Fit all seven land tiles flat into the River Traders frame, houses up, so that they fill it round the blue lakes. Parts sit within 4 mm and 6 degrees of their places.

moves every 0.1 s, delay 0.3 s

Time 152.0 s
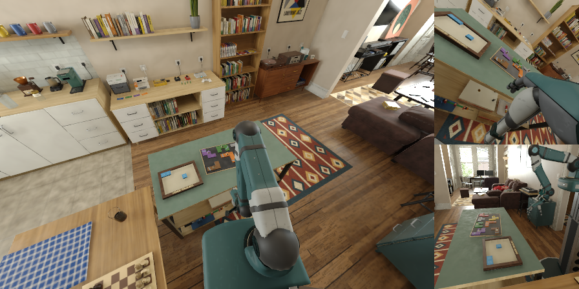C548 R526724333499600500488500599096t515488623i521606624m504606625e528594347

hold
Rt507504501i500503499m500501500
Rt537527501i501509496m500509499
Rt557557487i503525486m500522495
Rt549581466i505530479m500538483
Rt509586453i504527478m500534480
Rt485560465m500521484
Rt479530483i501506494m500508492
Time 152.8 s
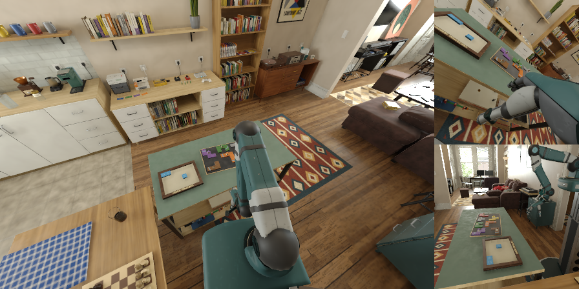C548 R526724333499600500488500599088t554514623i522616620m504617624e528594347

Rm501502498
Rt496502499i499482510m501489508
Rt502498501i498458512m501464517
Rt502497503i497448502m500444510
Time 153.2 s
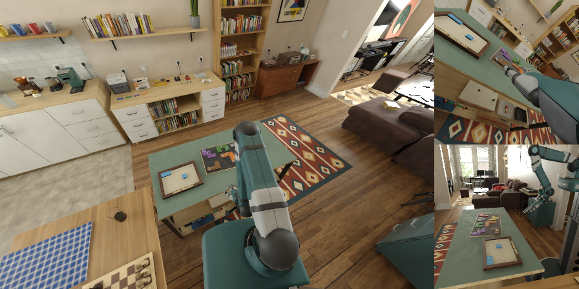C548 R526724333499600500488500599032t563599577i526640602m504652604e528594347

Rt505495503i498463492m500449497
Rm500471492
Rm500489495
hold
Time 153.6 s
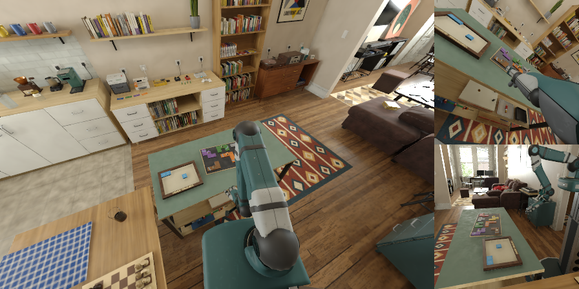C548 R526725333499600500488500599000t561599577i524598613m505614620e528594347

Ri500496498m500495498
Ri500493495m500493495
Rt499500500i500493495m500492495
Rt497501500i500493496m500492496
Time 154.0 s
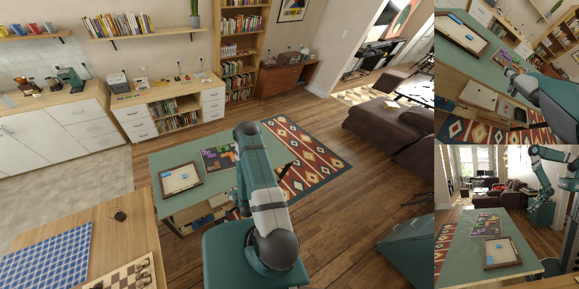C548 R526724333499600500488500599000t564596579i523581605m505585611e528594347

Rt496502500i500493496m500492496
Rt495502499i500493496m500492495
Rt502499501i500498500m500498499
Rt504498501
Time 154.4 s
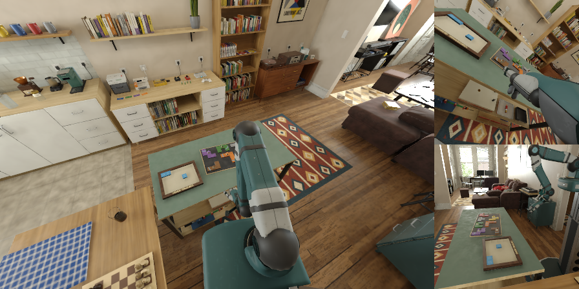C548 R526724333499600500488500599000t563596579i523573600m505575606e528594347

hold
hold
Rt505492504m500492503
Rt502493504m500490498
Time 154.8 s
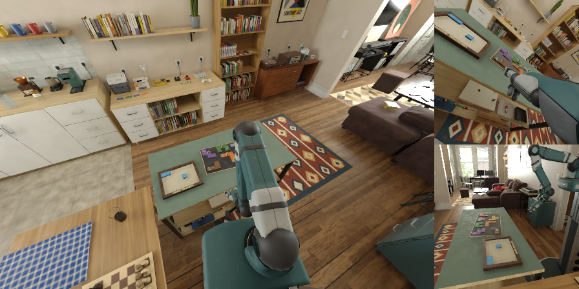C548 R526724333499600500488500599000t563596580i523568598m505570603e528594347

Rt505491504m500489492
Rt524472506m500490491
Rt525471506m500491491
Rt521470504m500492491
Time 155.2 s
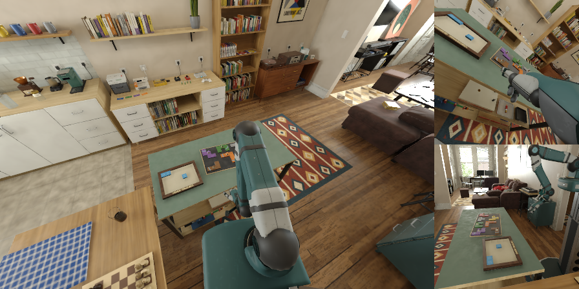C548 R526724333499600500488500599000t567591583i523568598m505564605e528594347

Rt509474505m500493490
Rt503477507m500494491
Rt501477506m501494492
Rt500476505m501494494
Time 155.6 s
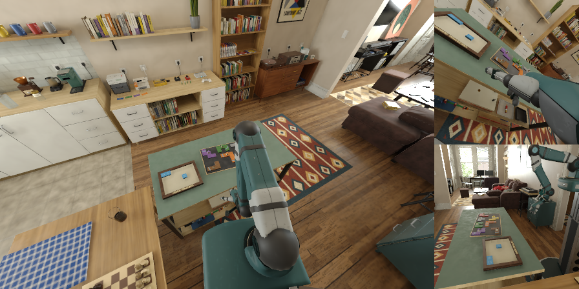C548 R526724333499600500488500599000t591561590i523568598m505552592e528594347

Rt498475504m500494494
Rt496474503m500494494
Rt494475503m500495494
R497500503498502502500t494476501m500496495
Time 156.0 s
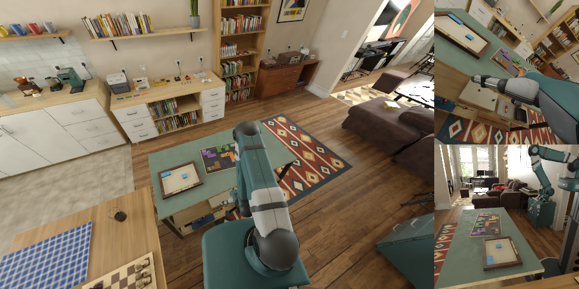C548 R526724333499600500488500599009t595532597i523568598m506544581e528594347

R492499508497504504500t492483502
R485498514494507507500t489489505m500499498
R478495521491510509500t487494507
R470489526487515511500t485496508
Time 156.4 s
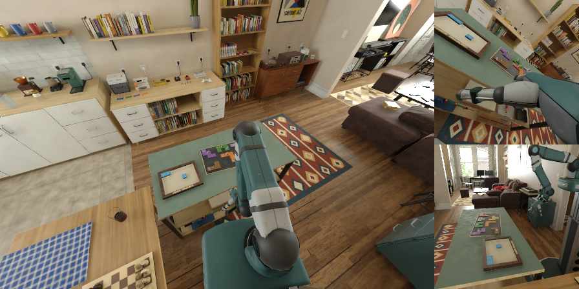C548 R525725334498600499489501599038t588500601i523568598m506537574e528593347

R462482530485518512500t483497508
R458473530484520511500t481498508
R456466526484522510500t480498508
R456459521484522508500t478499507
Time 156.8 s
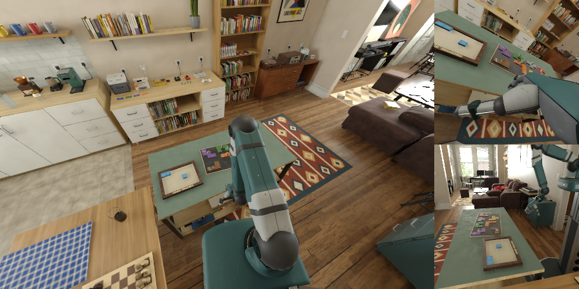C548 R516722342484598487504514599048t573489609i523568598m505536572e522582341

R458455516484521505500t478500505
R461451510485521503500t480501504
R463448505486521502500t480501502
R466446500488520500500t482502501
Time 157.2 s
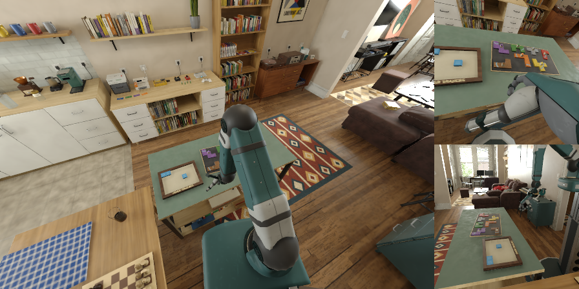C548 R496708353462589474530539587052t547486619i523568598m505536572e516564327

R470445496489519499500
R475447493490518498500
R480451490491516497500
R485460490493512497500
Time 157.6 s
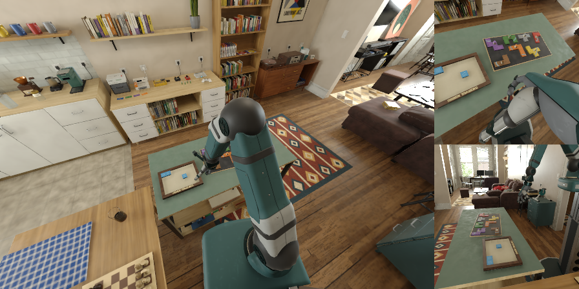C548 R480685356450581470553556564050t521487623i523568598m505536572e514550311

R490470491495509497500
R494480494496506498500
R497488497498503498500
R499495499499501499500
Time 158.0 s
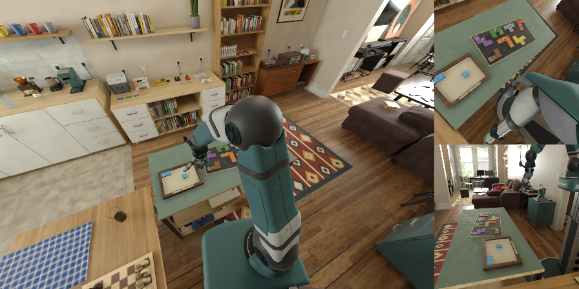C548 R471663353446580473568560542049t515488623i523568598m505536572e517542299

hold
hold
R500501500
R500502500
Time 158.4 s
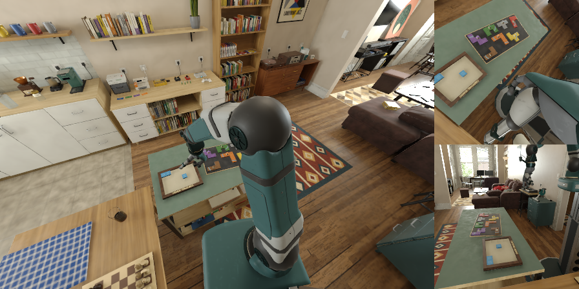C548 R469657351446580474572560535049t515488623i523568598m505536572e518541296

R500506500e500506500
R500510500e501511499
R501514500e501515499
R500517500e500518499
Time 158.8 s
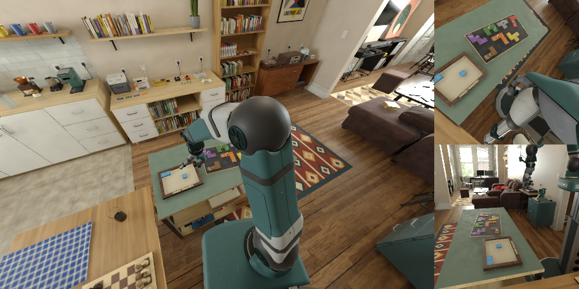C548 R469657351446580474572560535049t515488623i523568598m505536572e517541296

R500521500e500521500
R500524500e499522501
R500526500e498522503
R500523500e499521501
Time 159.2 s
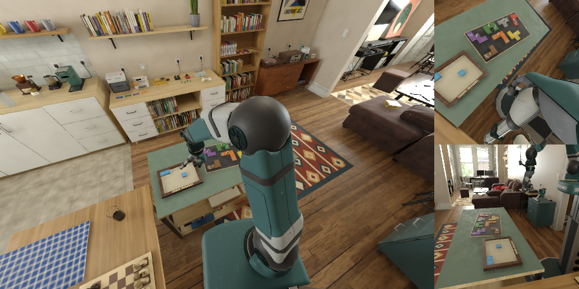C548 R469657351446580474572560535049t515488623i523568598m505536572e517541296

R501522500e500521500
R501521499e500521500
R500521499e500520500
R500519500e500520500
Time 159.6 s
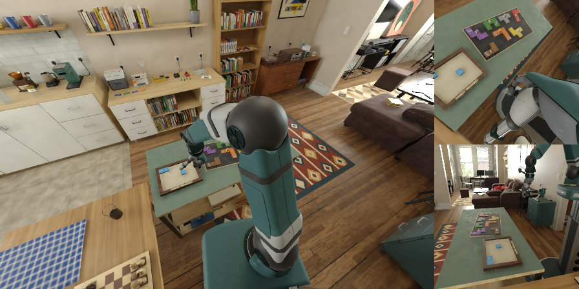C548 R469659351446580474572560535049t515488623i523568598m505536572e517541297

R500520500e500520500
R500519500e500520500
R500519500e500520500
R500520500e500520500
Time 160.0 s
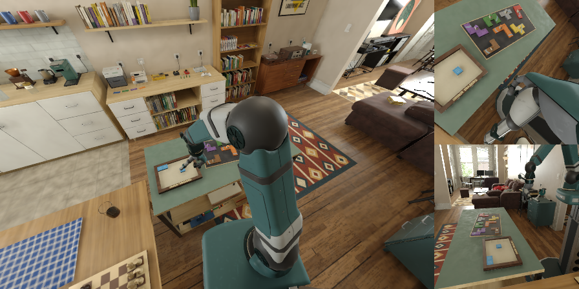C548 R469659351446580474572560535049t515488623i523568598m505536572e517541297

R500520500e500520500
R501519500e500520500
R501519500e501520500
R500520500e500520500
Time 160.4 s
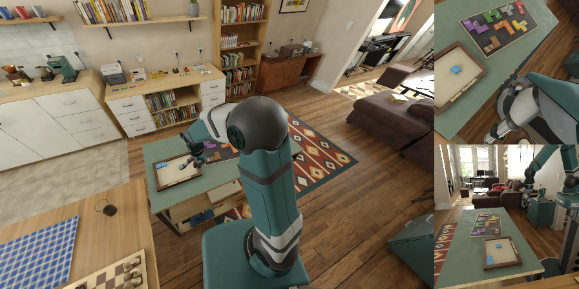C548 R469659351446580474572560535049t515488623i523568598m505536572e517541297

R500520500e500520500
R500520500e500520500
R500521500e500521500
R500521500e500521500
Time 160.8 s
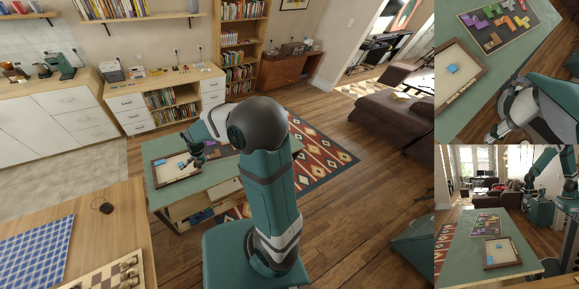C548 R469659351446580474572560535049t515488623i523568598m505536572e517541297

R500520500e500520500
R500519500e500520500
R500520500e500520500
R500520500e500520500
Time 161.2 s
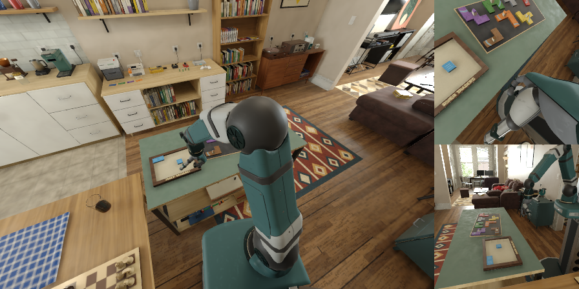C548 R469659351446580474572560535049t515488623i523568598m505536572e517541297

R500519500e500520499
R501520500e500520500
R501520500e500520500
R500518500e501520499
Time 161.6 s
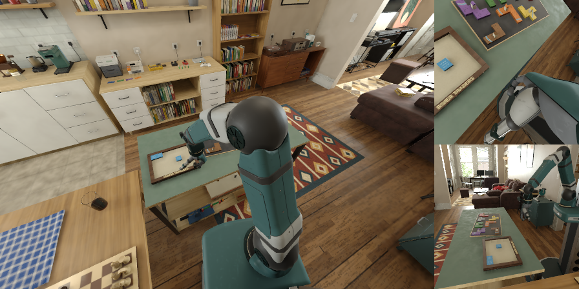C548 R469659351446580474572560535049t515488623i523568598m505536572e517541297

R500514500e502519497
R500510500e502514497
R500506500e501508499
hold
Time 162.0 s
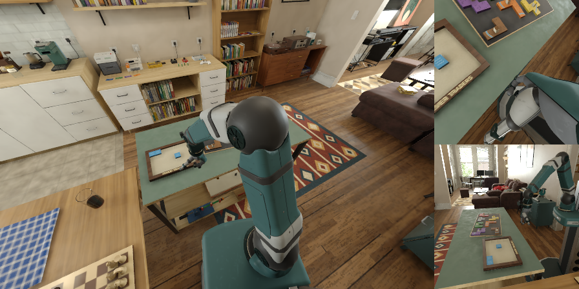C548 R469658351446580474572560535049t515488623i523568598m505536572e517541296

hold
hold
B500500496
B500500485
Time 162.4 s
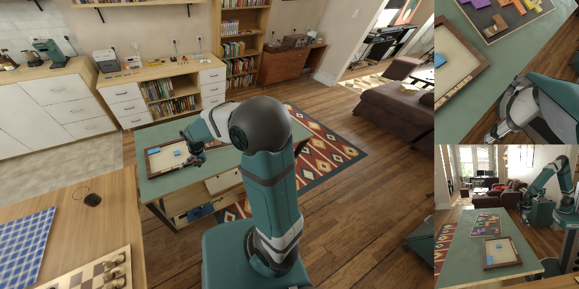C548 R469657351446580474572560535049t515488623i523568598m505536572e518541296

B500500469
R501501501 B500500455
B501500444
R501500501 B501500436
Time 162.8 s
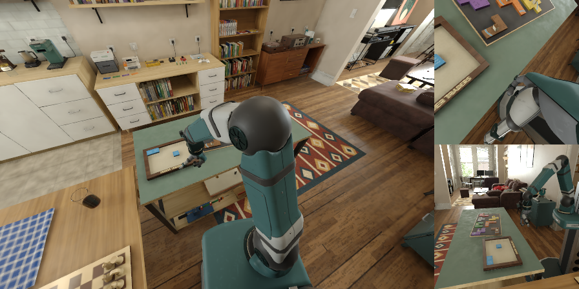C548 R469657351446580474572560535049t515488623i523568598m505536572e518541296

B500500430
B500500429
B500500431
B501500434
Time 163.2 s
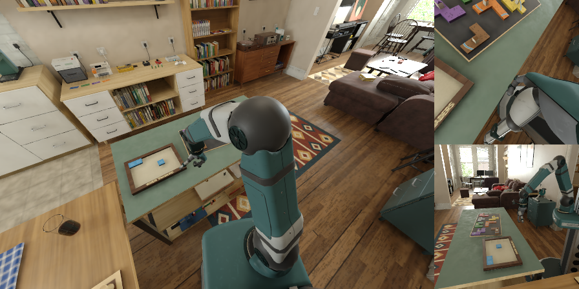C548 R469657351446580474572560535049t515488623i523568598m505536572e518541296

R499504505 B501500443
B501500455
B501500469
R499500499 B500500483
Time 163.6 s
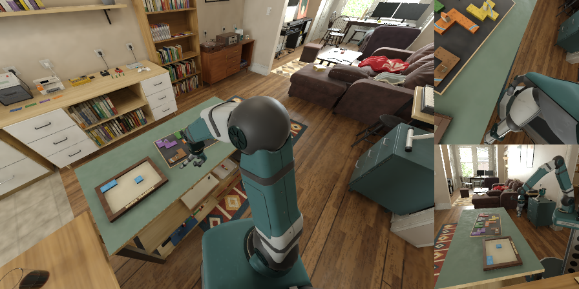C548 R469656353446580474572560536049t515488623i523568598m505536572e517541299

R497501500 B503500499
R498501499 B514500514
B528501529
B541502541
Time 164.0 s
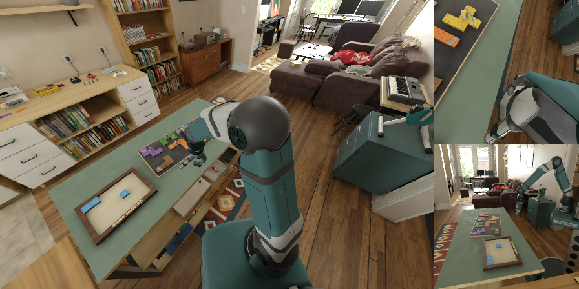C548 R469657352446580474572560535049t515488623i523568598m505536572e517541297

B550502549
R499502501 B556503553
B558503557
R498502501 B555503554
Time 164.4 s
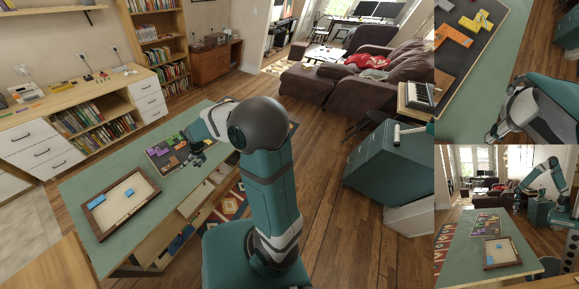C548 R468657353446580474572560535049t515488623i523568598m505536572e517542299

B550502549
B541502539
B528501528
R501501501 B514501513
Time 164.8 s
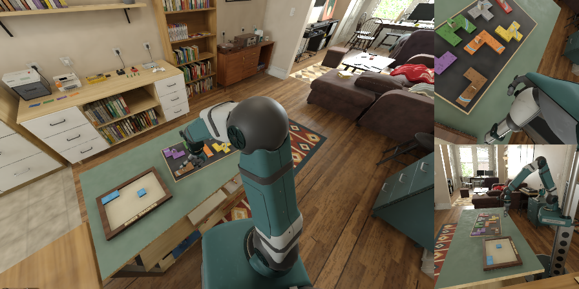C548 R468657352446580474572560535049t515488623i523568598m505536572e517542298

hold
R501500500
hold
hold
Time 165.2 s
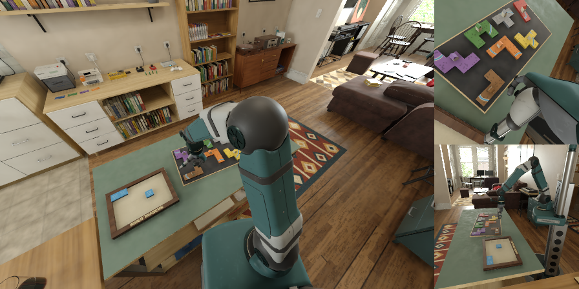C548 R468657352446580474572560535049t515488623i523568598m505536572e517542298

Rt500513501 B500500500
Rt498521502
Rt498531503
Rt499530502
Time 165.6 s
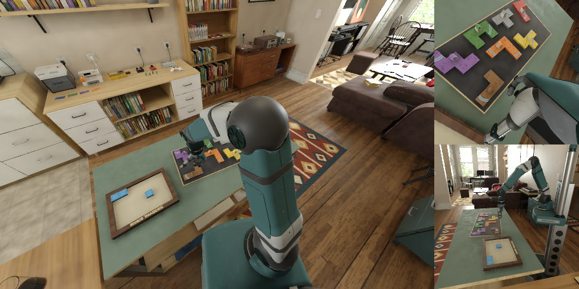C548 R469657353446580474572560535049t515488623i523568598m505536572e517542299

Rt501524500
Rt501515499
hold
Rt500502500
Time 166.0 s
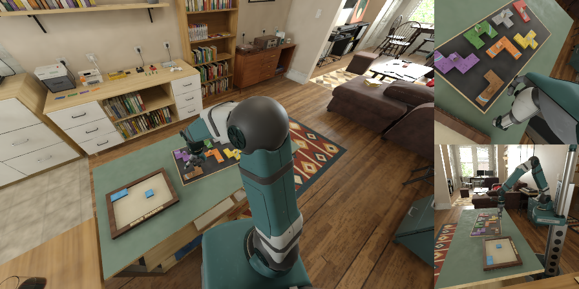C548 R469657353446580474572560535018t513519627i523568598m505536572e517542299

Rt500502500
Rt500503500
Rt500504499
Rt500504499
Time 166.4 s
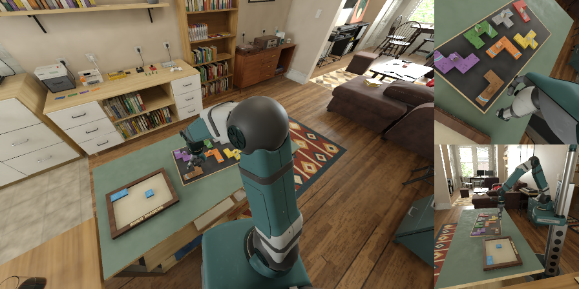C548 R469657353446580474572560535006t514532626i523568598m505537572e517542299

Rt500504499
Rt501505499
R500502502
Rt500502499
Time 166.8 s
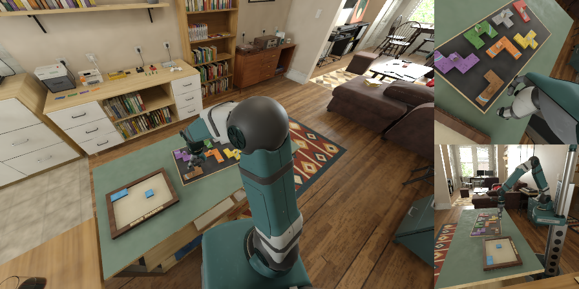C548 R469657353446580474572560535003t515535626i523568598m505537572e517542299

R500502502
Rt500502499
Rt500504499
hold
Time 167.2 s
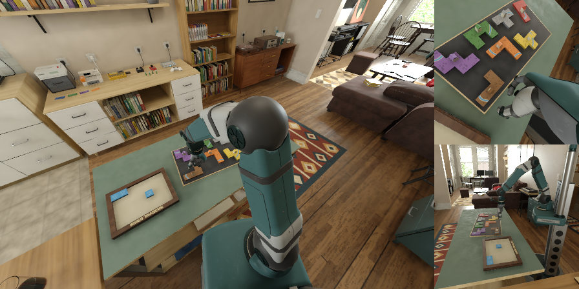C548 R469657353446580474572560535000t515537625i523568598m505537572e517542299

R498506502500501500500
R496512504500503500500t500501500
R494521507500505500500
R491530509500508500500
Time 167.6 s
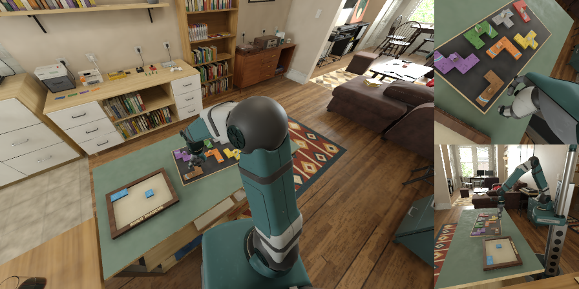C548 R469657353446580474572560535000t515540624i523568598m505537572e517542299

R491531509500508500500
R493523508500506500500
R497513505500504500500
R499506502
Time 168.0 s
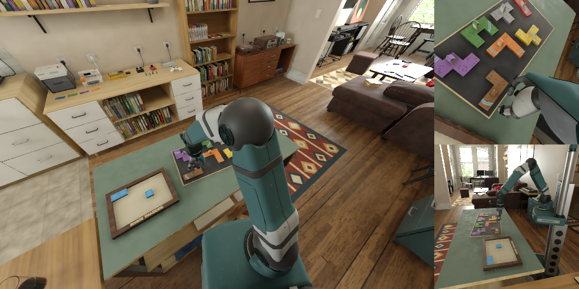C548 R466665355444580478574560530000t516540624i523568598m505537572e512546305

Rt499500500
R500501501
hold
hold
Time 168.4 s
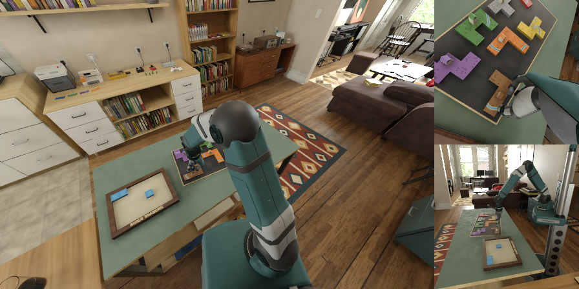C548 R464672357443580481576560525000t516540624i523568598m505537572e509549308

R500506501
R500510502
R500513502
R500515501
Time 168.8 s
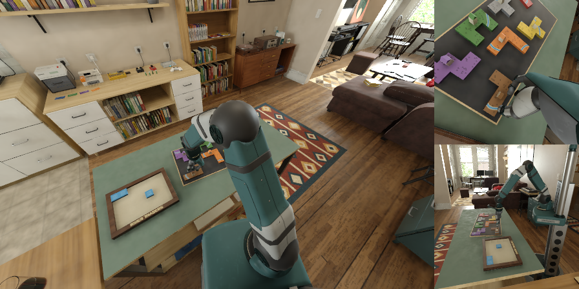C548 R464672357443580481576560525000t515539624i523568598m505537572e509549308

R500516501
R500515501
R500512501
R500509501
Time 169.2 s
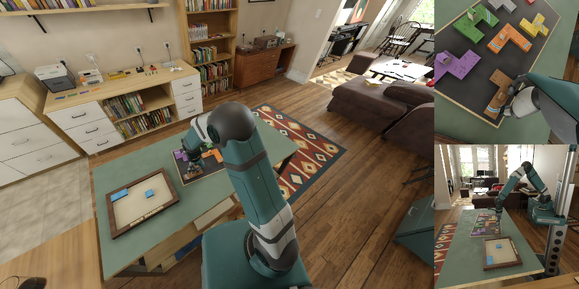C548 R464677358443580481576560525000t515539624i523568598m505537572e507552311

hold
hold
hold
Rt503516494
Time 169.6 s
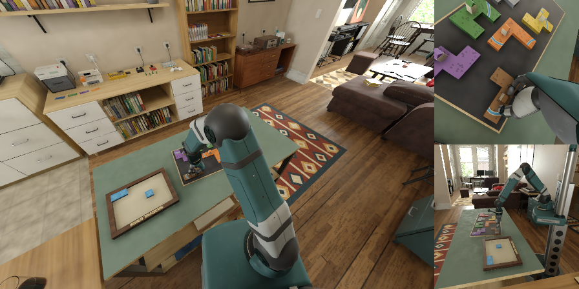C548 R464681358443580481576560525000t515539624i523568598m505537572e505554313

R500502501t505521491
Rt504518492
Rt502513494
Rt502513494
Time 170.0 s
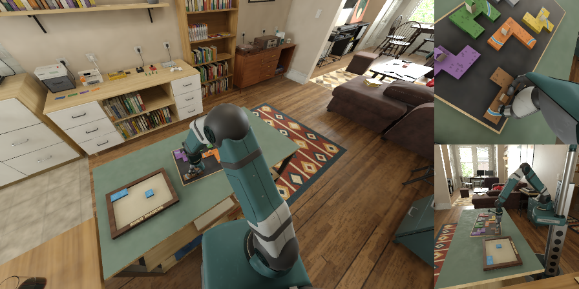C548 R464682358443580481576560525000t516542623i523568598m505537572e505554313

hold
hold
hold
hold
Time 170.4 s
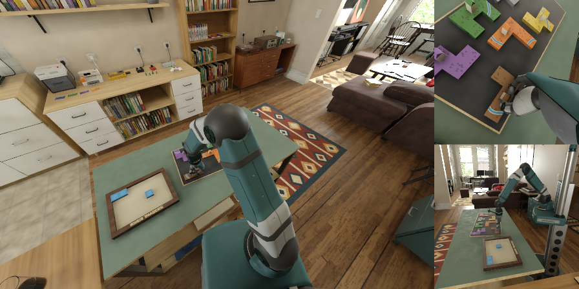C548 R464682358443580481576560525000t518550620i523569598m505538572e505554313

R500497501
R500491501
R500484501
R500479501
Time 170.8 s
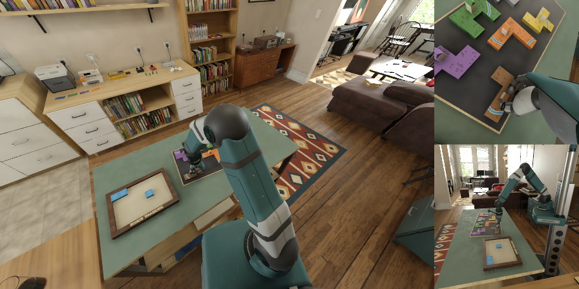C548 R464682358443580481576560525000t518550620i523569598m505538572e505554313

R497477501500498500500
R494478500500494500500
R489483498500489500500
R485489497499485500500
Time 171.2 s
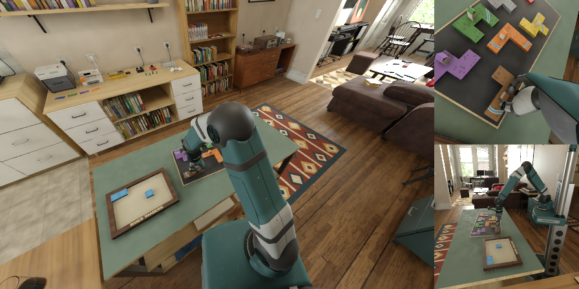C548 R464675358443580482576560525000t518550620i523570598m505538572e508551310

R480495496499479500500
R476499495500474500500
R473501494500471500500
R472502493500469500500
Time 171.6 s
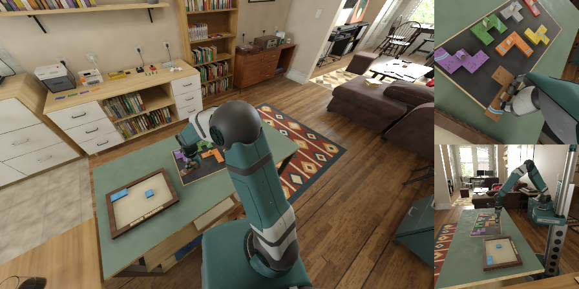C548 R460667356446580473571560536000t518551620i523570598m505538572e509548306

R472502493500468500500
R473501494500468500500
R473501494500468500500
R474501494500468500500
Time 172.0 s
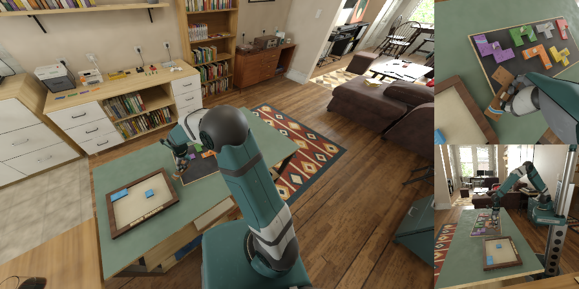C548 R449666352463580453550560563000t518551620i523570598m505538572e503552307

R475502495500468501500
R476503496500469501500
R478503497500471500500
R480504497500474500500
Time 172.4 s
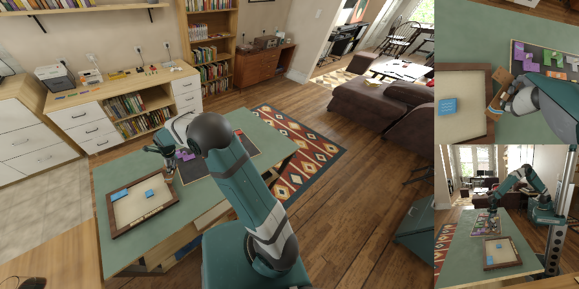C548 R438666349490580441514560579000t518551620i523570598m505538572e496557308

R484504498500478500500
R488504500500483501500
R492504501500489501500
R495503500500494500500
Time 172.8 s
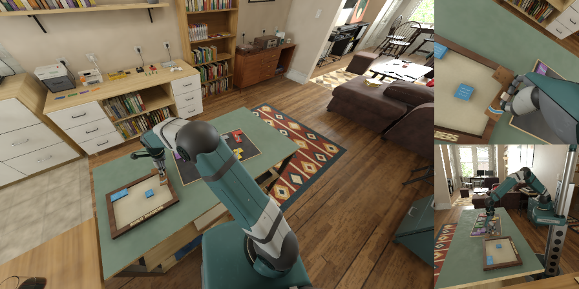C548 R429667347517580442478560577000t518551620i523570598m505538572e489563309

hold
hold
hold
R499507501499500500500
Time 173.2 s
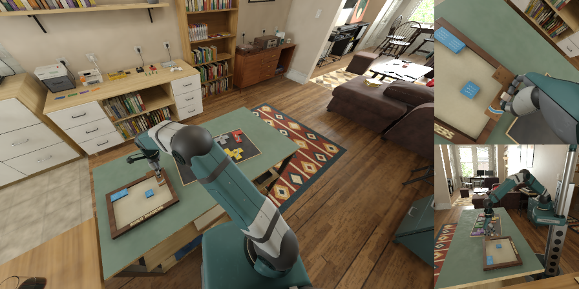C548 R426668347528580446464560571000t518551620i523570598m505538572e486566309

R498513500
R498515499
R500514499
R500512500499500500500
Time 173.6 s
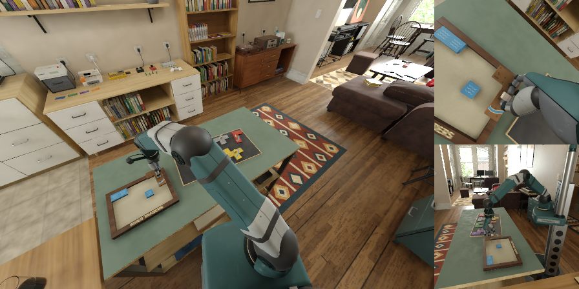C548 R426669347528580446464560571000t518551620i523570598m505538572e485567310

R500509501
R500507501
R500506501
R500506501
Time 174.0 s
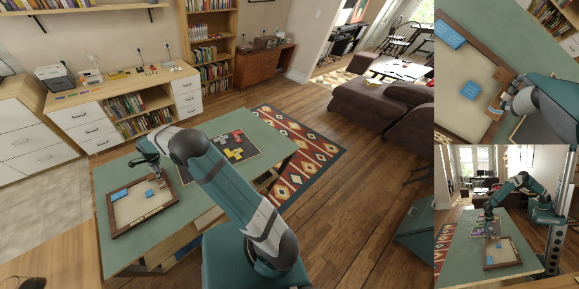C548 R425675346529579446464561571000t518551620i523570598m505538572e483569311

R500506501
R500505501
R500505502
R500505502
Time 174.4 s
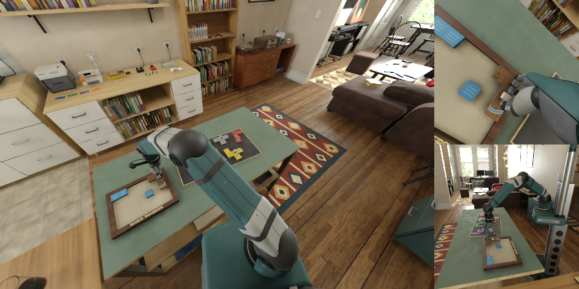C548 R425677346529579446464561571000t518551620i523570598m505538572e483571311

R500504502
R500503502
R500503503
hold
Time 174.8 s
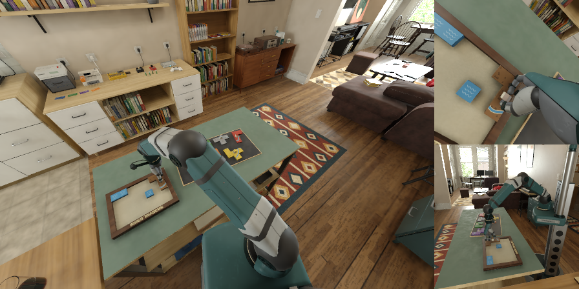C548 R425679346529579446464561571000t518551620i523570598m505538572e482572311

hold
hold
Rt508476507i500499500
Rt507463508
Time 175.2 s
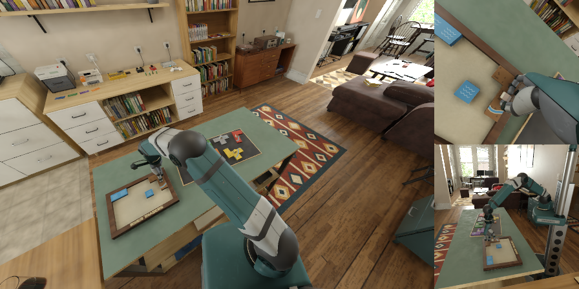C548 R426679347529579446464561571000t518551620i523570598m505538572e482572312

Rt509461505
Rt499492501i500501500
Rt494514499
Rt492520498
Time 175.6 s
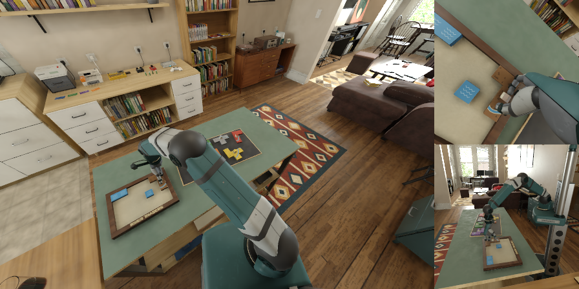C548 R425679347529579446464561571006t524532627i523569598m505536572e482572312

Rt493511499
Rt495503500
Rt495499500
Rt496498500
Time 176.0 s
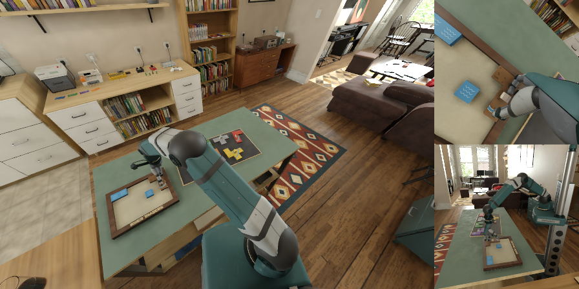C548 R425679347529579446464561571009t520529627i523570598m505536572e482572312

Rt498501499
Rt499504499
hold
R499498502t500502500
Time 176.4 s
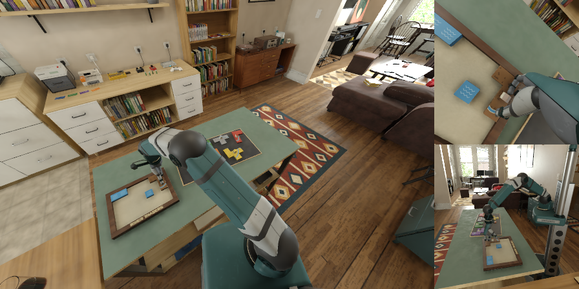C548 R425679347529579446464561571007t515531627i523570598m505536572e482572312

R499494503t499502500
R499489502t499502499
R501486502t499503499
R504484507500501500500
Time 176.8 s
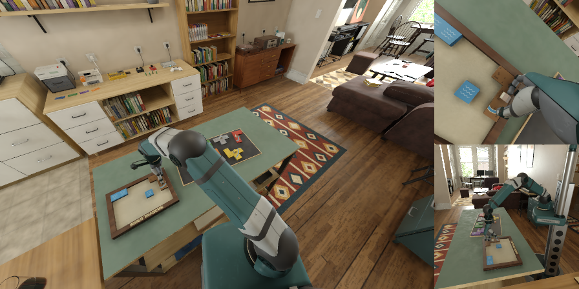C548 R425679347529579446464561571005t515534626i523570598m505537572e482572312

R509485513
R515488520499501500500
R520492527500502500500t499502499
R526497534500503501500t500503499
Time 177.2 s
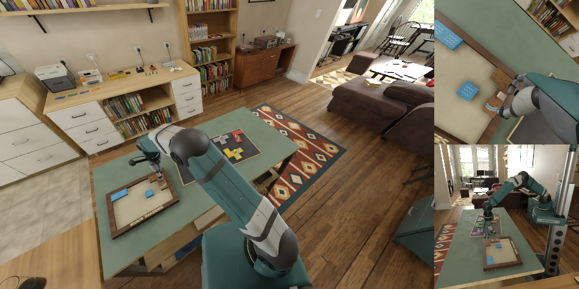C548 R426673348528579446465561571004t515535626i523570598m505537572e484569311

R532500540500503501500t500503499
R536501543500503500500t500504499
R538502544500503500500
R539502544500504500500t499502499
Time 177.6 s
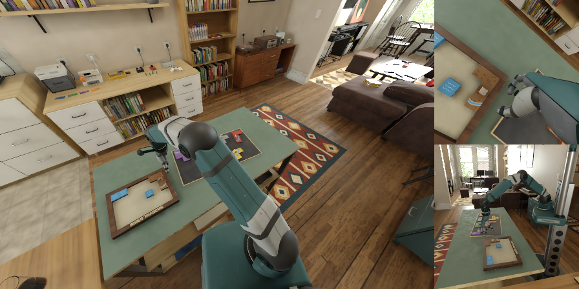C548 R435668359526580445467561572001t516537625i523570598m505536572e490567316

R540501543500504501500
R541501543501503501500t499502499
R541502542500502501500t500503499
R542502542500502500500
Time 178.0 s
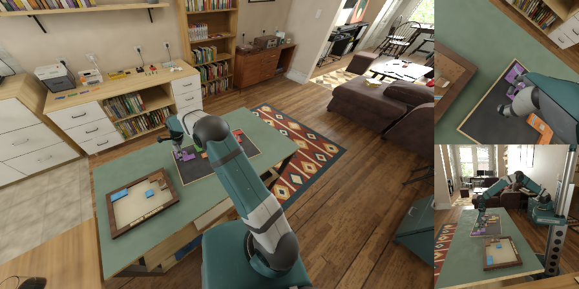C548 R452668378523580444471560574000t516539624i523570598m505537572e498569324

R542502541500503500500
R543501540501503501500
R543502540
R544503539501501500500t499500500
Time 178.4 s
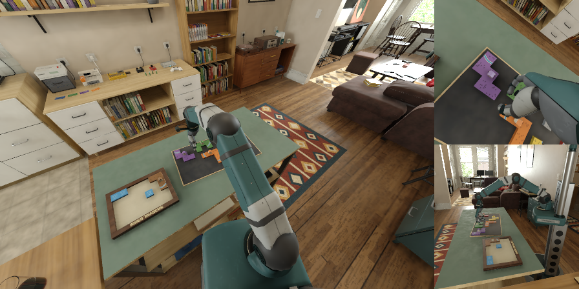C548 R470668396520580444473560576000t517542623i523570598m505537572e506574333

R544505539
R541507536500501500500
R537509532501501500500
R530509526
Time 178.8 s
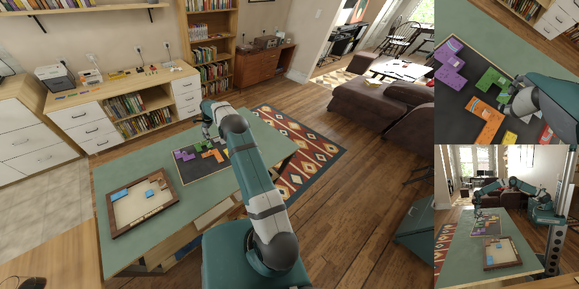C548 R489669412518581444476559577000t517542623i523570598m505536572e516582341

R523508520
R515507515
R509506510t499500500
hold
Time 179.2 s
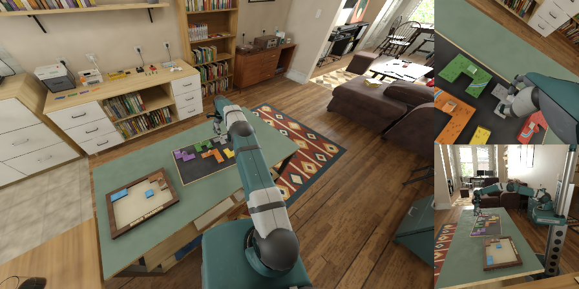C548 R506671425517581444477558578000t517542623i523570598m505536572e523596349

hold
hold
hold
R500502504
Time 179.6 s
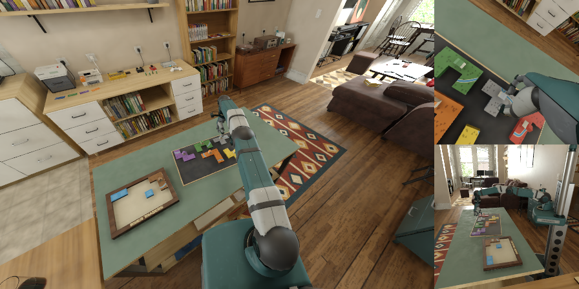C548 R511673429517581445477558578000t517542624i523570598m505536572e526603351

R499502505
R499502505
hold
hold
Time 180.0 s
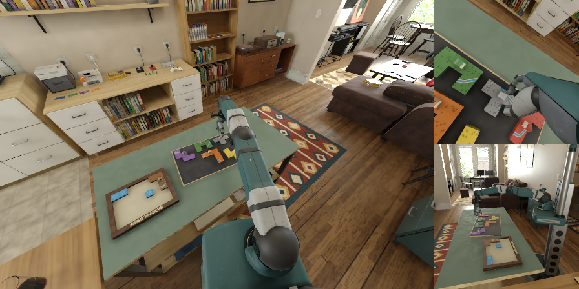C548 R511673429517582445477558578000t517541624i523570598m505536572e526604351

R500505503
R500509503
R500513503
R499514503
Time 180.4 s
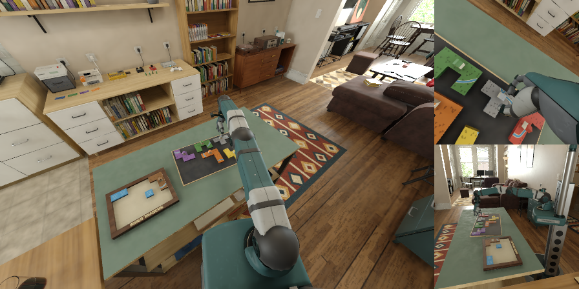C548 R510673429517582445477558578000t517541624i523570598m505536572e526605351

R499514504
R499514504
R500512503
R500508503
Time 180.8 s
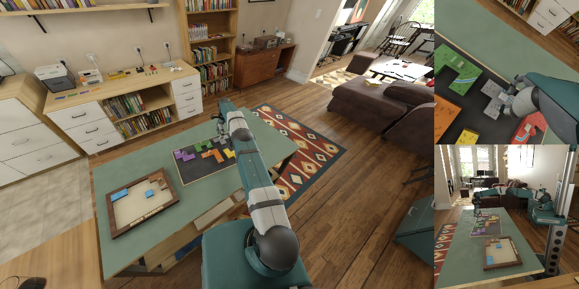C548 R511677429517581445477558578000t517541624i523570598m505536572e525607351

R500505503
hold
hold
hold
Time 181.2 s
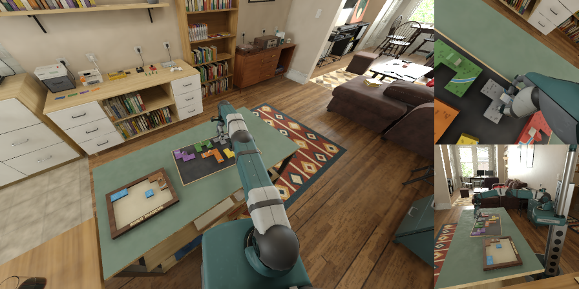C548 R511682429517582445477558578000t517541624i523570598m505536572e525610351

Rt503520491
hold
Rt503517491
Rt502517490
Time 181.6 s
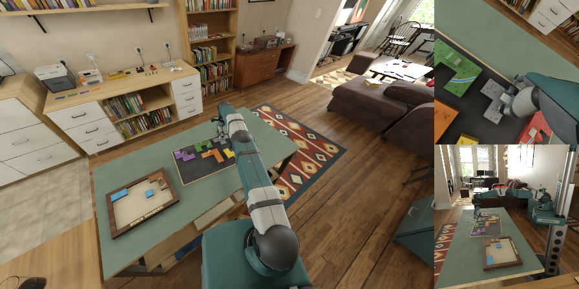C548 R511682429517582445477558578000t517541624i523570598m505536572e526610351

Rt503518490
hold
Ri500497501
hold
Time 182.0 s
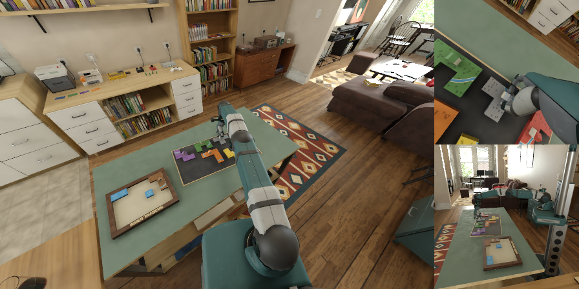C548 R511682429517582445477558578000t519552619i523572597m505537572e526610351

hold
R499498503
R499492503
R499484504
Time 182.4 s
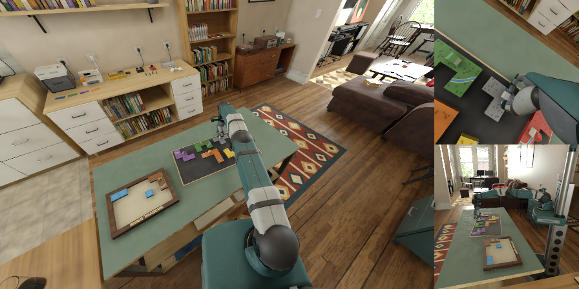C548 R511682429517582445477558578000t519553619i523573597m505538572e525610351

R499479503
R497477500500498500500
R493477497499494500500
R486482492499489500500
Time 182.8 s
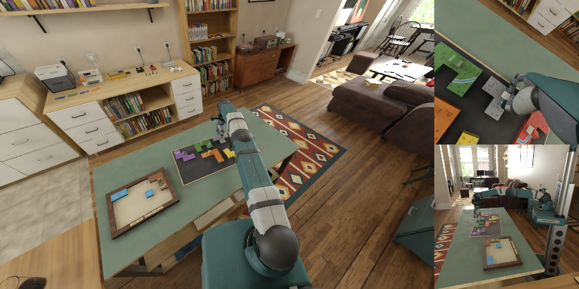C548 R510678429517582445477558578000t519553619i524572597m505538572e525607351

R480489486500484500500
R473495479500478500500
R468499474499474499500
R463501472499470499500
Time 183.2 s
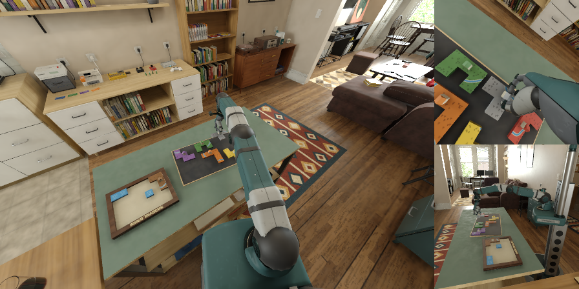C548 R507668427522581446470558576000t519553619i524572597m505538572e524598349

R460501470500467500500
R459501468500467500500
R459501468500467499500
R458502469499467499500
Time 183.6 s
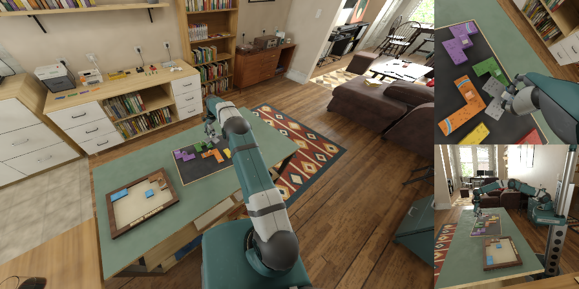C548 R494666416542581459444559558000t519553619i524572597m505538572e516585343

R458502469499467499500
R458502469500467500500
R458501469500467500500
R458501469500467500500
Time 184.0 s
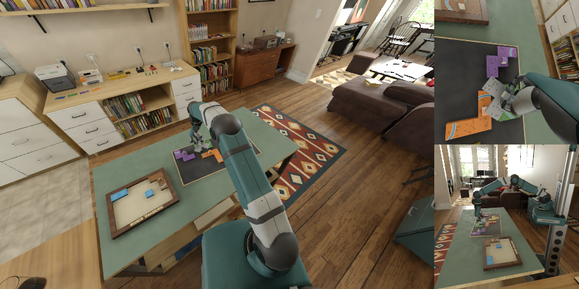C548 R477666403557581485423559523000t519553619i524572597m505538572e506576334

R458501469499467500500
R458501468499467499500
R457501467500467500500
R456502466500467500500
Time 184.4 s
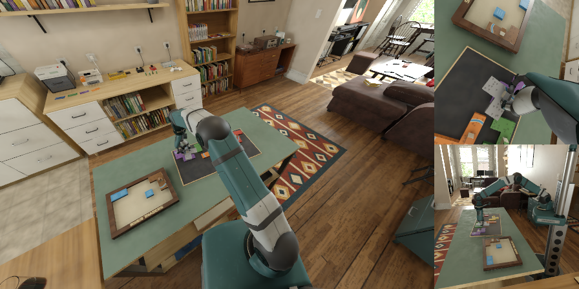C548 R458666390558580516422560482000t519553619i524572597m505538572e497572326

R456502465499467500500
R457501465499466500500
R457501464500466500500
R457501463500467500500
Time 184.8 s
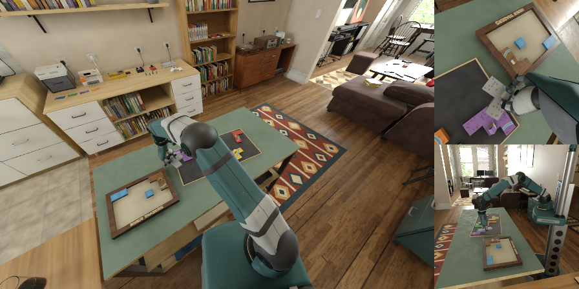C548 R438666376543580542441560446000t519553619i524572597m505538572e488571317

R456502463499467500500
R457503462499467500500
R458502462500468500500
R462503464499471500500
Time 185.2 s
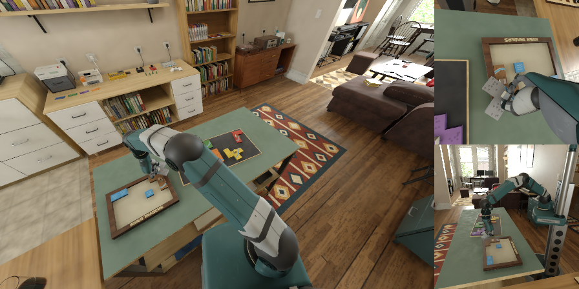C548 R418666360517579558476561424000t519553619i524572597m505538572e479572308

R466504467499474500500
R473505473499479500500
R479504480500484501500
R487503487500489501500
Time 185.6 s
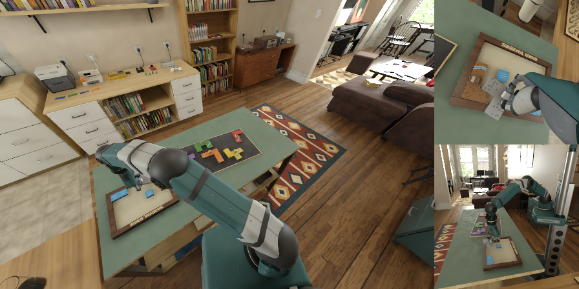C548 R398667344489580560515561422000t519553619i524572597m505538572e471577300

R492502493499493500500
R496502498499497500500
hold
hold
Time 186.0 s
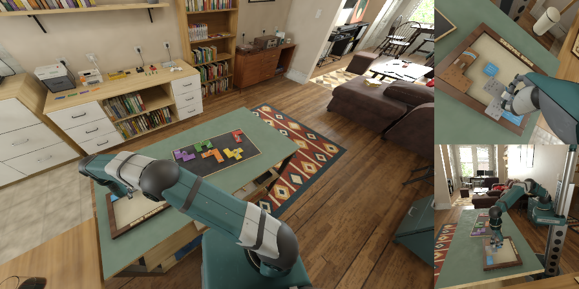C548 R388668333474579555534561428000t519553619i524572597m505538572e467581295

hold
hold
hold
R501501499
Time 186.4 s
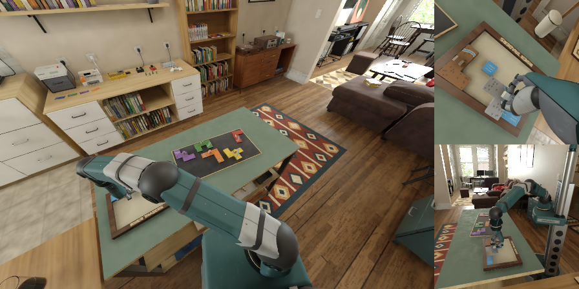C548 R387668333473580554536561429000t519553619i524572597m505538572e466582295

hold
hold
hold
R500507500500500502500
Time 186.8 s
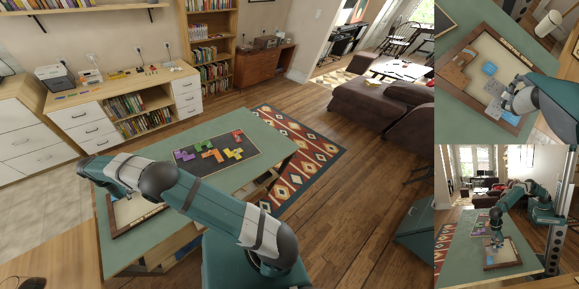C548 R387668332473580554536561429000t519553619i524572597m505538572e467581295

R501514499501501504500
R501515499
R501513499500500502500
R500511500
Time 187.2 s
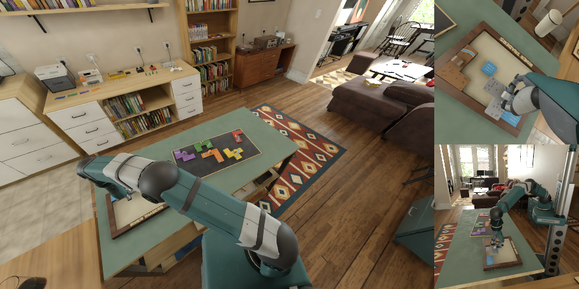C548 R387669332472579554536561429000t519553619i524572597m505538572e467581294

R500509501
R500508501
R500507501
R500505501
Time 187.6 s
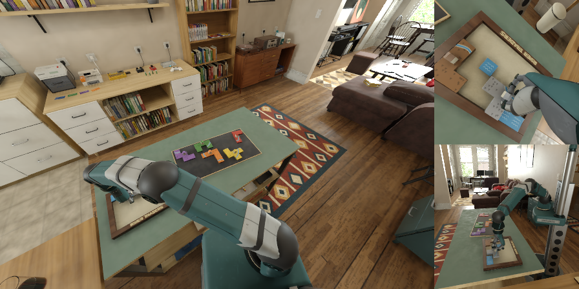C548 R388675331470577556533563430000t519553619i524572597m505538572e467581294

R500505502
R500505502
R500505501
R500504501
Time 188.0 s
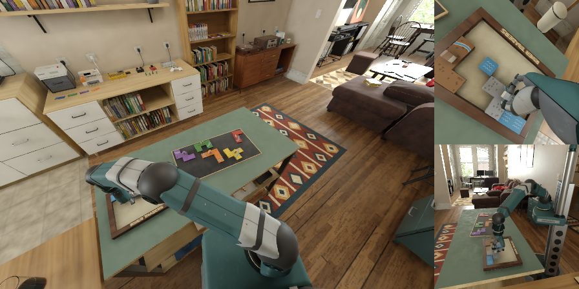C548 R388677331470577555533563430000t519553619i524572597m505538572e466582294

R500504501499500499500
R500504502
hold
hold
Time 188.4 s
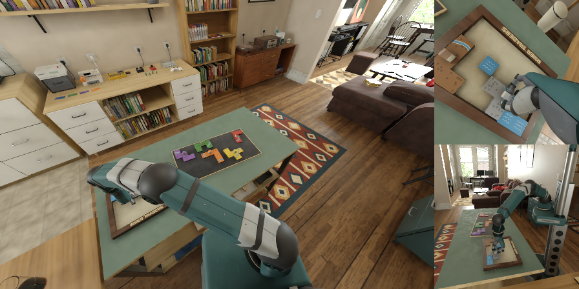C548 R388679331470577555533563430000t519553619i524572597m505538572e466583294

hold
hold
Rt507474508i500499500
Rt507462509
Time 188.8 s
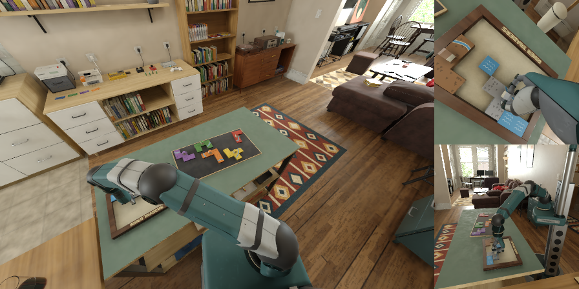C548 R388680331470578555534563430000t519553619i524572597m505538572e465584295

Rt508461507i500501500
Rt499489502i500501500
Rt493513498
Rt491520498
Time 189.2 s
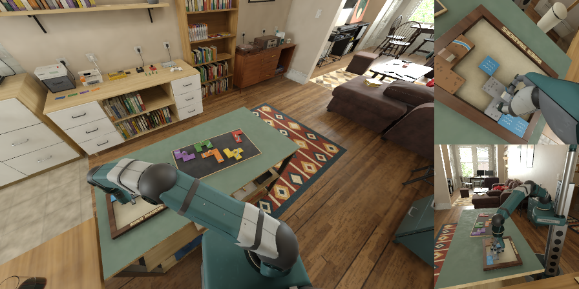C548 R388680331470578555534563430005t524534626i523571597m505536572e465584295

Rt493513498
Rt495503500
Rt496500500
Rt497501500
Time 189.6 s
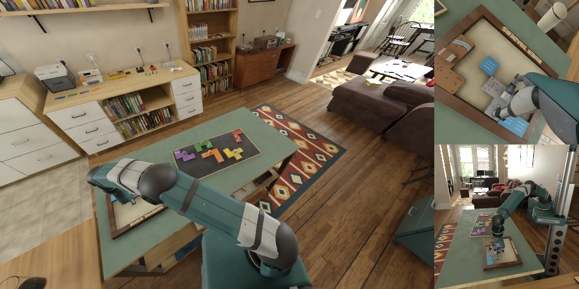C548 R388680331470578555534563430009t520530627i523572597m505536572e465584295

Rt498503499
Rt499504499
Rt499503499
R500498500t499500500
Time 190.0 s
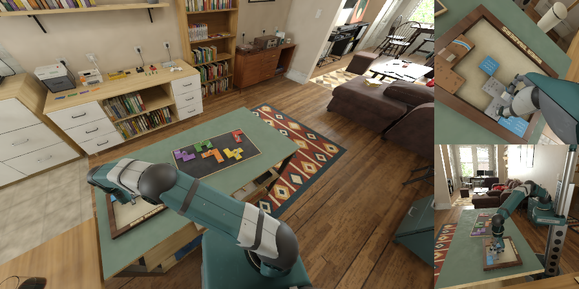C548 R388680331470578555534563430006t516534627i523572597m505536572e465584295

R501494499t499501500
R501489500t499502499
R501485502499501500500t499503499
R505484507499503500500
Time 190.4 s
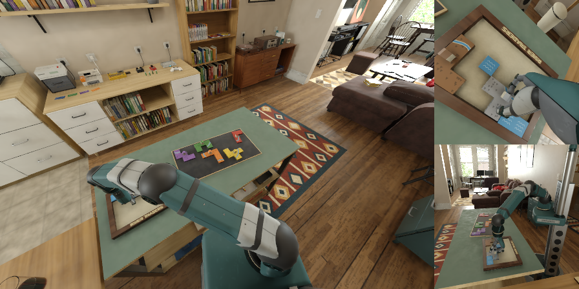C548 R388679331470578555534563430004t516535626i523572597m505537572e466584294

R510485513499504500500
R517487521499507500500
R524492528499510500500t499502499
R531497535499513500500t499503499
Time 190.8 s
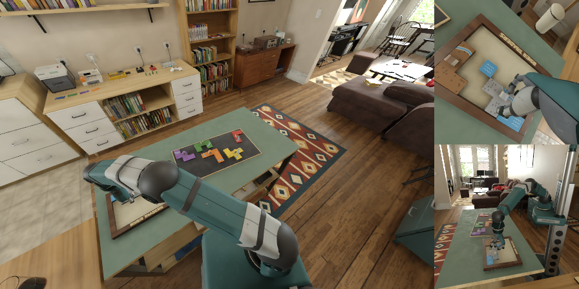C548 R389673332472578556532562429003t516537626i523572597m505537572e467580294

R537500541499515500500t499503499
R541501544499517500500t499504498
R543501545499518501500t499503499
R545501545499518500500t499502499
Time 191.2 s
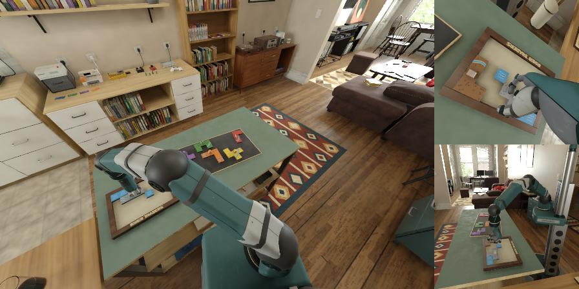C548 R400669343480578559522562425001t516539625i523572597m505537572e473574299

R546501544499518500500t499502499
R547501543499518500500
R547501543500518501500t500504499
R548501542500519501500
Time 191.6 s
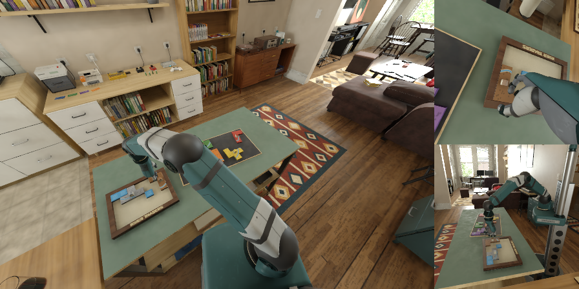C548 R419669362496578562501562422000t517541624i523572597m505537572e481570308

R549501541499519500500
R549501540499518500500t499501499
R550502539499518500500
R551502538500519500500t499500500
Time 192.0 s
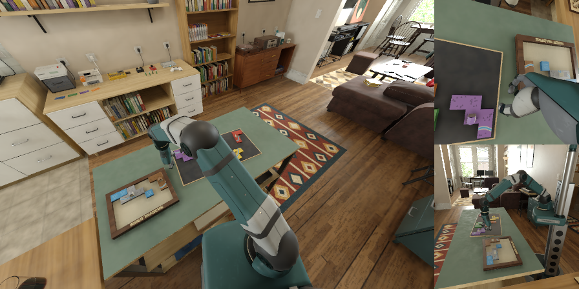C548 R441669380513578561479562425000t517543623i523572597m505537572e491568317

R551501538500519501500
R553501537500519500500
R554502536500518500500
R554502535500518500500
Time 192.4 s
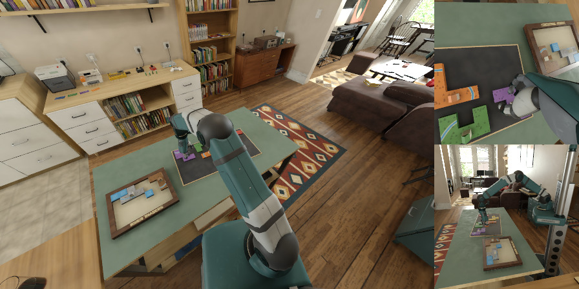C548 R464669397529579554458561433000t517544622i523572597m505536572e500569326

R554501534500519500500
R554501534500519500500
R555501534500519500500
R555503533500518500500
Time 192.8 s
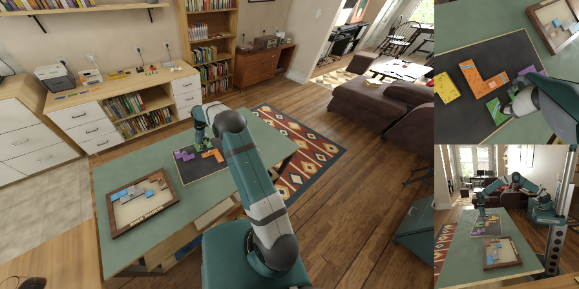C548 R488669411543579544441561447000t517543623i523572597m505536572e511572334

R555505532500518500500
R552507530500517500500
R547508527501515500500
R538508522501512500500
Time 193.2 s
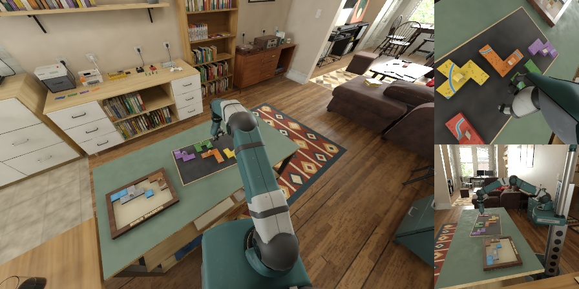C548 R513669425553579529428561466000t517543623i523572597m505536572e522581342

R529508518500509500500
R519507513500506500500
R511506509500504500500
R505503505
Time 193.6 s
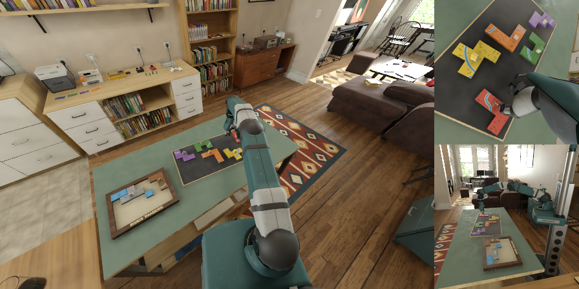C548 R534671435558580516422560484000t517543623i523572597m505536572e532595349

R501502504
hold
hold
hold
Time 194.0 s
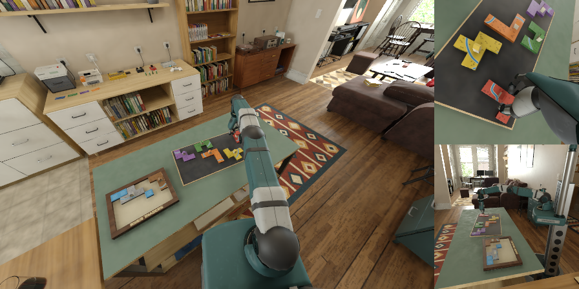C548 R540673437559580512421560489000t517543623i523572597m505536572e535603352

hold
R500502504
R500502505
hold
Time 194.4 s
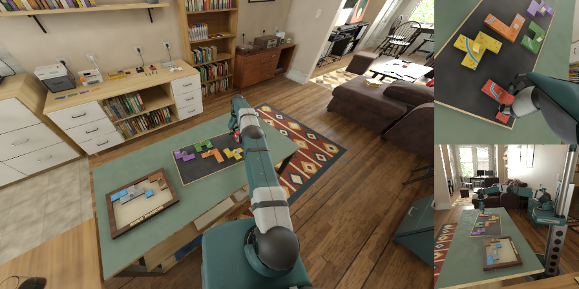C548 R540673438559580512421560489000t517543623i523572597m505536572e535603352

R499502503500500500500
hold
hold
R496501501500501500500
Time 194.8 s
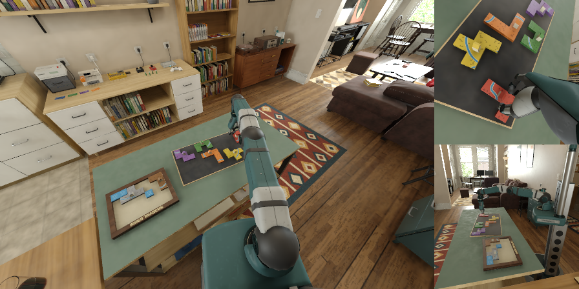C548 R540673438559580512421560489000t517543623i523572597m505536572e535605352

R491499498500503500500
R483496493500505500500
R475495488499507500500
R467494483499510500500
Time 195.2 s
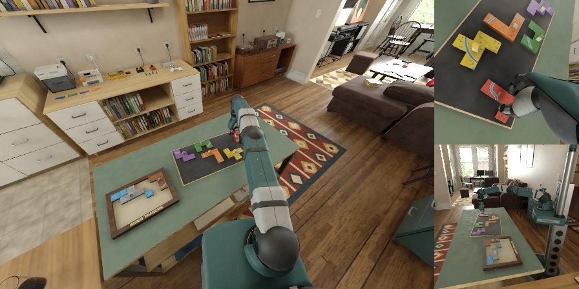C548 R539673438559580512421560489000t517543623i523572597m505536572e535603351

R459495478500512500500
R454496473500512500500
R451498471499513500500
R449500470499513500500
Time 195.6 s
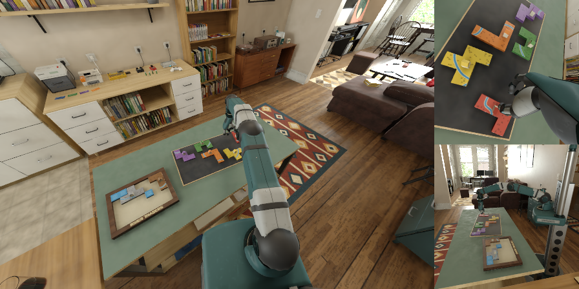C548 R529670432560580505420560498000t517543623i523572597m505536572e530593348

R449501470499512500500
R450501469499512500500
R451502469499512500500
R451502469500511500500
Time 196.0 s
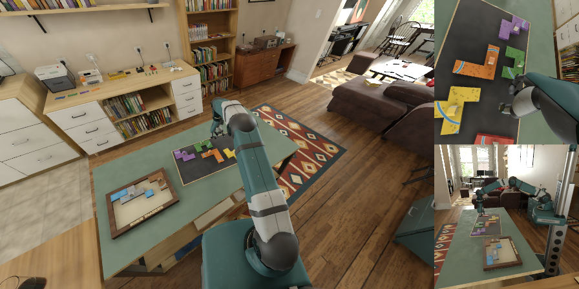C548 R508669418559580493421559513000t517543623i523572597m505536572e520581342

R451501468500511500500
R451501467499511500500
R452502467499511500500
R452502467500510500500
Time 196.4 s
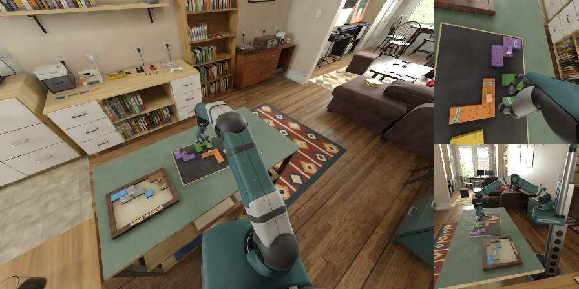C548 R485669404557581483424559526000t517543623i523572597m505536572e510575335

R453501466500510500500
R454501464499511500500
R454501464499510500500
R455502464500510500500
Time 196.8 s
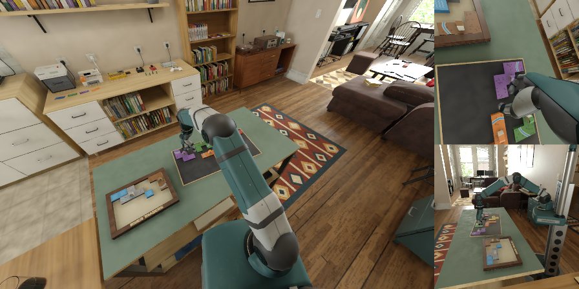C548 R464669389553581473429559538000t517543623i523572597m505536572e501572328

R455502463500511500500
R455501463500511500500
R456501462500510500500
R457502461499511500500
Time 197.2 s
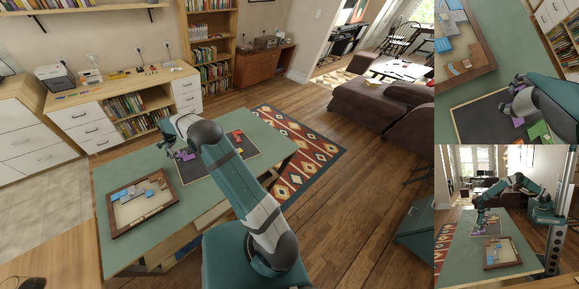C548 R443669372548580465436560548000t517543623i523572597m505536572e491571321

R457502461499512500500
R457502461500512500500
R458503461500512501500
R462505463500511500500
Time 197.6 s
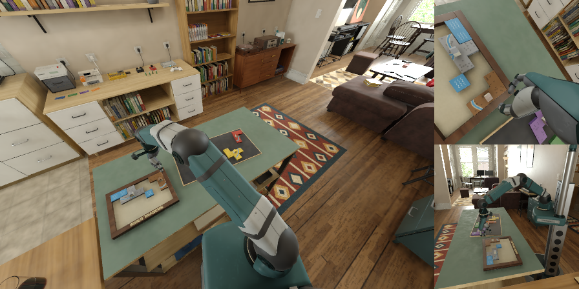C548 R423669354542580457445560558000t517543623i523572597m505536572e482573313

R466505467499510500500
R472506473500509500500
R479506479500508500500
R486505486500505501500
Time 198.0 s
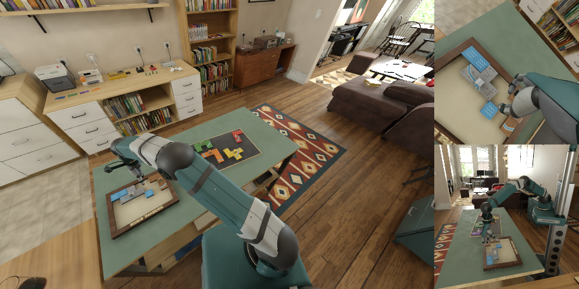C548 R404669337534580450456560567000t517543623i523572597m505536572e474578306

R492504493500503501500
R496502498
hold
hold
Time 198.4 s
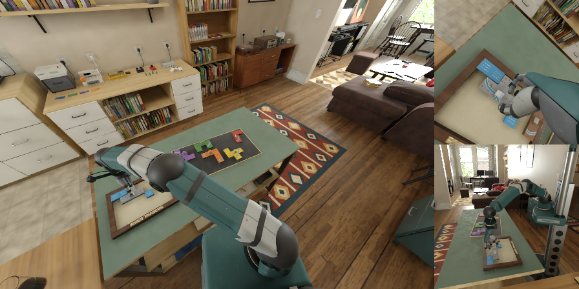C548 R395671327528580447464560571000t517543623i523572597m505536572e469582301

hold
R500501501
R500501500
R500501499
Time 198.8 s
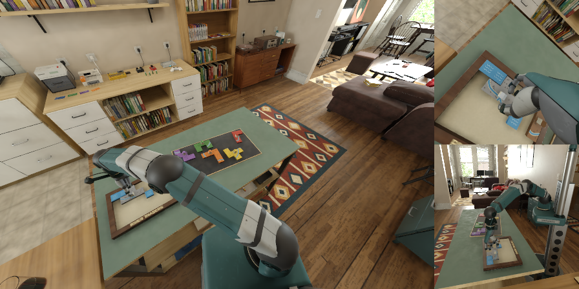C548 R393672326527580446465560572000t517543623i523572597m505536572e468583301

hold
R500501500
hold
hold
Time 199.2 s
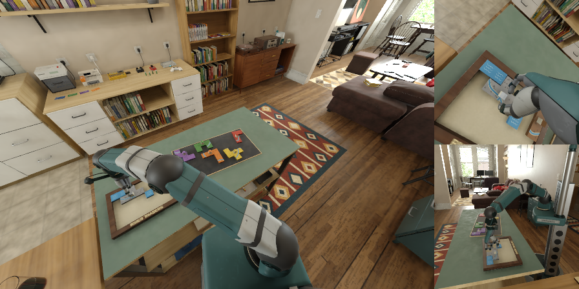C548 R393672325527580446465560572000t517543623i523572597m505536572e469582300

R500504502
R500508502
R500510501
R500511501
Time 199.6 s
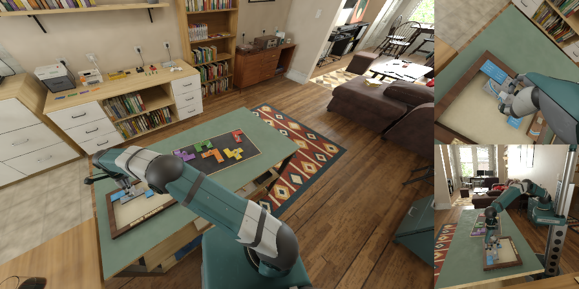C548 R393672325527580446465560572000t517543623i523572597m505536572e469582300

R499512501
R499511502
R500509501
R500506501
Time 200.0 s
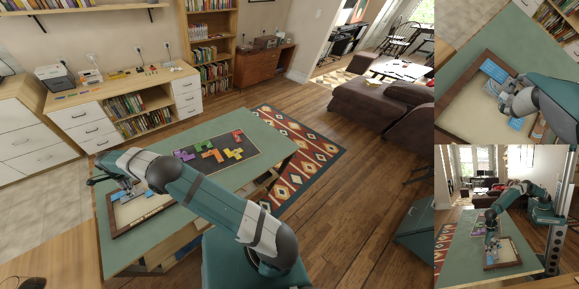C548 R394675325527580446465560572000t517543623i523572597m505536572e468584301

R500504501
hold
hold
hold
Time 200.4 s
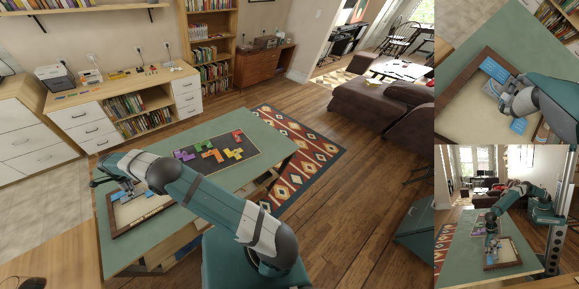C548 R393679325527580446465560572000t517543623i523572597m505536572e467586301

Rt503520490
hold
Rt503517491
Rt502517490
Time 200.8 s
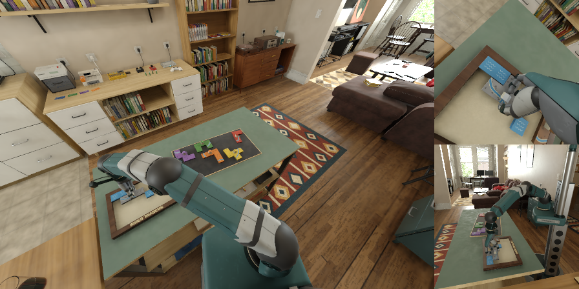C548 R393679325527580446465560572000t517543623i523572597m505536572e467586301

Rt503518489
hold
hold
hold
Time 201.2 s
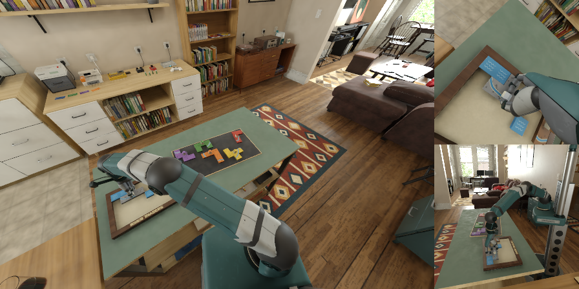C548 R393679325527580446465560572000t519553618i524573597m505538572e467586301

hold
R499492502
R499482502
R499474502
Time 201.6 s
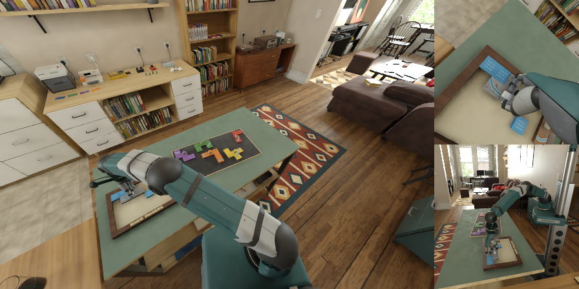C548 R394679325527580446465560572000t519554618i524574596m505538572e467586301

R500473501
R501483501
R502495501499499499500
R502502501
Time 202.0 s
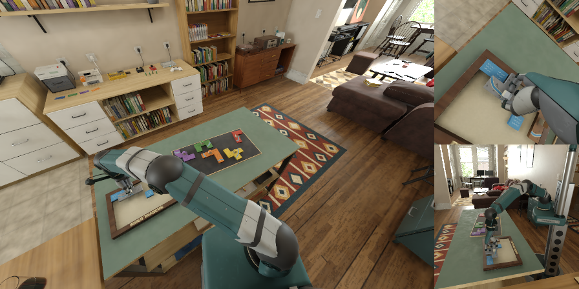C548 R393672325527580446465560572000t519555618i524574596m505538572e468582300

R502506500499499500500
hold
hold
hold
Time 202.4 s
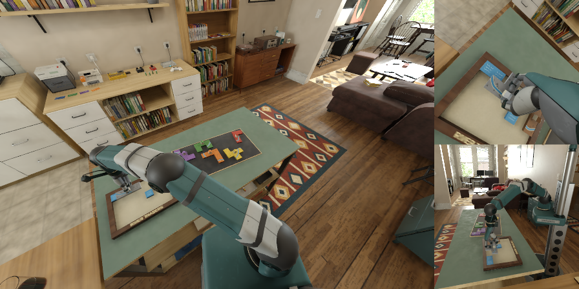C548 R394667325528580446465560571000t519555617i524574595m505538572e470580300

R498506500499500498500
R497510499498499496500
R496512499498499496500
R498512499498500498500
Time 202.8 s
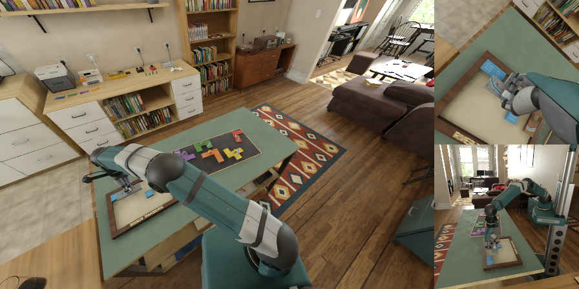C548 R395668325528580447464560571000t519555617i524574595m505538572e470580300

R499510500499500499500
R499509501
R499508501
R500507501t511514490
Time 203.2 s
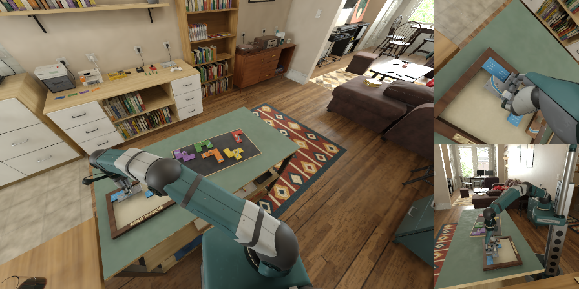C548 R394672324532577445467564569000t520556617i524574595m505538572e467587301

R500507501t512514490
R500507501
R500506501t506514491
R500505501t502512492
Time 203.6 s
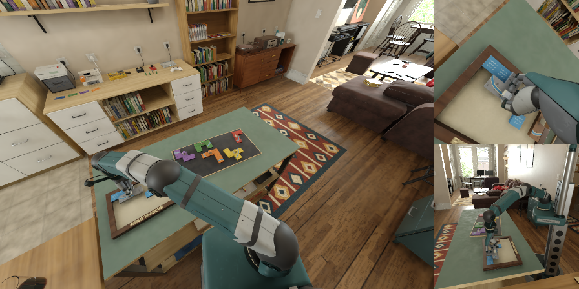C548 R394675324533577445467564569000t521555617i524574595m505538572e466589301

R499507501500500501500t500512493
R499508501
R500507501500501501500
R500507501500501501500
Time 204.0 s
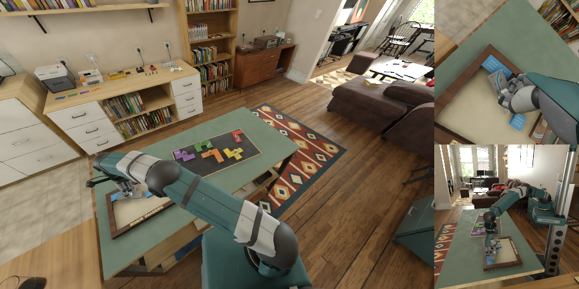C548 R393677325532577445467564569000t531556617i524573595m505536572e465590301

R500506501500500501500
hold
hold
R500504501
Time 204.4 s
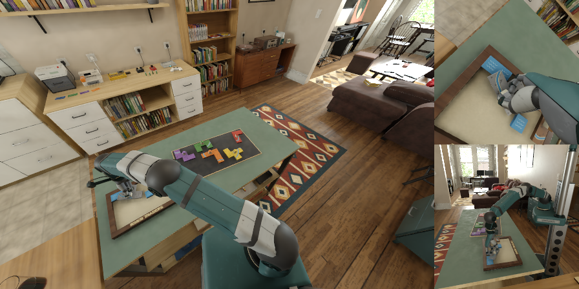C548 R393678325530579446465562571000t531555617i523571594m505536572e466588301

R500502501
R500500501
R500497501
R500494501
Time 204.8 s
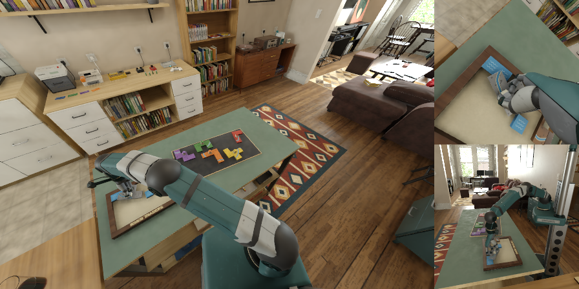C548 R393678325529579446464561571000t530555617i523572594m505536572e466587301

R500493501
R500495501
R500496501
hold
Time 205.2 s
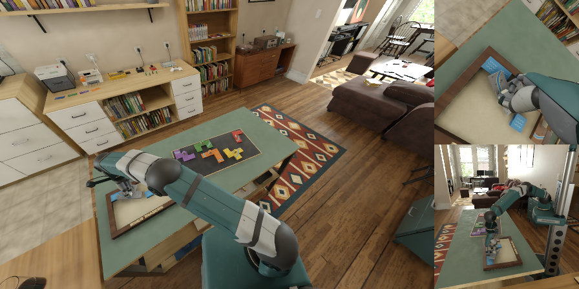C548 R393676324530579446465562570000t530556617i523573595m505536572e467586301

hold
hold
hold
hold
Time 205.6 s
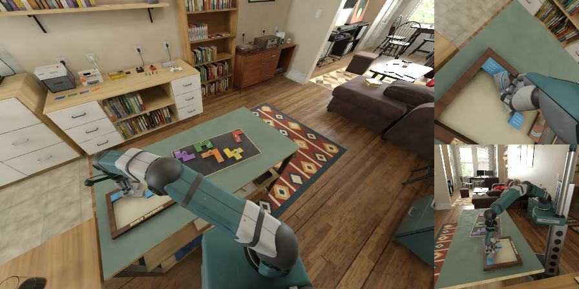C548 R393674324530579446465562570000t531566611i523572597m505537572e467585301

Rt490499500
Rt486480511
Rt488479511
Rt491483508
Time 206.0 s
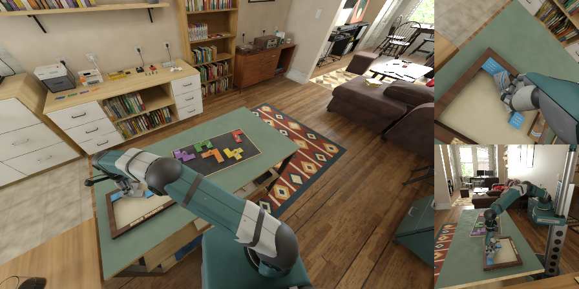C548 R393674324530579446465562570000t531566611i523572597m505537572e467585301

Rt495492503
hold
Rt498498501
hold
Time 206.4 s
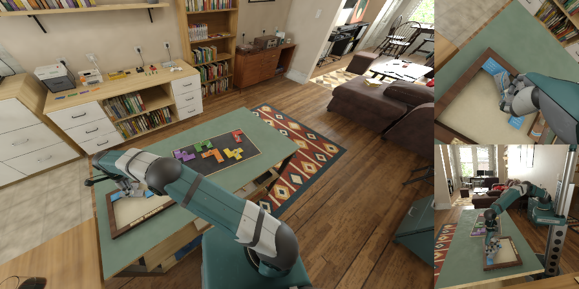C548 R393674324530579446465562570000t519547621i523572597m505536572e467585301

hold
R499500501500503500500
R499499501500506500500
R499498501500511501500
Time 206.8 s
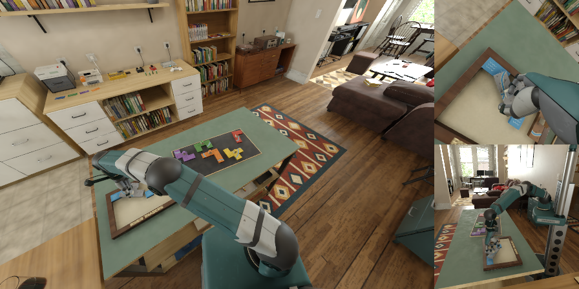C548 R393674324530579446465562570000t517543623i523572597m505536572e467585301

R498497502500517501500t499500500
R498496504500522501500
R499495505500524501500
R499495505500522501500
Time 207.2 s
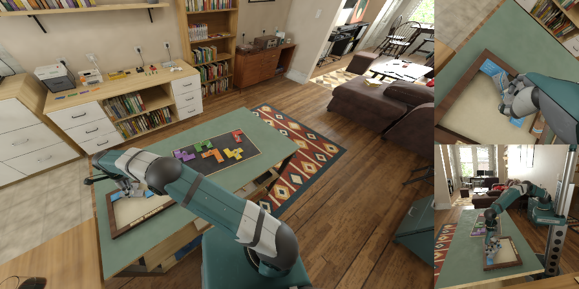C548 R393673324524579444472561574000t517542623i523572597m505536572e468584300

R499496504500518501500t499500500
R499498503500513501500
R499499502500507501500
R500500502500503501500
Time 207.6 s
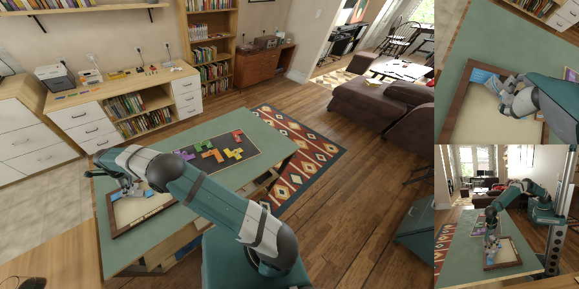C548 R391670326503580440497560580000t517542623i523572597m505536572e469581300

hold
hold
hold
R499505500
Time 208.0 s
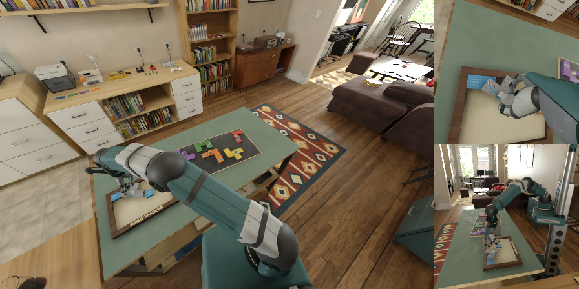C548 R391669326494580441507560580000t517542623i523572597m505536572e470579300

R500508500
R500510501
R500511501
R500512501
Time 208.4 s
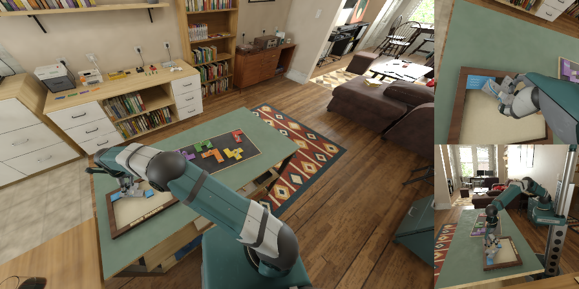C548 R391670326494580441507560580000t517542623i523572597m505536572e470579300

R500511501
R500509501
R500507501
hold
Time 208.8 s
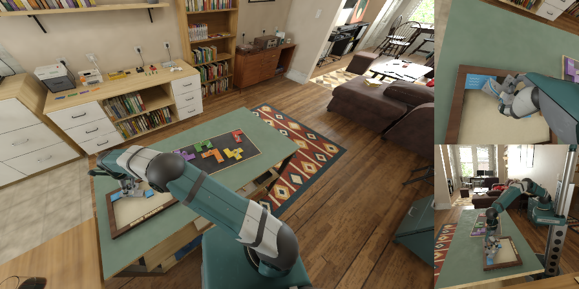C548 R391674326494580441507560580000t517542623i523572597m505536572e469581300

hold
hold
Rt504521490
hold
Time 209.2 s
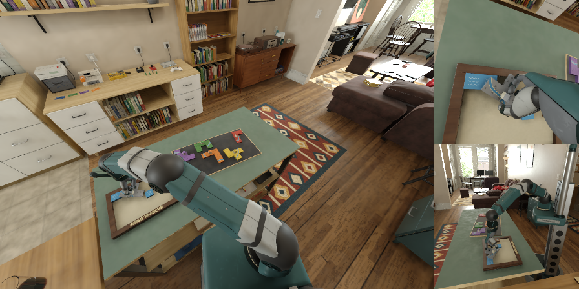C548 R391677326494580441507560580000t517542623i523572597m505536572e469582301

Rt503518490
Rt502517489
Rt503519489
hold
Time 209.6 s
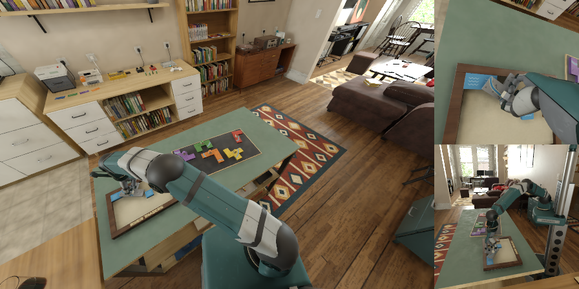C548 R391677326494580441507560580000t519553619i524573597m505537572e469582301

Rt503517490
hold
hold
R500499502
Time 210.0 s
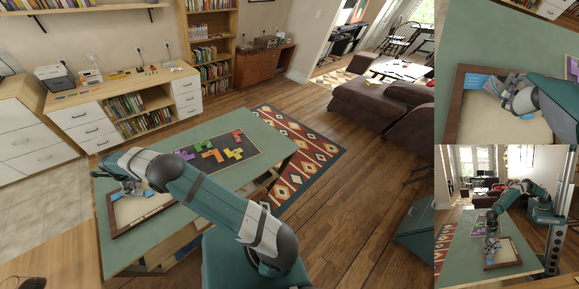C548 R391677326494580441507560580000t520555618i524575596m505538572e469582301

R500495502
R500489501
R500486500
R500484500499498500500
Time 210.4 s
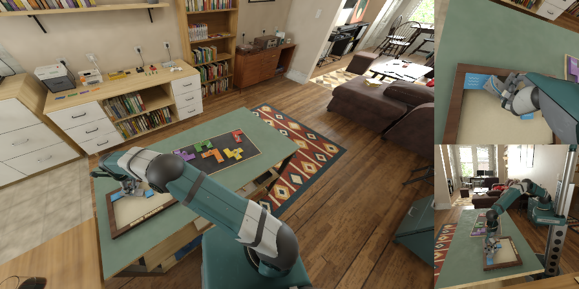C548 R391676326494580441507560580000t520556618i524575596m505538572e469582301

R500485500499494500500
R501489500499488500500
R502493499499483500500
R502497499499478500500
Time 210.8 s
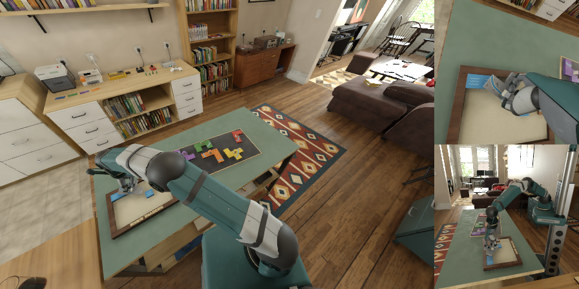C548 R391670326495580441506560580000t520556618i524575596m505538572e470579300

R503501498499476500500
R503504499499478500500
R503505500499482500500
R502505500499487500500
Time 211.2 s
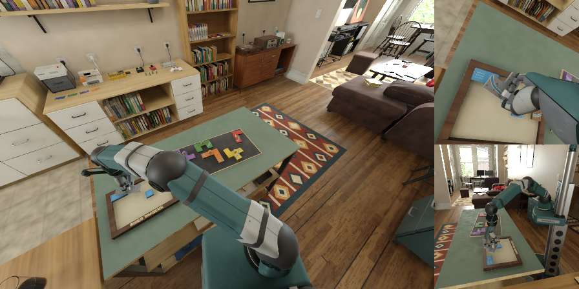C548 R393666325510580441487560579000t520556618i524575596m505538572e470578300

R501504501500493500500
R500503501500497501500
hold
R500501501
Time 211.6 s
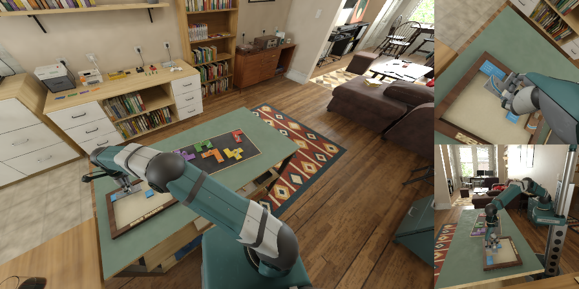C548 R394668325527580446466560572000t520556618i524575596m505538572e470580300

hold
R500502501499500499500
R499504502497500495500
R497507502496500492500
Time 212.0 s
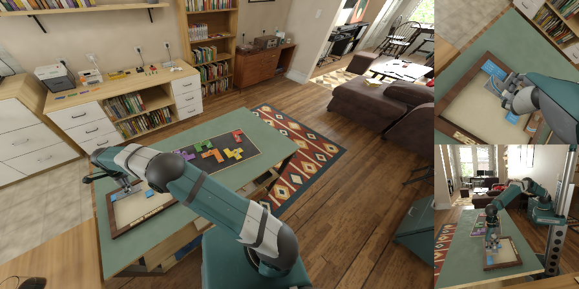C548 R395668325528580447463560571000t520556618i524575596m505538572e470579300

R497510502496500493500
R498511501497500495500
R500509501
R500509501
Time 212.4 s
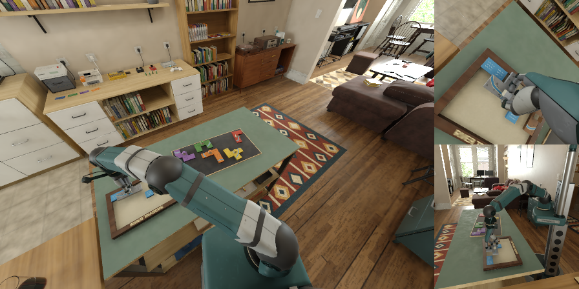C548 R394669325533577445467564569000t520556618i524575596m505538572e467586301

R500508501
R499507501
R499507501
R499507500
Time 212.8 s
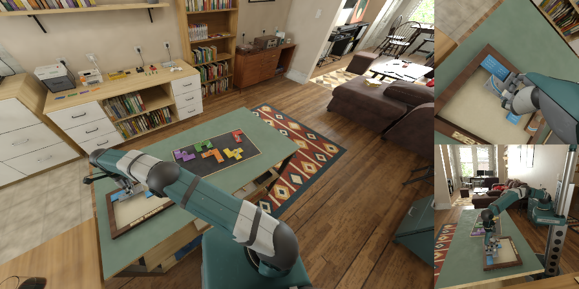C548 R394673325536574443470567568000t520556618i524575596m505538572e465592302

R499506500
R499505501500500501500
R499505501501500503500
R499505500502500504500
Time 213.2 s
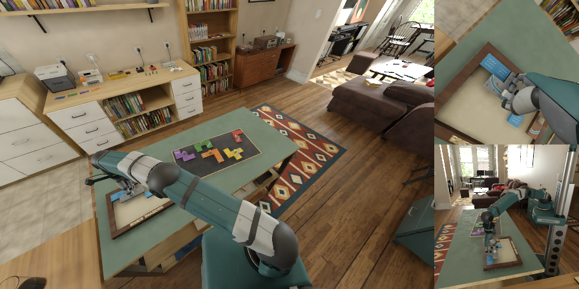C548 R394676325536574443470567568000t520556618i524575596m505538572e465594302

R499504499502500505500
R499503500502500505500
hold
hold
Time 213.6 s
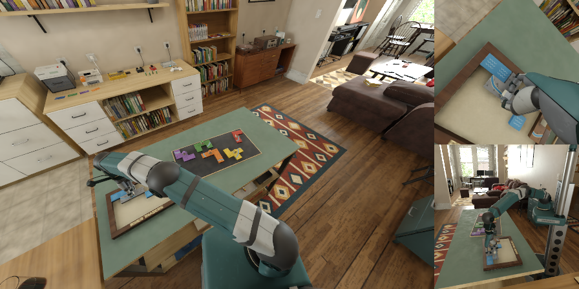C548 R394678325534576444468565569000t520556618i524575596m505538572e465592302

R500502501500500501500
hold
hold
Rt506491504i500499500
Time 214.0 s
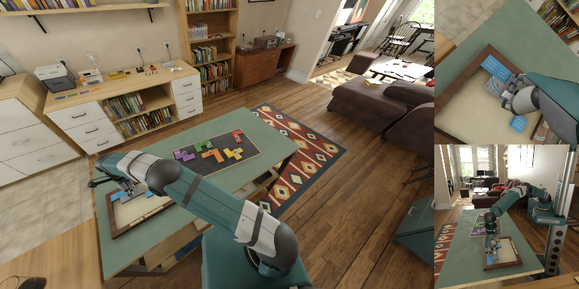C548 R394678325530578446465562570000t520555618i524575596m505538572e466588301

Rt507466510
Rt507462509
Rt499480505i500501500
Rt493508498
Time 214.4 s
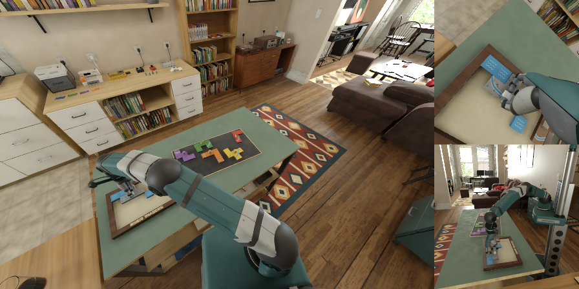C548 R394678325530579446465562570000t521554619i524574596m505538572e467587301

Rt491518497
Rt493512498
Rt495504499
hold
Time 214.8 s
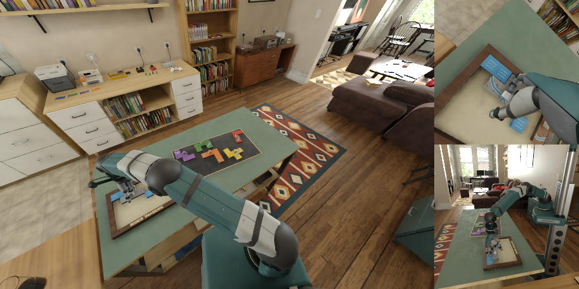C548 R394678325530579446465562570015t523526628i524575596m505536572e467587301

Rt498502499
Rt499504499
Rt499505499
Rt499504499
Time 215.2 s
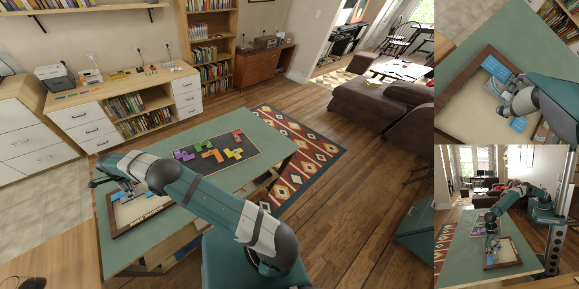C548 R394678325530579446465562570004t517537625i524575596m505537572e467587301

R499498502t499502499
R499495502
R499491502t499502499
R501487503t499504499
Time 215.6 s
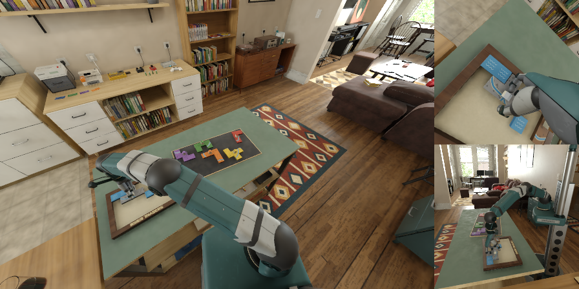C548 R394678325530579446465562570002t516539625i524575596m505537572e467587301

R505486507499499500500t500505498
R510487512499497500500t500505498
R517490519499494500500
R525493525499491500500
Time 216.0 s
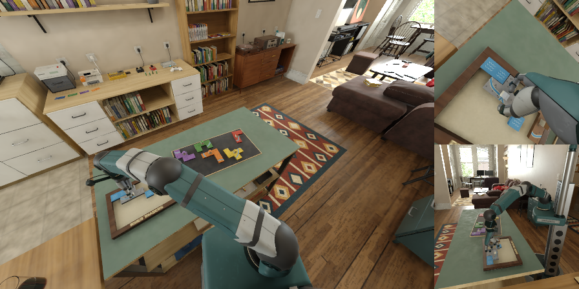C548 R394674325530579446465562570000t517541624i524575596m505537572e467585301

R532497533499489501500
R538500540499488501500t499503499
R542501543499488501500
R544501544499488501500t499502499
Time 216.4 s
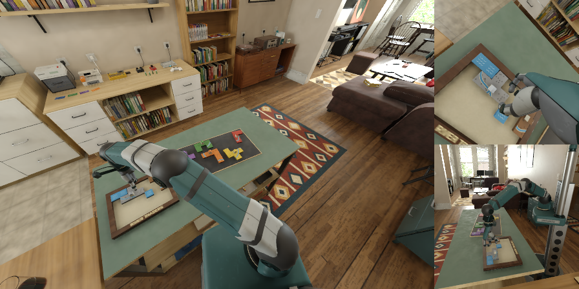C548 R402669333534578448459562567000t518544622i524575596m505537572e472580304

R545501544500488501500
R546501543500488501500
R546501543500488501500t499500500
R547501542500489500500
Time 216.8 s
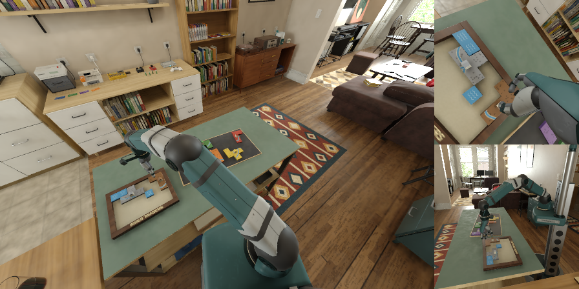C548 R420668351542579455447561558000t518546622i524575596m505537572e481574312

R547502542500489500500
R547501542500489500500
R548501541500489500500
R549502540500490501500
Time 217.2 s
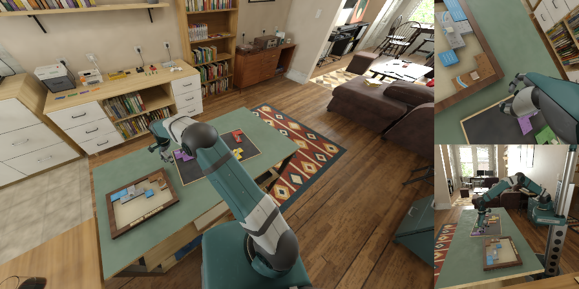C548 R441668370549579464437561548000t518546622i524575596m505537572e490572320

R550502539500490501500t499500500
R550501538500489500500
R550501538500489500500
R551501537501489500500
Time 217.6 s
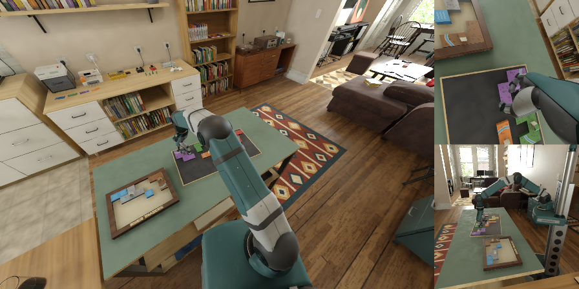C548 R463669387553580472429560537000t518546622i524575596m505537572e500572328

R552502537501488500500
R552502536501488500500
R552501536501488500500
R553502535501487500500
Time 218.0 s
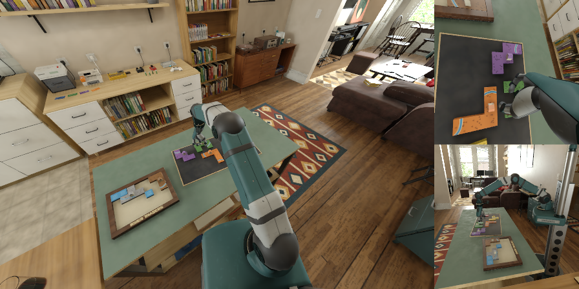C548 R486668404557580482424560526000t518545622i524575596m505537572e511575336

R553503535501486500500
R552504534501486500500
R549506532501487500500
R545508529501488500500
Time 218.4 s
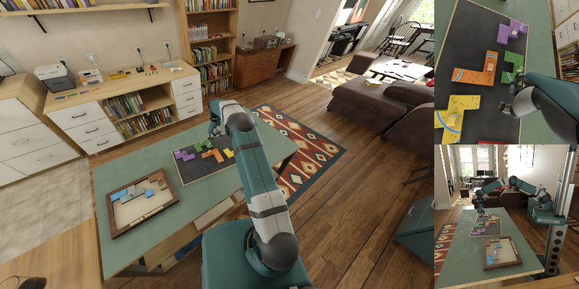C548 R510668419559580494421560511000t518545622i524575596m505537572e521581343

R537509524500490500500
R528508519500492500500
R518506514501495500500
R511505509501497500500
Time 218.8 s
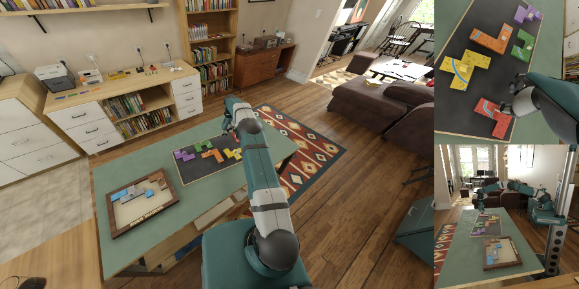C548 R532670433560580507420560496000t518545622i524575596m505537572e531593349

hold
R501503504
hold
hold
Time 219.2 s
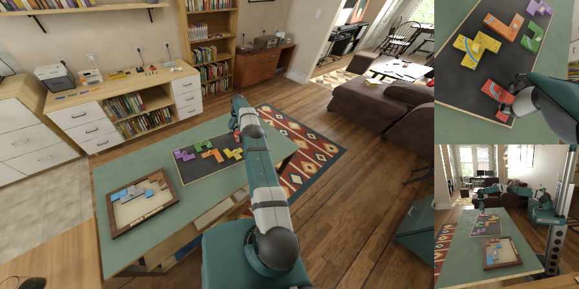C548 R541672438559580513421560490000t518545622i524575596m505537572e535603351

R500501503
hold
R500503503
R500507503
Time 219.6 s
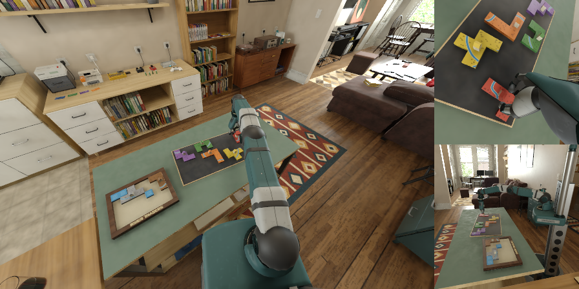C548 R541673438559580513421560489000t518545622i524575596m505537572e535603352

R500511503
R500513503
R500514503
R500514503
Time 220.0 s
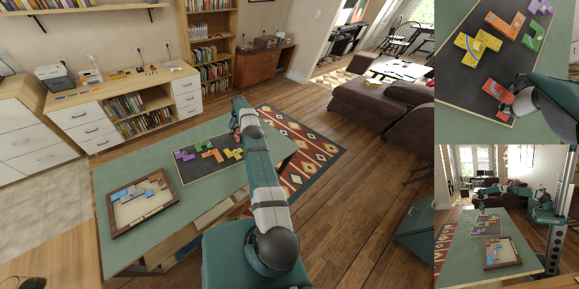C548 R541674438559580513421561490000t518545622i524575596m505537572e535604352

R500513503
R499510503
R499507503
hold
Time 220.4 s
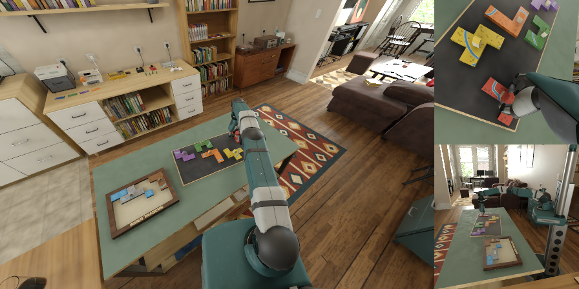C548 R541679438559580513421560490000t518545622i524575596m505537572e536606352

hold
hold
hold
hold
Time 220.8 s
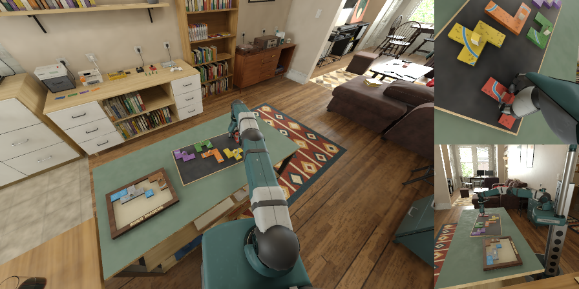C548 R541681438559580513421560490000t518545622i524575596m505537572e535608352

R500502505
hold
hold
hold
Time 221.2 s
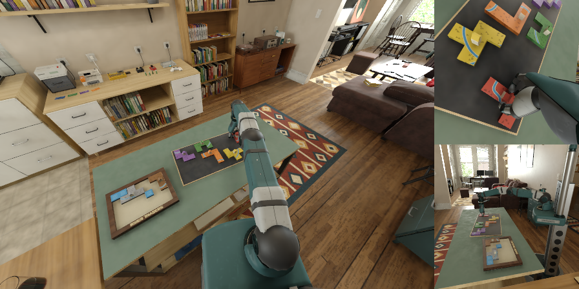C548 R541681438559580513421560490000t518545622i524575596m505537572e535608352

Rt501511495
Rt503521489
hold
hold
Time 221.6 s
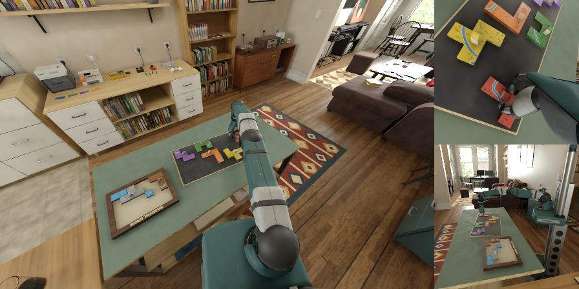C548 R541681439559580513421560490000t518545622i524575596m505537572e535609352

Rt502514493
Rt502513493
hold
hold
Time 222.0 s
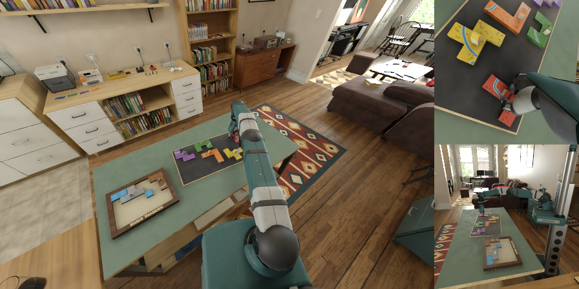C548 R541681439559580513421560490000t520555617i524576596m505538572e535609352

hold
R500498503
R500492503
R500485503
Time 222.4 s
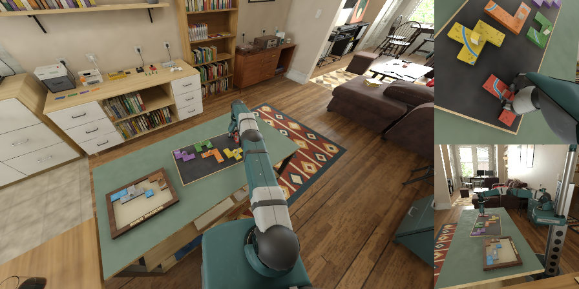C548 R541681439559580513421560490000t520556617i524577596m505539572e535609352

R499480503
R496478500499501500500
R492478496499503500500
R486482490499506500500
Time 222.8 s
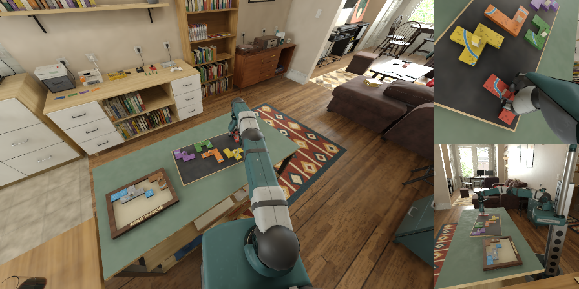C548 R541677439559580513421561490000t520557617i524577595m505539572e535606352

R479488484500509500500
R470495476500512500500
R464499470499514501500
R459501466499516501500
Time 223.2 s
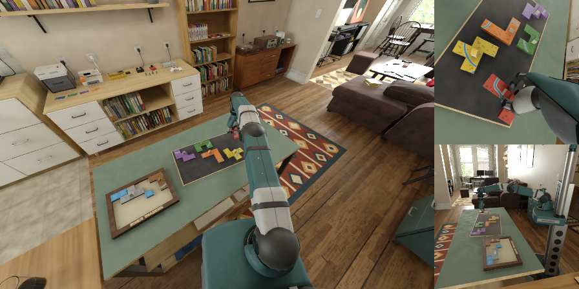C548 R538668436560580510421560493000t520557617i524577595m505539572e534597350

R456501463499516501500
R455501461499516501500
R456501461499516500500
R456502461498515500500
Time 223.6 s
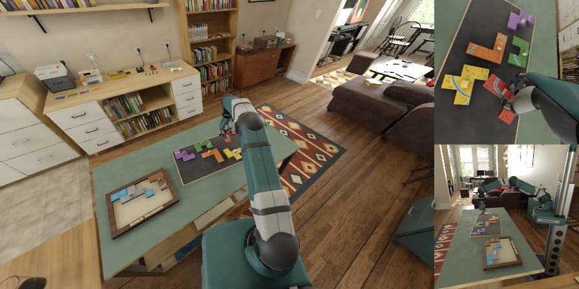C548 R522666422560580497420560510000t520557617i524577595m505539572e527580343

R456502462499514500500
R456501461499514500500
R457501460499514500500
R457501460499513500500
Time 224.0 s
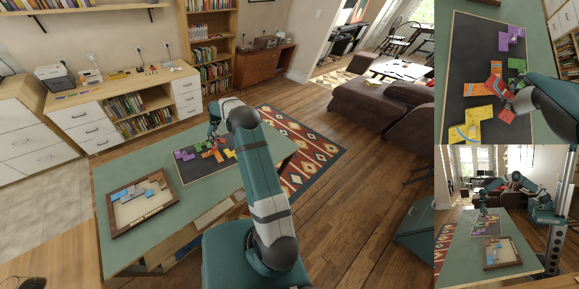C548 R503666404556581482424559527000t520557617i524577595m505539572e519569334

R457501460499513500500
R458501460499512500500
R459502459500512500500
R459502458500512500500
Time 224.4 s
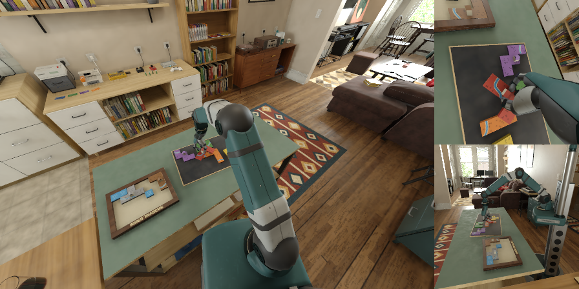C548 R483666386551581470431559542000t520557617i524577595m505539572e511562326

R460501457499512500500
R461501457499512500500
R462501456500511500500
R462502455500511500500
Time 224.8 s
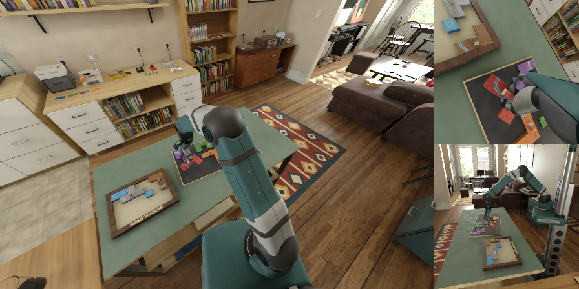C548 R464666367545580461440559553000t520557617i524577595m505539572e503558317

R463502456500512500500
R466504459499511500500
R470504462499510500500
R476504469500509500500
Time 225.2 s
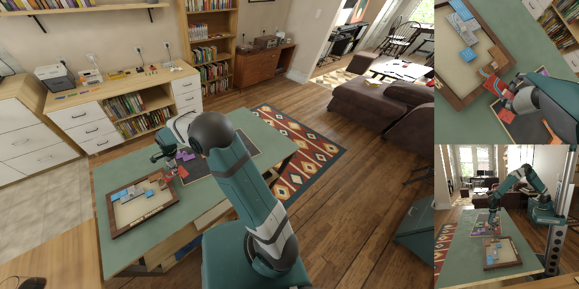C548 R446666347538580453450560563000t520557617i524577595m505539572e496556308

R482504476500507501500
R488504485500504500500
R493503491499502500500
hold
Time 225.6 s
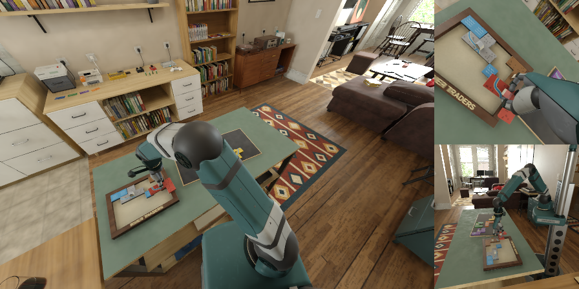C548 R433667330530580448461560569000t520557617i524577595m505539572e491556300

hold
hold
hold
hold
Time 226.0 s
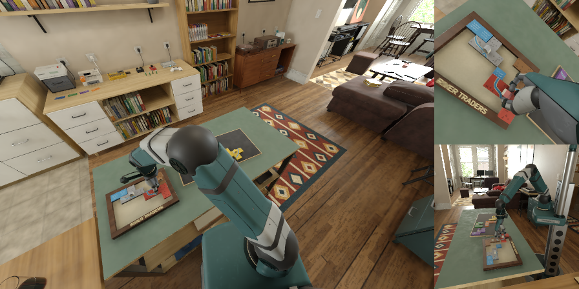C548 R429668324528580447464560571000t520557617i524577595m505539572e489556298

R500500499
hold
hold
hold
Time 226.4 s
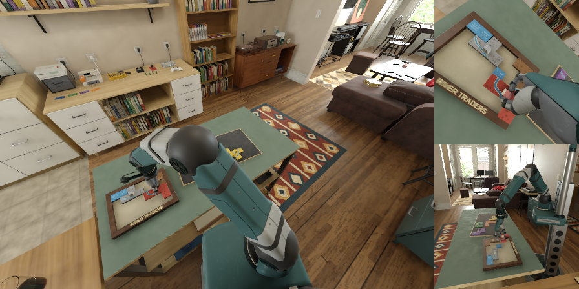C548 R429668325528580447463560571000t520557617i524577595m505539572e489556298

R499507501497500496500
R498512501495500493500
R497514501496500494500
R498513501497500496500
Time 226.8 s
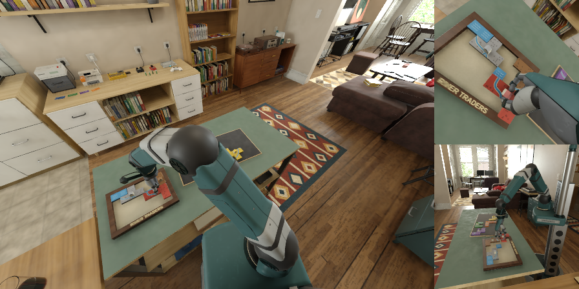C548 R429668324528580447463560571000t520557617i524577595m505539572e489556298

R500511500
R500510501
R499508501
R499506500
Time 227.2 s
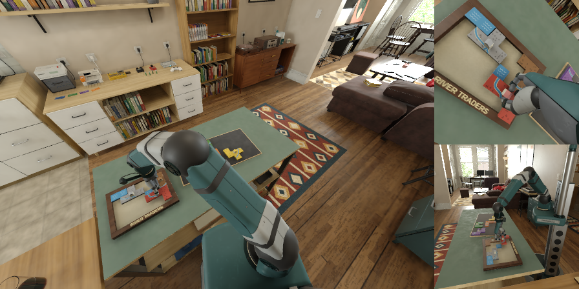C548 R429673324535574443469567568000t520557617i524577595m505539572e484562301

R500506500
R500506500
R500505501
R500505501500500501500
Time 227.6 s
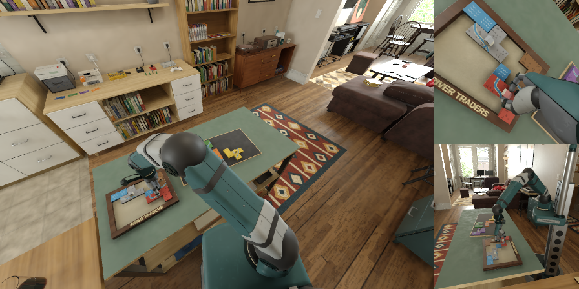C548 R429676324535574442469567567000t520557617i524577595m505539572e482564302

R500505501501500502500
R500505500502500504500
R501504500502500505500
R501503501502500504500
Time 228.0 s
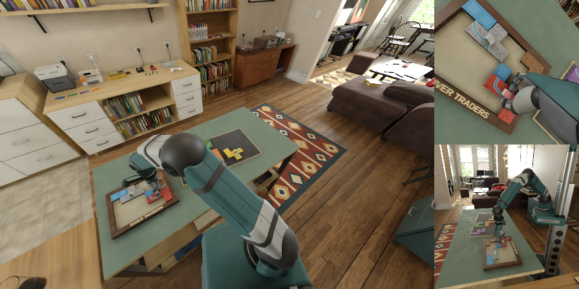C548 R429678324535574443469567568000t520557617i524577595m505539572e482565302

R500502501501501503500
R500502501
hold
hold
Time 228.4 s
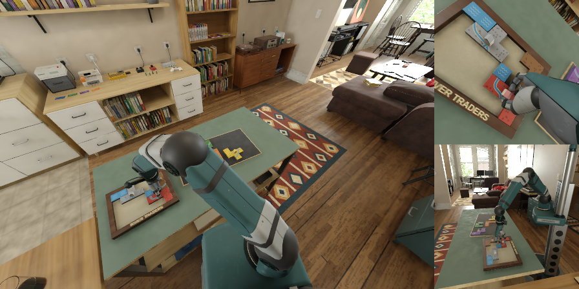C548 R429679324531578445465563570000t520557617i524577595m505539572e483563301

Rt507474510i500499500
Rt506462510
Rt508462508
Rt498493501i500501500
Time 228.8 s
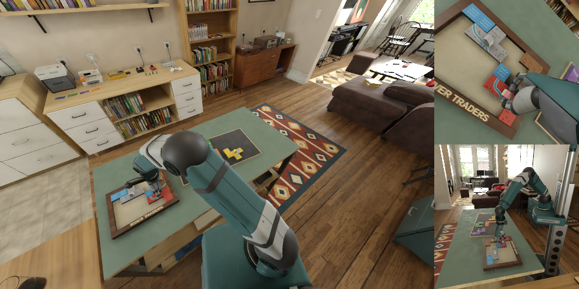C548 R429679324529579446465562570000t520557617i524577596m505539572e483562301

Rt493514498
Rt492519497
Rt494510499
Rt495504499
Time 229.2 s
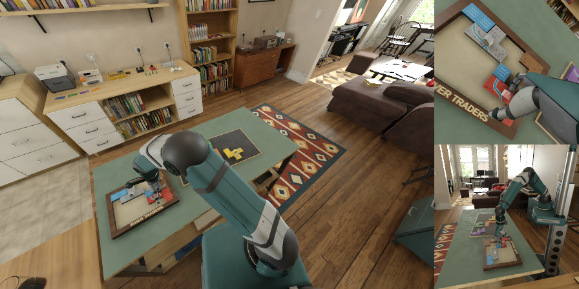C548 R429679324529579446465562570020t527521627i524576596m505536572e483562301

Rt496499500
hold
Rt498502499
Rt498505499
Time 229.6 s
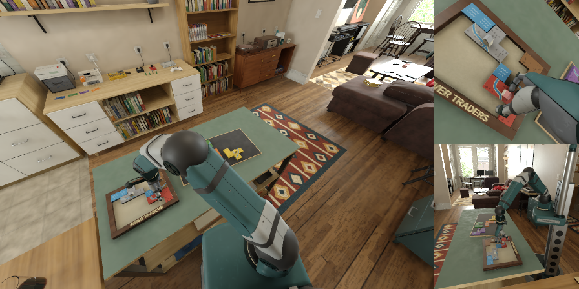C548 R429679324529579446465562570005t518537626i524577596m505537572e483562301

R500500501t499505499
R499498502t499503499
R499495502
R500490502t499503499
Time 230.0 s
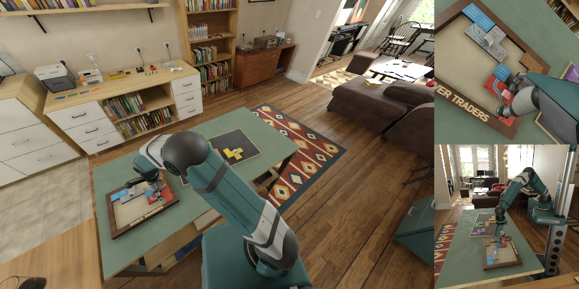C548 R429679324529579446465562570004t516537625i524577596m505537572e484562301

R501486503t499504499
R504484507t499505498
R508485513t499504499
R514489520499501500500t499502499
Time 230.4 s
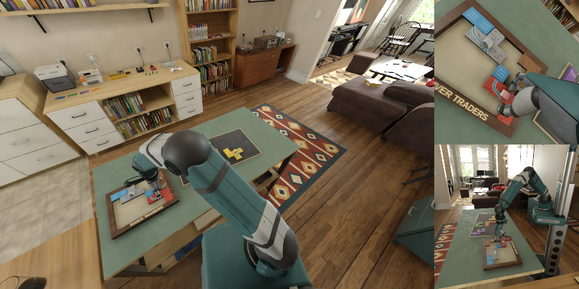C548 R429676325529579446465562571002t517540624i524577596m505537572e485561301

R519492528499502500500t499502499
R526497536500503500500
R531500542500503501500t499504499
R535501545500503501500t499504498
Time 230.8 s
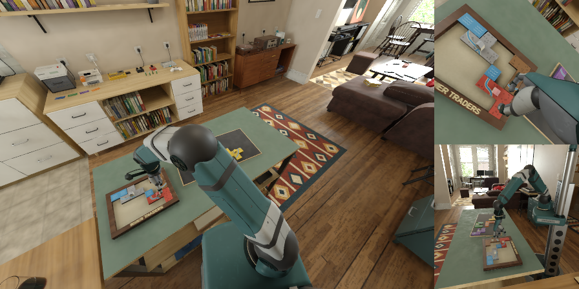C548 R432670330529579445466562571000t517542624i524577596m505537572e489558302

R537501546500504501500t499504498
R538502546500504500500
R539502546500503500500
R540502545500503501500
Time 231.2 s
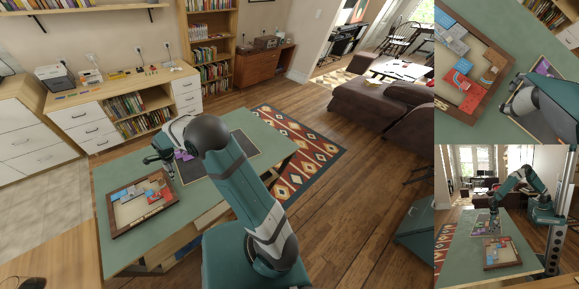C548 R446668347526579444468561572000t518545622i524577596m505537572e496557309

R540502544500503501500
R541502543500502501500
R541504542500502500500
R539506539500502500500
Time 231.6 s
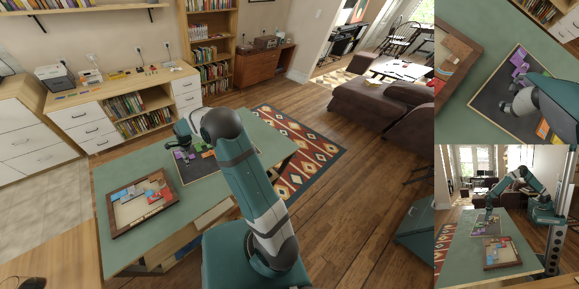C548 R463669366522579443472561574000t518547621i524577596m505537572e504559318

R535508534
R529508528501501501500
R522508522
R515506514
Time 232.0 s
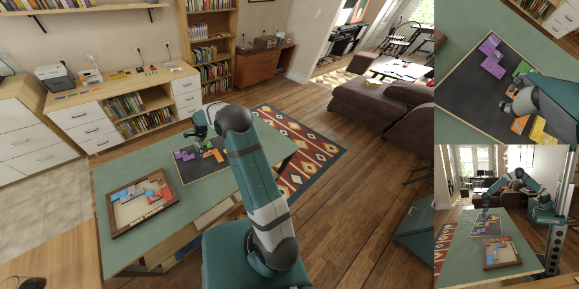C548 R481670384520579442475561575000t518547621i524577596m505537572e512563327

R509505509500500500500
Rt499500500
hold
hold
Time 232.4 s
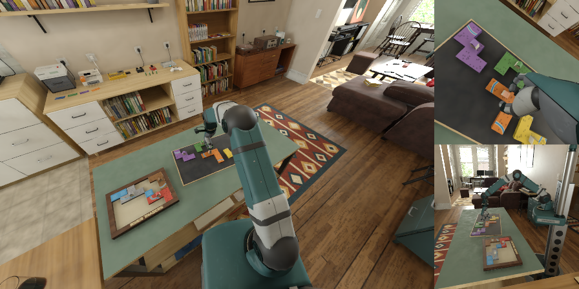C548 R492672393519580443476560576000t518547621i524577596m505537572e517568333

R500505501
R500509502
R500512502
R500514502
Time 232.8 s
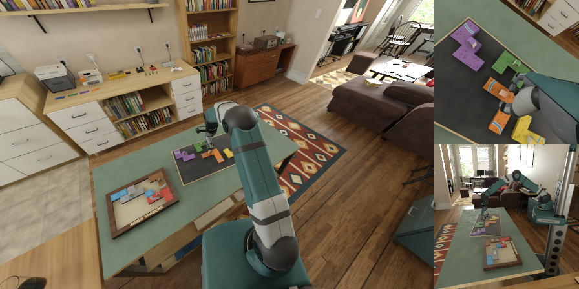C548 R493673394519580443476560576000t518547621i524577596m505537572e517568333

R500514501
R500513501
R500511501
R500508501
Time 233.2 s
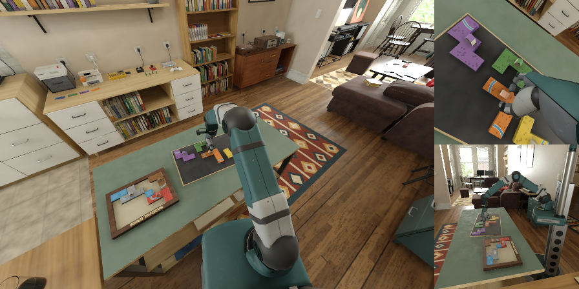C548 R493677395519580443476560576000t518547621i524577596m505537572e517570335

R500505501
hold
hold
hold
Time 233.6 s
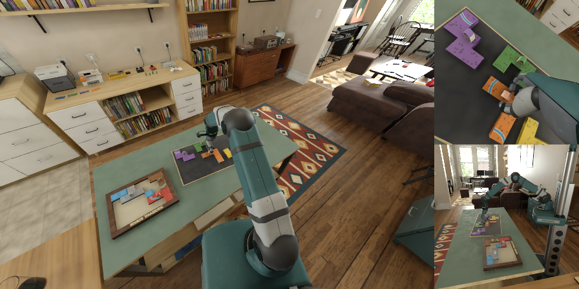C548 R493681394519580443476560576000t518547621i524577596m505537572e516572336

Rt503521488
hold
Rt503518489
Rt502519487
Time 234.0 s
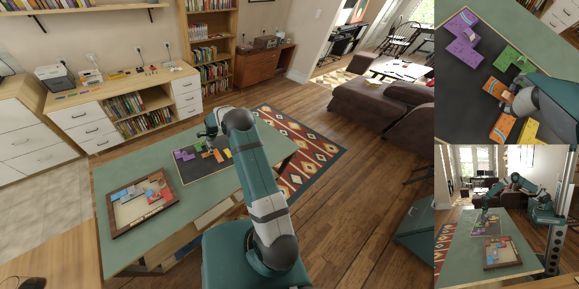C548 R493681394519580443476560576000t518547621i524577596m505537572e516572336

Rt503521485
Rt503520486
Ri500497501
Rt503518487
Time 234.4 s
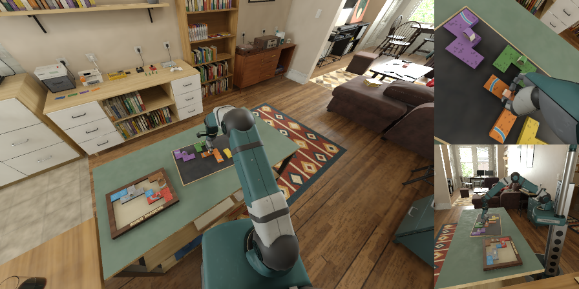C548 R493681394519580443476560576000t520558616i524578595m505538572e516572336

hold
hold
R500497502
R500492502
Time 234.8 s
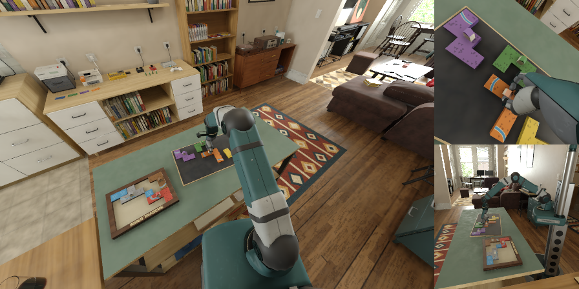C548 R493681394519580443476560576000t520559615i524580594m505539572e516572336

R500485501
R500479500500499500500
R498476499500497500500
R496478496500494500500
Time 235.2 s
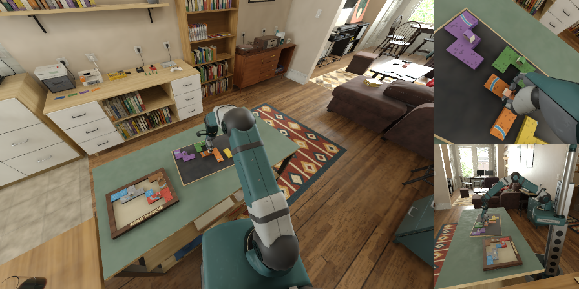C548 R493679395519580443476560576000t520559615i525579594m505539572e517571335

R493483491499489500500
R489488487499484500500
R485495482499479500500
R482500478500474500500
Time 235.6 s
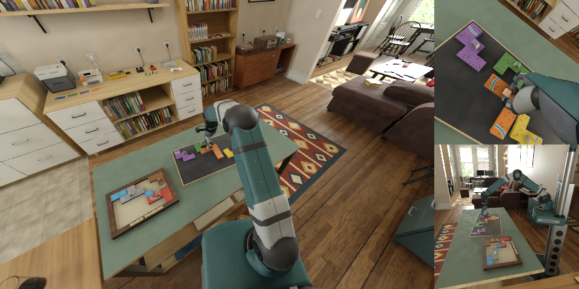C548 R492669393521580444472560575000t520560615i525579594m505539572e517566332

R480501476500470500500
R479501475499468500500
R478501474499468500500
R477502474500468500500
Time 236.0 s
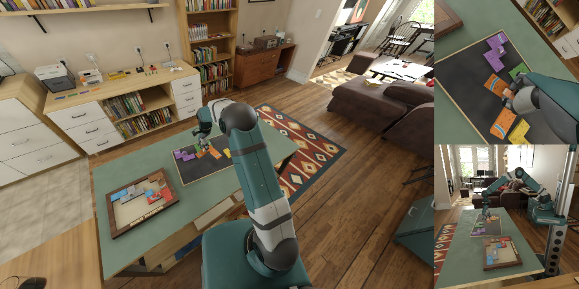C548 R487666386538580453450560562000t520560615i525579594m505539572e514561326

R477501475500467500500
R477501476499467500500
R477502476499468500500
R476501476500468500500
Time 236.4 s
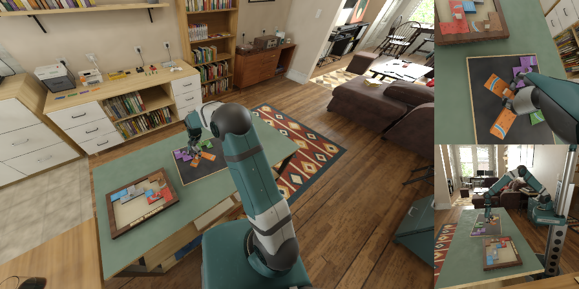C548 R478666375556580477426560531000t520560615i525579594m505539572e508558320

R476501476500467500500
R475502476499467500500
R474501477499468500500
R474501476500468500500
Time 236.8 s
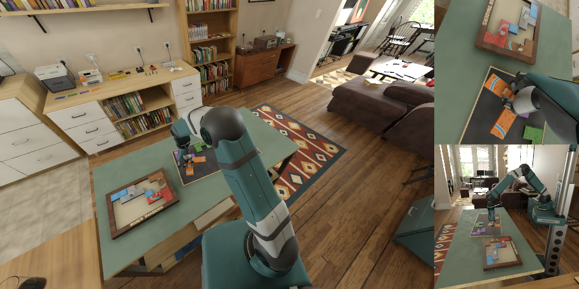C548 R467666365560580507421560491000t520560615i525579594m505539572e503555313

R474501475500467500500
R473501475500467500500
R473502475499468500500
R473502474499468500500
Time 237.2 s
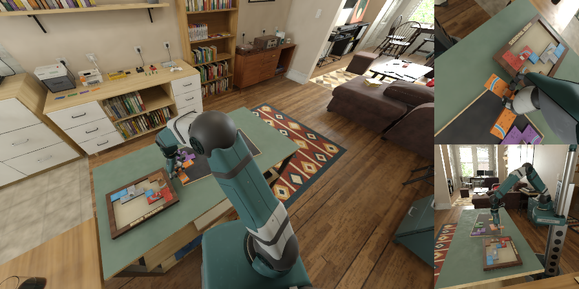C548 R455666355549580535435560454000t520560615i525579594m505539572e498554306

R472501473500467500500
R471501472500467501500
R471502472500467500500
R472503472499468500500
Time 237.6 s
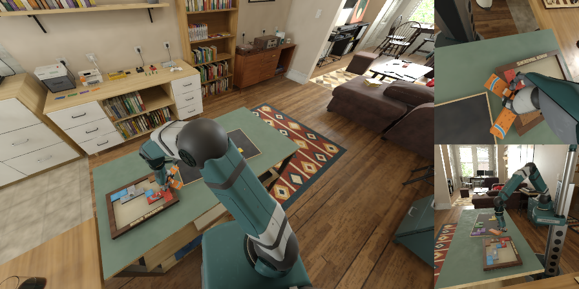C548 R442666344527580554466560428000t520560615i525579594m505539572e493554299

R474503472499470500500
R476503474500473500500
R481504479500478501500
R486505484500483501500
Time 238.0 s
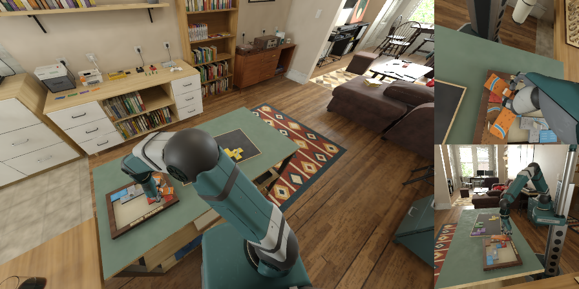C548 R428666332497580560505560420000t520560615i525579594m505539572e488554293

R491504490499489500500
R494502495499494500500
R497502498499497500500
hold
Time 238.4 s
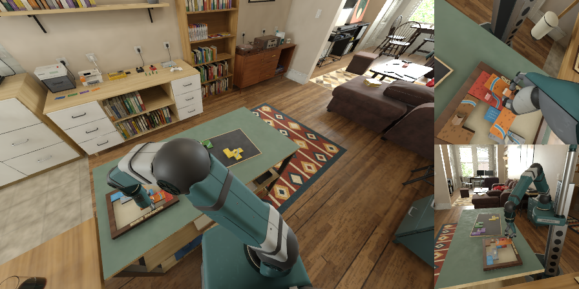C548 R419668321476580556532561427000t520560615i525579594m505539572e485555288

hold
hold
R501507500500500503500
R502512499501500506500
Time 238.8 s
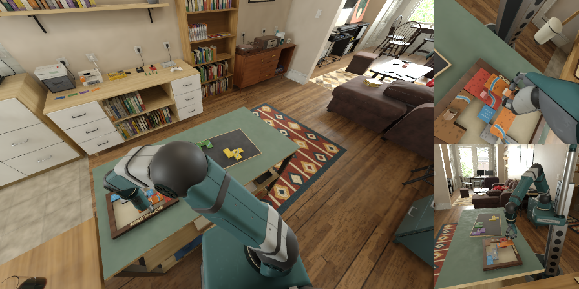C548 R417668320473580554536560429000t520560615i525579594m505539572e484556288

R502513499501501505500
R501512500500501503500
R500512501500500502500
R500510502
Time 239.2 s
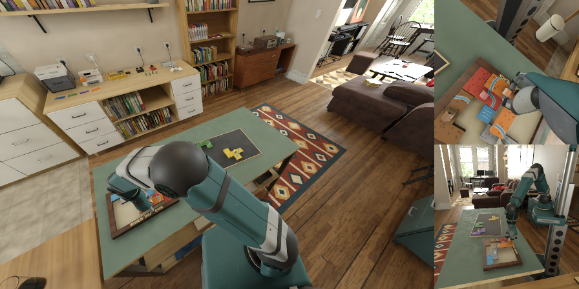C548 R417670319470578555534563430000t520560615i525579594m505539572e484556287

R501507502
R500506501
R500505501
R500505501
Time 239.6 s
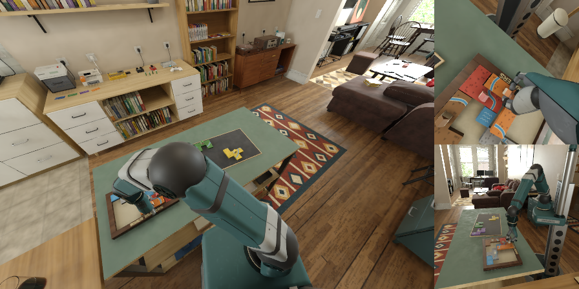C548 R417675319468576556531564430000t520560615i525579594m505539572e483557288

R501505502
R501506501
R501506501499500499500
R502506501499500498500
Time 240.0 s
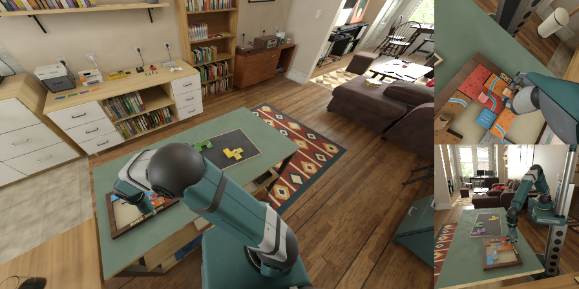C548 R417677319468576556531564430000t520559615i525579594m505539572e482558288

R501504501499500498500
R501503501499500498500
hold
hold
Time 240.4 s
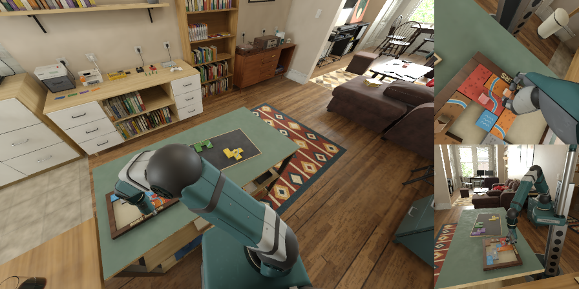C548 R418679319469577556532564430000t520559615i525579594m505539572e481559288

hold
Rt507477510i500499500
Rt506465512
Rt507462510
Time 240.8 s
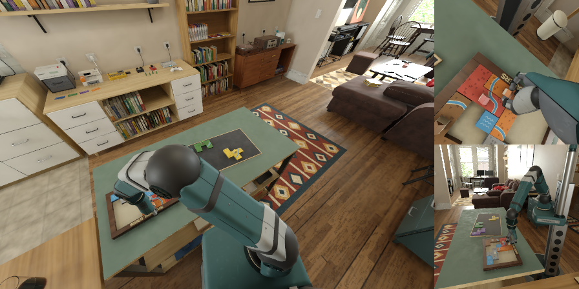C548 R418679319471578555533563429000t520559615i524579595m505539572e480560289

Rt500488503i500501500
Rt497509498
Rt496516497
Rt497512497
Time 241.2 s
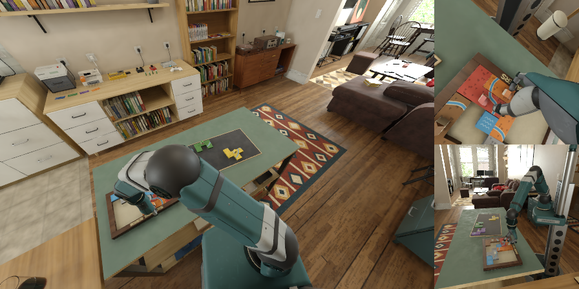C548 R418679319471578555533562429013t526529627i524578595m505536572e480560289

hold
Rt499501500
Rt499501500
Rt499502500
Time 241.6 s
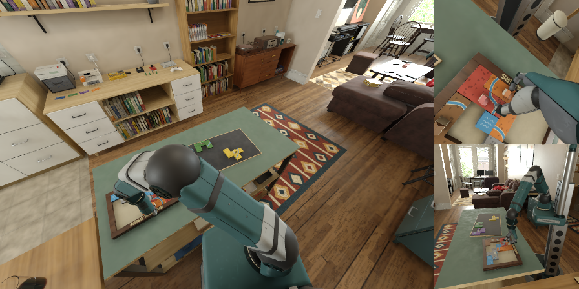C548 R418679319471578555533562429004t523538625i524579595m505536572e480560289

hold
R500501501
R500498501
R501494500
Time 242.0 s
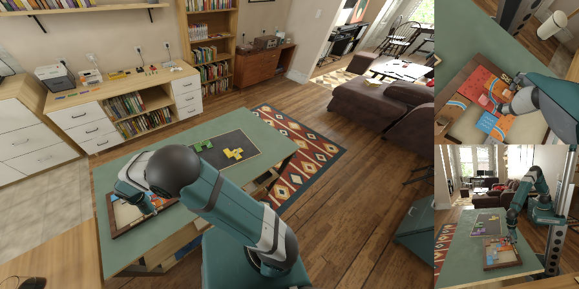C548 R418679319471578555533562429002t523541624i524579595m505536572e480560289

R501490500t497504498
R501486503t495502499
R501484509t495502499
R503485516499501500500t496503499
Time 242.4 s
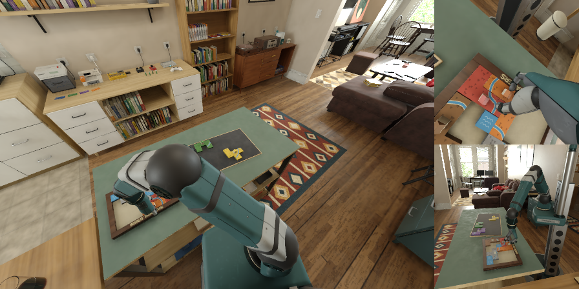C548 R418678319471578555534562429001t522541624i524579595m505536572e481559288

R505489526499502500500t497504498
R508493536499503499500t498504498
R511497546499504499500t498504498
R514500553500504500500t498504498
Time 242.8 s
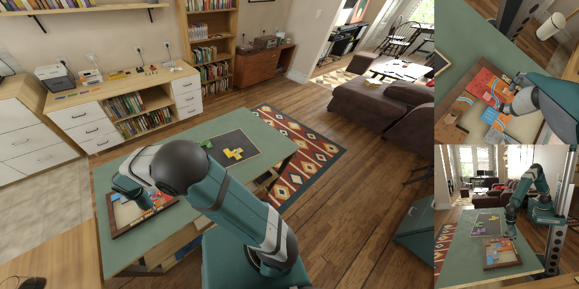C548 R419671322471578555533563429000t519544623i524579595m505536572e484556289

R516501558500504500500
R517501561499504500500
R519502561499504500500t498502499
R519502561499503500500
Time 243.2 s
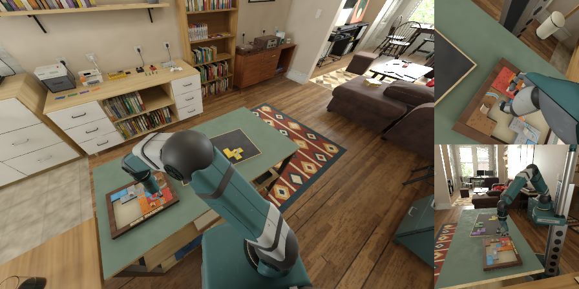C548 R424669341475579557530562428000t519548621i524579595m505537572e487557297

R520502561500503500500
R520504560500503500500
R519506555
R517507550500501500500
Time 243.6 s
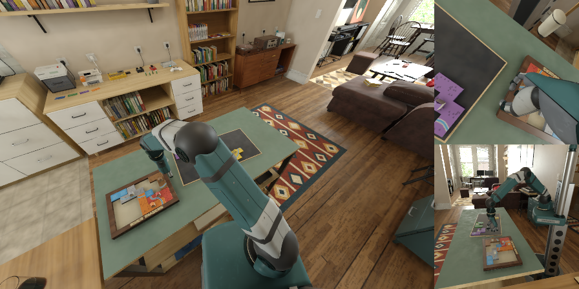C548 R432669367479579557527561426000t519550620i524579595m505537572e489563310

R514507541500501500500
R511508532
R507507521
R504505513500500500500
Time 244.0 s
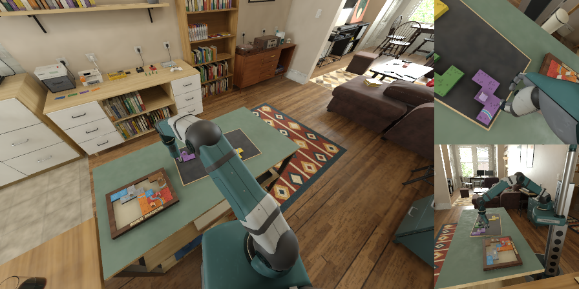C548 R441670391481580557525561425000t519550620i524579595m505537572e492573323

hold
R500502502
hold
hold
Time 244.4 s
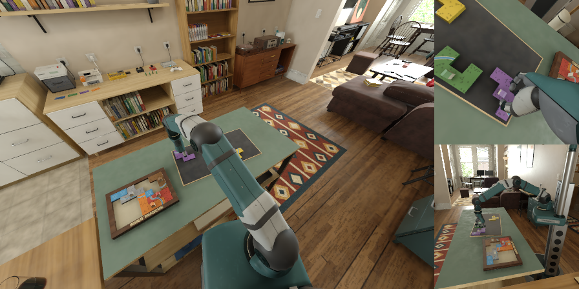C548 R445672401481580557525560424000t519550620i524579595m505537572e493579328

R500506502
R499510502
R499512502
R499513502
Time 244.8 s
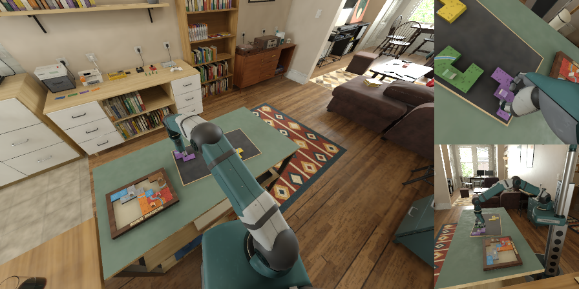C548 R445673401481580557525560424000t519550620i524579595m505537572e493579328

R500514502
R500513501
R500510501
R500508501
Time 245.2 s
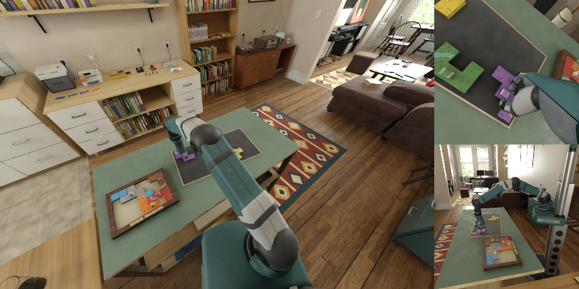C548 R445677402481580557525560424000t519550620i524579595m505537572e492582329

hold
hold
hold
Rt503519488
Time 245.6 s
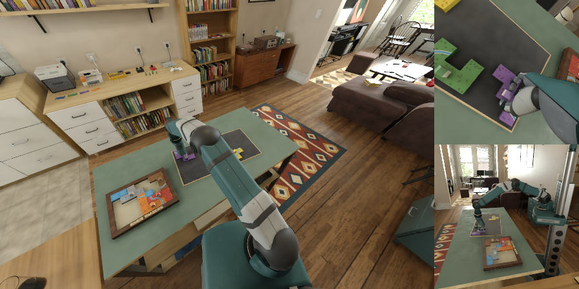C548 R445681402481580557525560424000t519550620i524579595m505537572e492584330

hold
Rt502516489
Rt501517487
Rt502519486
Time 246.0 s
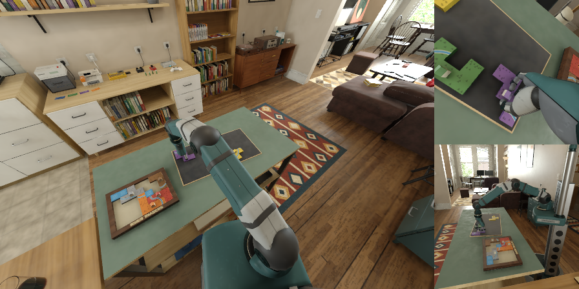C548 R445681402481580557525560424000t520554618i524579595m505537572e492584330

hold
Rt502517488
hold
hold
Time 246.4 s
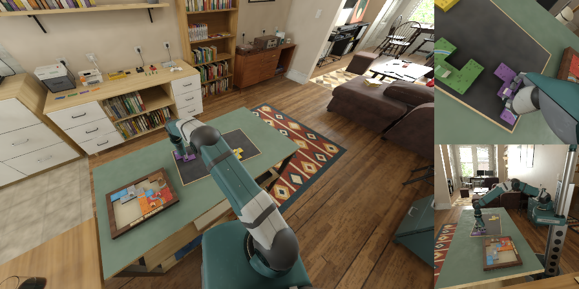C548 R445681402481580557525560424000t521561614i525581594m505538571e492584330

R499498501
R499492501
R500484502
R500479501500501500500
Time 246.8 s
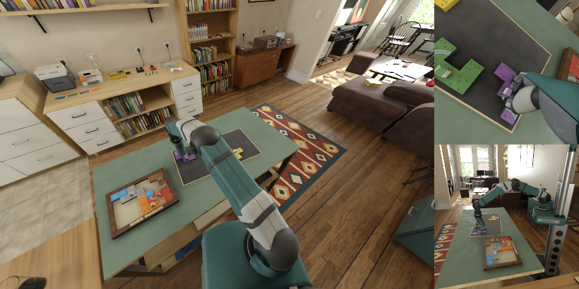C548 R445681402481580557525560424000t521561614i525582593m505539571e492584330

R499478500500503500500
R498478498500506500500
R498483494499511500500
R497489490499517500500
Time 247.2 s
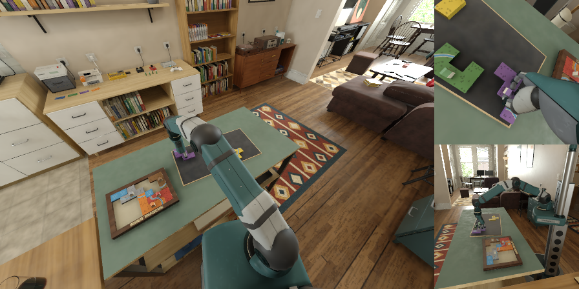C548 R445675402482580558524560424000t521561614i525582594m505539571e493580329

R496495486500523500500
R495499483500528500500
R493501479500532500500
R492502476499534500500
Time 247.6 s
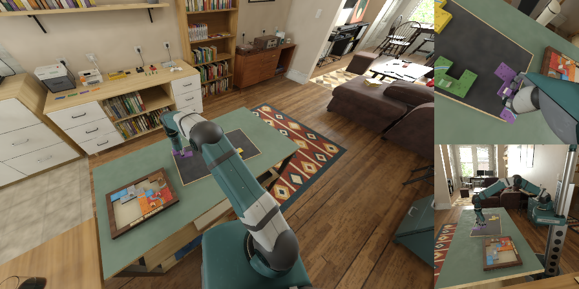C548 R444666399492580560511560421000t521561614i525582594m505539571e493576326

R491501475499535500500
R490501474499536500500
R489502473500536500500
R489502473500535500500
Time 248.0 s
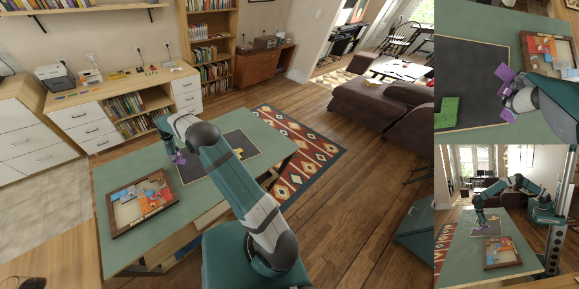C548 R443666389520580557474560425000t521561614i525582594m505539571e491573322

R488501472500535500500
R486501473500535500500
R485501472500535500500
R485501472500536500500
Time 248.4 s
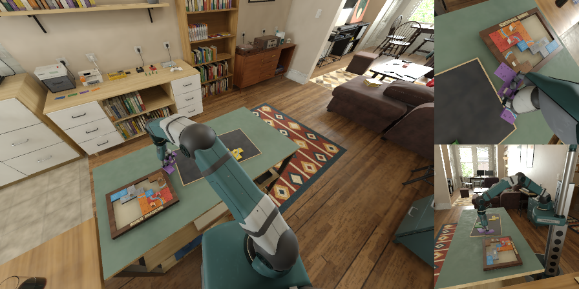C548 R439666376546580539439560449000t521561614i525582594m505539571e488572318

R483501472500536500500
R482502473500535500500
R481502474500535500500
R481501474500536500500
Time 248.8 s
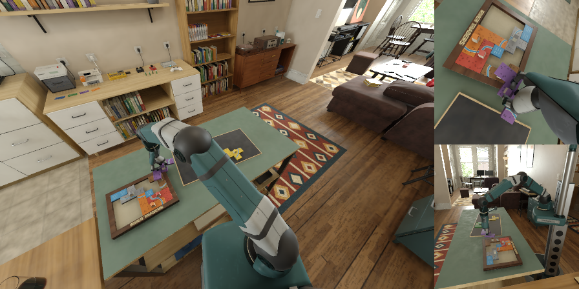C548 R433666362560580510421560488000t521561614i525582594m505539571e485570313

R481502475500536500500
R480502476500535501500
R481503479500533501500
R483504482500529501500
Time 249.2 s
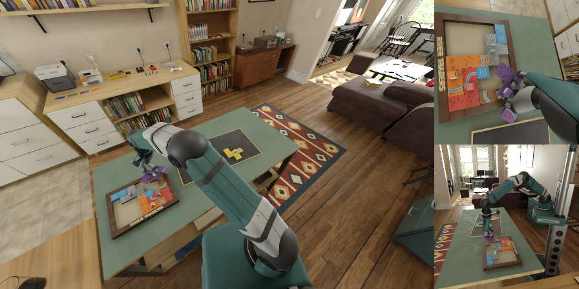C548 R425666348556579477426561530000t521561614i525582594m505539571e482569309

R486504486500524501500
R489504490499519500500
R492503494499512500500
R495503497500507501500
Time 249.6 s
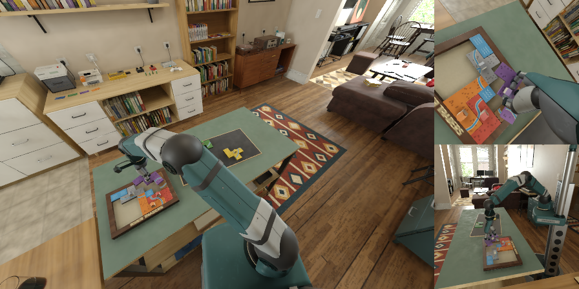C548 R416667338538580454449560562000t521561614i525582594m505539571e480569305

hold
R500501500
R500501501499500500500
hold
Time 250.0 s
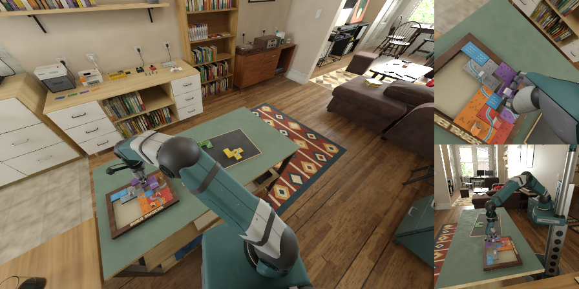C548 R412668334528580447463560571000t521561614i525582594m505539571e479569304

hold
R499507501499501499500
R499512501499502499500
R499514500499501499500
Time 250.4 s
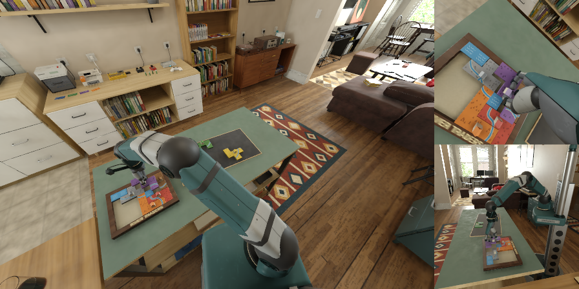C548 R411668334528580447464560571000t521561614i525582594m505539571e479569304

R500513500
R500511501
R500509502499501500500
R499507501
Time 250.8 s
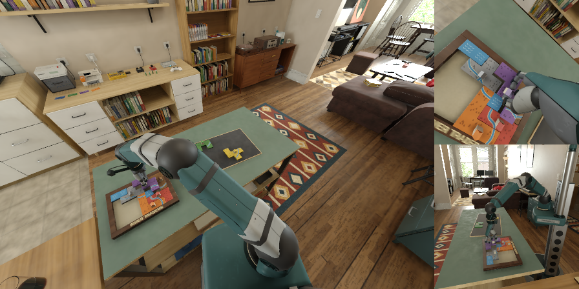C548 R411672333528579446466561571000t521561614i525582594m505539571e477572304

R499506501
R500506501
R500506501
R500506501
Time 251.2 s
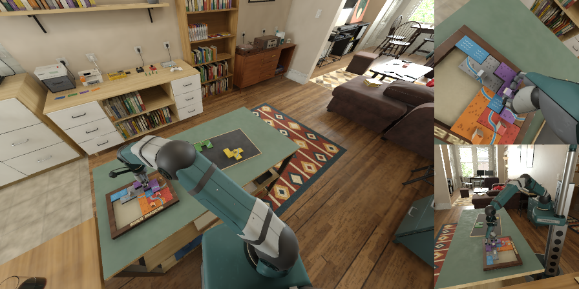C548 R411675334528579445467562571000t521561614i525582594m505539571e476574305

R500505501
R500505501
R500504501
R499503502
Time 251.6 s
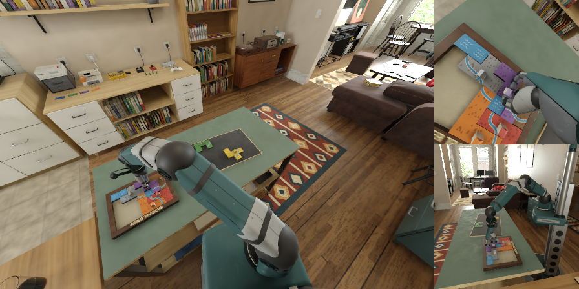C548 R411678334528579445467562571000t521561614i525582594m505539571e475575305

hold
R500502501
hold
hold
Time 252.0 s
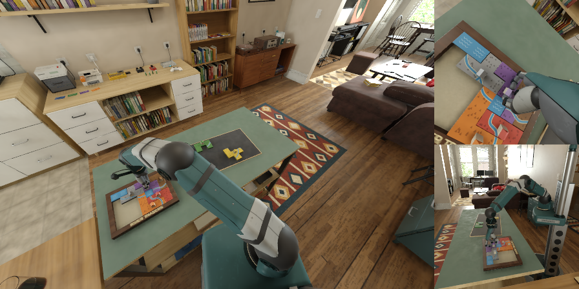C548 R411679334528579445467562571000t521561614i525582594m505539571e475576306

Rt505494504i500499500
Rt506468513
Rt506463512
Rt501474507
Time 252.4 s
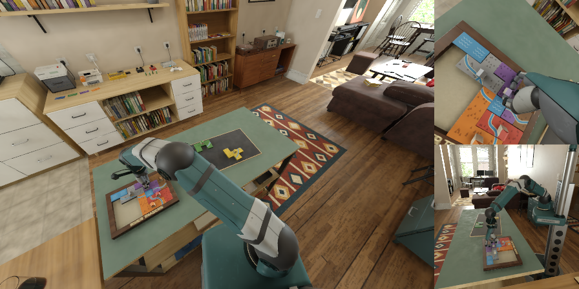C548 R411679334528579445466562571000t521561614i525582593m505539571e475576306

Rt496501500i500501500
Rt495513497
Rt495516496
R499501501500499500500t495507499
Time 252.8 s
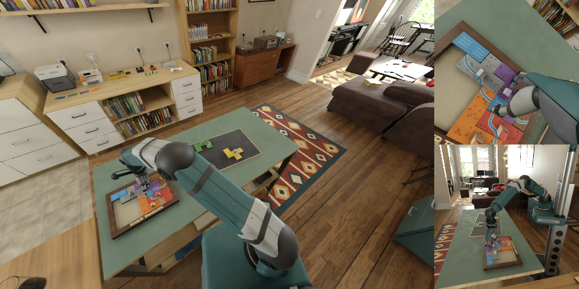C548 R411679334528579445467562571016t527528627i525581593m505536572e475576306

Rt495505499
Rt495504499
hold
Rt497505498
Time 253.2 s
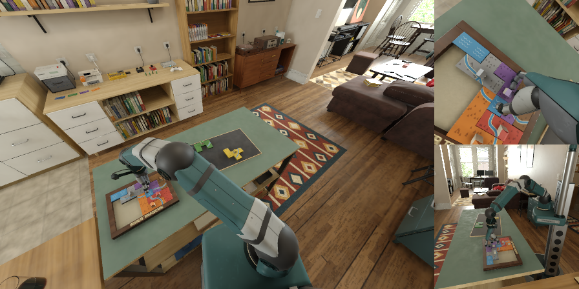C548 R411679334528579445466562571003t522541624i525582593m505537572e475576306

R500501501t498503499
R500498502t498501499
R499495503t498501499
R499490502t498503499
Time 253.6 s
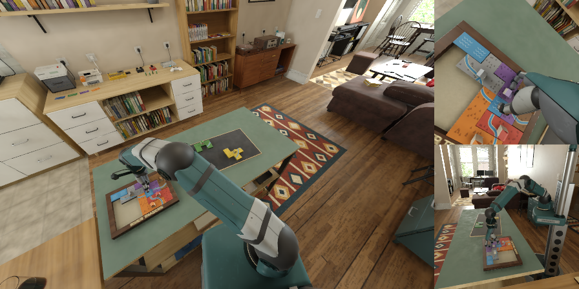C548 R411679334528579445466562571001t518543624i525582593m505537572e475576306

R501486502500501500500t499505498
R504485504500505500500t499505498
R508486507500509500500
R512489512500513500500t498502499
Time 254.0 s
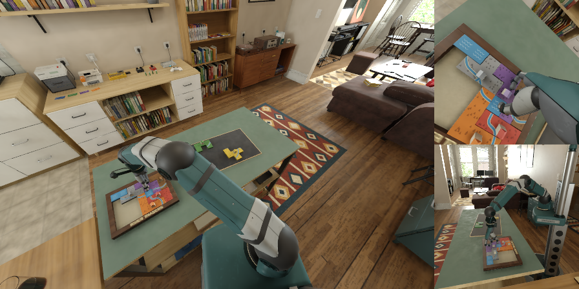C548 R411676334528579445466562571000t518545623i525582593m505537572e476575305

R517492516500519500500t498502499
R523497521500525500500t498503499
R528500525500529500500t499504498
R532501528500532500500t499504498
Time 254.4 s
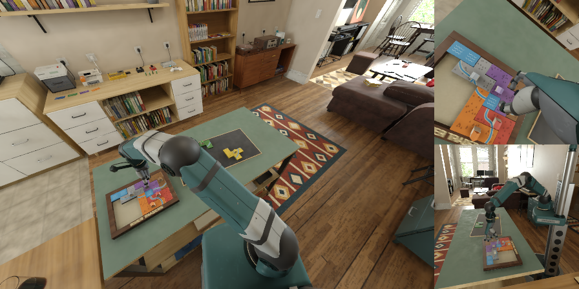C548 R414670337521579443475561575000t519547622i525582593m505537572e480570306

R533501530500533500500t499504498
R534501530500533500500t499503498
R536502530500534500500
R537501531500534500500t498502499
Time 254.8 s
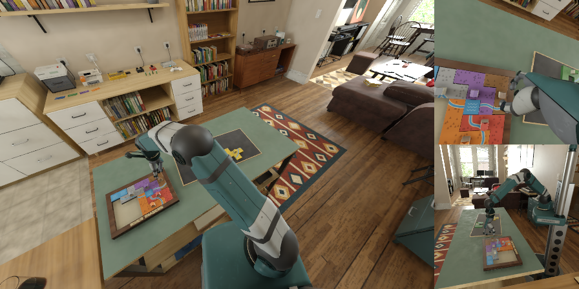C548 R425669347495580440509561579000t520550620i525582593m505537572e487564309

R538501531500534500500
R540502531500534500500
R541502531500533500500
R542501530500533500500
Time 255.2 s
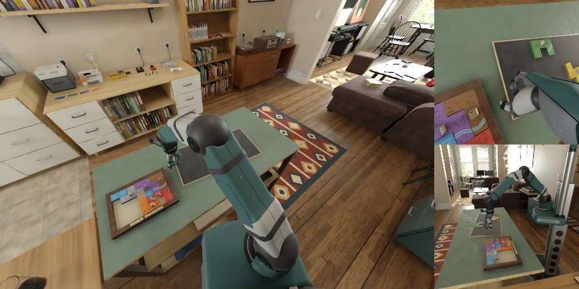C548 R440668360465580451548560564000t520552619i525582593m505537572e496560313

R543501529500534500500
R545501528500534500500
R546502527500534500500t498501500
R547502526500534500500
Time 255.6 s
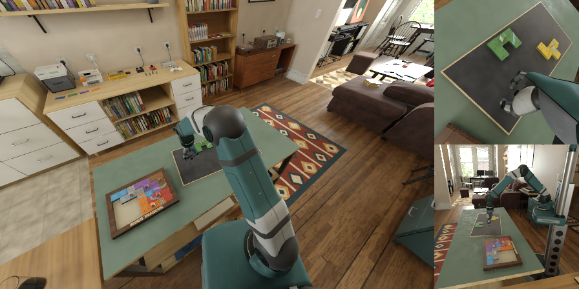C548 R458669374446580475573560532000t520552619i525582593m505537572e506557317

R548502525500534500500
R549502524500534500500
R550502522500534500500
R551503520500534500500
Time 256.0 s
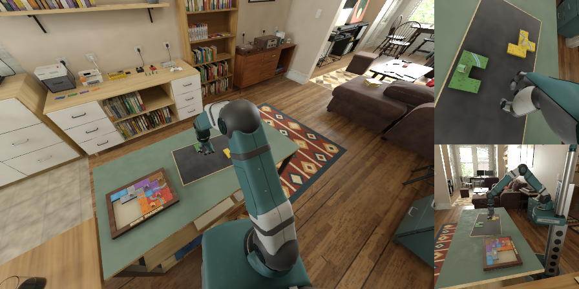C548 R478668387440580506580560492000t519552619i525582593m505537572e515556321

R550504519501533500500
R547506517501531500500
R543507514500528500500
R535508510500523500500
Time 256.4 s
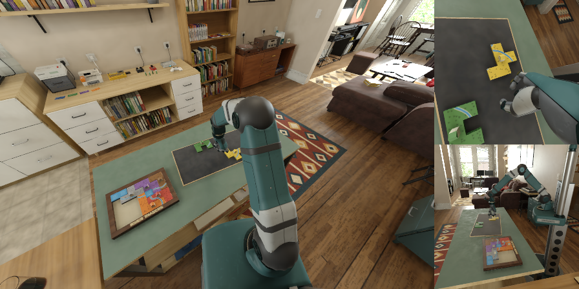C548 R501669397451580535565560453000t519551619i525582593m505537572e523556324

R527507507500518500500
R517506505500512500500
R510505504500507500500
hold
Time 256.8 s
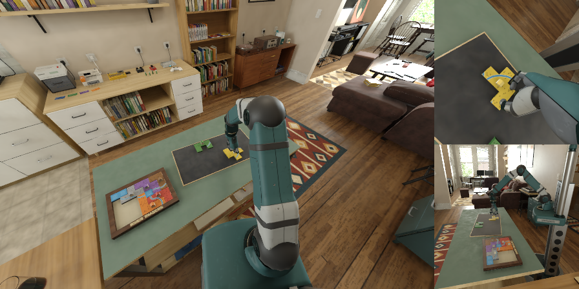C548 R520671403470580553540561431000t519551619i525582593m505537572e530557327

R501502501
hold
R500501501
hold
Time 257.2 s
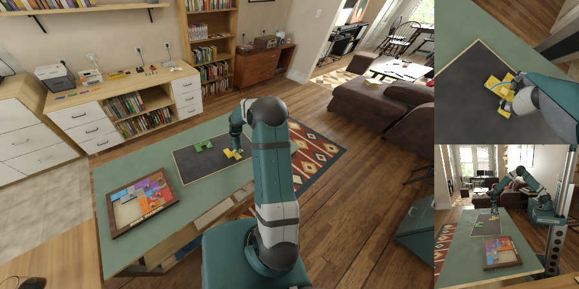C548 R526673405477580556531561427000t519551620i525582593m505537572e533558328

R500505501
R500509501
R500512502
R500514501
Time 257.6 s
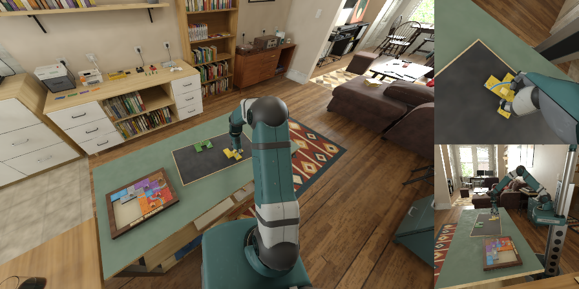C548 R526672405477580556531561427000t519551620i525582593m505537572e533558328

R500515501
R500513501
R500511501
R500508501
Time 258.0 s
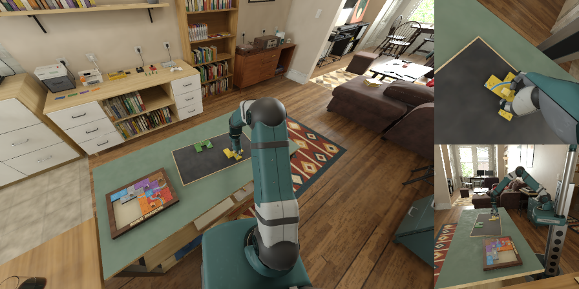C548 R526677405477580556531561427000t519551620i525582593m505537572e532560330

R500505501
hold
hold
hold
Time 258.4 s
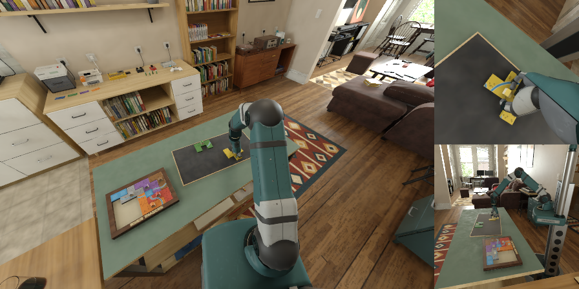C548 R526681405477580556531561427000t519551620i525582593m505537572e532563332

Rt503520487
hold
Rt502517487
Rt500517486
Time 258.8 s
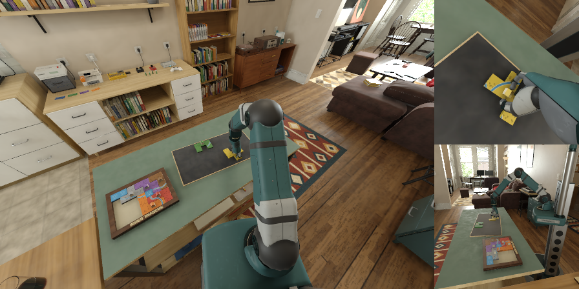C548 R526681405477580556531561427000t519551620i525582593m505537572e532563332

Rt502519484
Rt502518485i500498501
Rt503517486
hold
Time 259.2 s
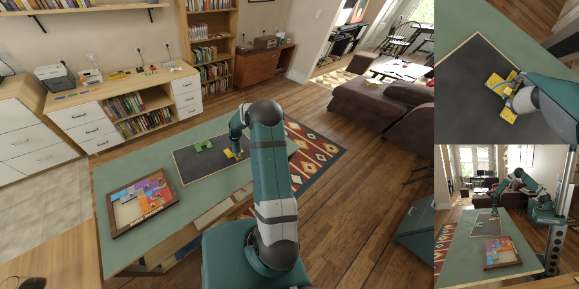C548 R526681405477580556531561427000t522562613i525584593m505538571e532563332

hold
R500497501
R500491501
R500484501
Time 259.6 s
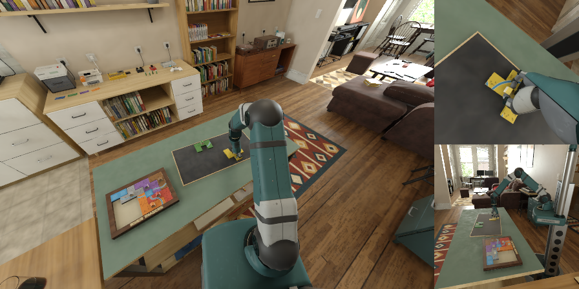C548 R526681405477580556531561427000t522563612i525584592m505539571e532563332

R500480501
R497478501500498500500
R493478500499494500500
R488483498499489500500
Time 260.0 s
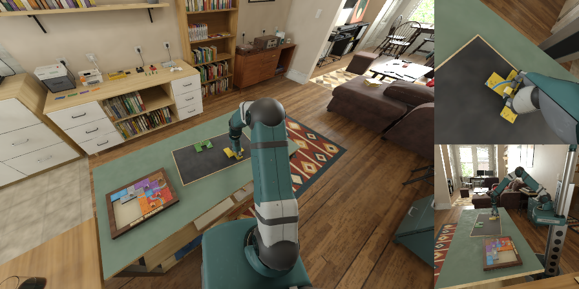C548 R526677405477579556531561427000t522563612i525585592m505539571e532560330

R483489497500484500500
R476495495500477500500
R471500492500472500500
R467502490500469500500
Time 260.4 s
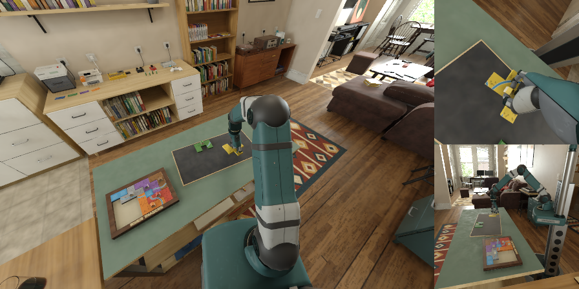C548 R523667404472580553537560429000t522563612i525585592m505539571e532556326

R465501488500467500500
R464501486500465500500
R464501485500465500500
R466502484500466500500
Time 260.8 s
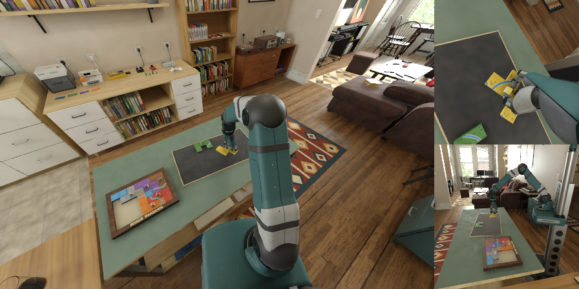C548 R510666400453580538562560450000t522563612i525585592m505539571e528554323

R467502483500466500500
R467501482500465500500
R468501481500465500500
R469501481499466500500
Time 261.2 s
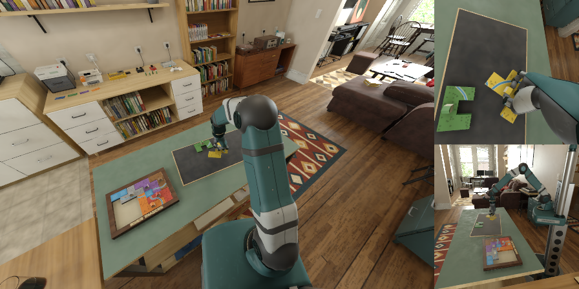C548 R494666392440580510579560488000t522563612i525585592m505539571e522553321

R470501480499466500500
R471501479500465500500
R472501479500465500500
R474501479500466500500
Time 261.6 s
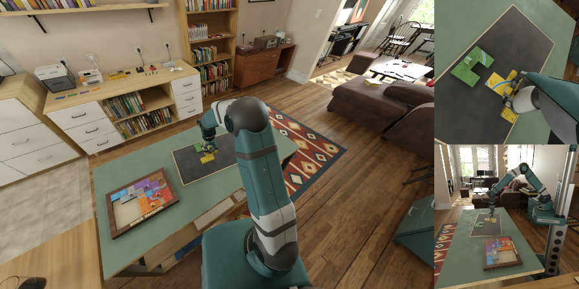C548 R480666382444580478574560530000t522563612i525585592m505539571e517553319

R475501479500466500500
R476501479500466500500
R477501479500466500500
R478502479499466500500
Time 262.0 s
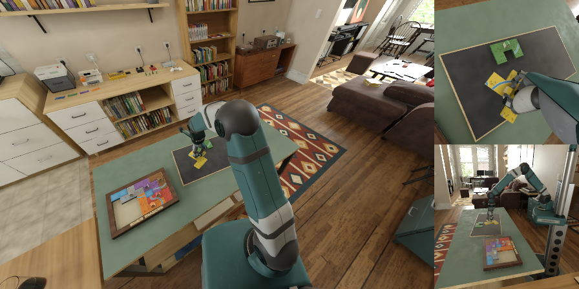C548 R468666371463580453549560563000t522563612i525585592m505539571e511553316

R478501480499466500500
R479501481500465500500
R480501482500465500500
R481501482500466500500
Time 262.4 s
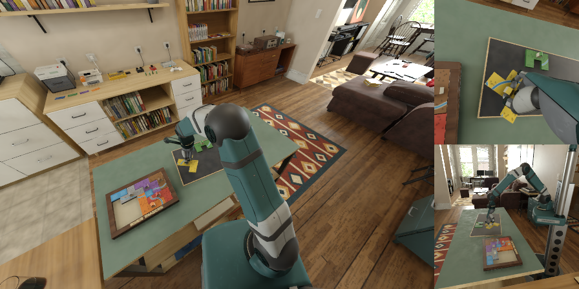C548 R458666361492580440510560579000t522564612i525585592m505539571e505554313

R481501483500466500500
R481502484500466500500
R481502485499466500500
R481501486499466500500
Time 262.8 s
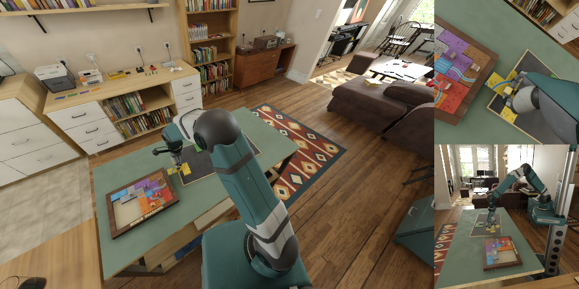C548 R451666352524580445469560573000t522564612i525585592m505539571e499555310

R481501486500466501500
R482501487500466501500
R481501488499466500500
R480501489499466500500
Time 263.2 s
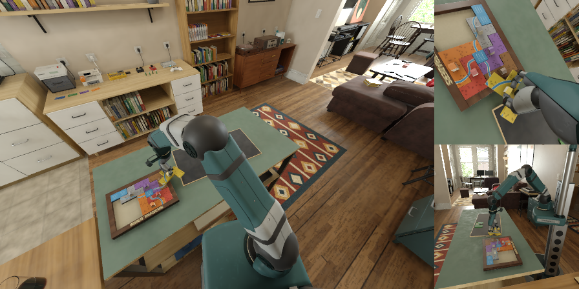C548 R443666346549580464436561547000t522564612i525585592m505539571e493558307

R479501489499466500500
R478501489499465500500
R477501490500465501500
R477502491500466501500
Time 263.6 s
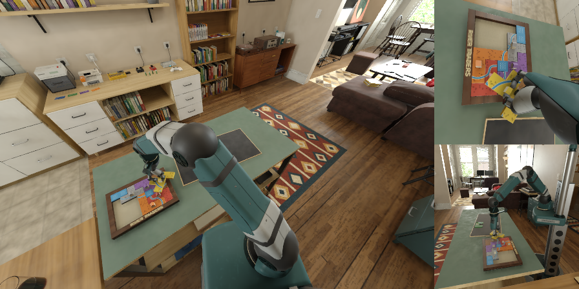C548 R435666341560580494421561509000t522563612i525585592m505539571e488560304

R476501491499466500500
R475501490499466500500
R474501490499466501500
R474501490499466501500
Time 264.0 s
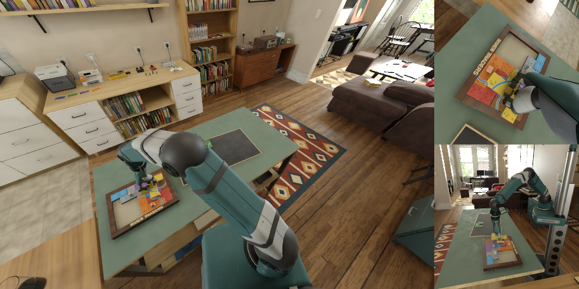C548 R425666338555580525427560467000t522563612i525585592m505539571e482563300

R473502490499466500500
R471502489499465500500
R470501489500465501500
R470502488500466501500
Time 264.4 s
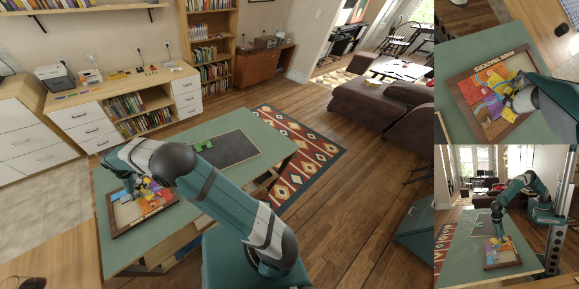C548 R413666334535580549454561435000t522563612i525585592m505539571e476568297

R470502487499466501500
R472503487499468500500
R474504488499471500500
R479504490500477501500
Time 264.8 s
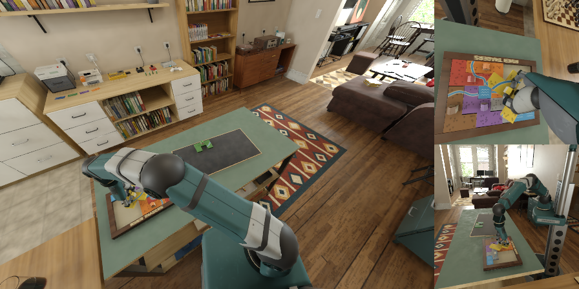C548 R398666329505580560493561421000t522564612i525585592m505539571e470574293

R484504493500482501500
R489503495499488501500
R493503497499493500500
hold
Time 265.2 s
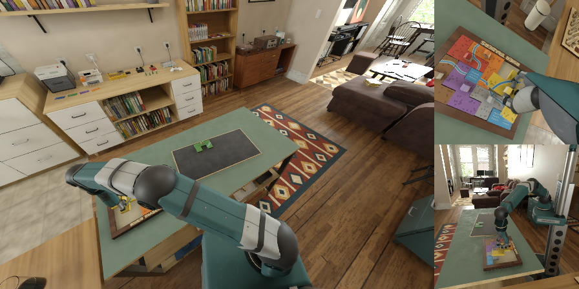C548 R386667323480580557527560425000t522564612i525585592m505539571e466580290

R499501501
hold
hold
R501507501
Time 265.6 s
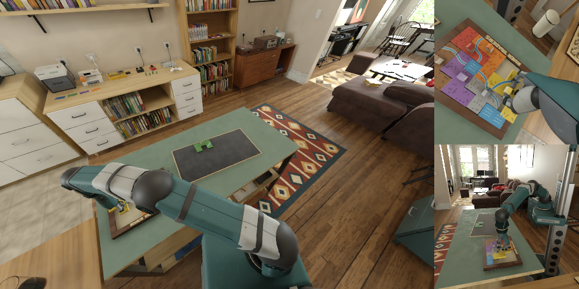C548 R383668321473580554537560429000t522564612i525585592m505539571e464583289

R501513500500501501500
R501515500
R500513500
R500511501
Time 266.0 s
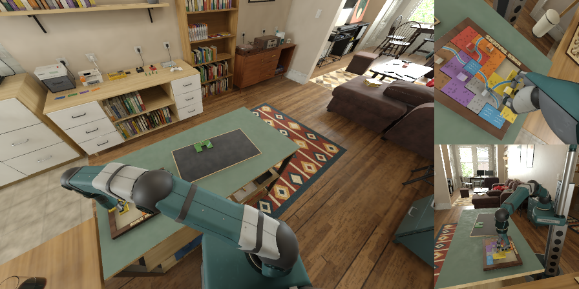C548 R383669321473580554537560429000t522564612i525585592m505539571e464583290

R500509501
R500507501
R500506501
R500506501
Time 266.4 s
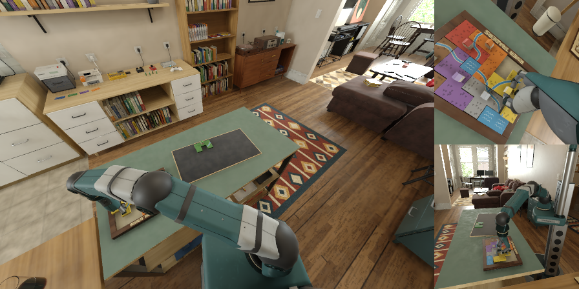C548 R383674321473579554535561429000t522564612i525585592m505539571e463585290

R500506501
R500505501
R500505501
R500505501
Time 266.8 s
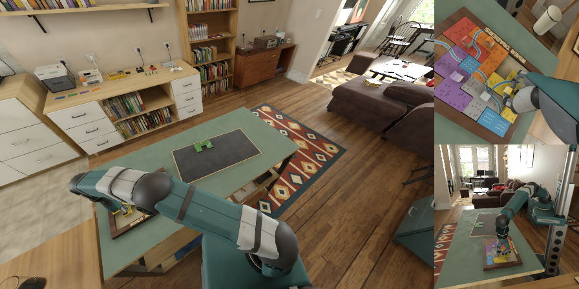C548 R383677321473579554535561429000t522564612i525585592m505539571e463586290

R500505501
R499503502
R499502502
hold
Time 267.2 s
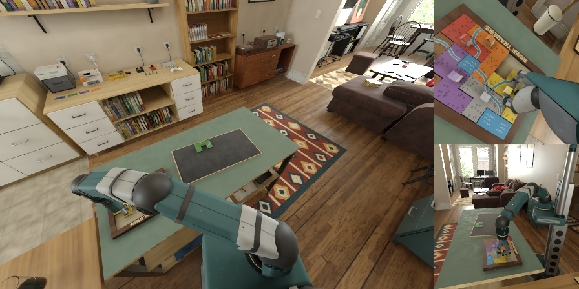C548 R383679321473579554535561429000t522564612i525585592m505539571e462587290

hold
Rt505495503i500499500
Rt506471513
Rt506464514
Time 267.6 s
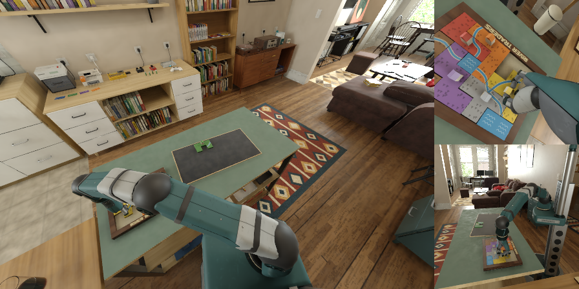C548 R383679321473579554536561429000t522564612i525584592m505539571e462588290

Rt501477509
Rt497502500
Rt495513496
Rt497513496
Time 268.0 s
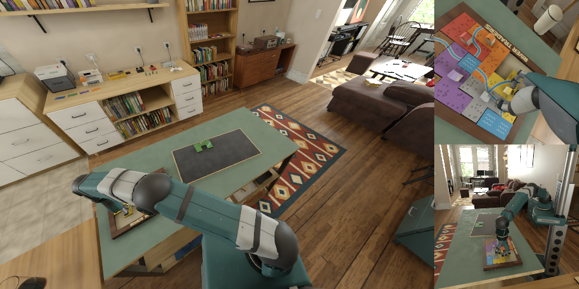C548 R383679321473579554536561429005t528540624i525584592m505536572e462588290

hold
Rt499504499
hold
hold
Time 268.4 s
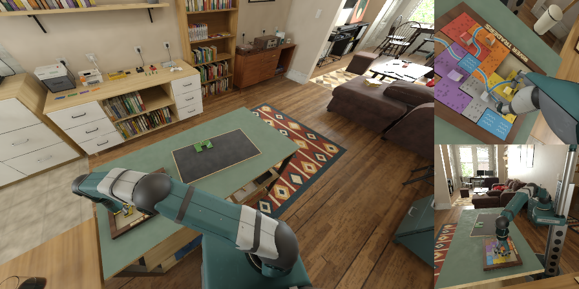C548 R383679321473579554536561429002t524543623i525584592m505536572e462588290

R501498500
R501494500
R501490500t497503498
R501487502499501500500t496505498i500501500
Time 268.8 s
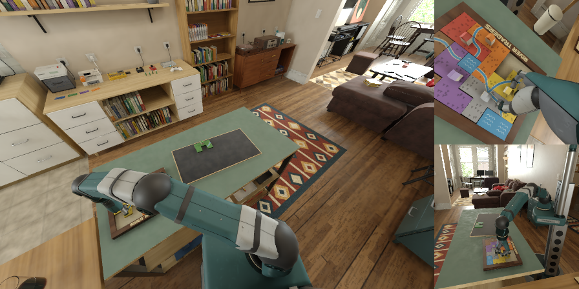C548 R383679321473579554535561429000t524547622i525584592m505536572e462588290

R504485506499505500500t495504499
R509485512499509500500t496503499
R515489519499514500500
R521492525499520500500t497503498
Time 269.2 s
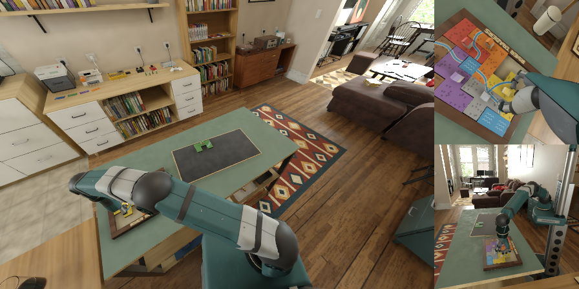C548 R383675321473579554535561429000t522548621i525584592m505537572e463585290

R527497532499526500500t498504498
R532500537499530500500t498504498
R536501540499533500500t498504498
R537501540499534500500
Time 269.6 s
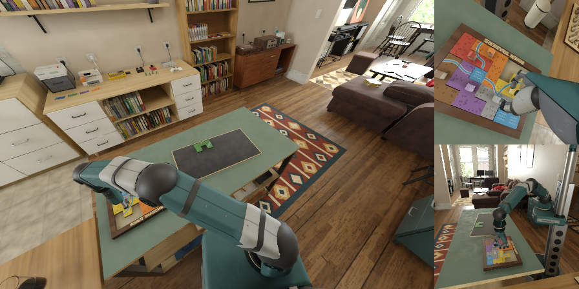C548 R390669329485579559519561423000t520550620i525584592m505537572e467579293

R537501539499535500500t498502499
R537501539499535500500
R537501538499535500500
R536501536500535500500
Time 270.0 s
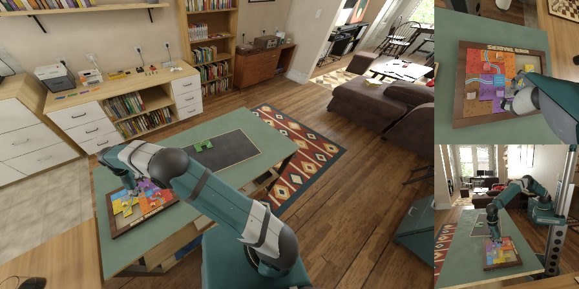C548 R407669345515580559481561423000t520553618i525585592m505537572e473575301

R536501535500535500500
R535501536500535500500
R535501535500534500500
R534501534500534500500
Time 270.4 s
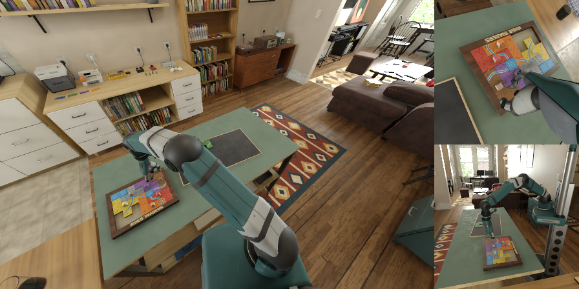C548 R424669360543580543443560444000t520554618i525585592m505537572e480573311

R534501534500535500500
R534502534500535500500
R533502535500535500500
R532501535500534500500
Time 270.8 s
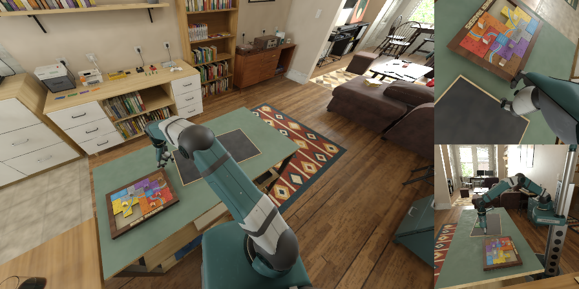C548 R441668374558580515423560481000t520554618i525585592m505537572e488573319

R532502534500534500500
R532502534500535500500
R531503535500535500500
R531504536500534500500
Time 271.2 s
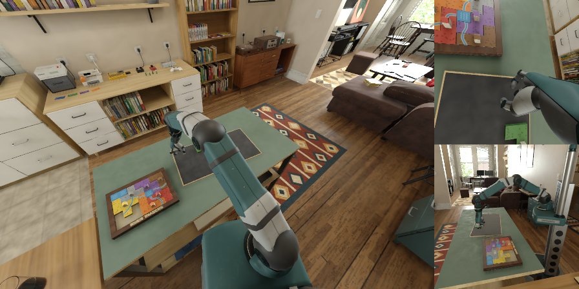C548 R456668388558580483424560523000t520554618i525585592m505537572e496576328

R529506534500532500500
R526507530500529500500
R521507525501523500500
R516507521501517500500
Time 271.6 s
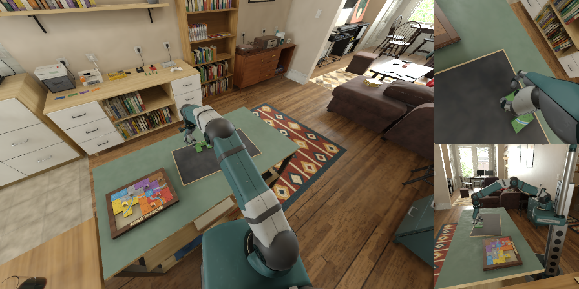C548 R469669401541579455446561559000t520554618i525585592m505537572e504582337

R510506514500512500500
R505505509500507500500
R502503505
hold
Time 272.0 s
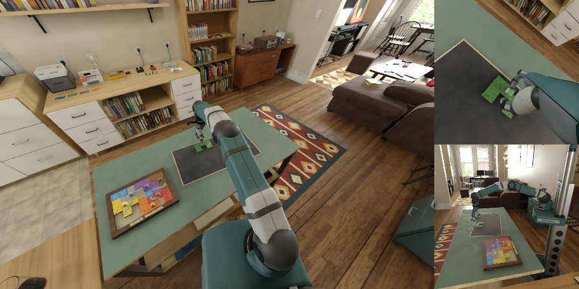C548 R478671412522580444471560574000t520554618i525585592m505537572e510589342

R500502502500500500500
hold
R499501501
R497499499500497500500
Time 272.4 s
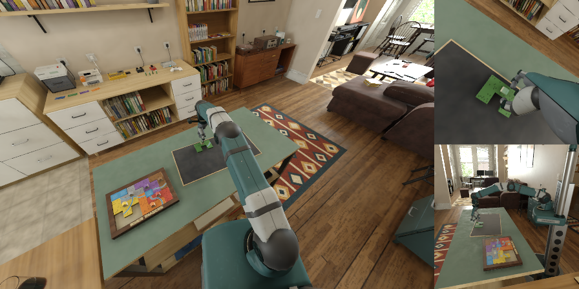C548 R480672413518580443476560576000t520554618i525585592m505537572e511591343

R494497495500494500500
R489495489500488500500
R483492484500483500500
R478491478500477500500
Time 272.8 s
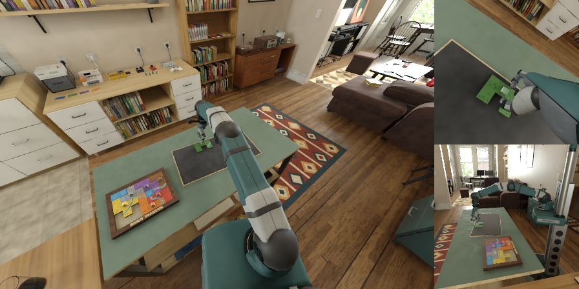C548 R479672413519580443475560576000t520554618i525585592m505537572e510591343

R474491472499472500500
R470493469499468500500
R468496467499466500500
R467499467499465500500
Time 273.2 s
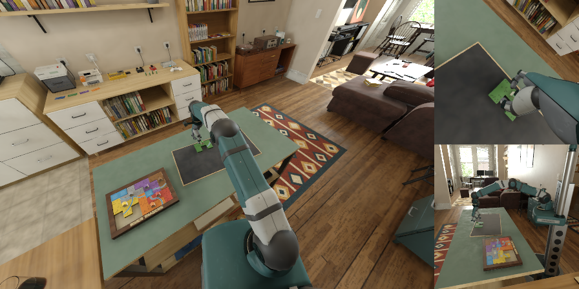C548 R473668406533580450456560567000t520554618i525585592m505537572e506584339

R467500467500464500500
R467501467500465500500
R467501467499465500500
R466502468499465500500
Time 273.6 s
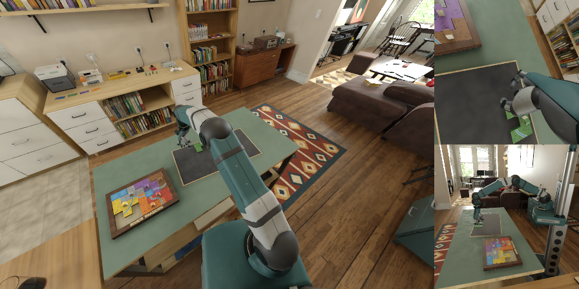C548 R460666392554580472429560537000t520554618i525585592m505537572e499576330

R465502468500465500500
R465501467500465500500
R465501467499465500500
R464502467499465500500
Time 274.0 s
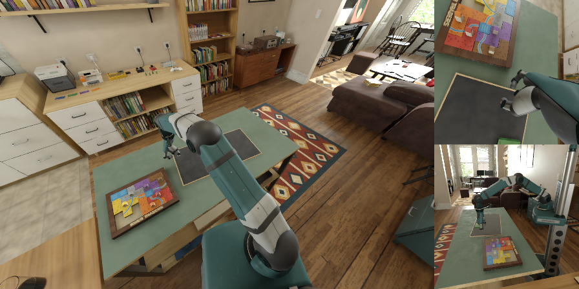C548 R445666378560580504421561494000t520554618i525585592m505537572e491573322

R463502466500465500500
R464501465500465500500
R463501465499465500500
R462502464499464500500
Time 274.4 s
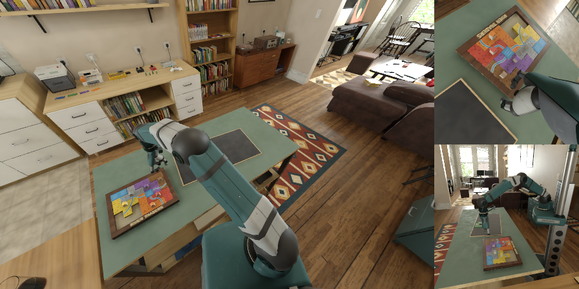C548 R429666364549580535435561454000t520554618i525585592m505537572e483572313

R462502464500464500500
R462502462500465501500
R463502462500466501500
R465503463499468500500
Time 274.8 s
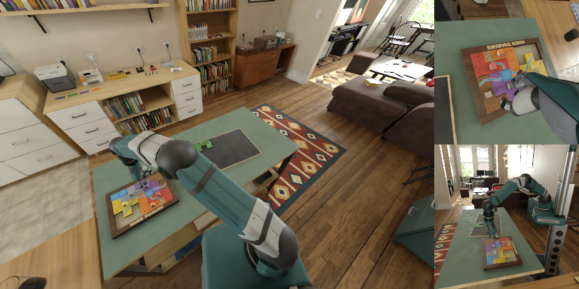C548 R411666349524580555469560427000t520554618i525585592m505537572e476574304

R469504466499470500500
R474505472500476500500
R480505479500482501500
R487504486500488501500
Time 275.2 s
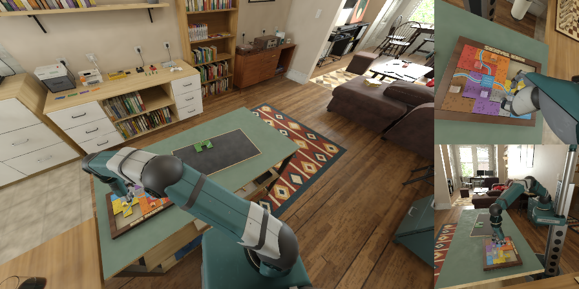C548 R394666332493580560510560421000t520554618i525585592m505537572e469578295

R493502493499493500500
R497502497499496500500
hold
hold
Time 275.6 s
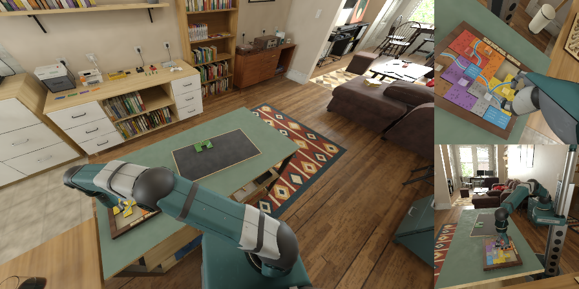C548 R384667322476580556532561427000t520554618i525585592m505537572e465582290

hold
R500505501
R500509501
R500512501
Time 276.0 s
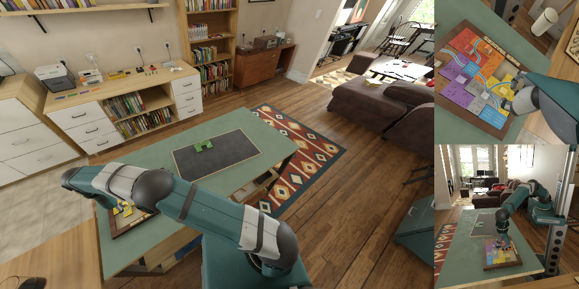C548 R383668321474580555535560428000t520554618i525585592m505537572e464582289

R500513501
R500513501
R500513501
R500511501
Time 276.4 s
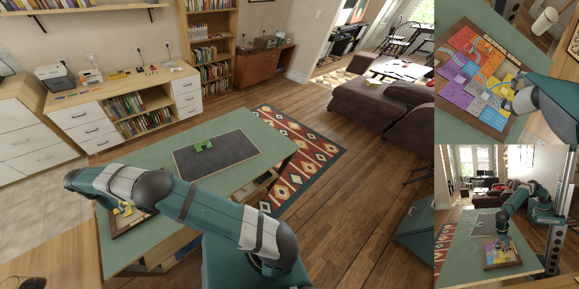C548 R383671321474580555535560428000t520554618i525585592m505537572e464583289

R500507501
R500504501
hold
hold
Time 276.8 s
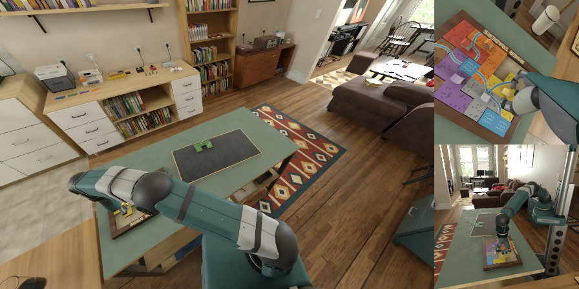C548 R383676321474580555535560428000t520554618i525585592m505537572e463586290

hold
Rt502519486
hold
Rt502517487
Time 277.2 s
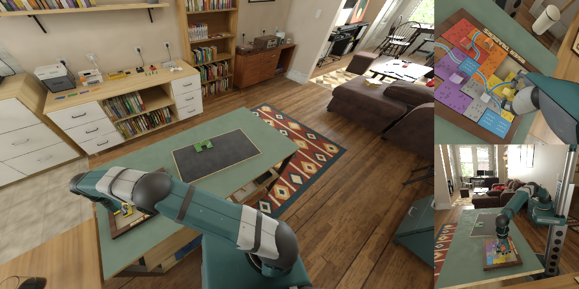C548 R383676321474580555535560428000t520554618i525585592m505537572e463586290

Rt500515487
Rt502516486
Ri500499501
Rt501513489
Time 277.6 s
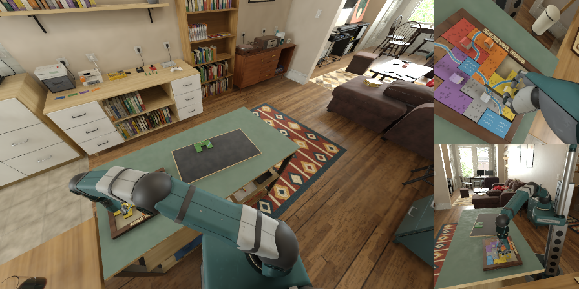C548 R383676321474580555535560428000t523565610i525585592m505538571e463586290

Rt500510491
Rt500506495
hold
hold
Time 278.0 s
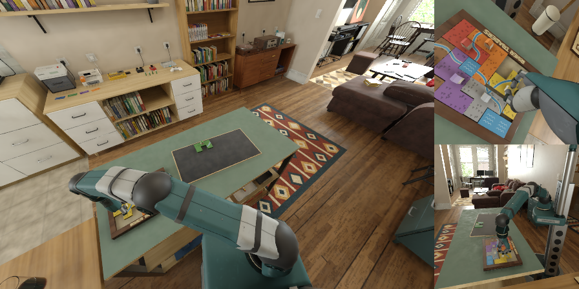C548 R383676321474580555535560428000t525571605i525585592m505539572e463586290

Rt488481514
Rt486470518
R498504501500501501500t488469517
Rt491470510i500500499
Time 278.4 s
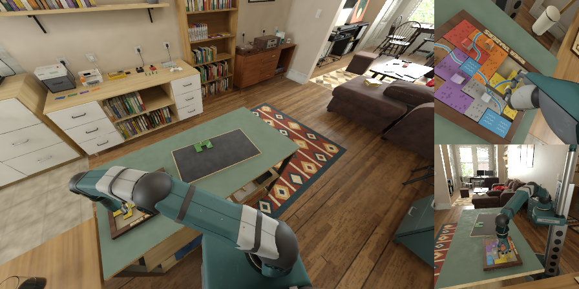C548 R383676321474580555535560428000t526572605i526585592m505536572e463586290

Rt497491503
Rt499503500
Rt502512497
Rt501509498
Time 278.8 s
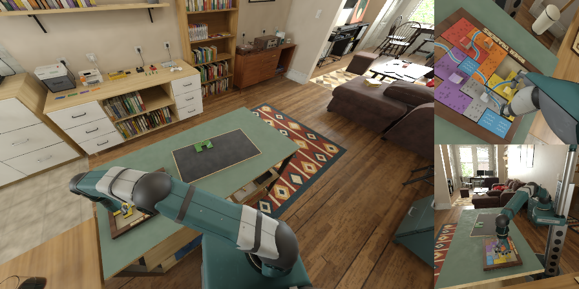C548 R383677321474580555534560428006t512539624i525584592m505536572e463586290

Rt500504499
Rt499504499
Rt499504499
Rt500505498
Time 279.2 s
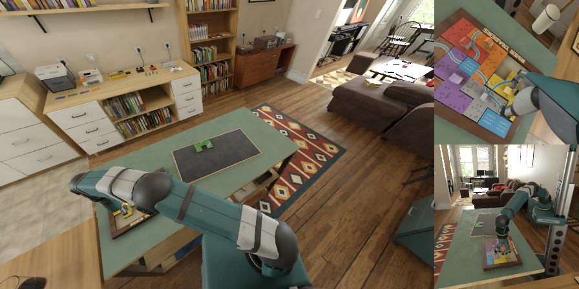C548 R383676321474580555534561428006t513541624i525584591m505538571e463586290

R500500500
R500493500t499503499
R501485500t499504499
R501479500t499505499
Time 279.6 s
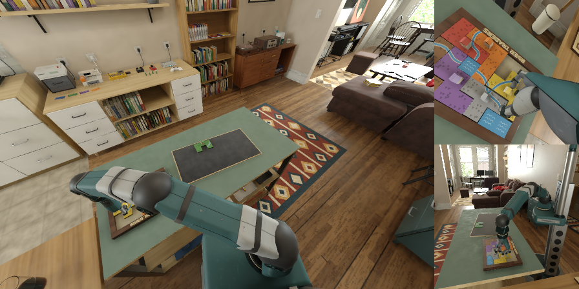C548 R383676321474580555534561428005t513541624i525584591m505538572e463586290

R500478501t499505498
R499486502t499505498
R499496502
R499503503t499504499
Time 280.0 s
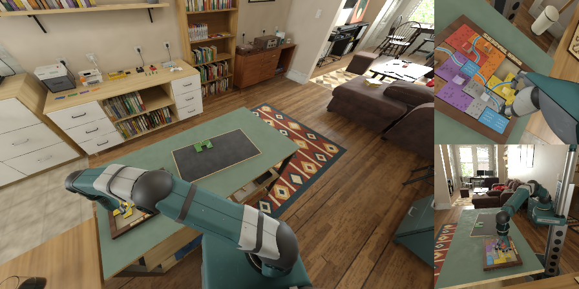C548 R384670321474580555534561428003t514543623i525584591m505538572e464582289

R499507503t499504499
hold
Rt500504498
Rt500505498
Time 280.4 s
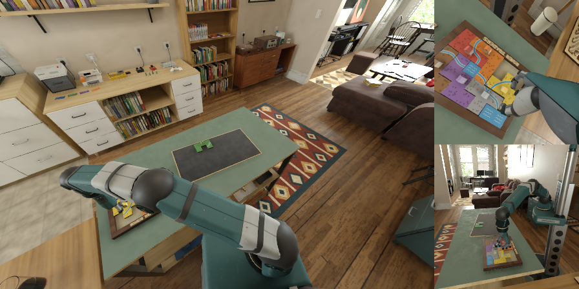C548 R383667321474580555534561428002t514545622i525584591m505538571e465581289

hold
R500502501t499504499
R500505501
R500509500
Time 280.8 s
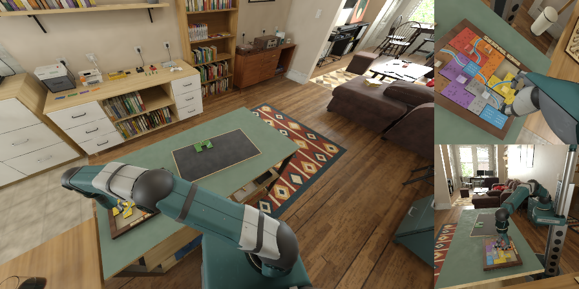C548 R383668321474580555534561428001t515546622i525584591m505538572e464582289

R500512500t499504498
R500513501t499504498
R500513501t500505498
R500513501t500505498
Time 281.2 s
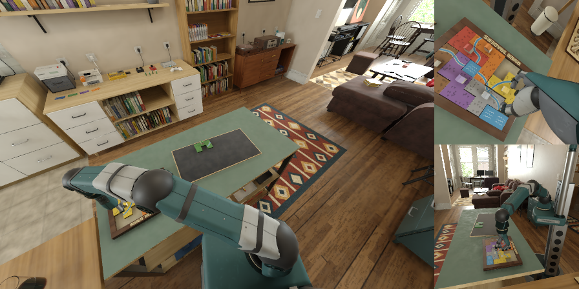C548 R383670321474580555534561428000t515547621i525584591m505538571e464583289

R500511501t499504498
R500508501
Rt499504498
R500502501t500505498
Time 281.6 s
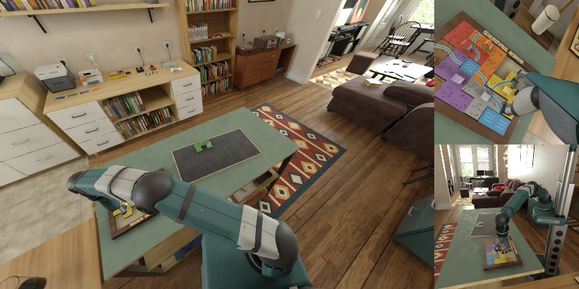C548 R383675321474580555534561428000t515548620i525584591m505538572e463585290

hold
hold
Rt505518490
Rt506520488
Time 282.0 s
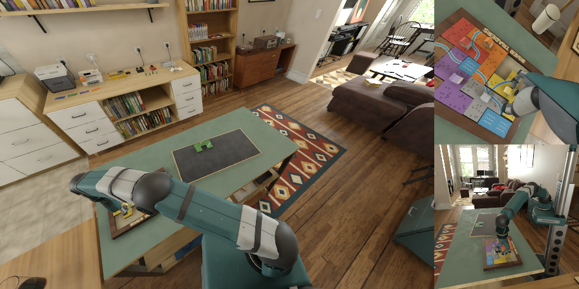C548 R383677321474580555534561428000t516550619i525584591m505538571e463586290

Rt505519488
Rt503515489
Rt502512489
Rt501514488
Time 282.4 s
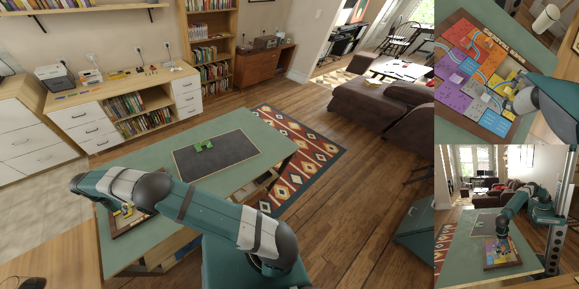C548 R383677321474580555534561428000t520559614i525584591m505539571e463586290

Rt502516488
Ri500500501
Rt501514490
hold
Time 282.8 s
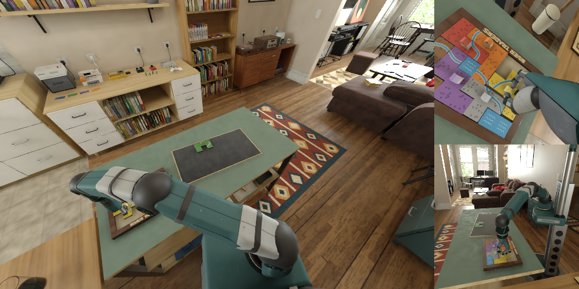C548 R383676321474580555534561428000t522565609i525585591m505540571e463586290

hold
R500495501
R500486501
R500479500t501510492
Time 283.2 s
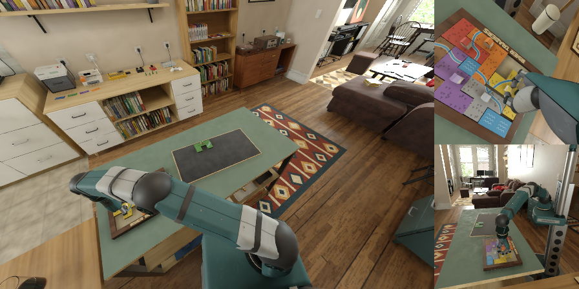C548 R383676321474580555534561428000t522567609i526586591m505540571e463586290

R499478501
R499486502499499500500
hold
hold
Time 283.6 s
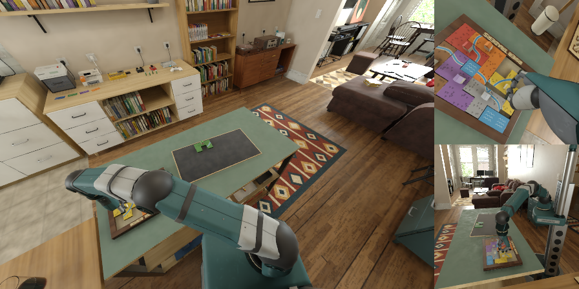C548 R383670321474580555534561428000t523576603i525585591m505538572e464583289

R500501501t501503495
Rt498490507
Rt496483512
Rt496482512
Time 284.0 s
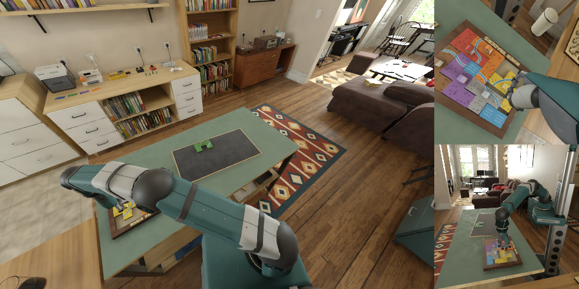C548 R383667321474580555535561428000t523577602i526586591m505536572e465582289

hold
hold
hold
hold
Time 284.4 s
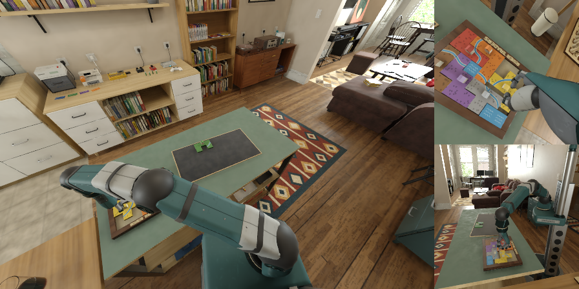C548 R383667321474580555535561428000t521563612i525585592m505536572e465582289

hold
R501506499499501500500
R503510496499502500500t497500500
R503511495500502500500
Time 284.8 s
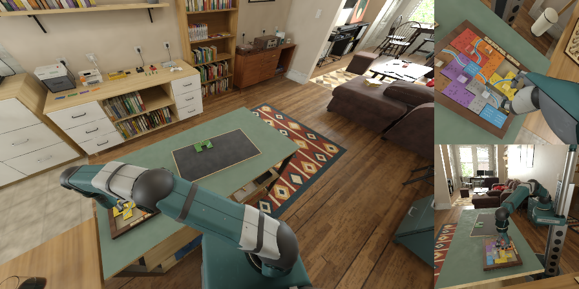C548 R383667321474580555535561428000t521557615i525585592m505536572e465582289

R503509497500502500500t497500501
R502506499
hold
Rt498500500
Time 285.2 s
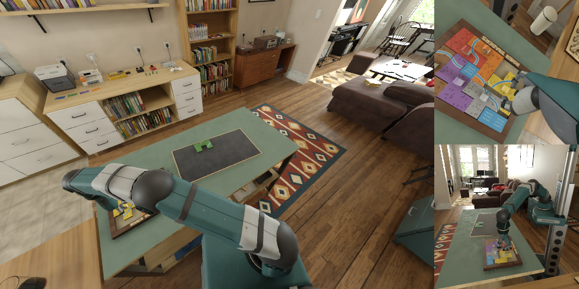C548 R384670320475580555533560428000t521556615i525585592m505537572e465582289

Rt497500500
R500502501
R500505501
R500508501500501500500t498500500
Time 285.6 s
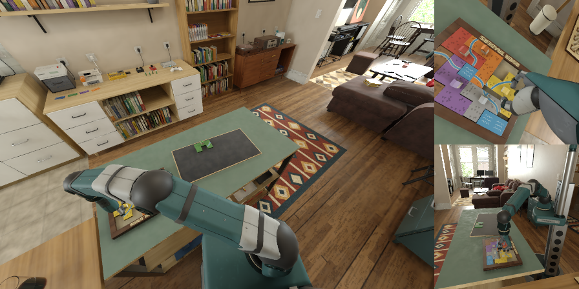C548 R385671319476580555532560427000t521556617i525585592m505537572e464582288

R500511501
R500513501
R500514501
R500513501t497500501
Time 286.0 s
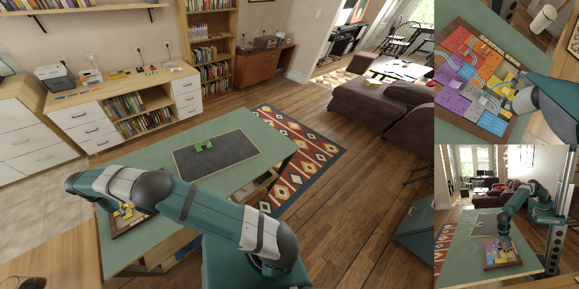C548 R385672319476580556532560427000t521555617i525585592m505537572e464582289

R500510501
R500507501
R500504501
hold
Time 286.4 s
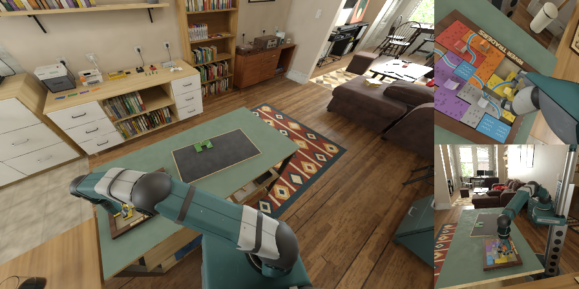C548 R385678319476580556532560427000t521555617i525585592m505537572e463585289

hold
Rt501515490
Rt502519487
Rt502517487
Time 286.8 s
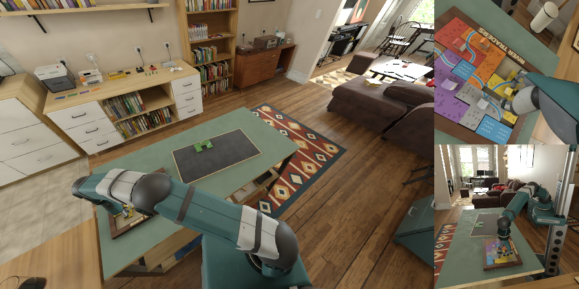C548 R385679319476580556532560427000t520554618i525585592m505537572e463586289

Rt500515487
Rt502517485
Rt502517485
hold
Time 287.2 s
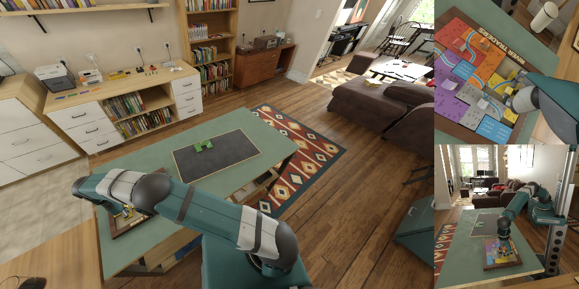C548 R385679319476580556532560427000t523564612i526586591m505538571e463586289

hold
Rt502515487
Rt504514487
R500502501
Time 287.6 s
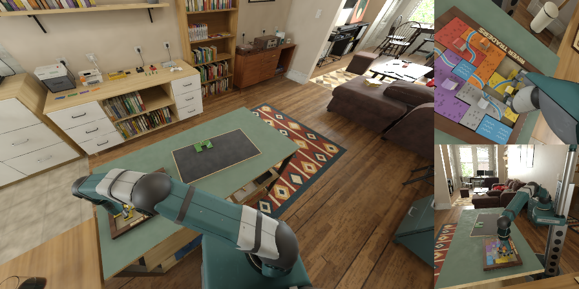C548 R385679319476580556532560427000t523566610i526587590m505539571e463586289

hold
R500500501
R500492501
R500481501
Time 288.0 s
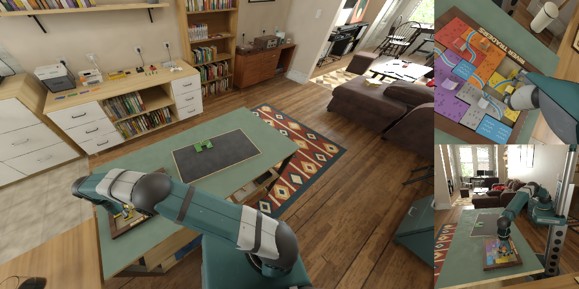C548 R385679319476580556532560427000t524567610i526588590m505536572e463586289

R500472501
R500471501
R497481504500498500500
R495494508499497500500
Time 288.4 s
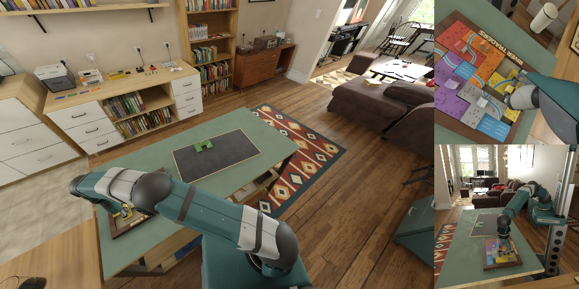C548 R385675319476580556532560427000t524567610i526589590m505536572e464584289

R494503509499497500500
R495506508500496500500
R497504505
hold
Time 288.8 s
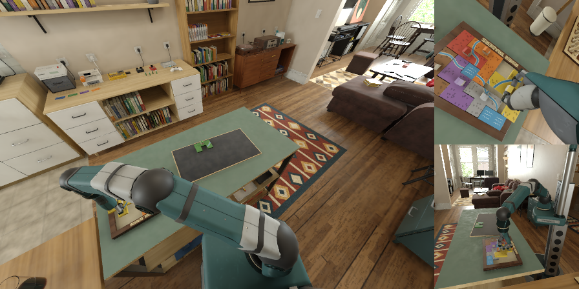C548 R383667321475580555534560428000t525567610i526589590m505536572e465581289

hold
hold
R499508500499500499500
R499515499499499497500
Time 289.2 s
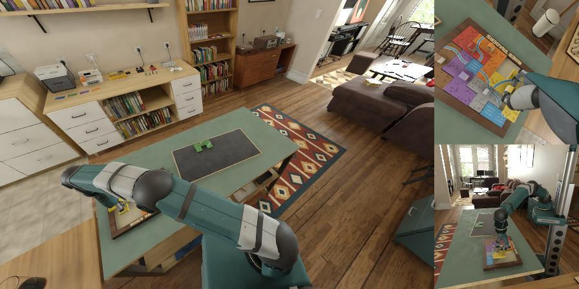C548 R382668323473580554536560429000t525567610i526589590m505536572e464584290

R499516500
R500513500499500499500
R500510500
R500509501
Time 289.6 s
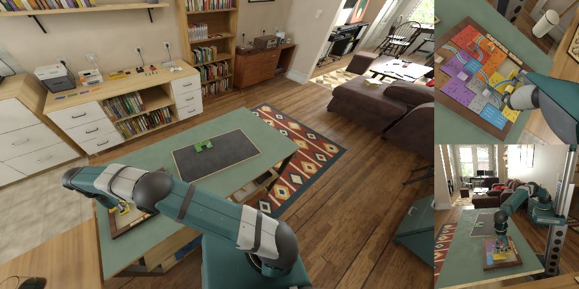C548 R382671322474581553538559429000t525567610i526589590m505536572e463587290

R500508501
R500506501
R500505501
R499505501
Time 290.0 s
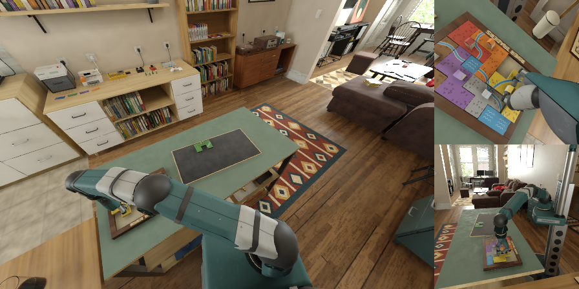C548 R382675322475581553539559429000t525567610i526589590m505536572e462590290

R500506501
R500505501
R500505501
R500505501
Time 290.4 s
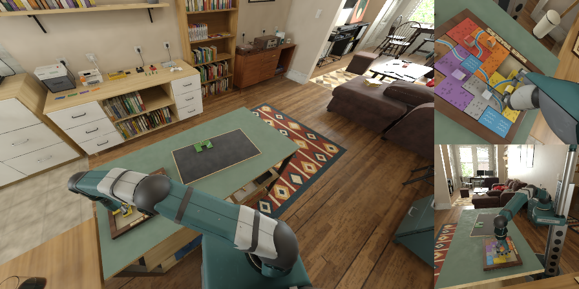C548 R382678322475581553538559429000t525567610i526589590m505536572e461591291

R499504502
hold
hold
R500502501
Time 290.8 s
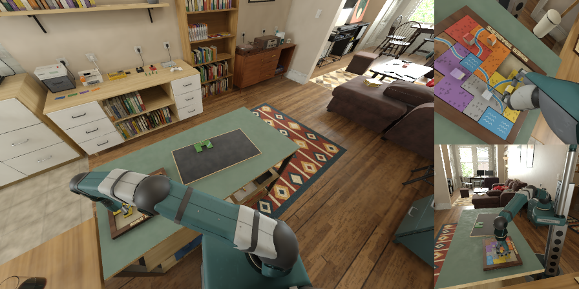C548 R382679322475581553538559429000t525567610i526589590m505536572e461592291

hold
hold
Rt486481512i500499500
Rt485469515
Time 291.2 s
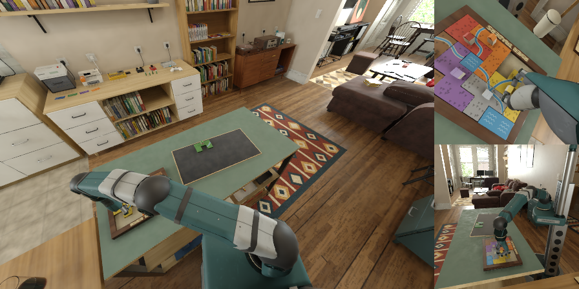C548 R382680322475581553538559429000t525567610i526589590m505536572e461592291

Rt486467514
Rt493484505i500501500
Rt499503499
Rt502511497
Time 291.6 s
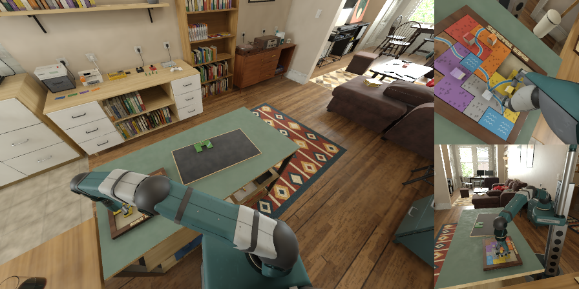C548 R382680322475581553539558429000t516553620i526588590m505536572e461592291

Rt503511497
Rt501506499
Rt501505499
Rt500505498
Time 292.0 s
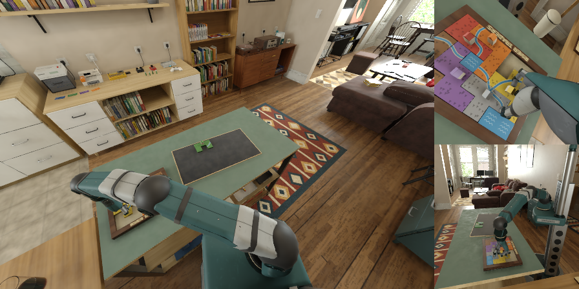C548 R382680322475581553538559429008t512540624i526588590m505538571e461592291

Rt500506498
hold
Rt499504499
R500498500
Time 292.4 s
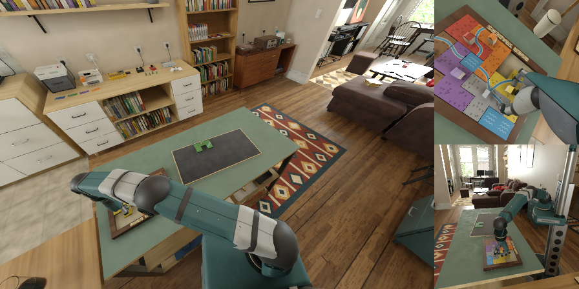C548 R382680322475581553538559429005t516544623i526588590m505538571e461592291

R501494499t499504499
R501489500t499506498
R501485502499501500500t499506497
R504484506499504500500t499505498
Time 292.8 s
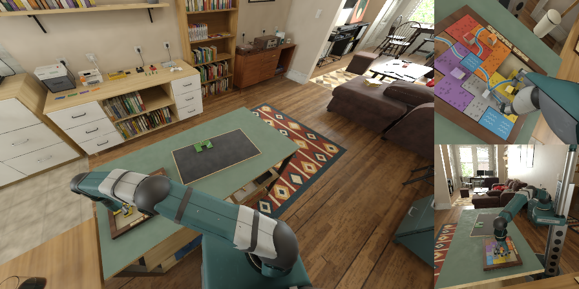C548 R382679322475581553538559429004t516545623i526588590m505539571e461592291

R509485511500509500500t499503499
R515488518500514500500t498504499
R521492525500520500500
R527496532500526500500t499505498
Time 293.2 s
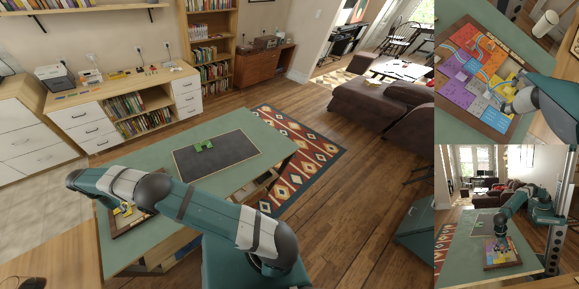C548 R383673323477581554537559428002t517547622i526588590m505539571e463588291

R532500536500530500500t499505498
R536501538500533500500t499504498
R537501539500535500500t499503499
R538501538500535500500t498503499
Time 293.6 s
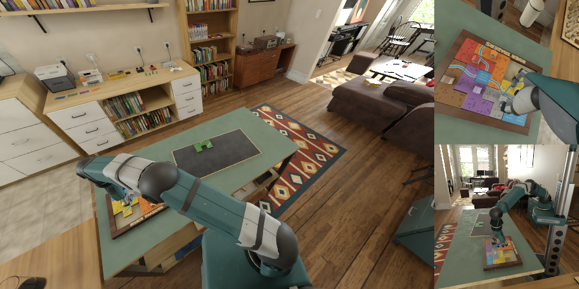C548 R393669333493580559514559421001t517548622i526588590m505539571e467581296

R537501537500535500500t498504498
R537502536500535500500t499505498
R537502536500535501500t499506498
R536501535501535501500t499505498
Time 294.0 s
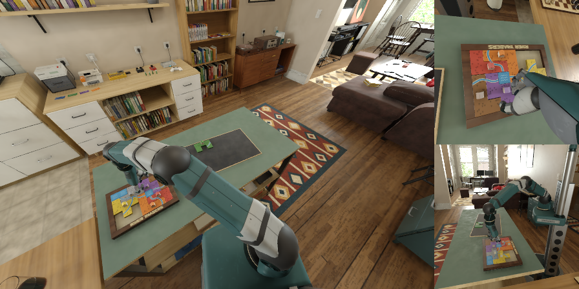C548 R411668350524580555472560425000t517548621i526588590m505539571e474576304

R536501534500535500500t499503499
R535501534500535500500
R534501534500535500500t498504498
R534501533500535500500
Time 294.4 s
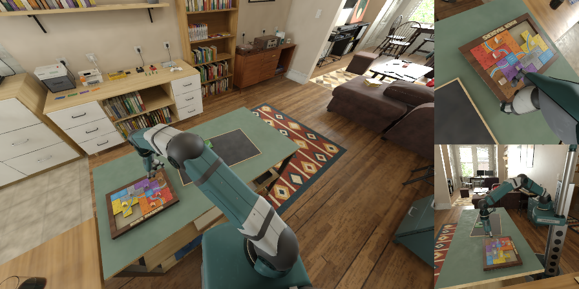C548 R428669364549579536438561451000t518550621i526588590m505539571e482574313

R534502533500535500500t499505498
R533502533501534501500t499506497
R532501534501534501500t499505497
R532501534500535500500t499504498
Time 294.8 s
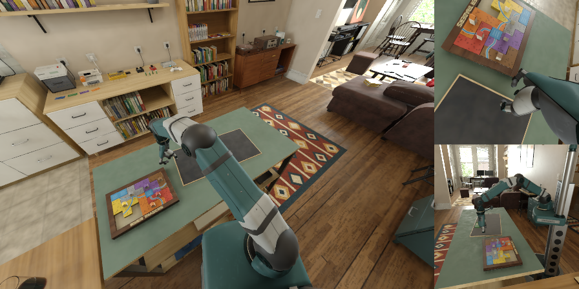C548 R444668377561579506421561490000t518551620i526588590m505538571e489574322

R532502534500535500500t499504498
R532503535501535500500t499505498
R531503535501534501500
R529506533500532500500t499505497
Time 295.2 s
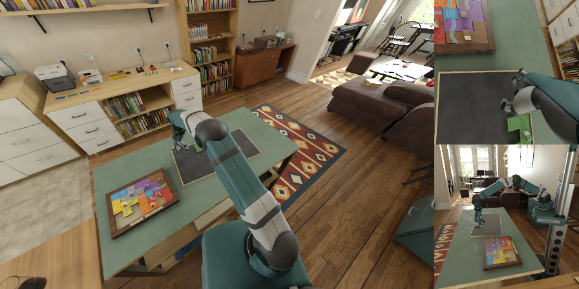C548 R459668390555579475428561533000t518552619i526588590m505539571e498577330

R526507530500529500500t499505497
R522508525501523500500
R517507520501518500500t499504498
R510506514500512500500
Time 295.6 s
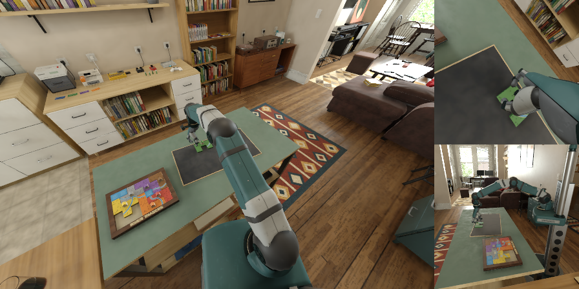C548 R472670404535580451454561565000t519554618i526588590m505538571e506583338

R506505509500507500500
R502503505
hold
Rt498503499
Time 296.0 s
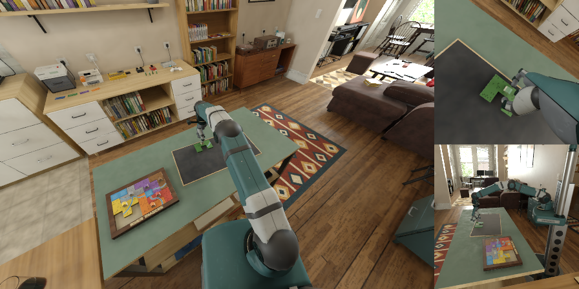C548 R479672411520580443474560575000t519556616i526588590m505538571e510589342

hold
R500502502
R500506502t499503499
R499510502
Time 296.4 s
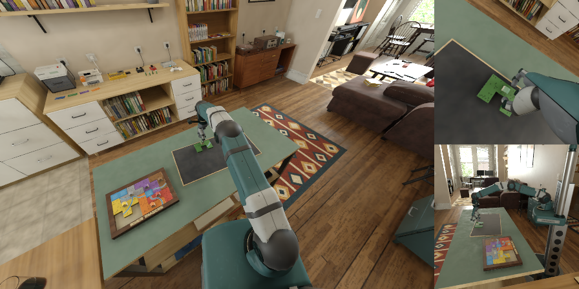C548 R480672412518580443476560576000t519556616i526588590m505538571e511589343

R499512502
R500513502
R500514501
R500514501
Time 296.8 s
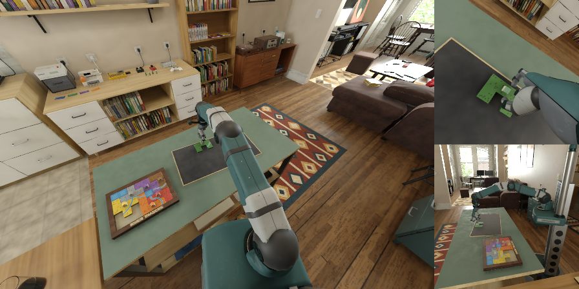C548 R480674412518580443476560576000t519555617i526588590m505538571e510590343

R499511502
R499508502
R500505502
hold
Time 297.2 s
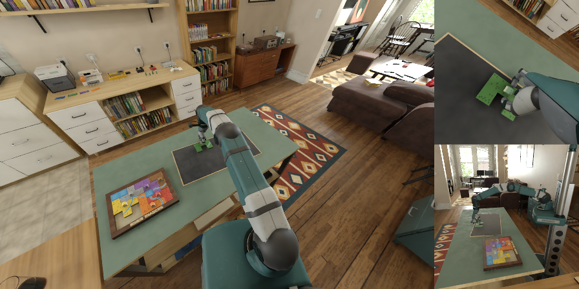C548 R480679412518580443476560576000t519555617i526588590m505538571e510593344

hold
Rt499504497
Rt500514492
Rt502515491
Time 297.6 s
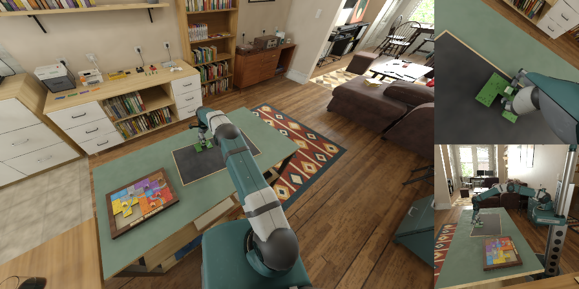C548 R480681412518580443476560576000t519555617i526588590m505538572e510594344

Rt503515490
Rt502512491
Rt501511491
Rt501510491
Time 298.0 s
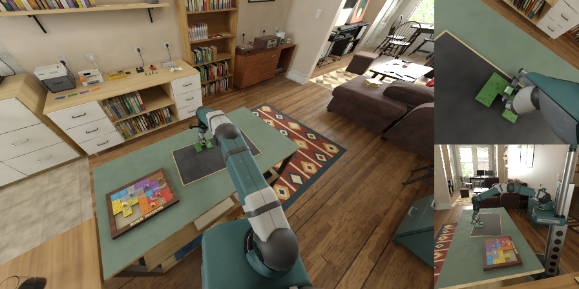C548 R480681412518580443476560576000t520560614i526588590m505539571e510594344

Rt500512491
Rt501514488
Rt499515487
Rt499515487
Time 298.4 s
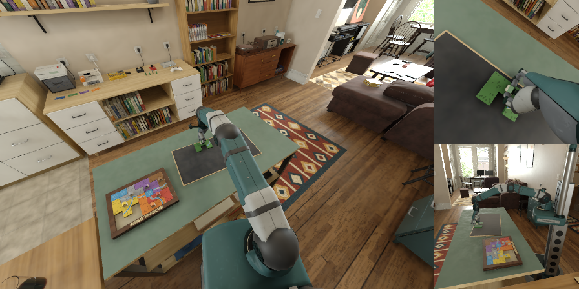C548 R480681412518580443476560576000t523566609i526589590m505539572e510594344

hold
Rt501512490
hold
hold
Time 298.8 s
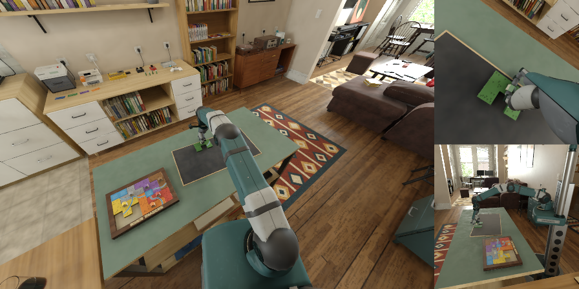C548 R480681413518580443476560576000t521570607i526592589m505536572e510594344

R499498501
R499493501
R500485502
R500479502
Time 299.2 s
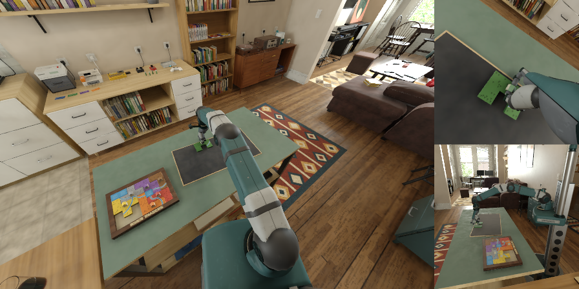C548 R480681413518580443476560576000t521571608i526592589m505536572e510594344

R497477499500497500500
R494478495500494500500
R491483488500489500500
R487488483499484500500
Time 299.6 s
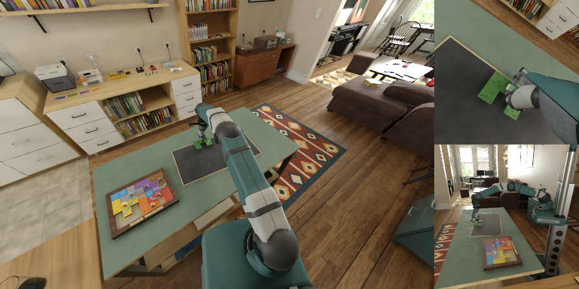C548 R480674412518580443476560576000t522571608i526593589m505536572e511590343

R481494477499479500500
R477500471500474500500
R474502466500470500500
R473501465500468500500
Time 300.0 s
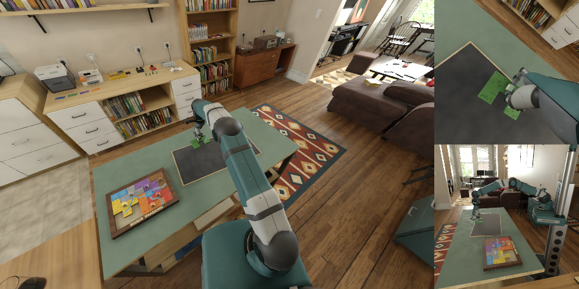C548 R476666407527580447464560571000t522571608i526593589m505536572e509582339

R472501465500467500500
R472501465499467500500
R472501465499468500500
R472501465500468500500
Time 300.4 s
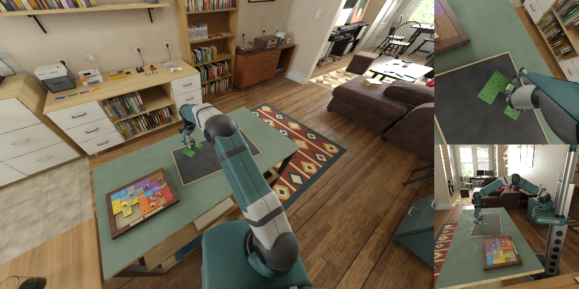C548 R466666393548580464436560549000t522571608i526593589m505536572e502574331

R471501466500467500500
R471501466499467500500
R470502466499468500500
R470501466500468500500
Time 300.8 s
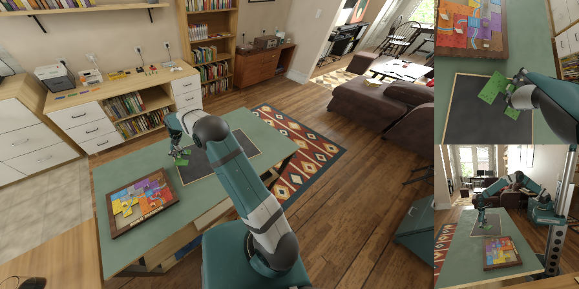C548 R454666378559580492421560512000t522571608i526593589m505536572e496568322

R470501465500467500500
R470501465499467500500
R470502465499468500500
R469502465500468500500
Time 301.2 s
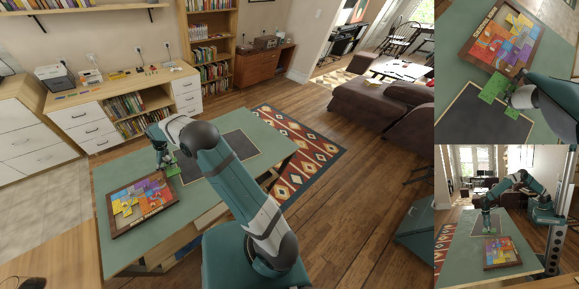C548 R441666364556580522425560472000t522571608i526593589m505536572e489565313

R469501464500467500500
R469501463499467500500
R468501462499467500500
R468501461500467500500
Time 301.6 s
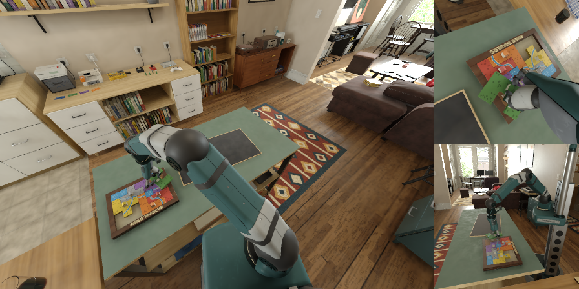C548 R426666349539580546448560439000t522571608i526593589m505536572e483565304

R469502460500467500500
R470503460499468500500
R472503462499470500500
R475504466499473500500
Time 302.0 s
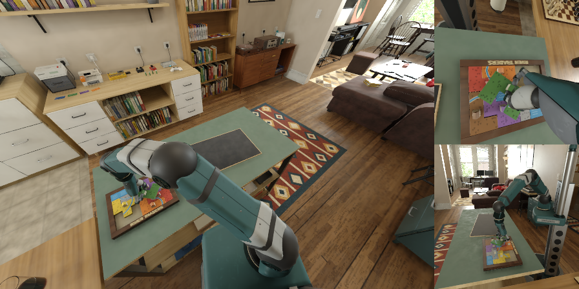C548 R411666332511580560485561422000t522571608i526593589m505536572e477565295

R479504472499478501500
R484504478499483501500
R490503486499488500500
R494503492499493500500
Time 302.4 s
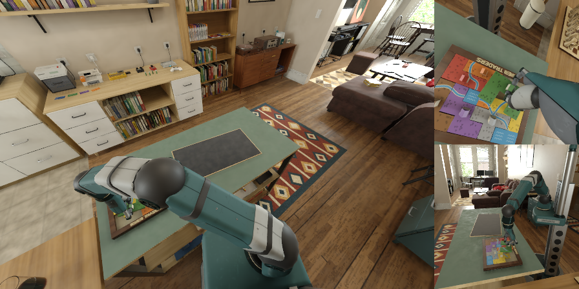C548 R397667315484580558522560423000t522571608i526593589m505536572e472568286

hold
hold
hold
R501507501499502499500
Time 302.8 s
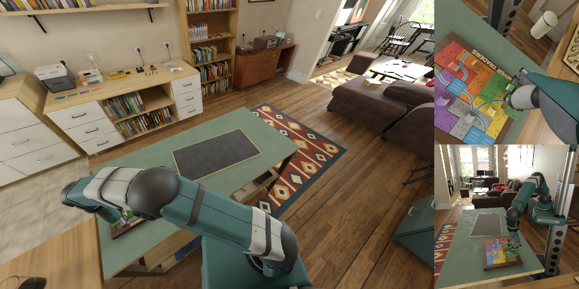C548 R392668308473580554536560429000t522571608i526593589m505536572e470570283

R501513501499503499500
R500514501499503499500
R500512500
R500511500
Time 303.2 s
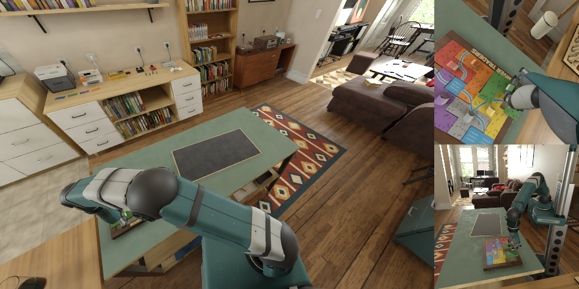C548 R392669308474580554536560429000t522571608i526593589m505536572e469571283

R500509501
R500508501
R500506501
R500505501
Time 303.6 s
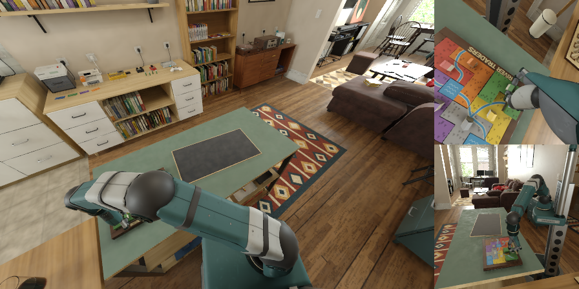C548 R392674307476580555535560428000t522571608i526593589m505536572e467574283

R500505501
R500505501
R500505501
R501504500
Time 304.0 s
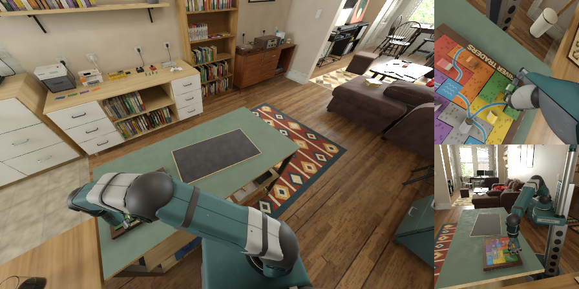C548 R392677308476580555535560428000t522571608i526593589m505536572e467575283

R501504500
hold
R500503501
hold
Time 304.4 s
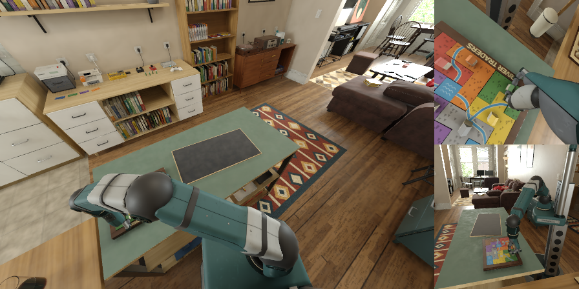C548 R392678308476580555535560428000t522571608i526593589m505536572e466576283

hold
Rt497496503i500499500
Rt483472515
Rt485469515
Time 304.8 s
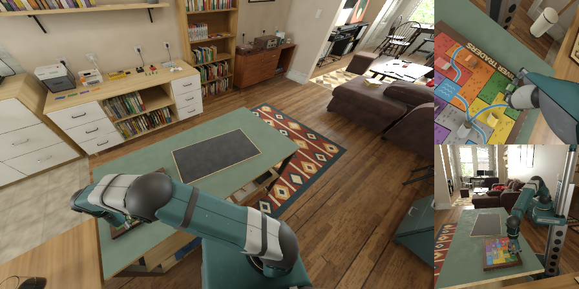C548 R392679307476580555535560428000t522571608i526592589m505536572e466576283

Rt487467512
hold
Rt496493501i500501500
Rt498501500
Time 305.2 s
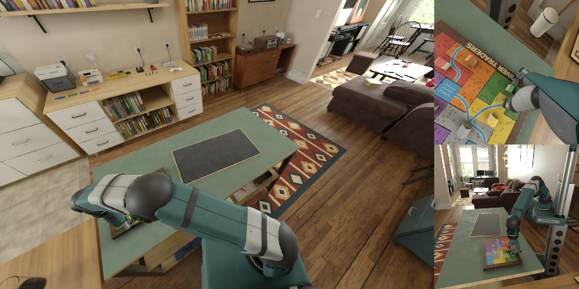C548 R392679307476580555535560428000t513551621i526592589m505536572e466576283

Rt500506499
Rt500504500
Rt501504500
Rt501505499
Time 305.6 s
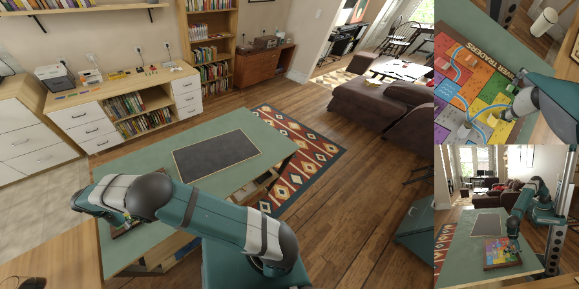C548 R392679307476580555535560428018t507532626i526592589m505537571e466576283

Rt501506498
R500500500t500504499
R500491500t498500500
R501480499t498502500
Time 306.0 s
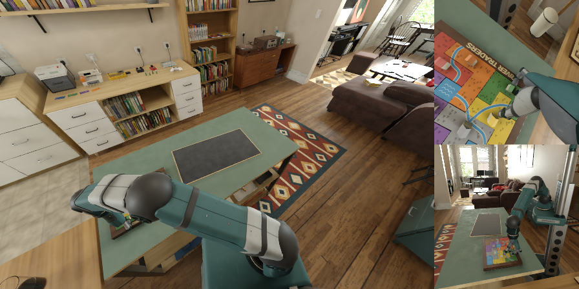C548 R392679307476580555535560428017t510534626i526592589m505538571e466576283

R502466499
R504455500t499505499
R510450499t499506498
R517451498t499504499
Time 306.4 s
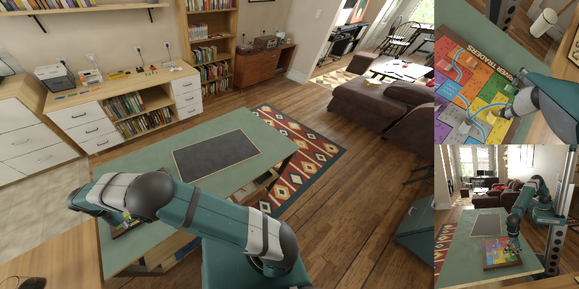C548 R392674307476580555535560428017t511534626i526592589m505538572e468574283

R527462496t498500500
R535475495t498501500
R540487494t498503499
R541497493500501501500t499505498
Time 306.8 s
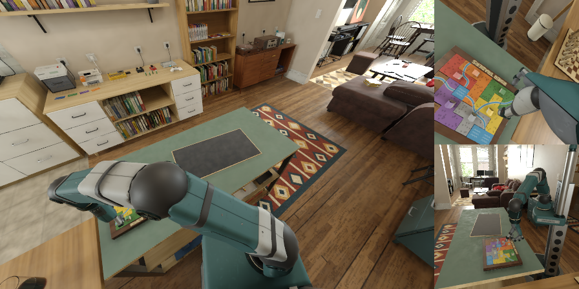C548 R396653306476580555535560428015t512536626i526592589m505539571e476561281

R536501494t499504499
R528502495t498501500
R519502497t498502500
R511501499t498503499
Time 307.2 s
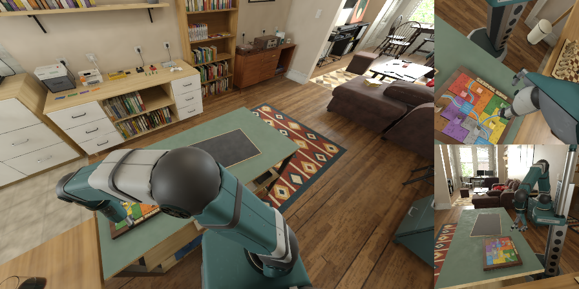C548 R413646303475580555534561428016t511534626i526592589m505538572e491548278

R505501501499500500500t499505499
Rt498504499
Rt498501500
Rt498501500
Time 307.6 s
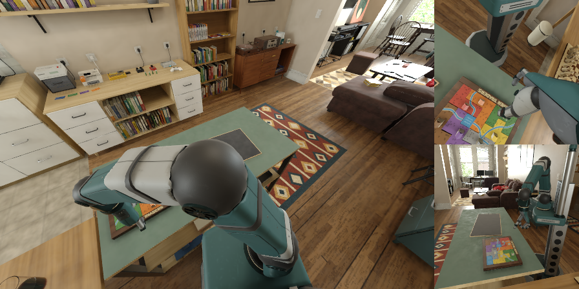C548 R422646301475580555533561428016t511534626i526592589m505538572e498544276

Rt498503499
Rt499506498
Rt499504499
Rt498501500
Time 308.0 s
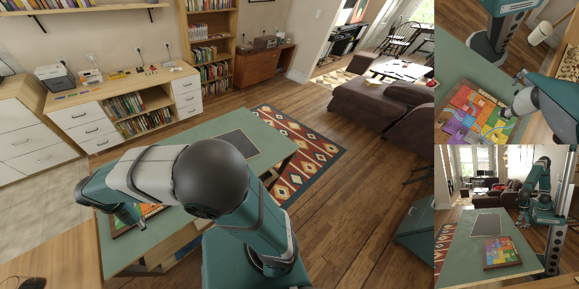C548 R422646301475580555533561428017t511533626i526592589m505538572e498544276

Rt498502500
Rt498503499
Rt499505498
Rt499504499
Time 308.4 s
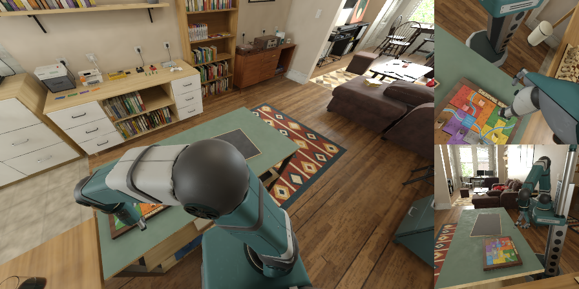C548 R422646301475580555533561428016t511534626i526592589m505538572e498544276

Rt498501500
Rt498502500
Rt498503499
Rt499505498
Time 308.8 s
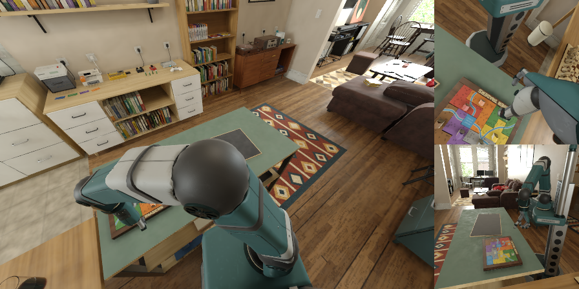C548 R422646301475580555533561428016t511535626i526592589m505538572e498544276

Rt499504499
Rt498502500
Rt498502500
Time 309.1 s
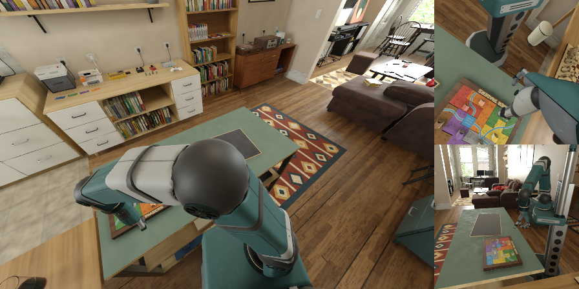C548 R422646301475580555533561428016t511534626i526592589m505538572e498544276

Rt498503499
Rt499505499
Rt499504499
Rt498501500
Rt498501500
Rt498503499
Rt499506498
Rt499504499
Rt498501500
Rt498502500
Rt498503499
Rt499505498
Rt499504499
Rt498501500
Rt498502500
Rt498503499
Rt499505499
Rt499504499
Rt498501500
Rt498501500
Rt498503499
Rt499506498
Rt499504499
Rt498501500
Rt498502500
Rt498503499
Rt499505498
Rt499504499
Rt498502500
Rt498503500
hold
Rt499505499
Rt499506498
Rt499504499
Rt498500500
Rt498501500
Rt498503499
Rt499505498
Rt499504499
Rt498501500
Rt498502500
Rt498503499
Rt499505498
Rt499504499
Rt498501500
Rt498502500
Rt498503499
Rt499505499
Rt499504499
Rt498501500
Rt498501500
Rt498503499
Rt499506498
Rt499504499
Rt498501500
Rt498502500
Rt498503499
Rt499505498
Rt499504499
Rt498502500
Rt498503500
hold
Rt499505499
Rt499506498
Rt499504499
Rt498500500
Rt498501500
Rt498503499
Rt499505498
Rt499504499
Rt498501500
Rt498502500
Rt498503499
Rt499505498
Rt499504499
Rt498502500
Rt498502500
Rt498503499
Rt499505499
Rt499504499
Rt498501500
Rt498501500
Rt499503499
Rt499506498
Rt499504499
Rt498501500
Rt498502500
Rt498503499
Rt499505498
Rt499504499
Rt498502500
Rt498503500
hold
Rt499505499
Rt499506498
Rt499504499
Rt498500500
Rt498501500
Rt498503499
Rt499505498
Rt499504499
Rt498501500
Rt498502500
Rt498503499
Rt499505498
Rt499504499
Rt498501500
Rt498502500
Rt498503499
Rt499505499
Rt499504499
Rt498501500
Rt498501500
Rt499504499
Rt499506498
Rt499504499
Rt498501500
Rt498502500
Rt498503499
Rt499505498
Rt499504499
Rt498502500
Rt498502500
Rt498503499
Rt499505499
Rt499504499
Rt498501500
Rt498501500
Rt499504499
Rt499506498
Rt499504499
Rt498501500
Rt498502500
hold
Rt499505498
done
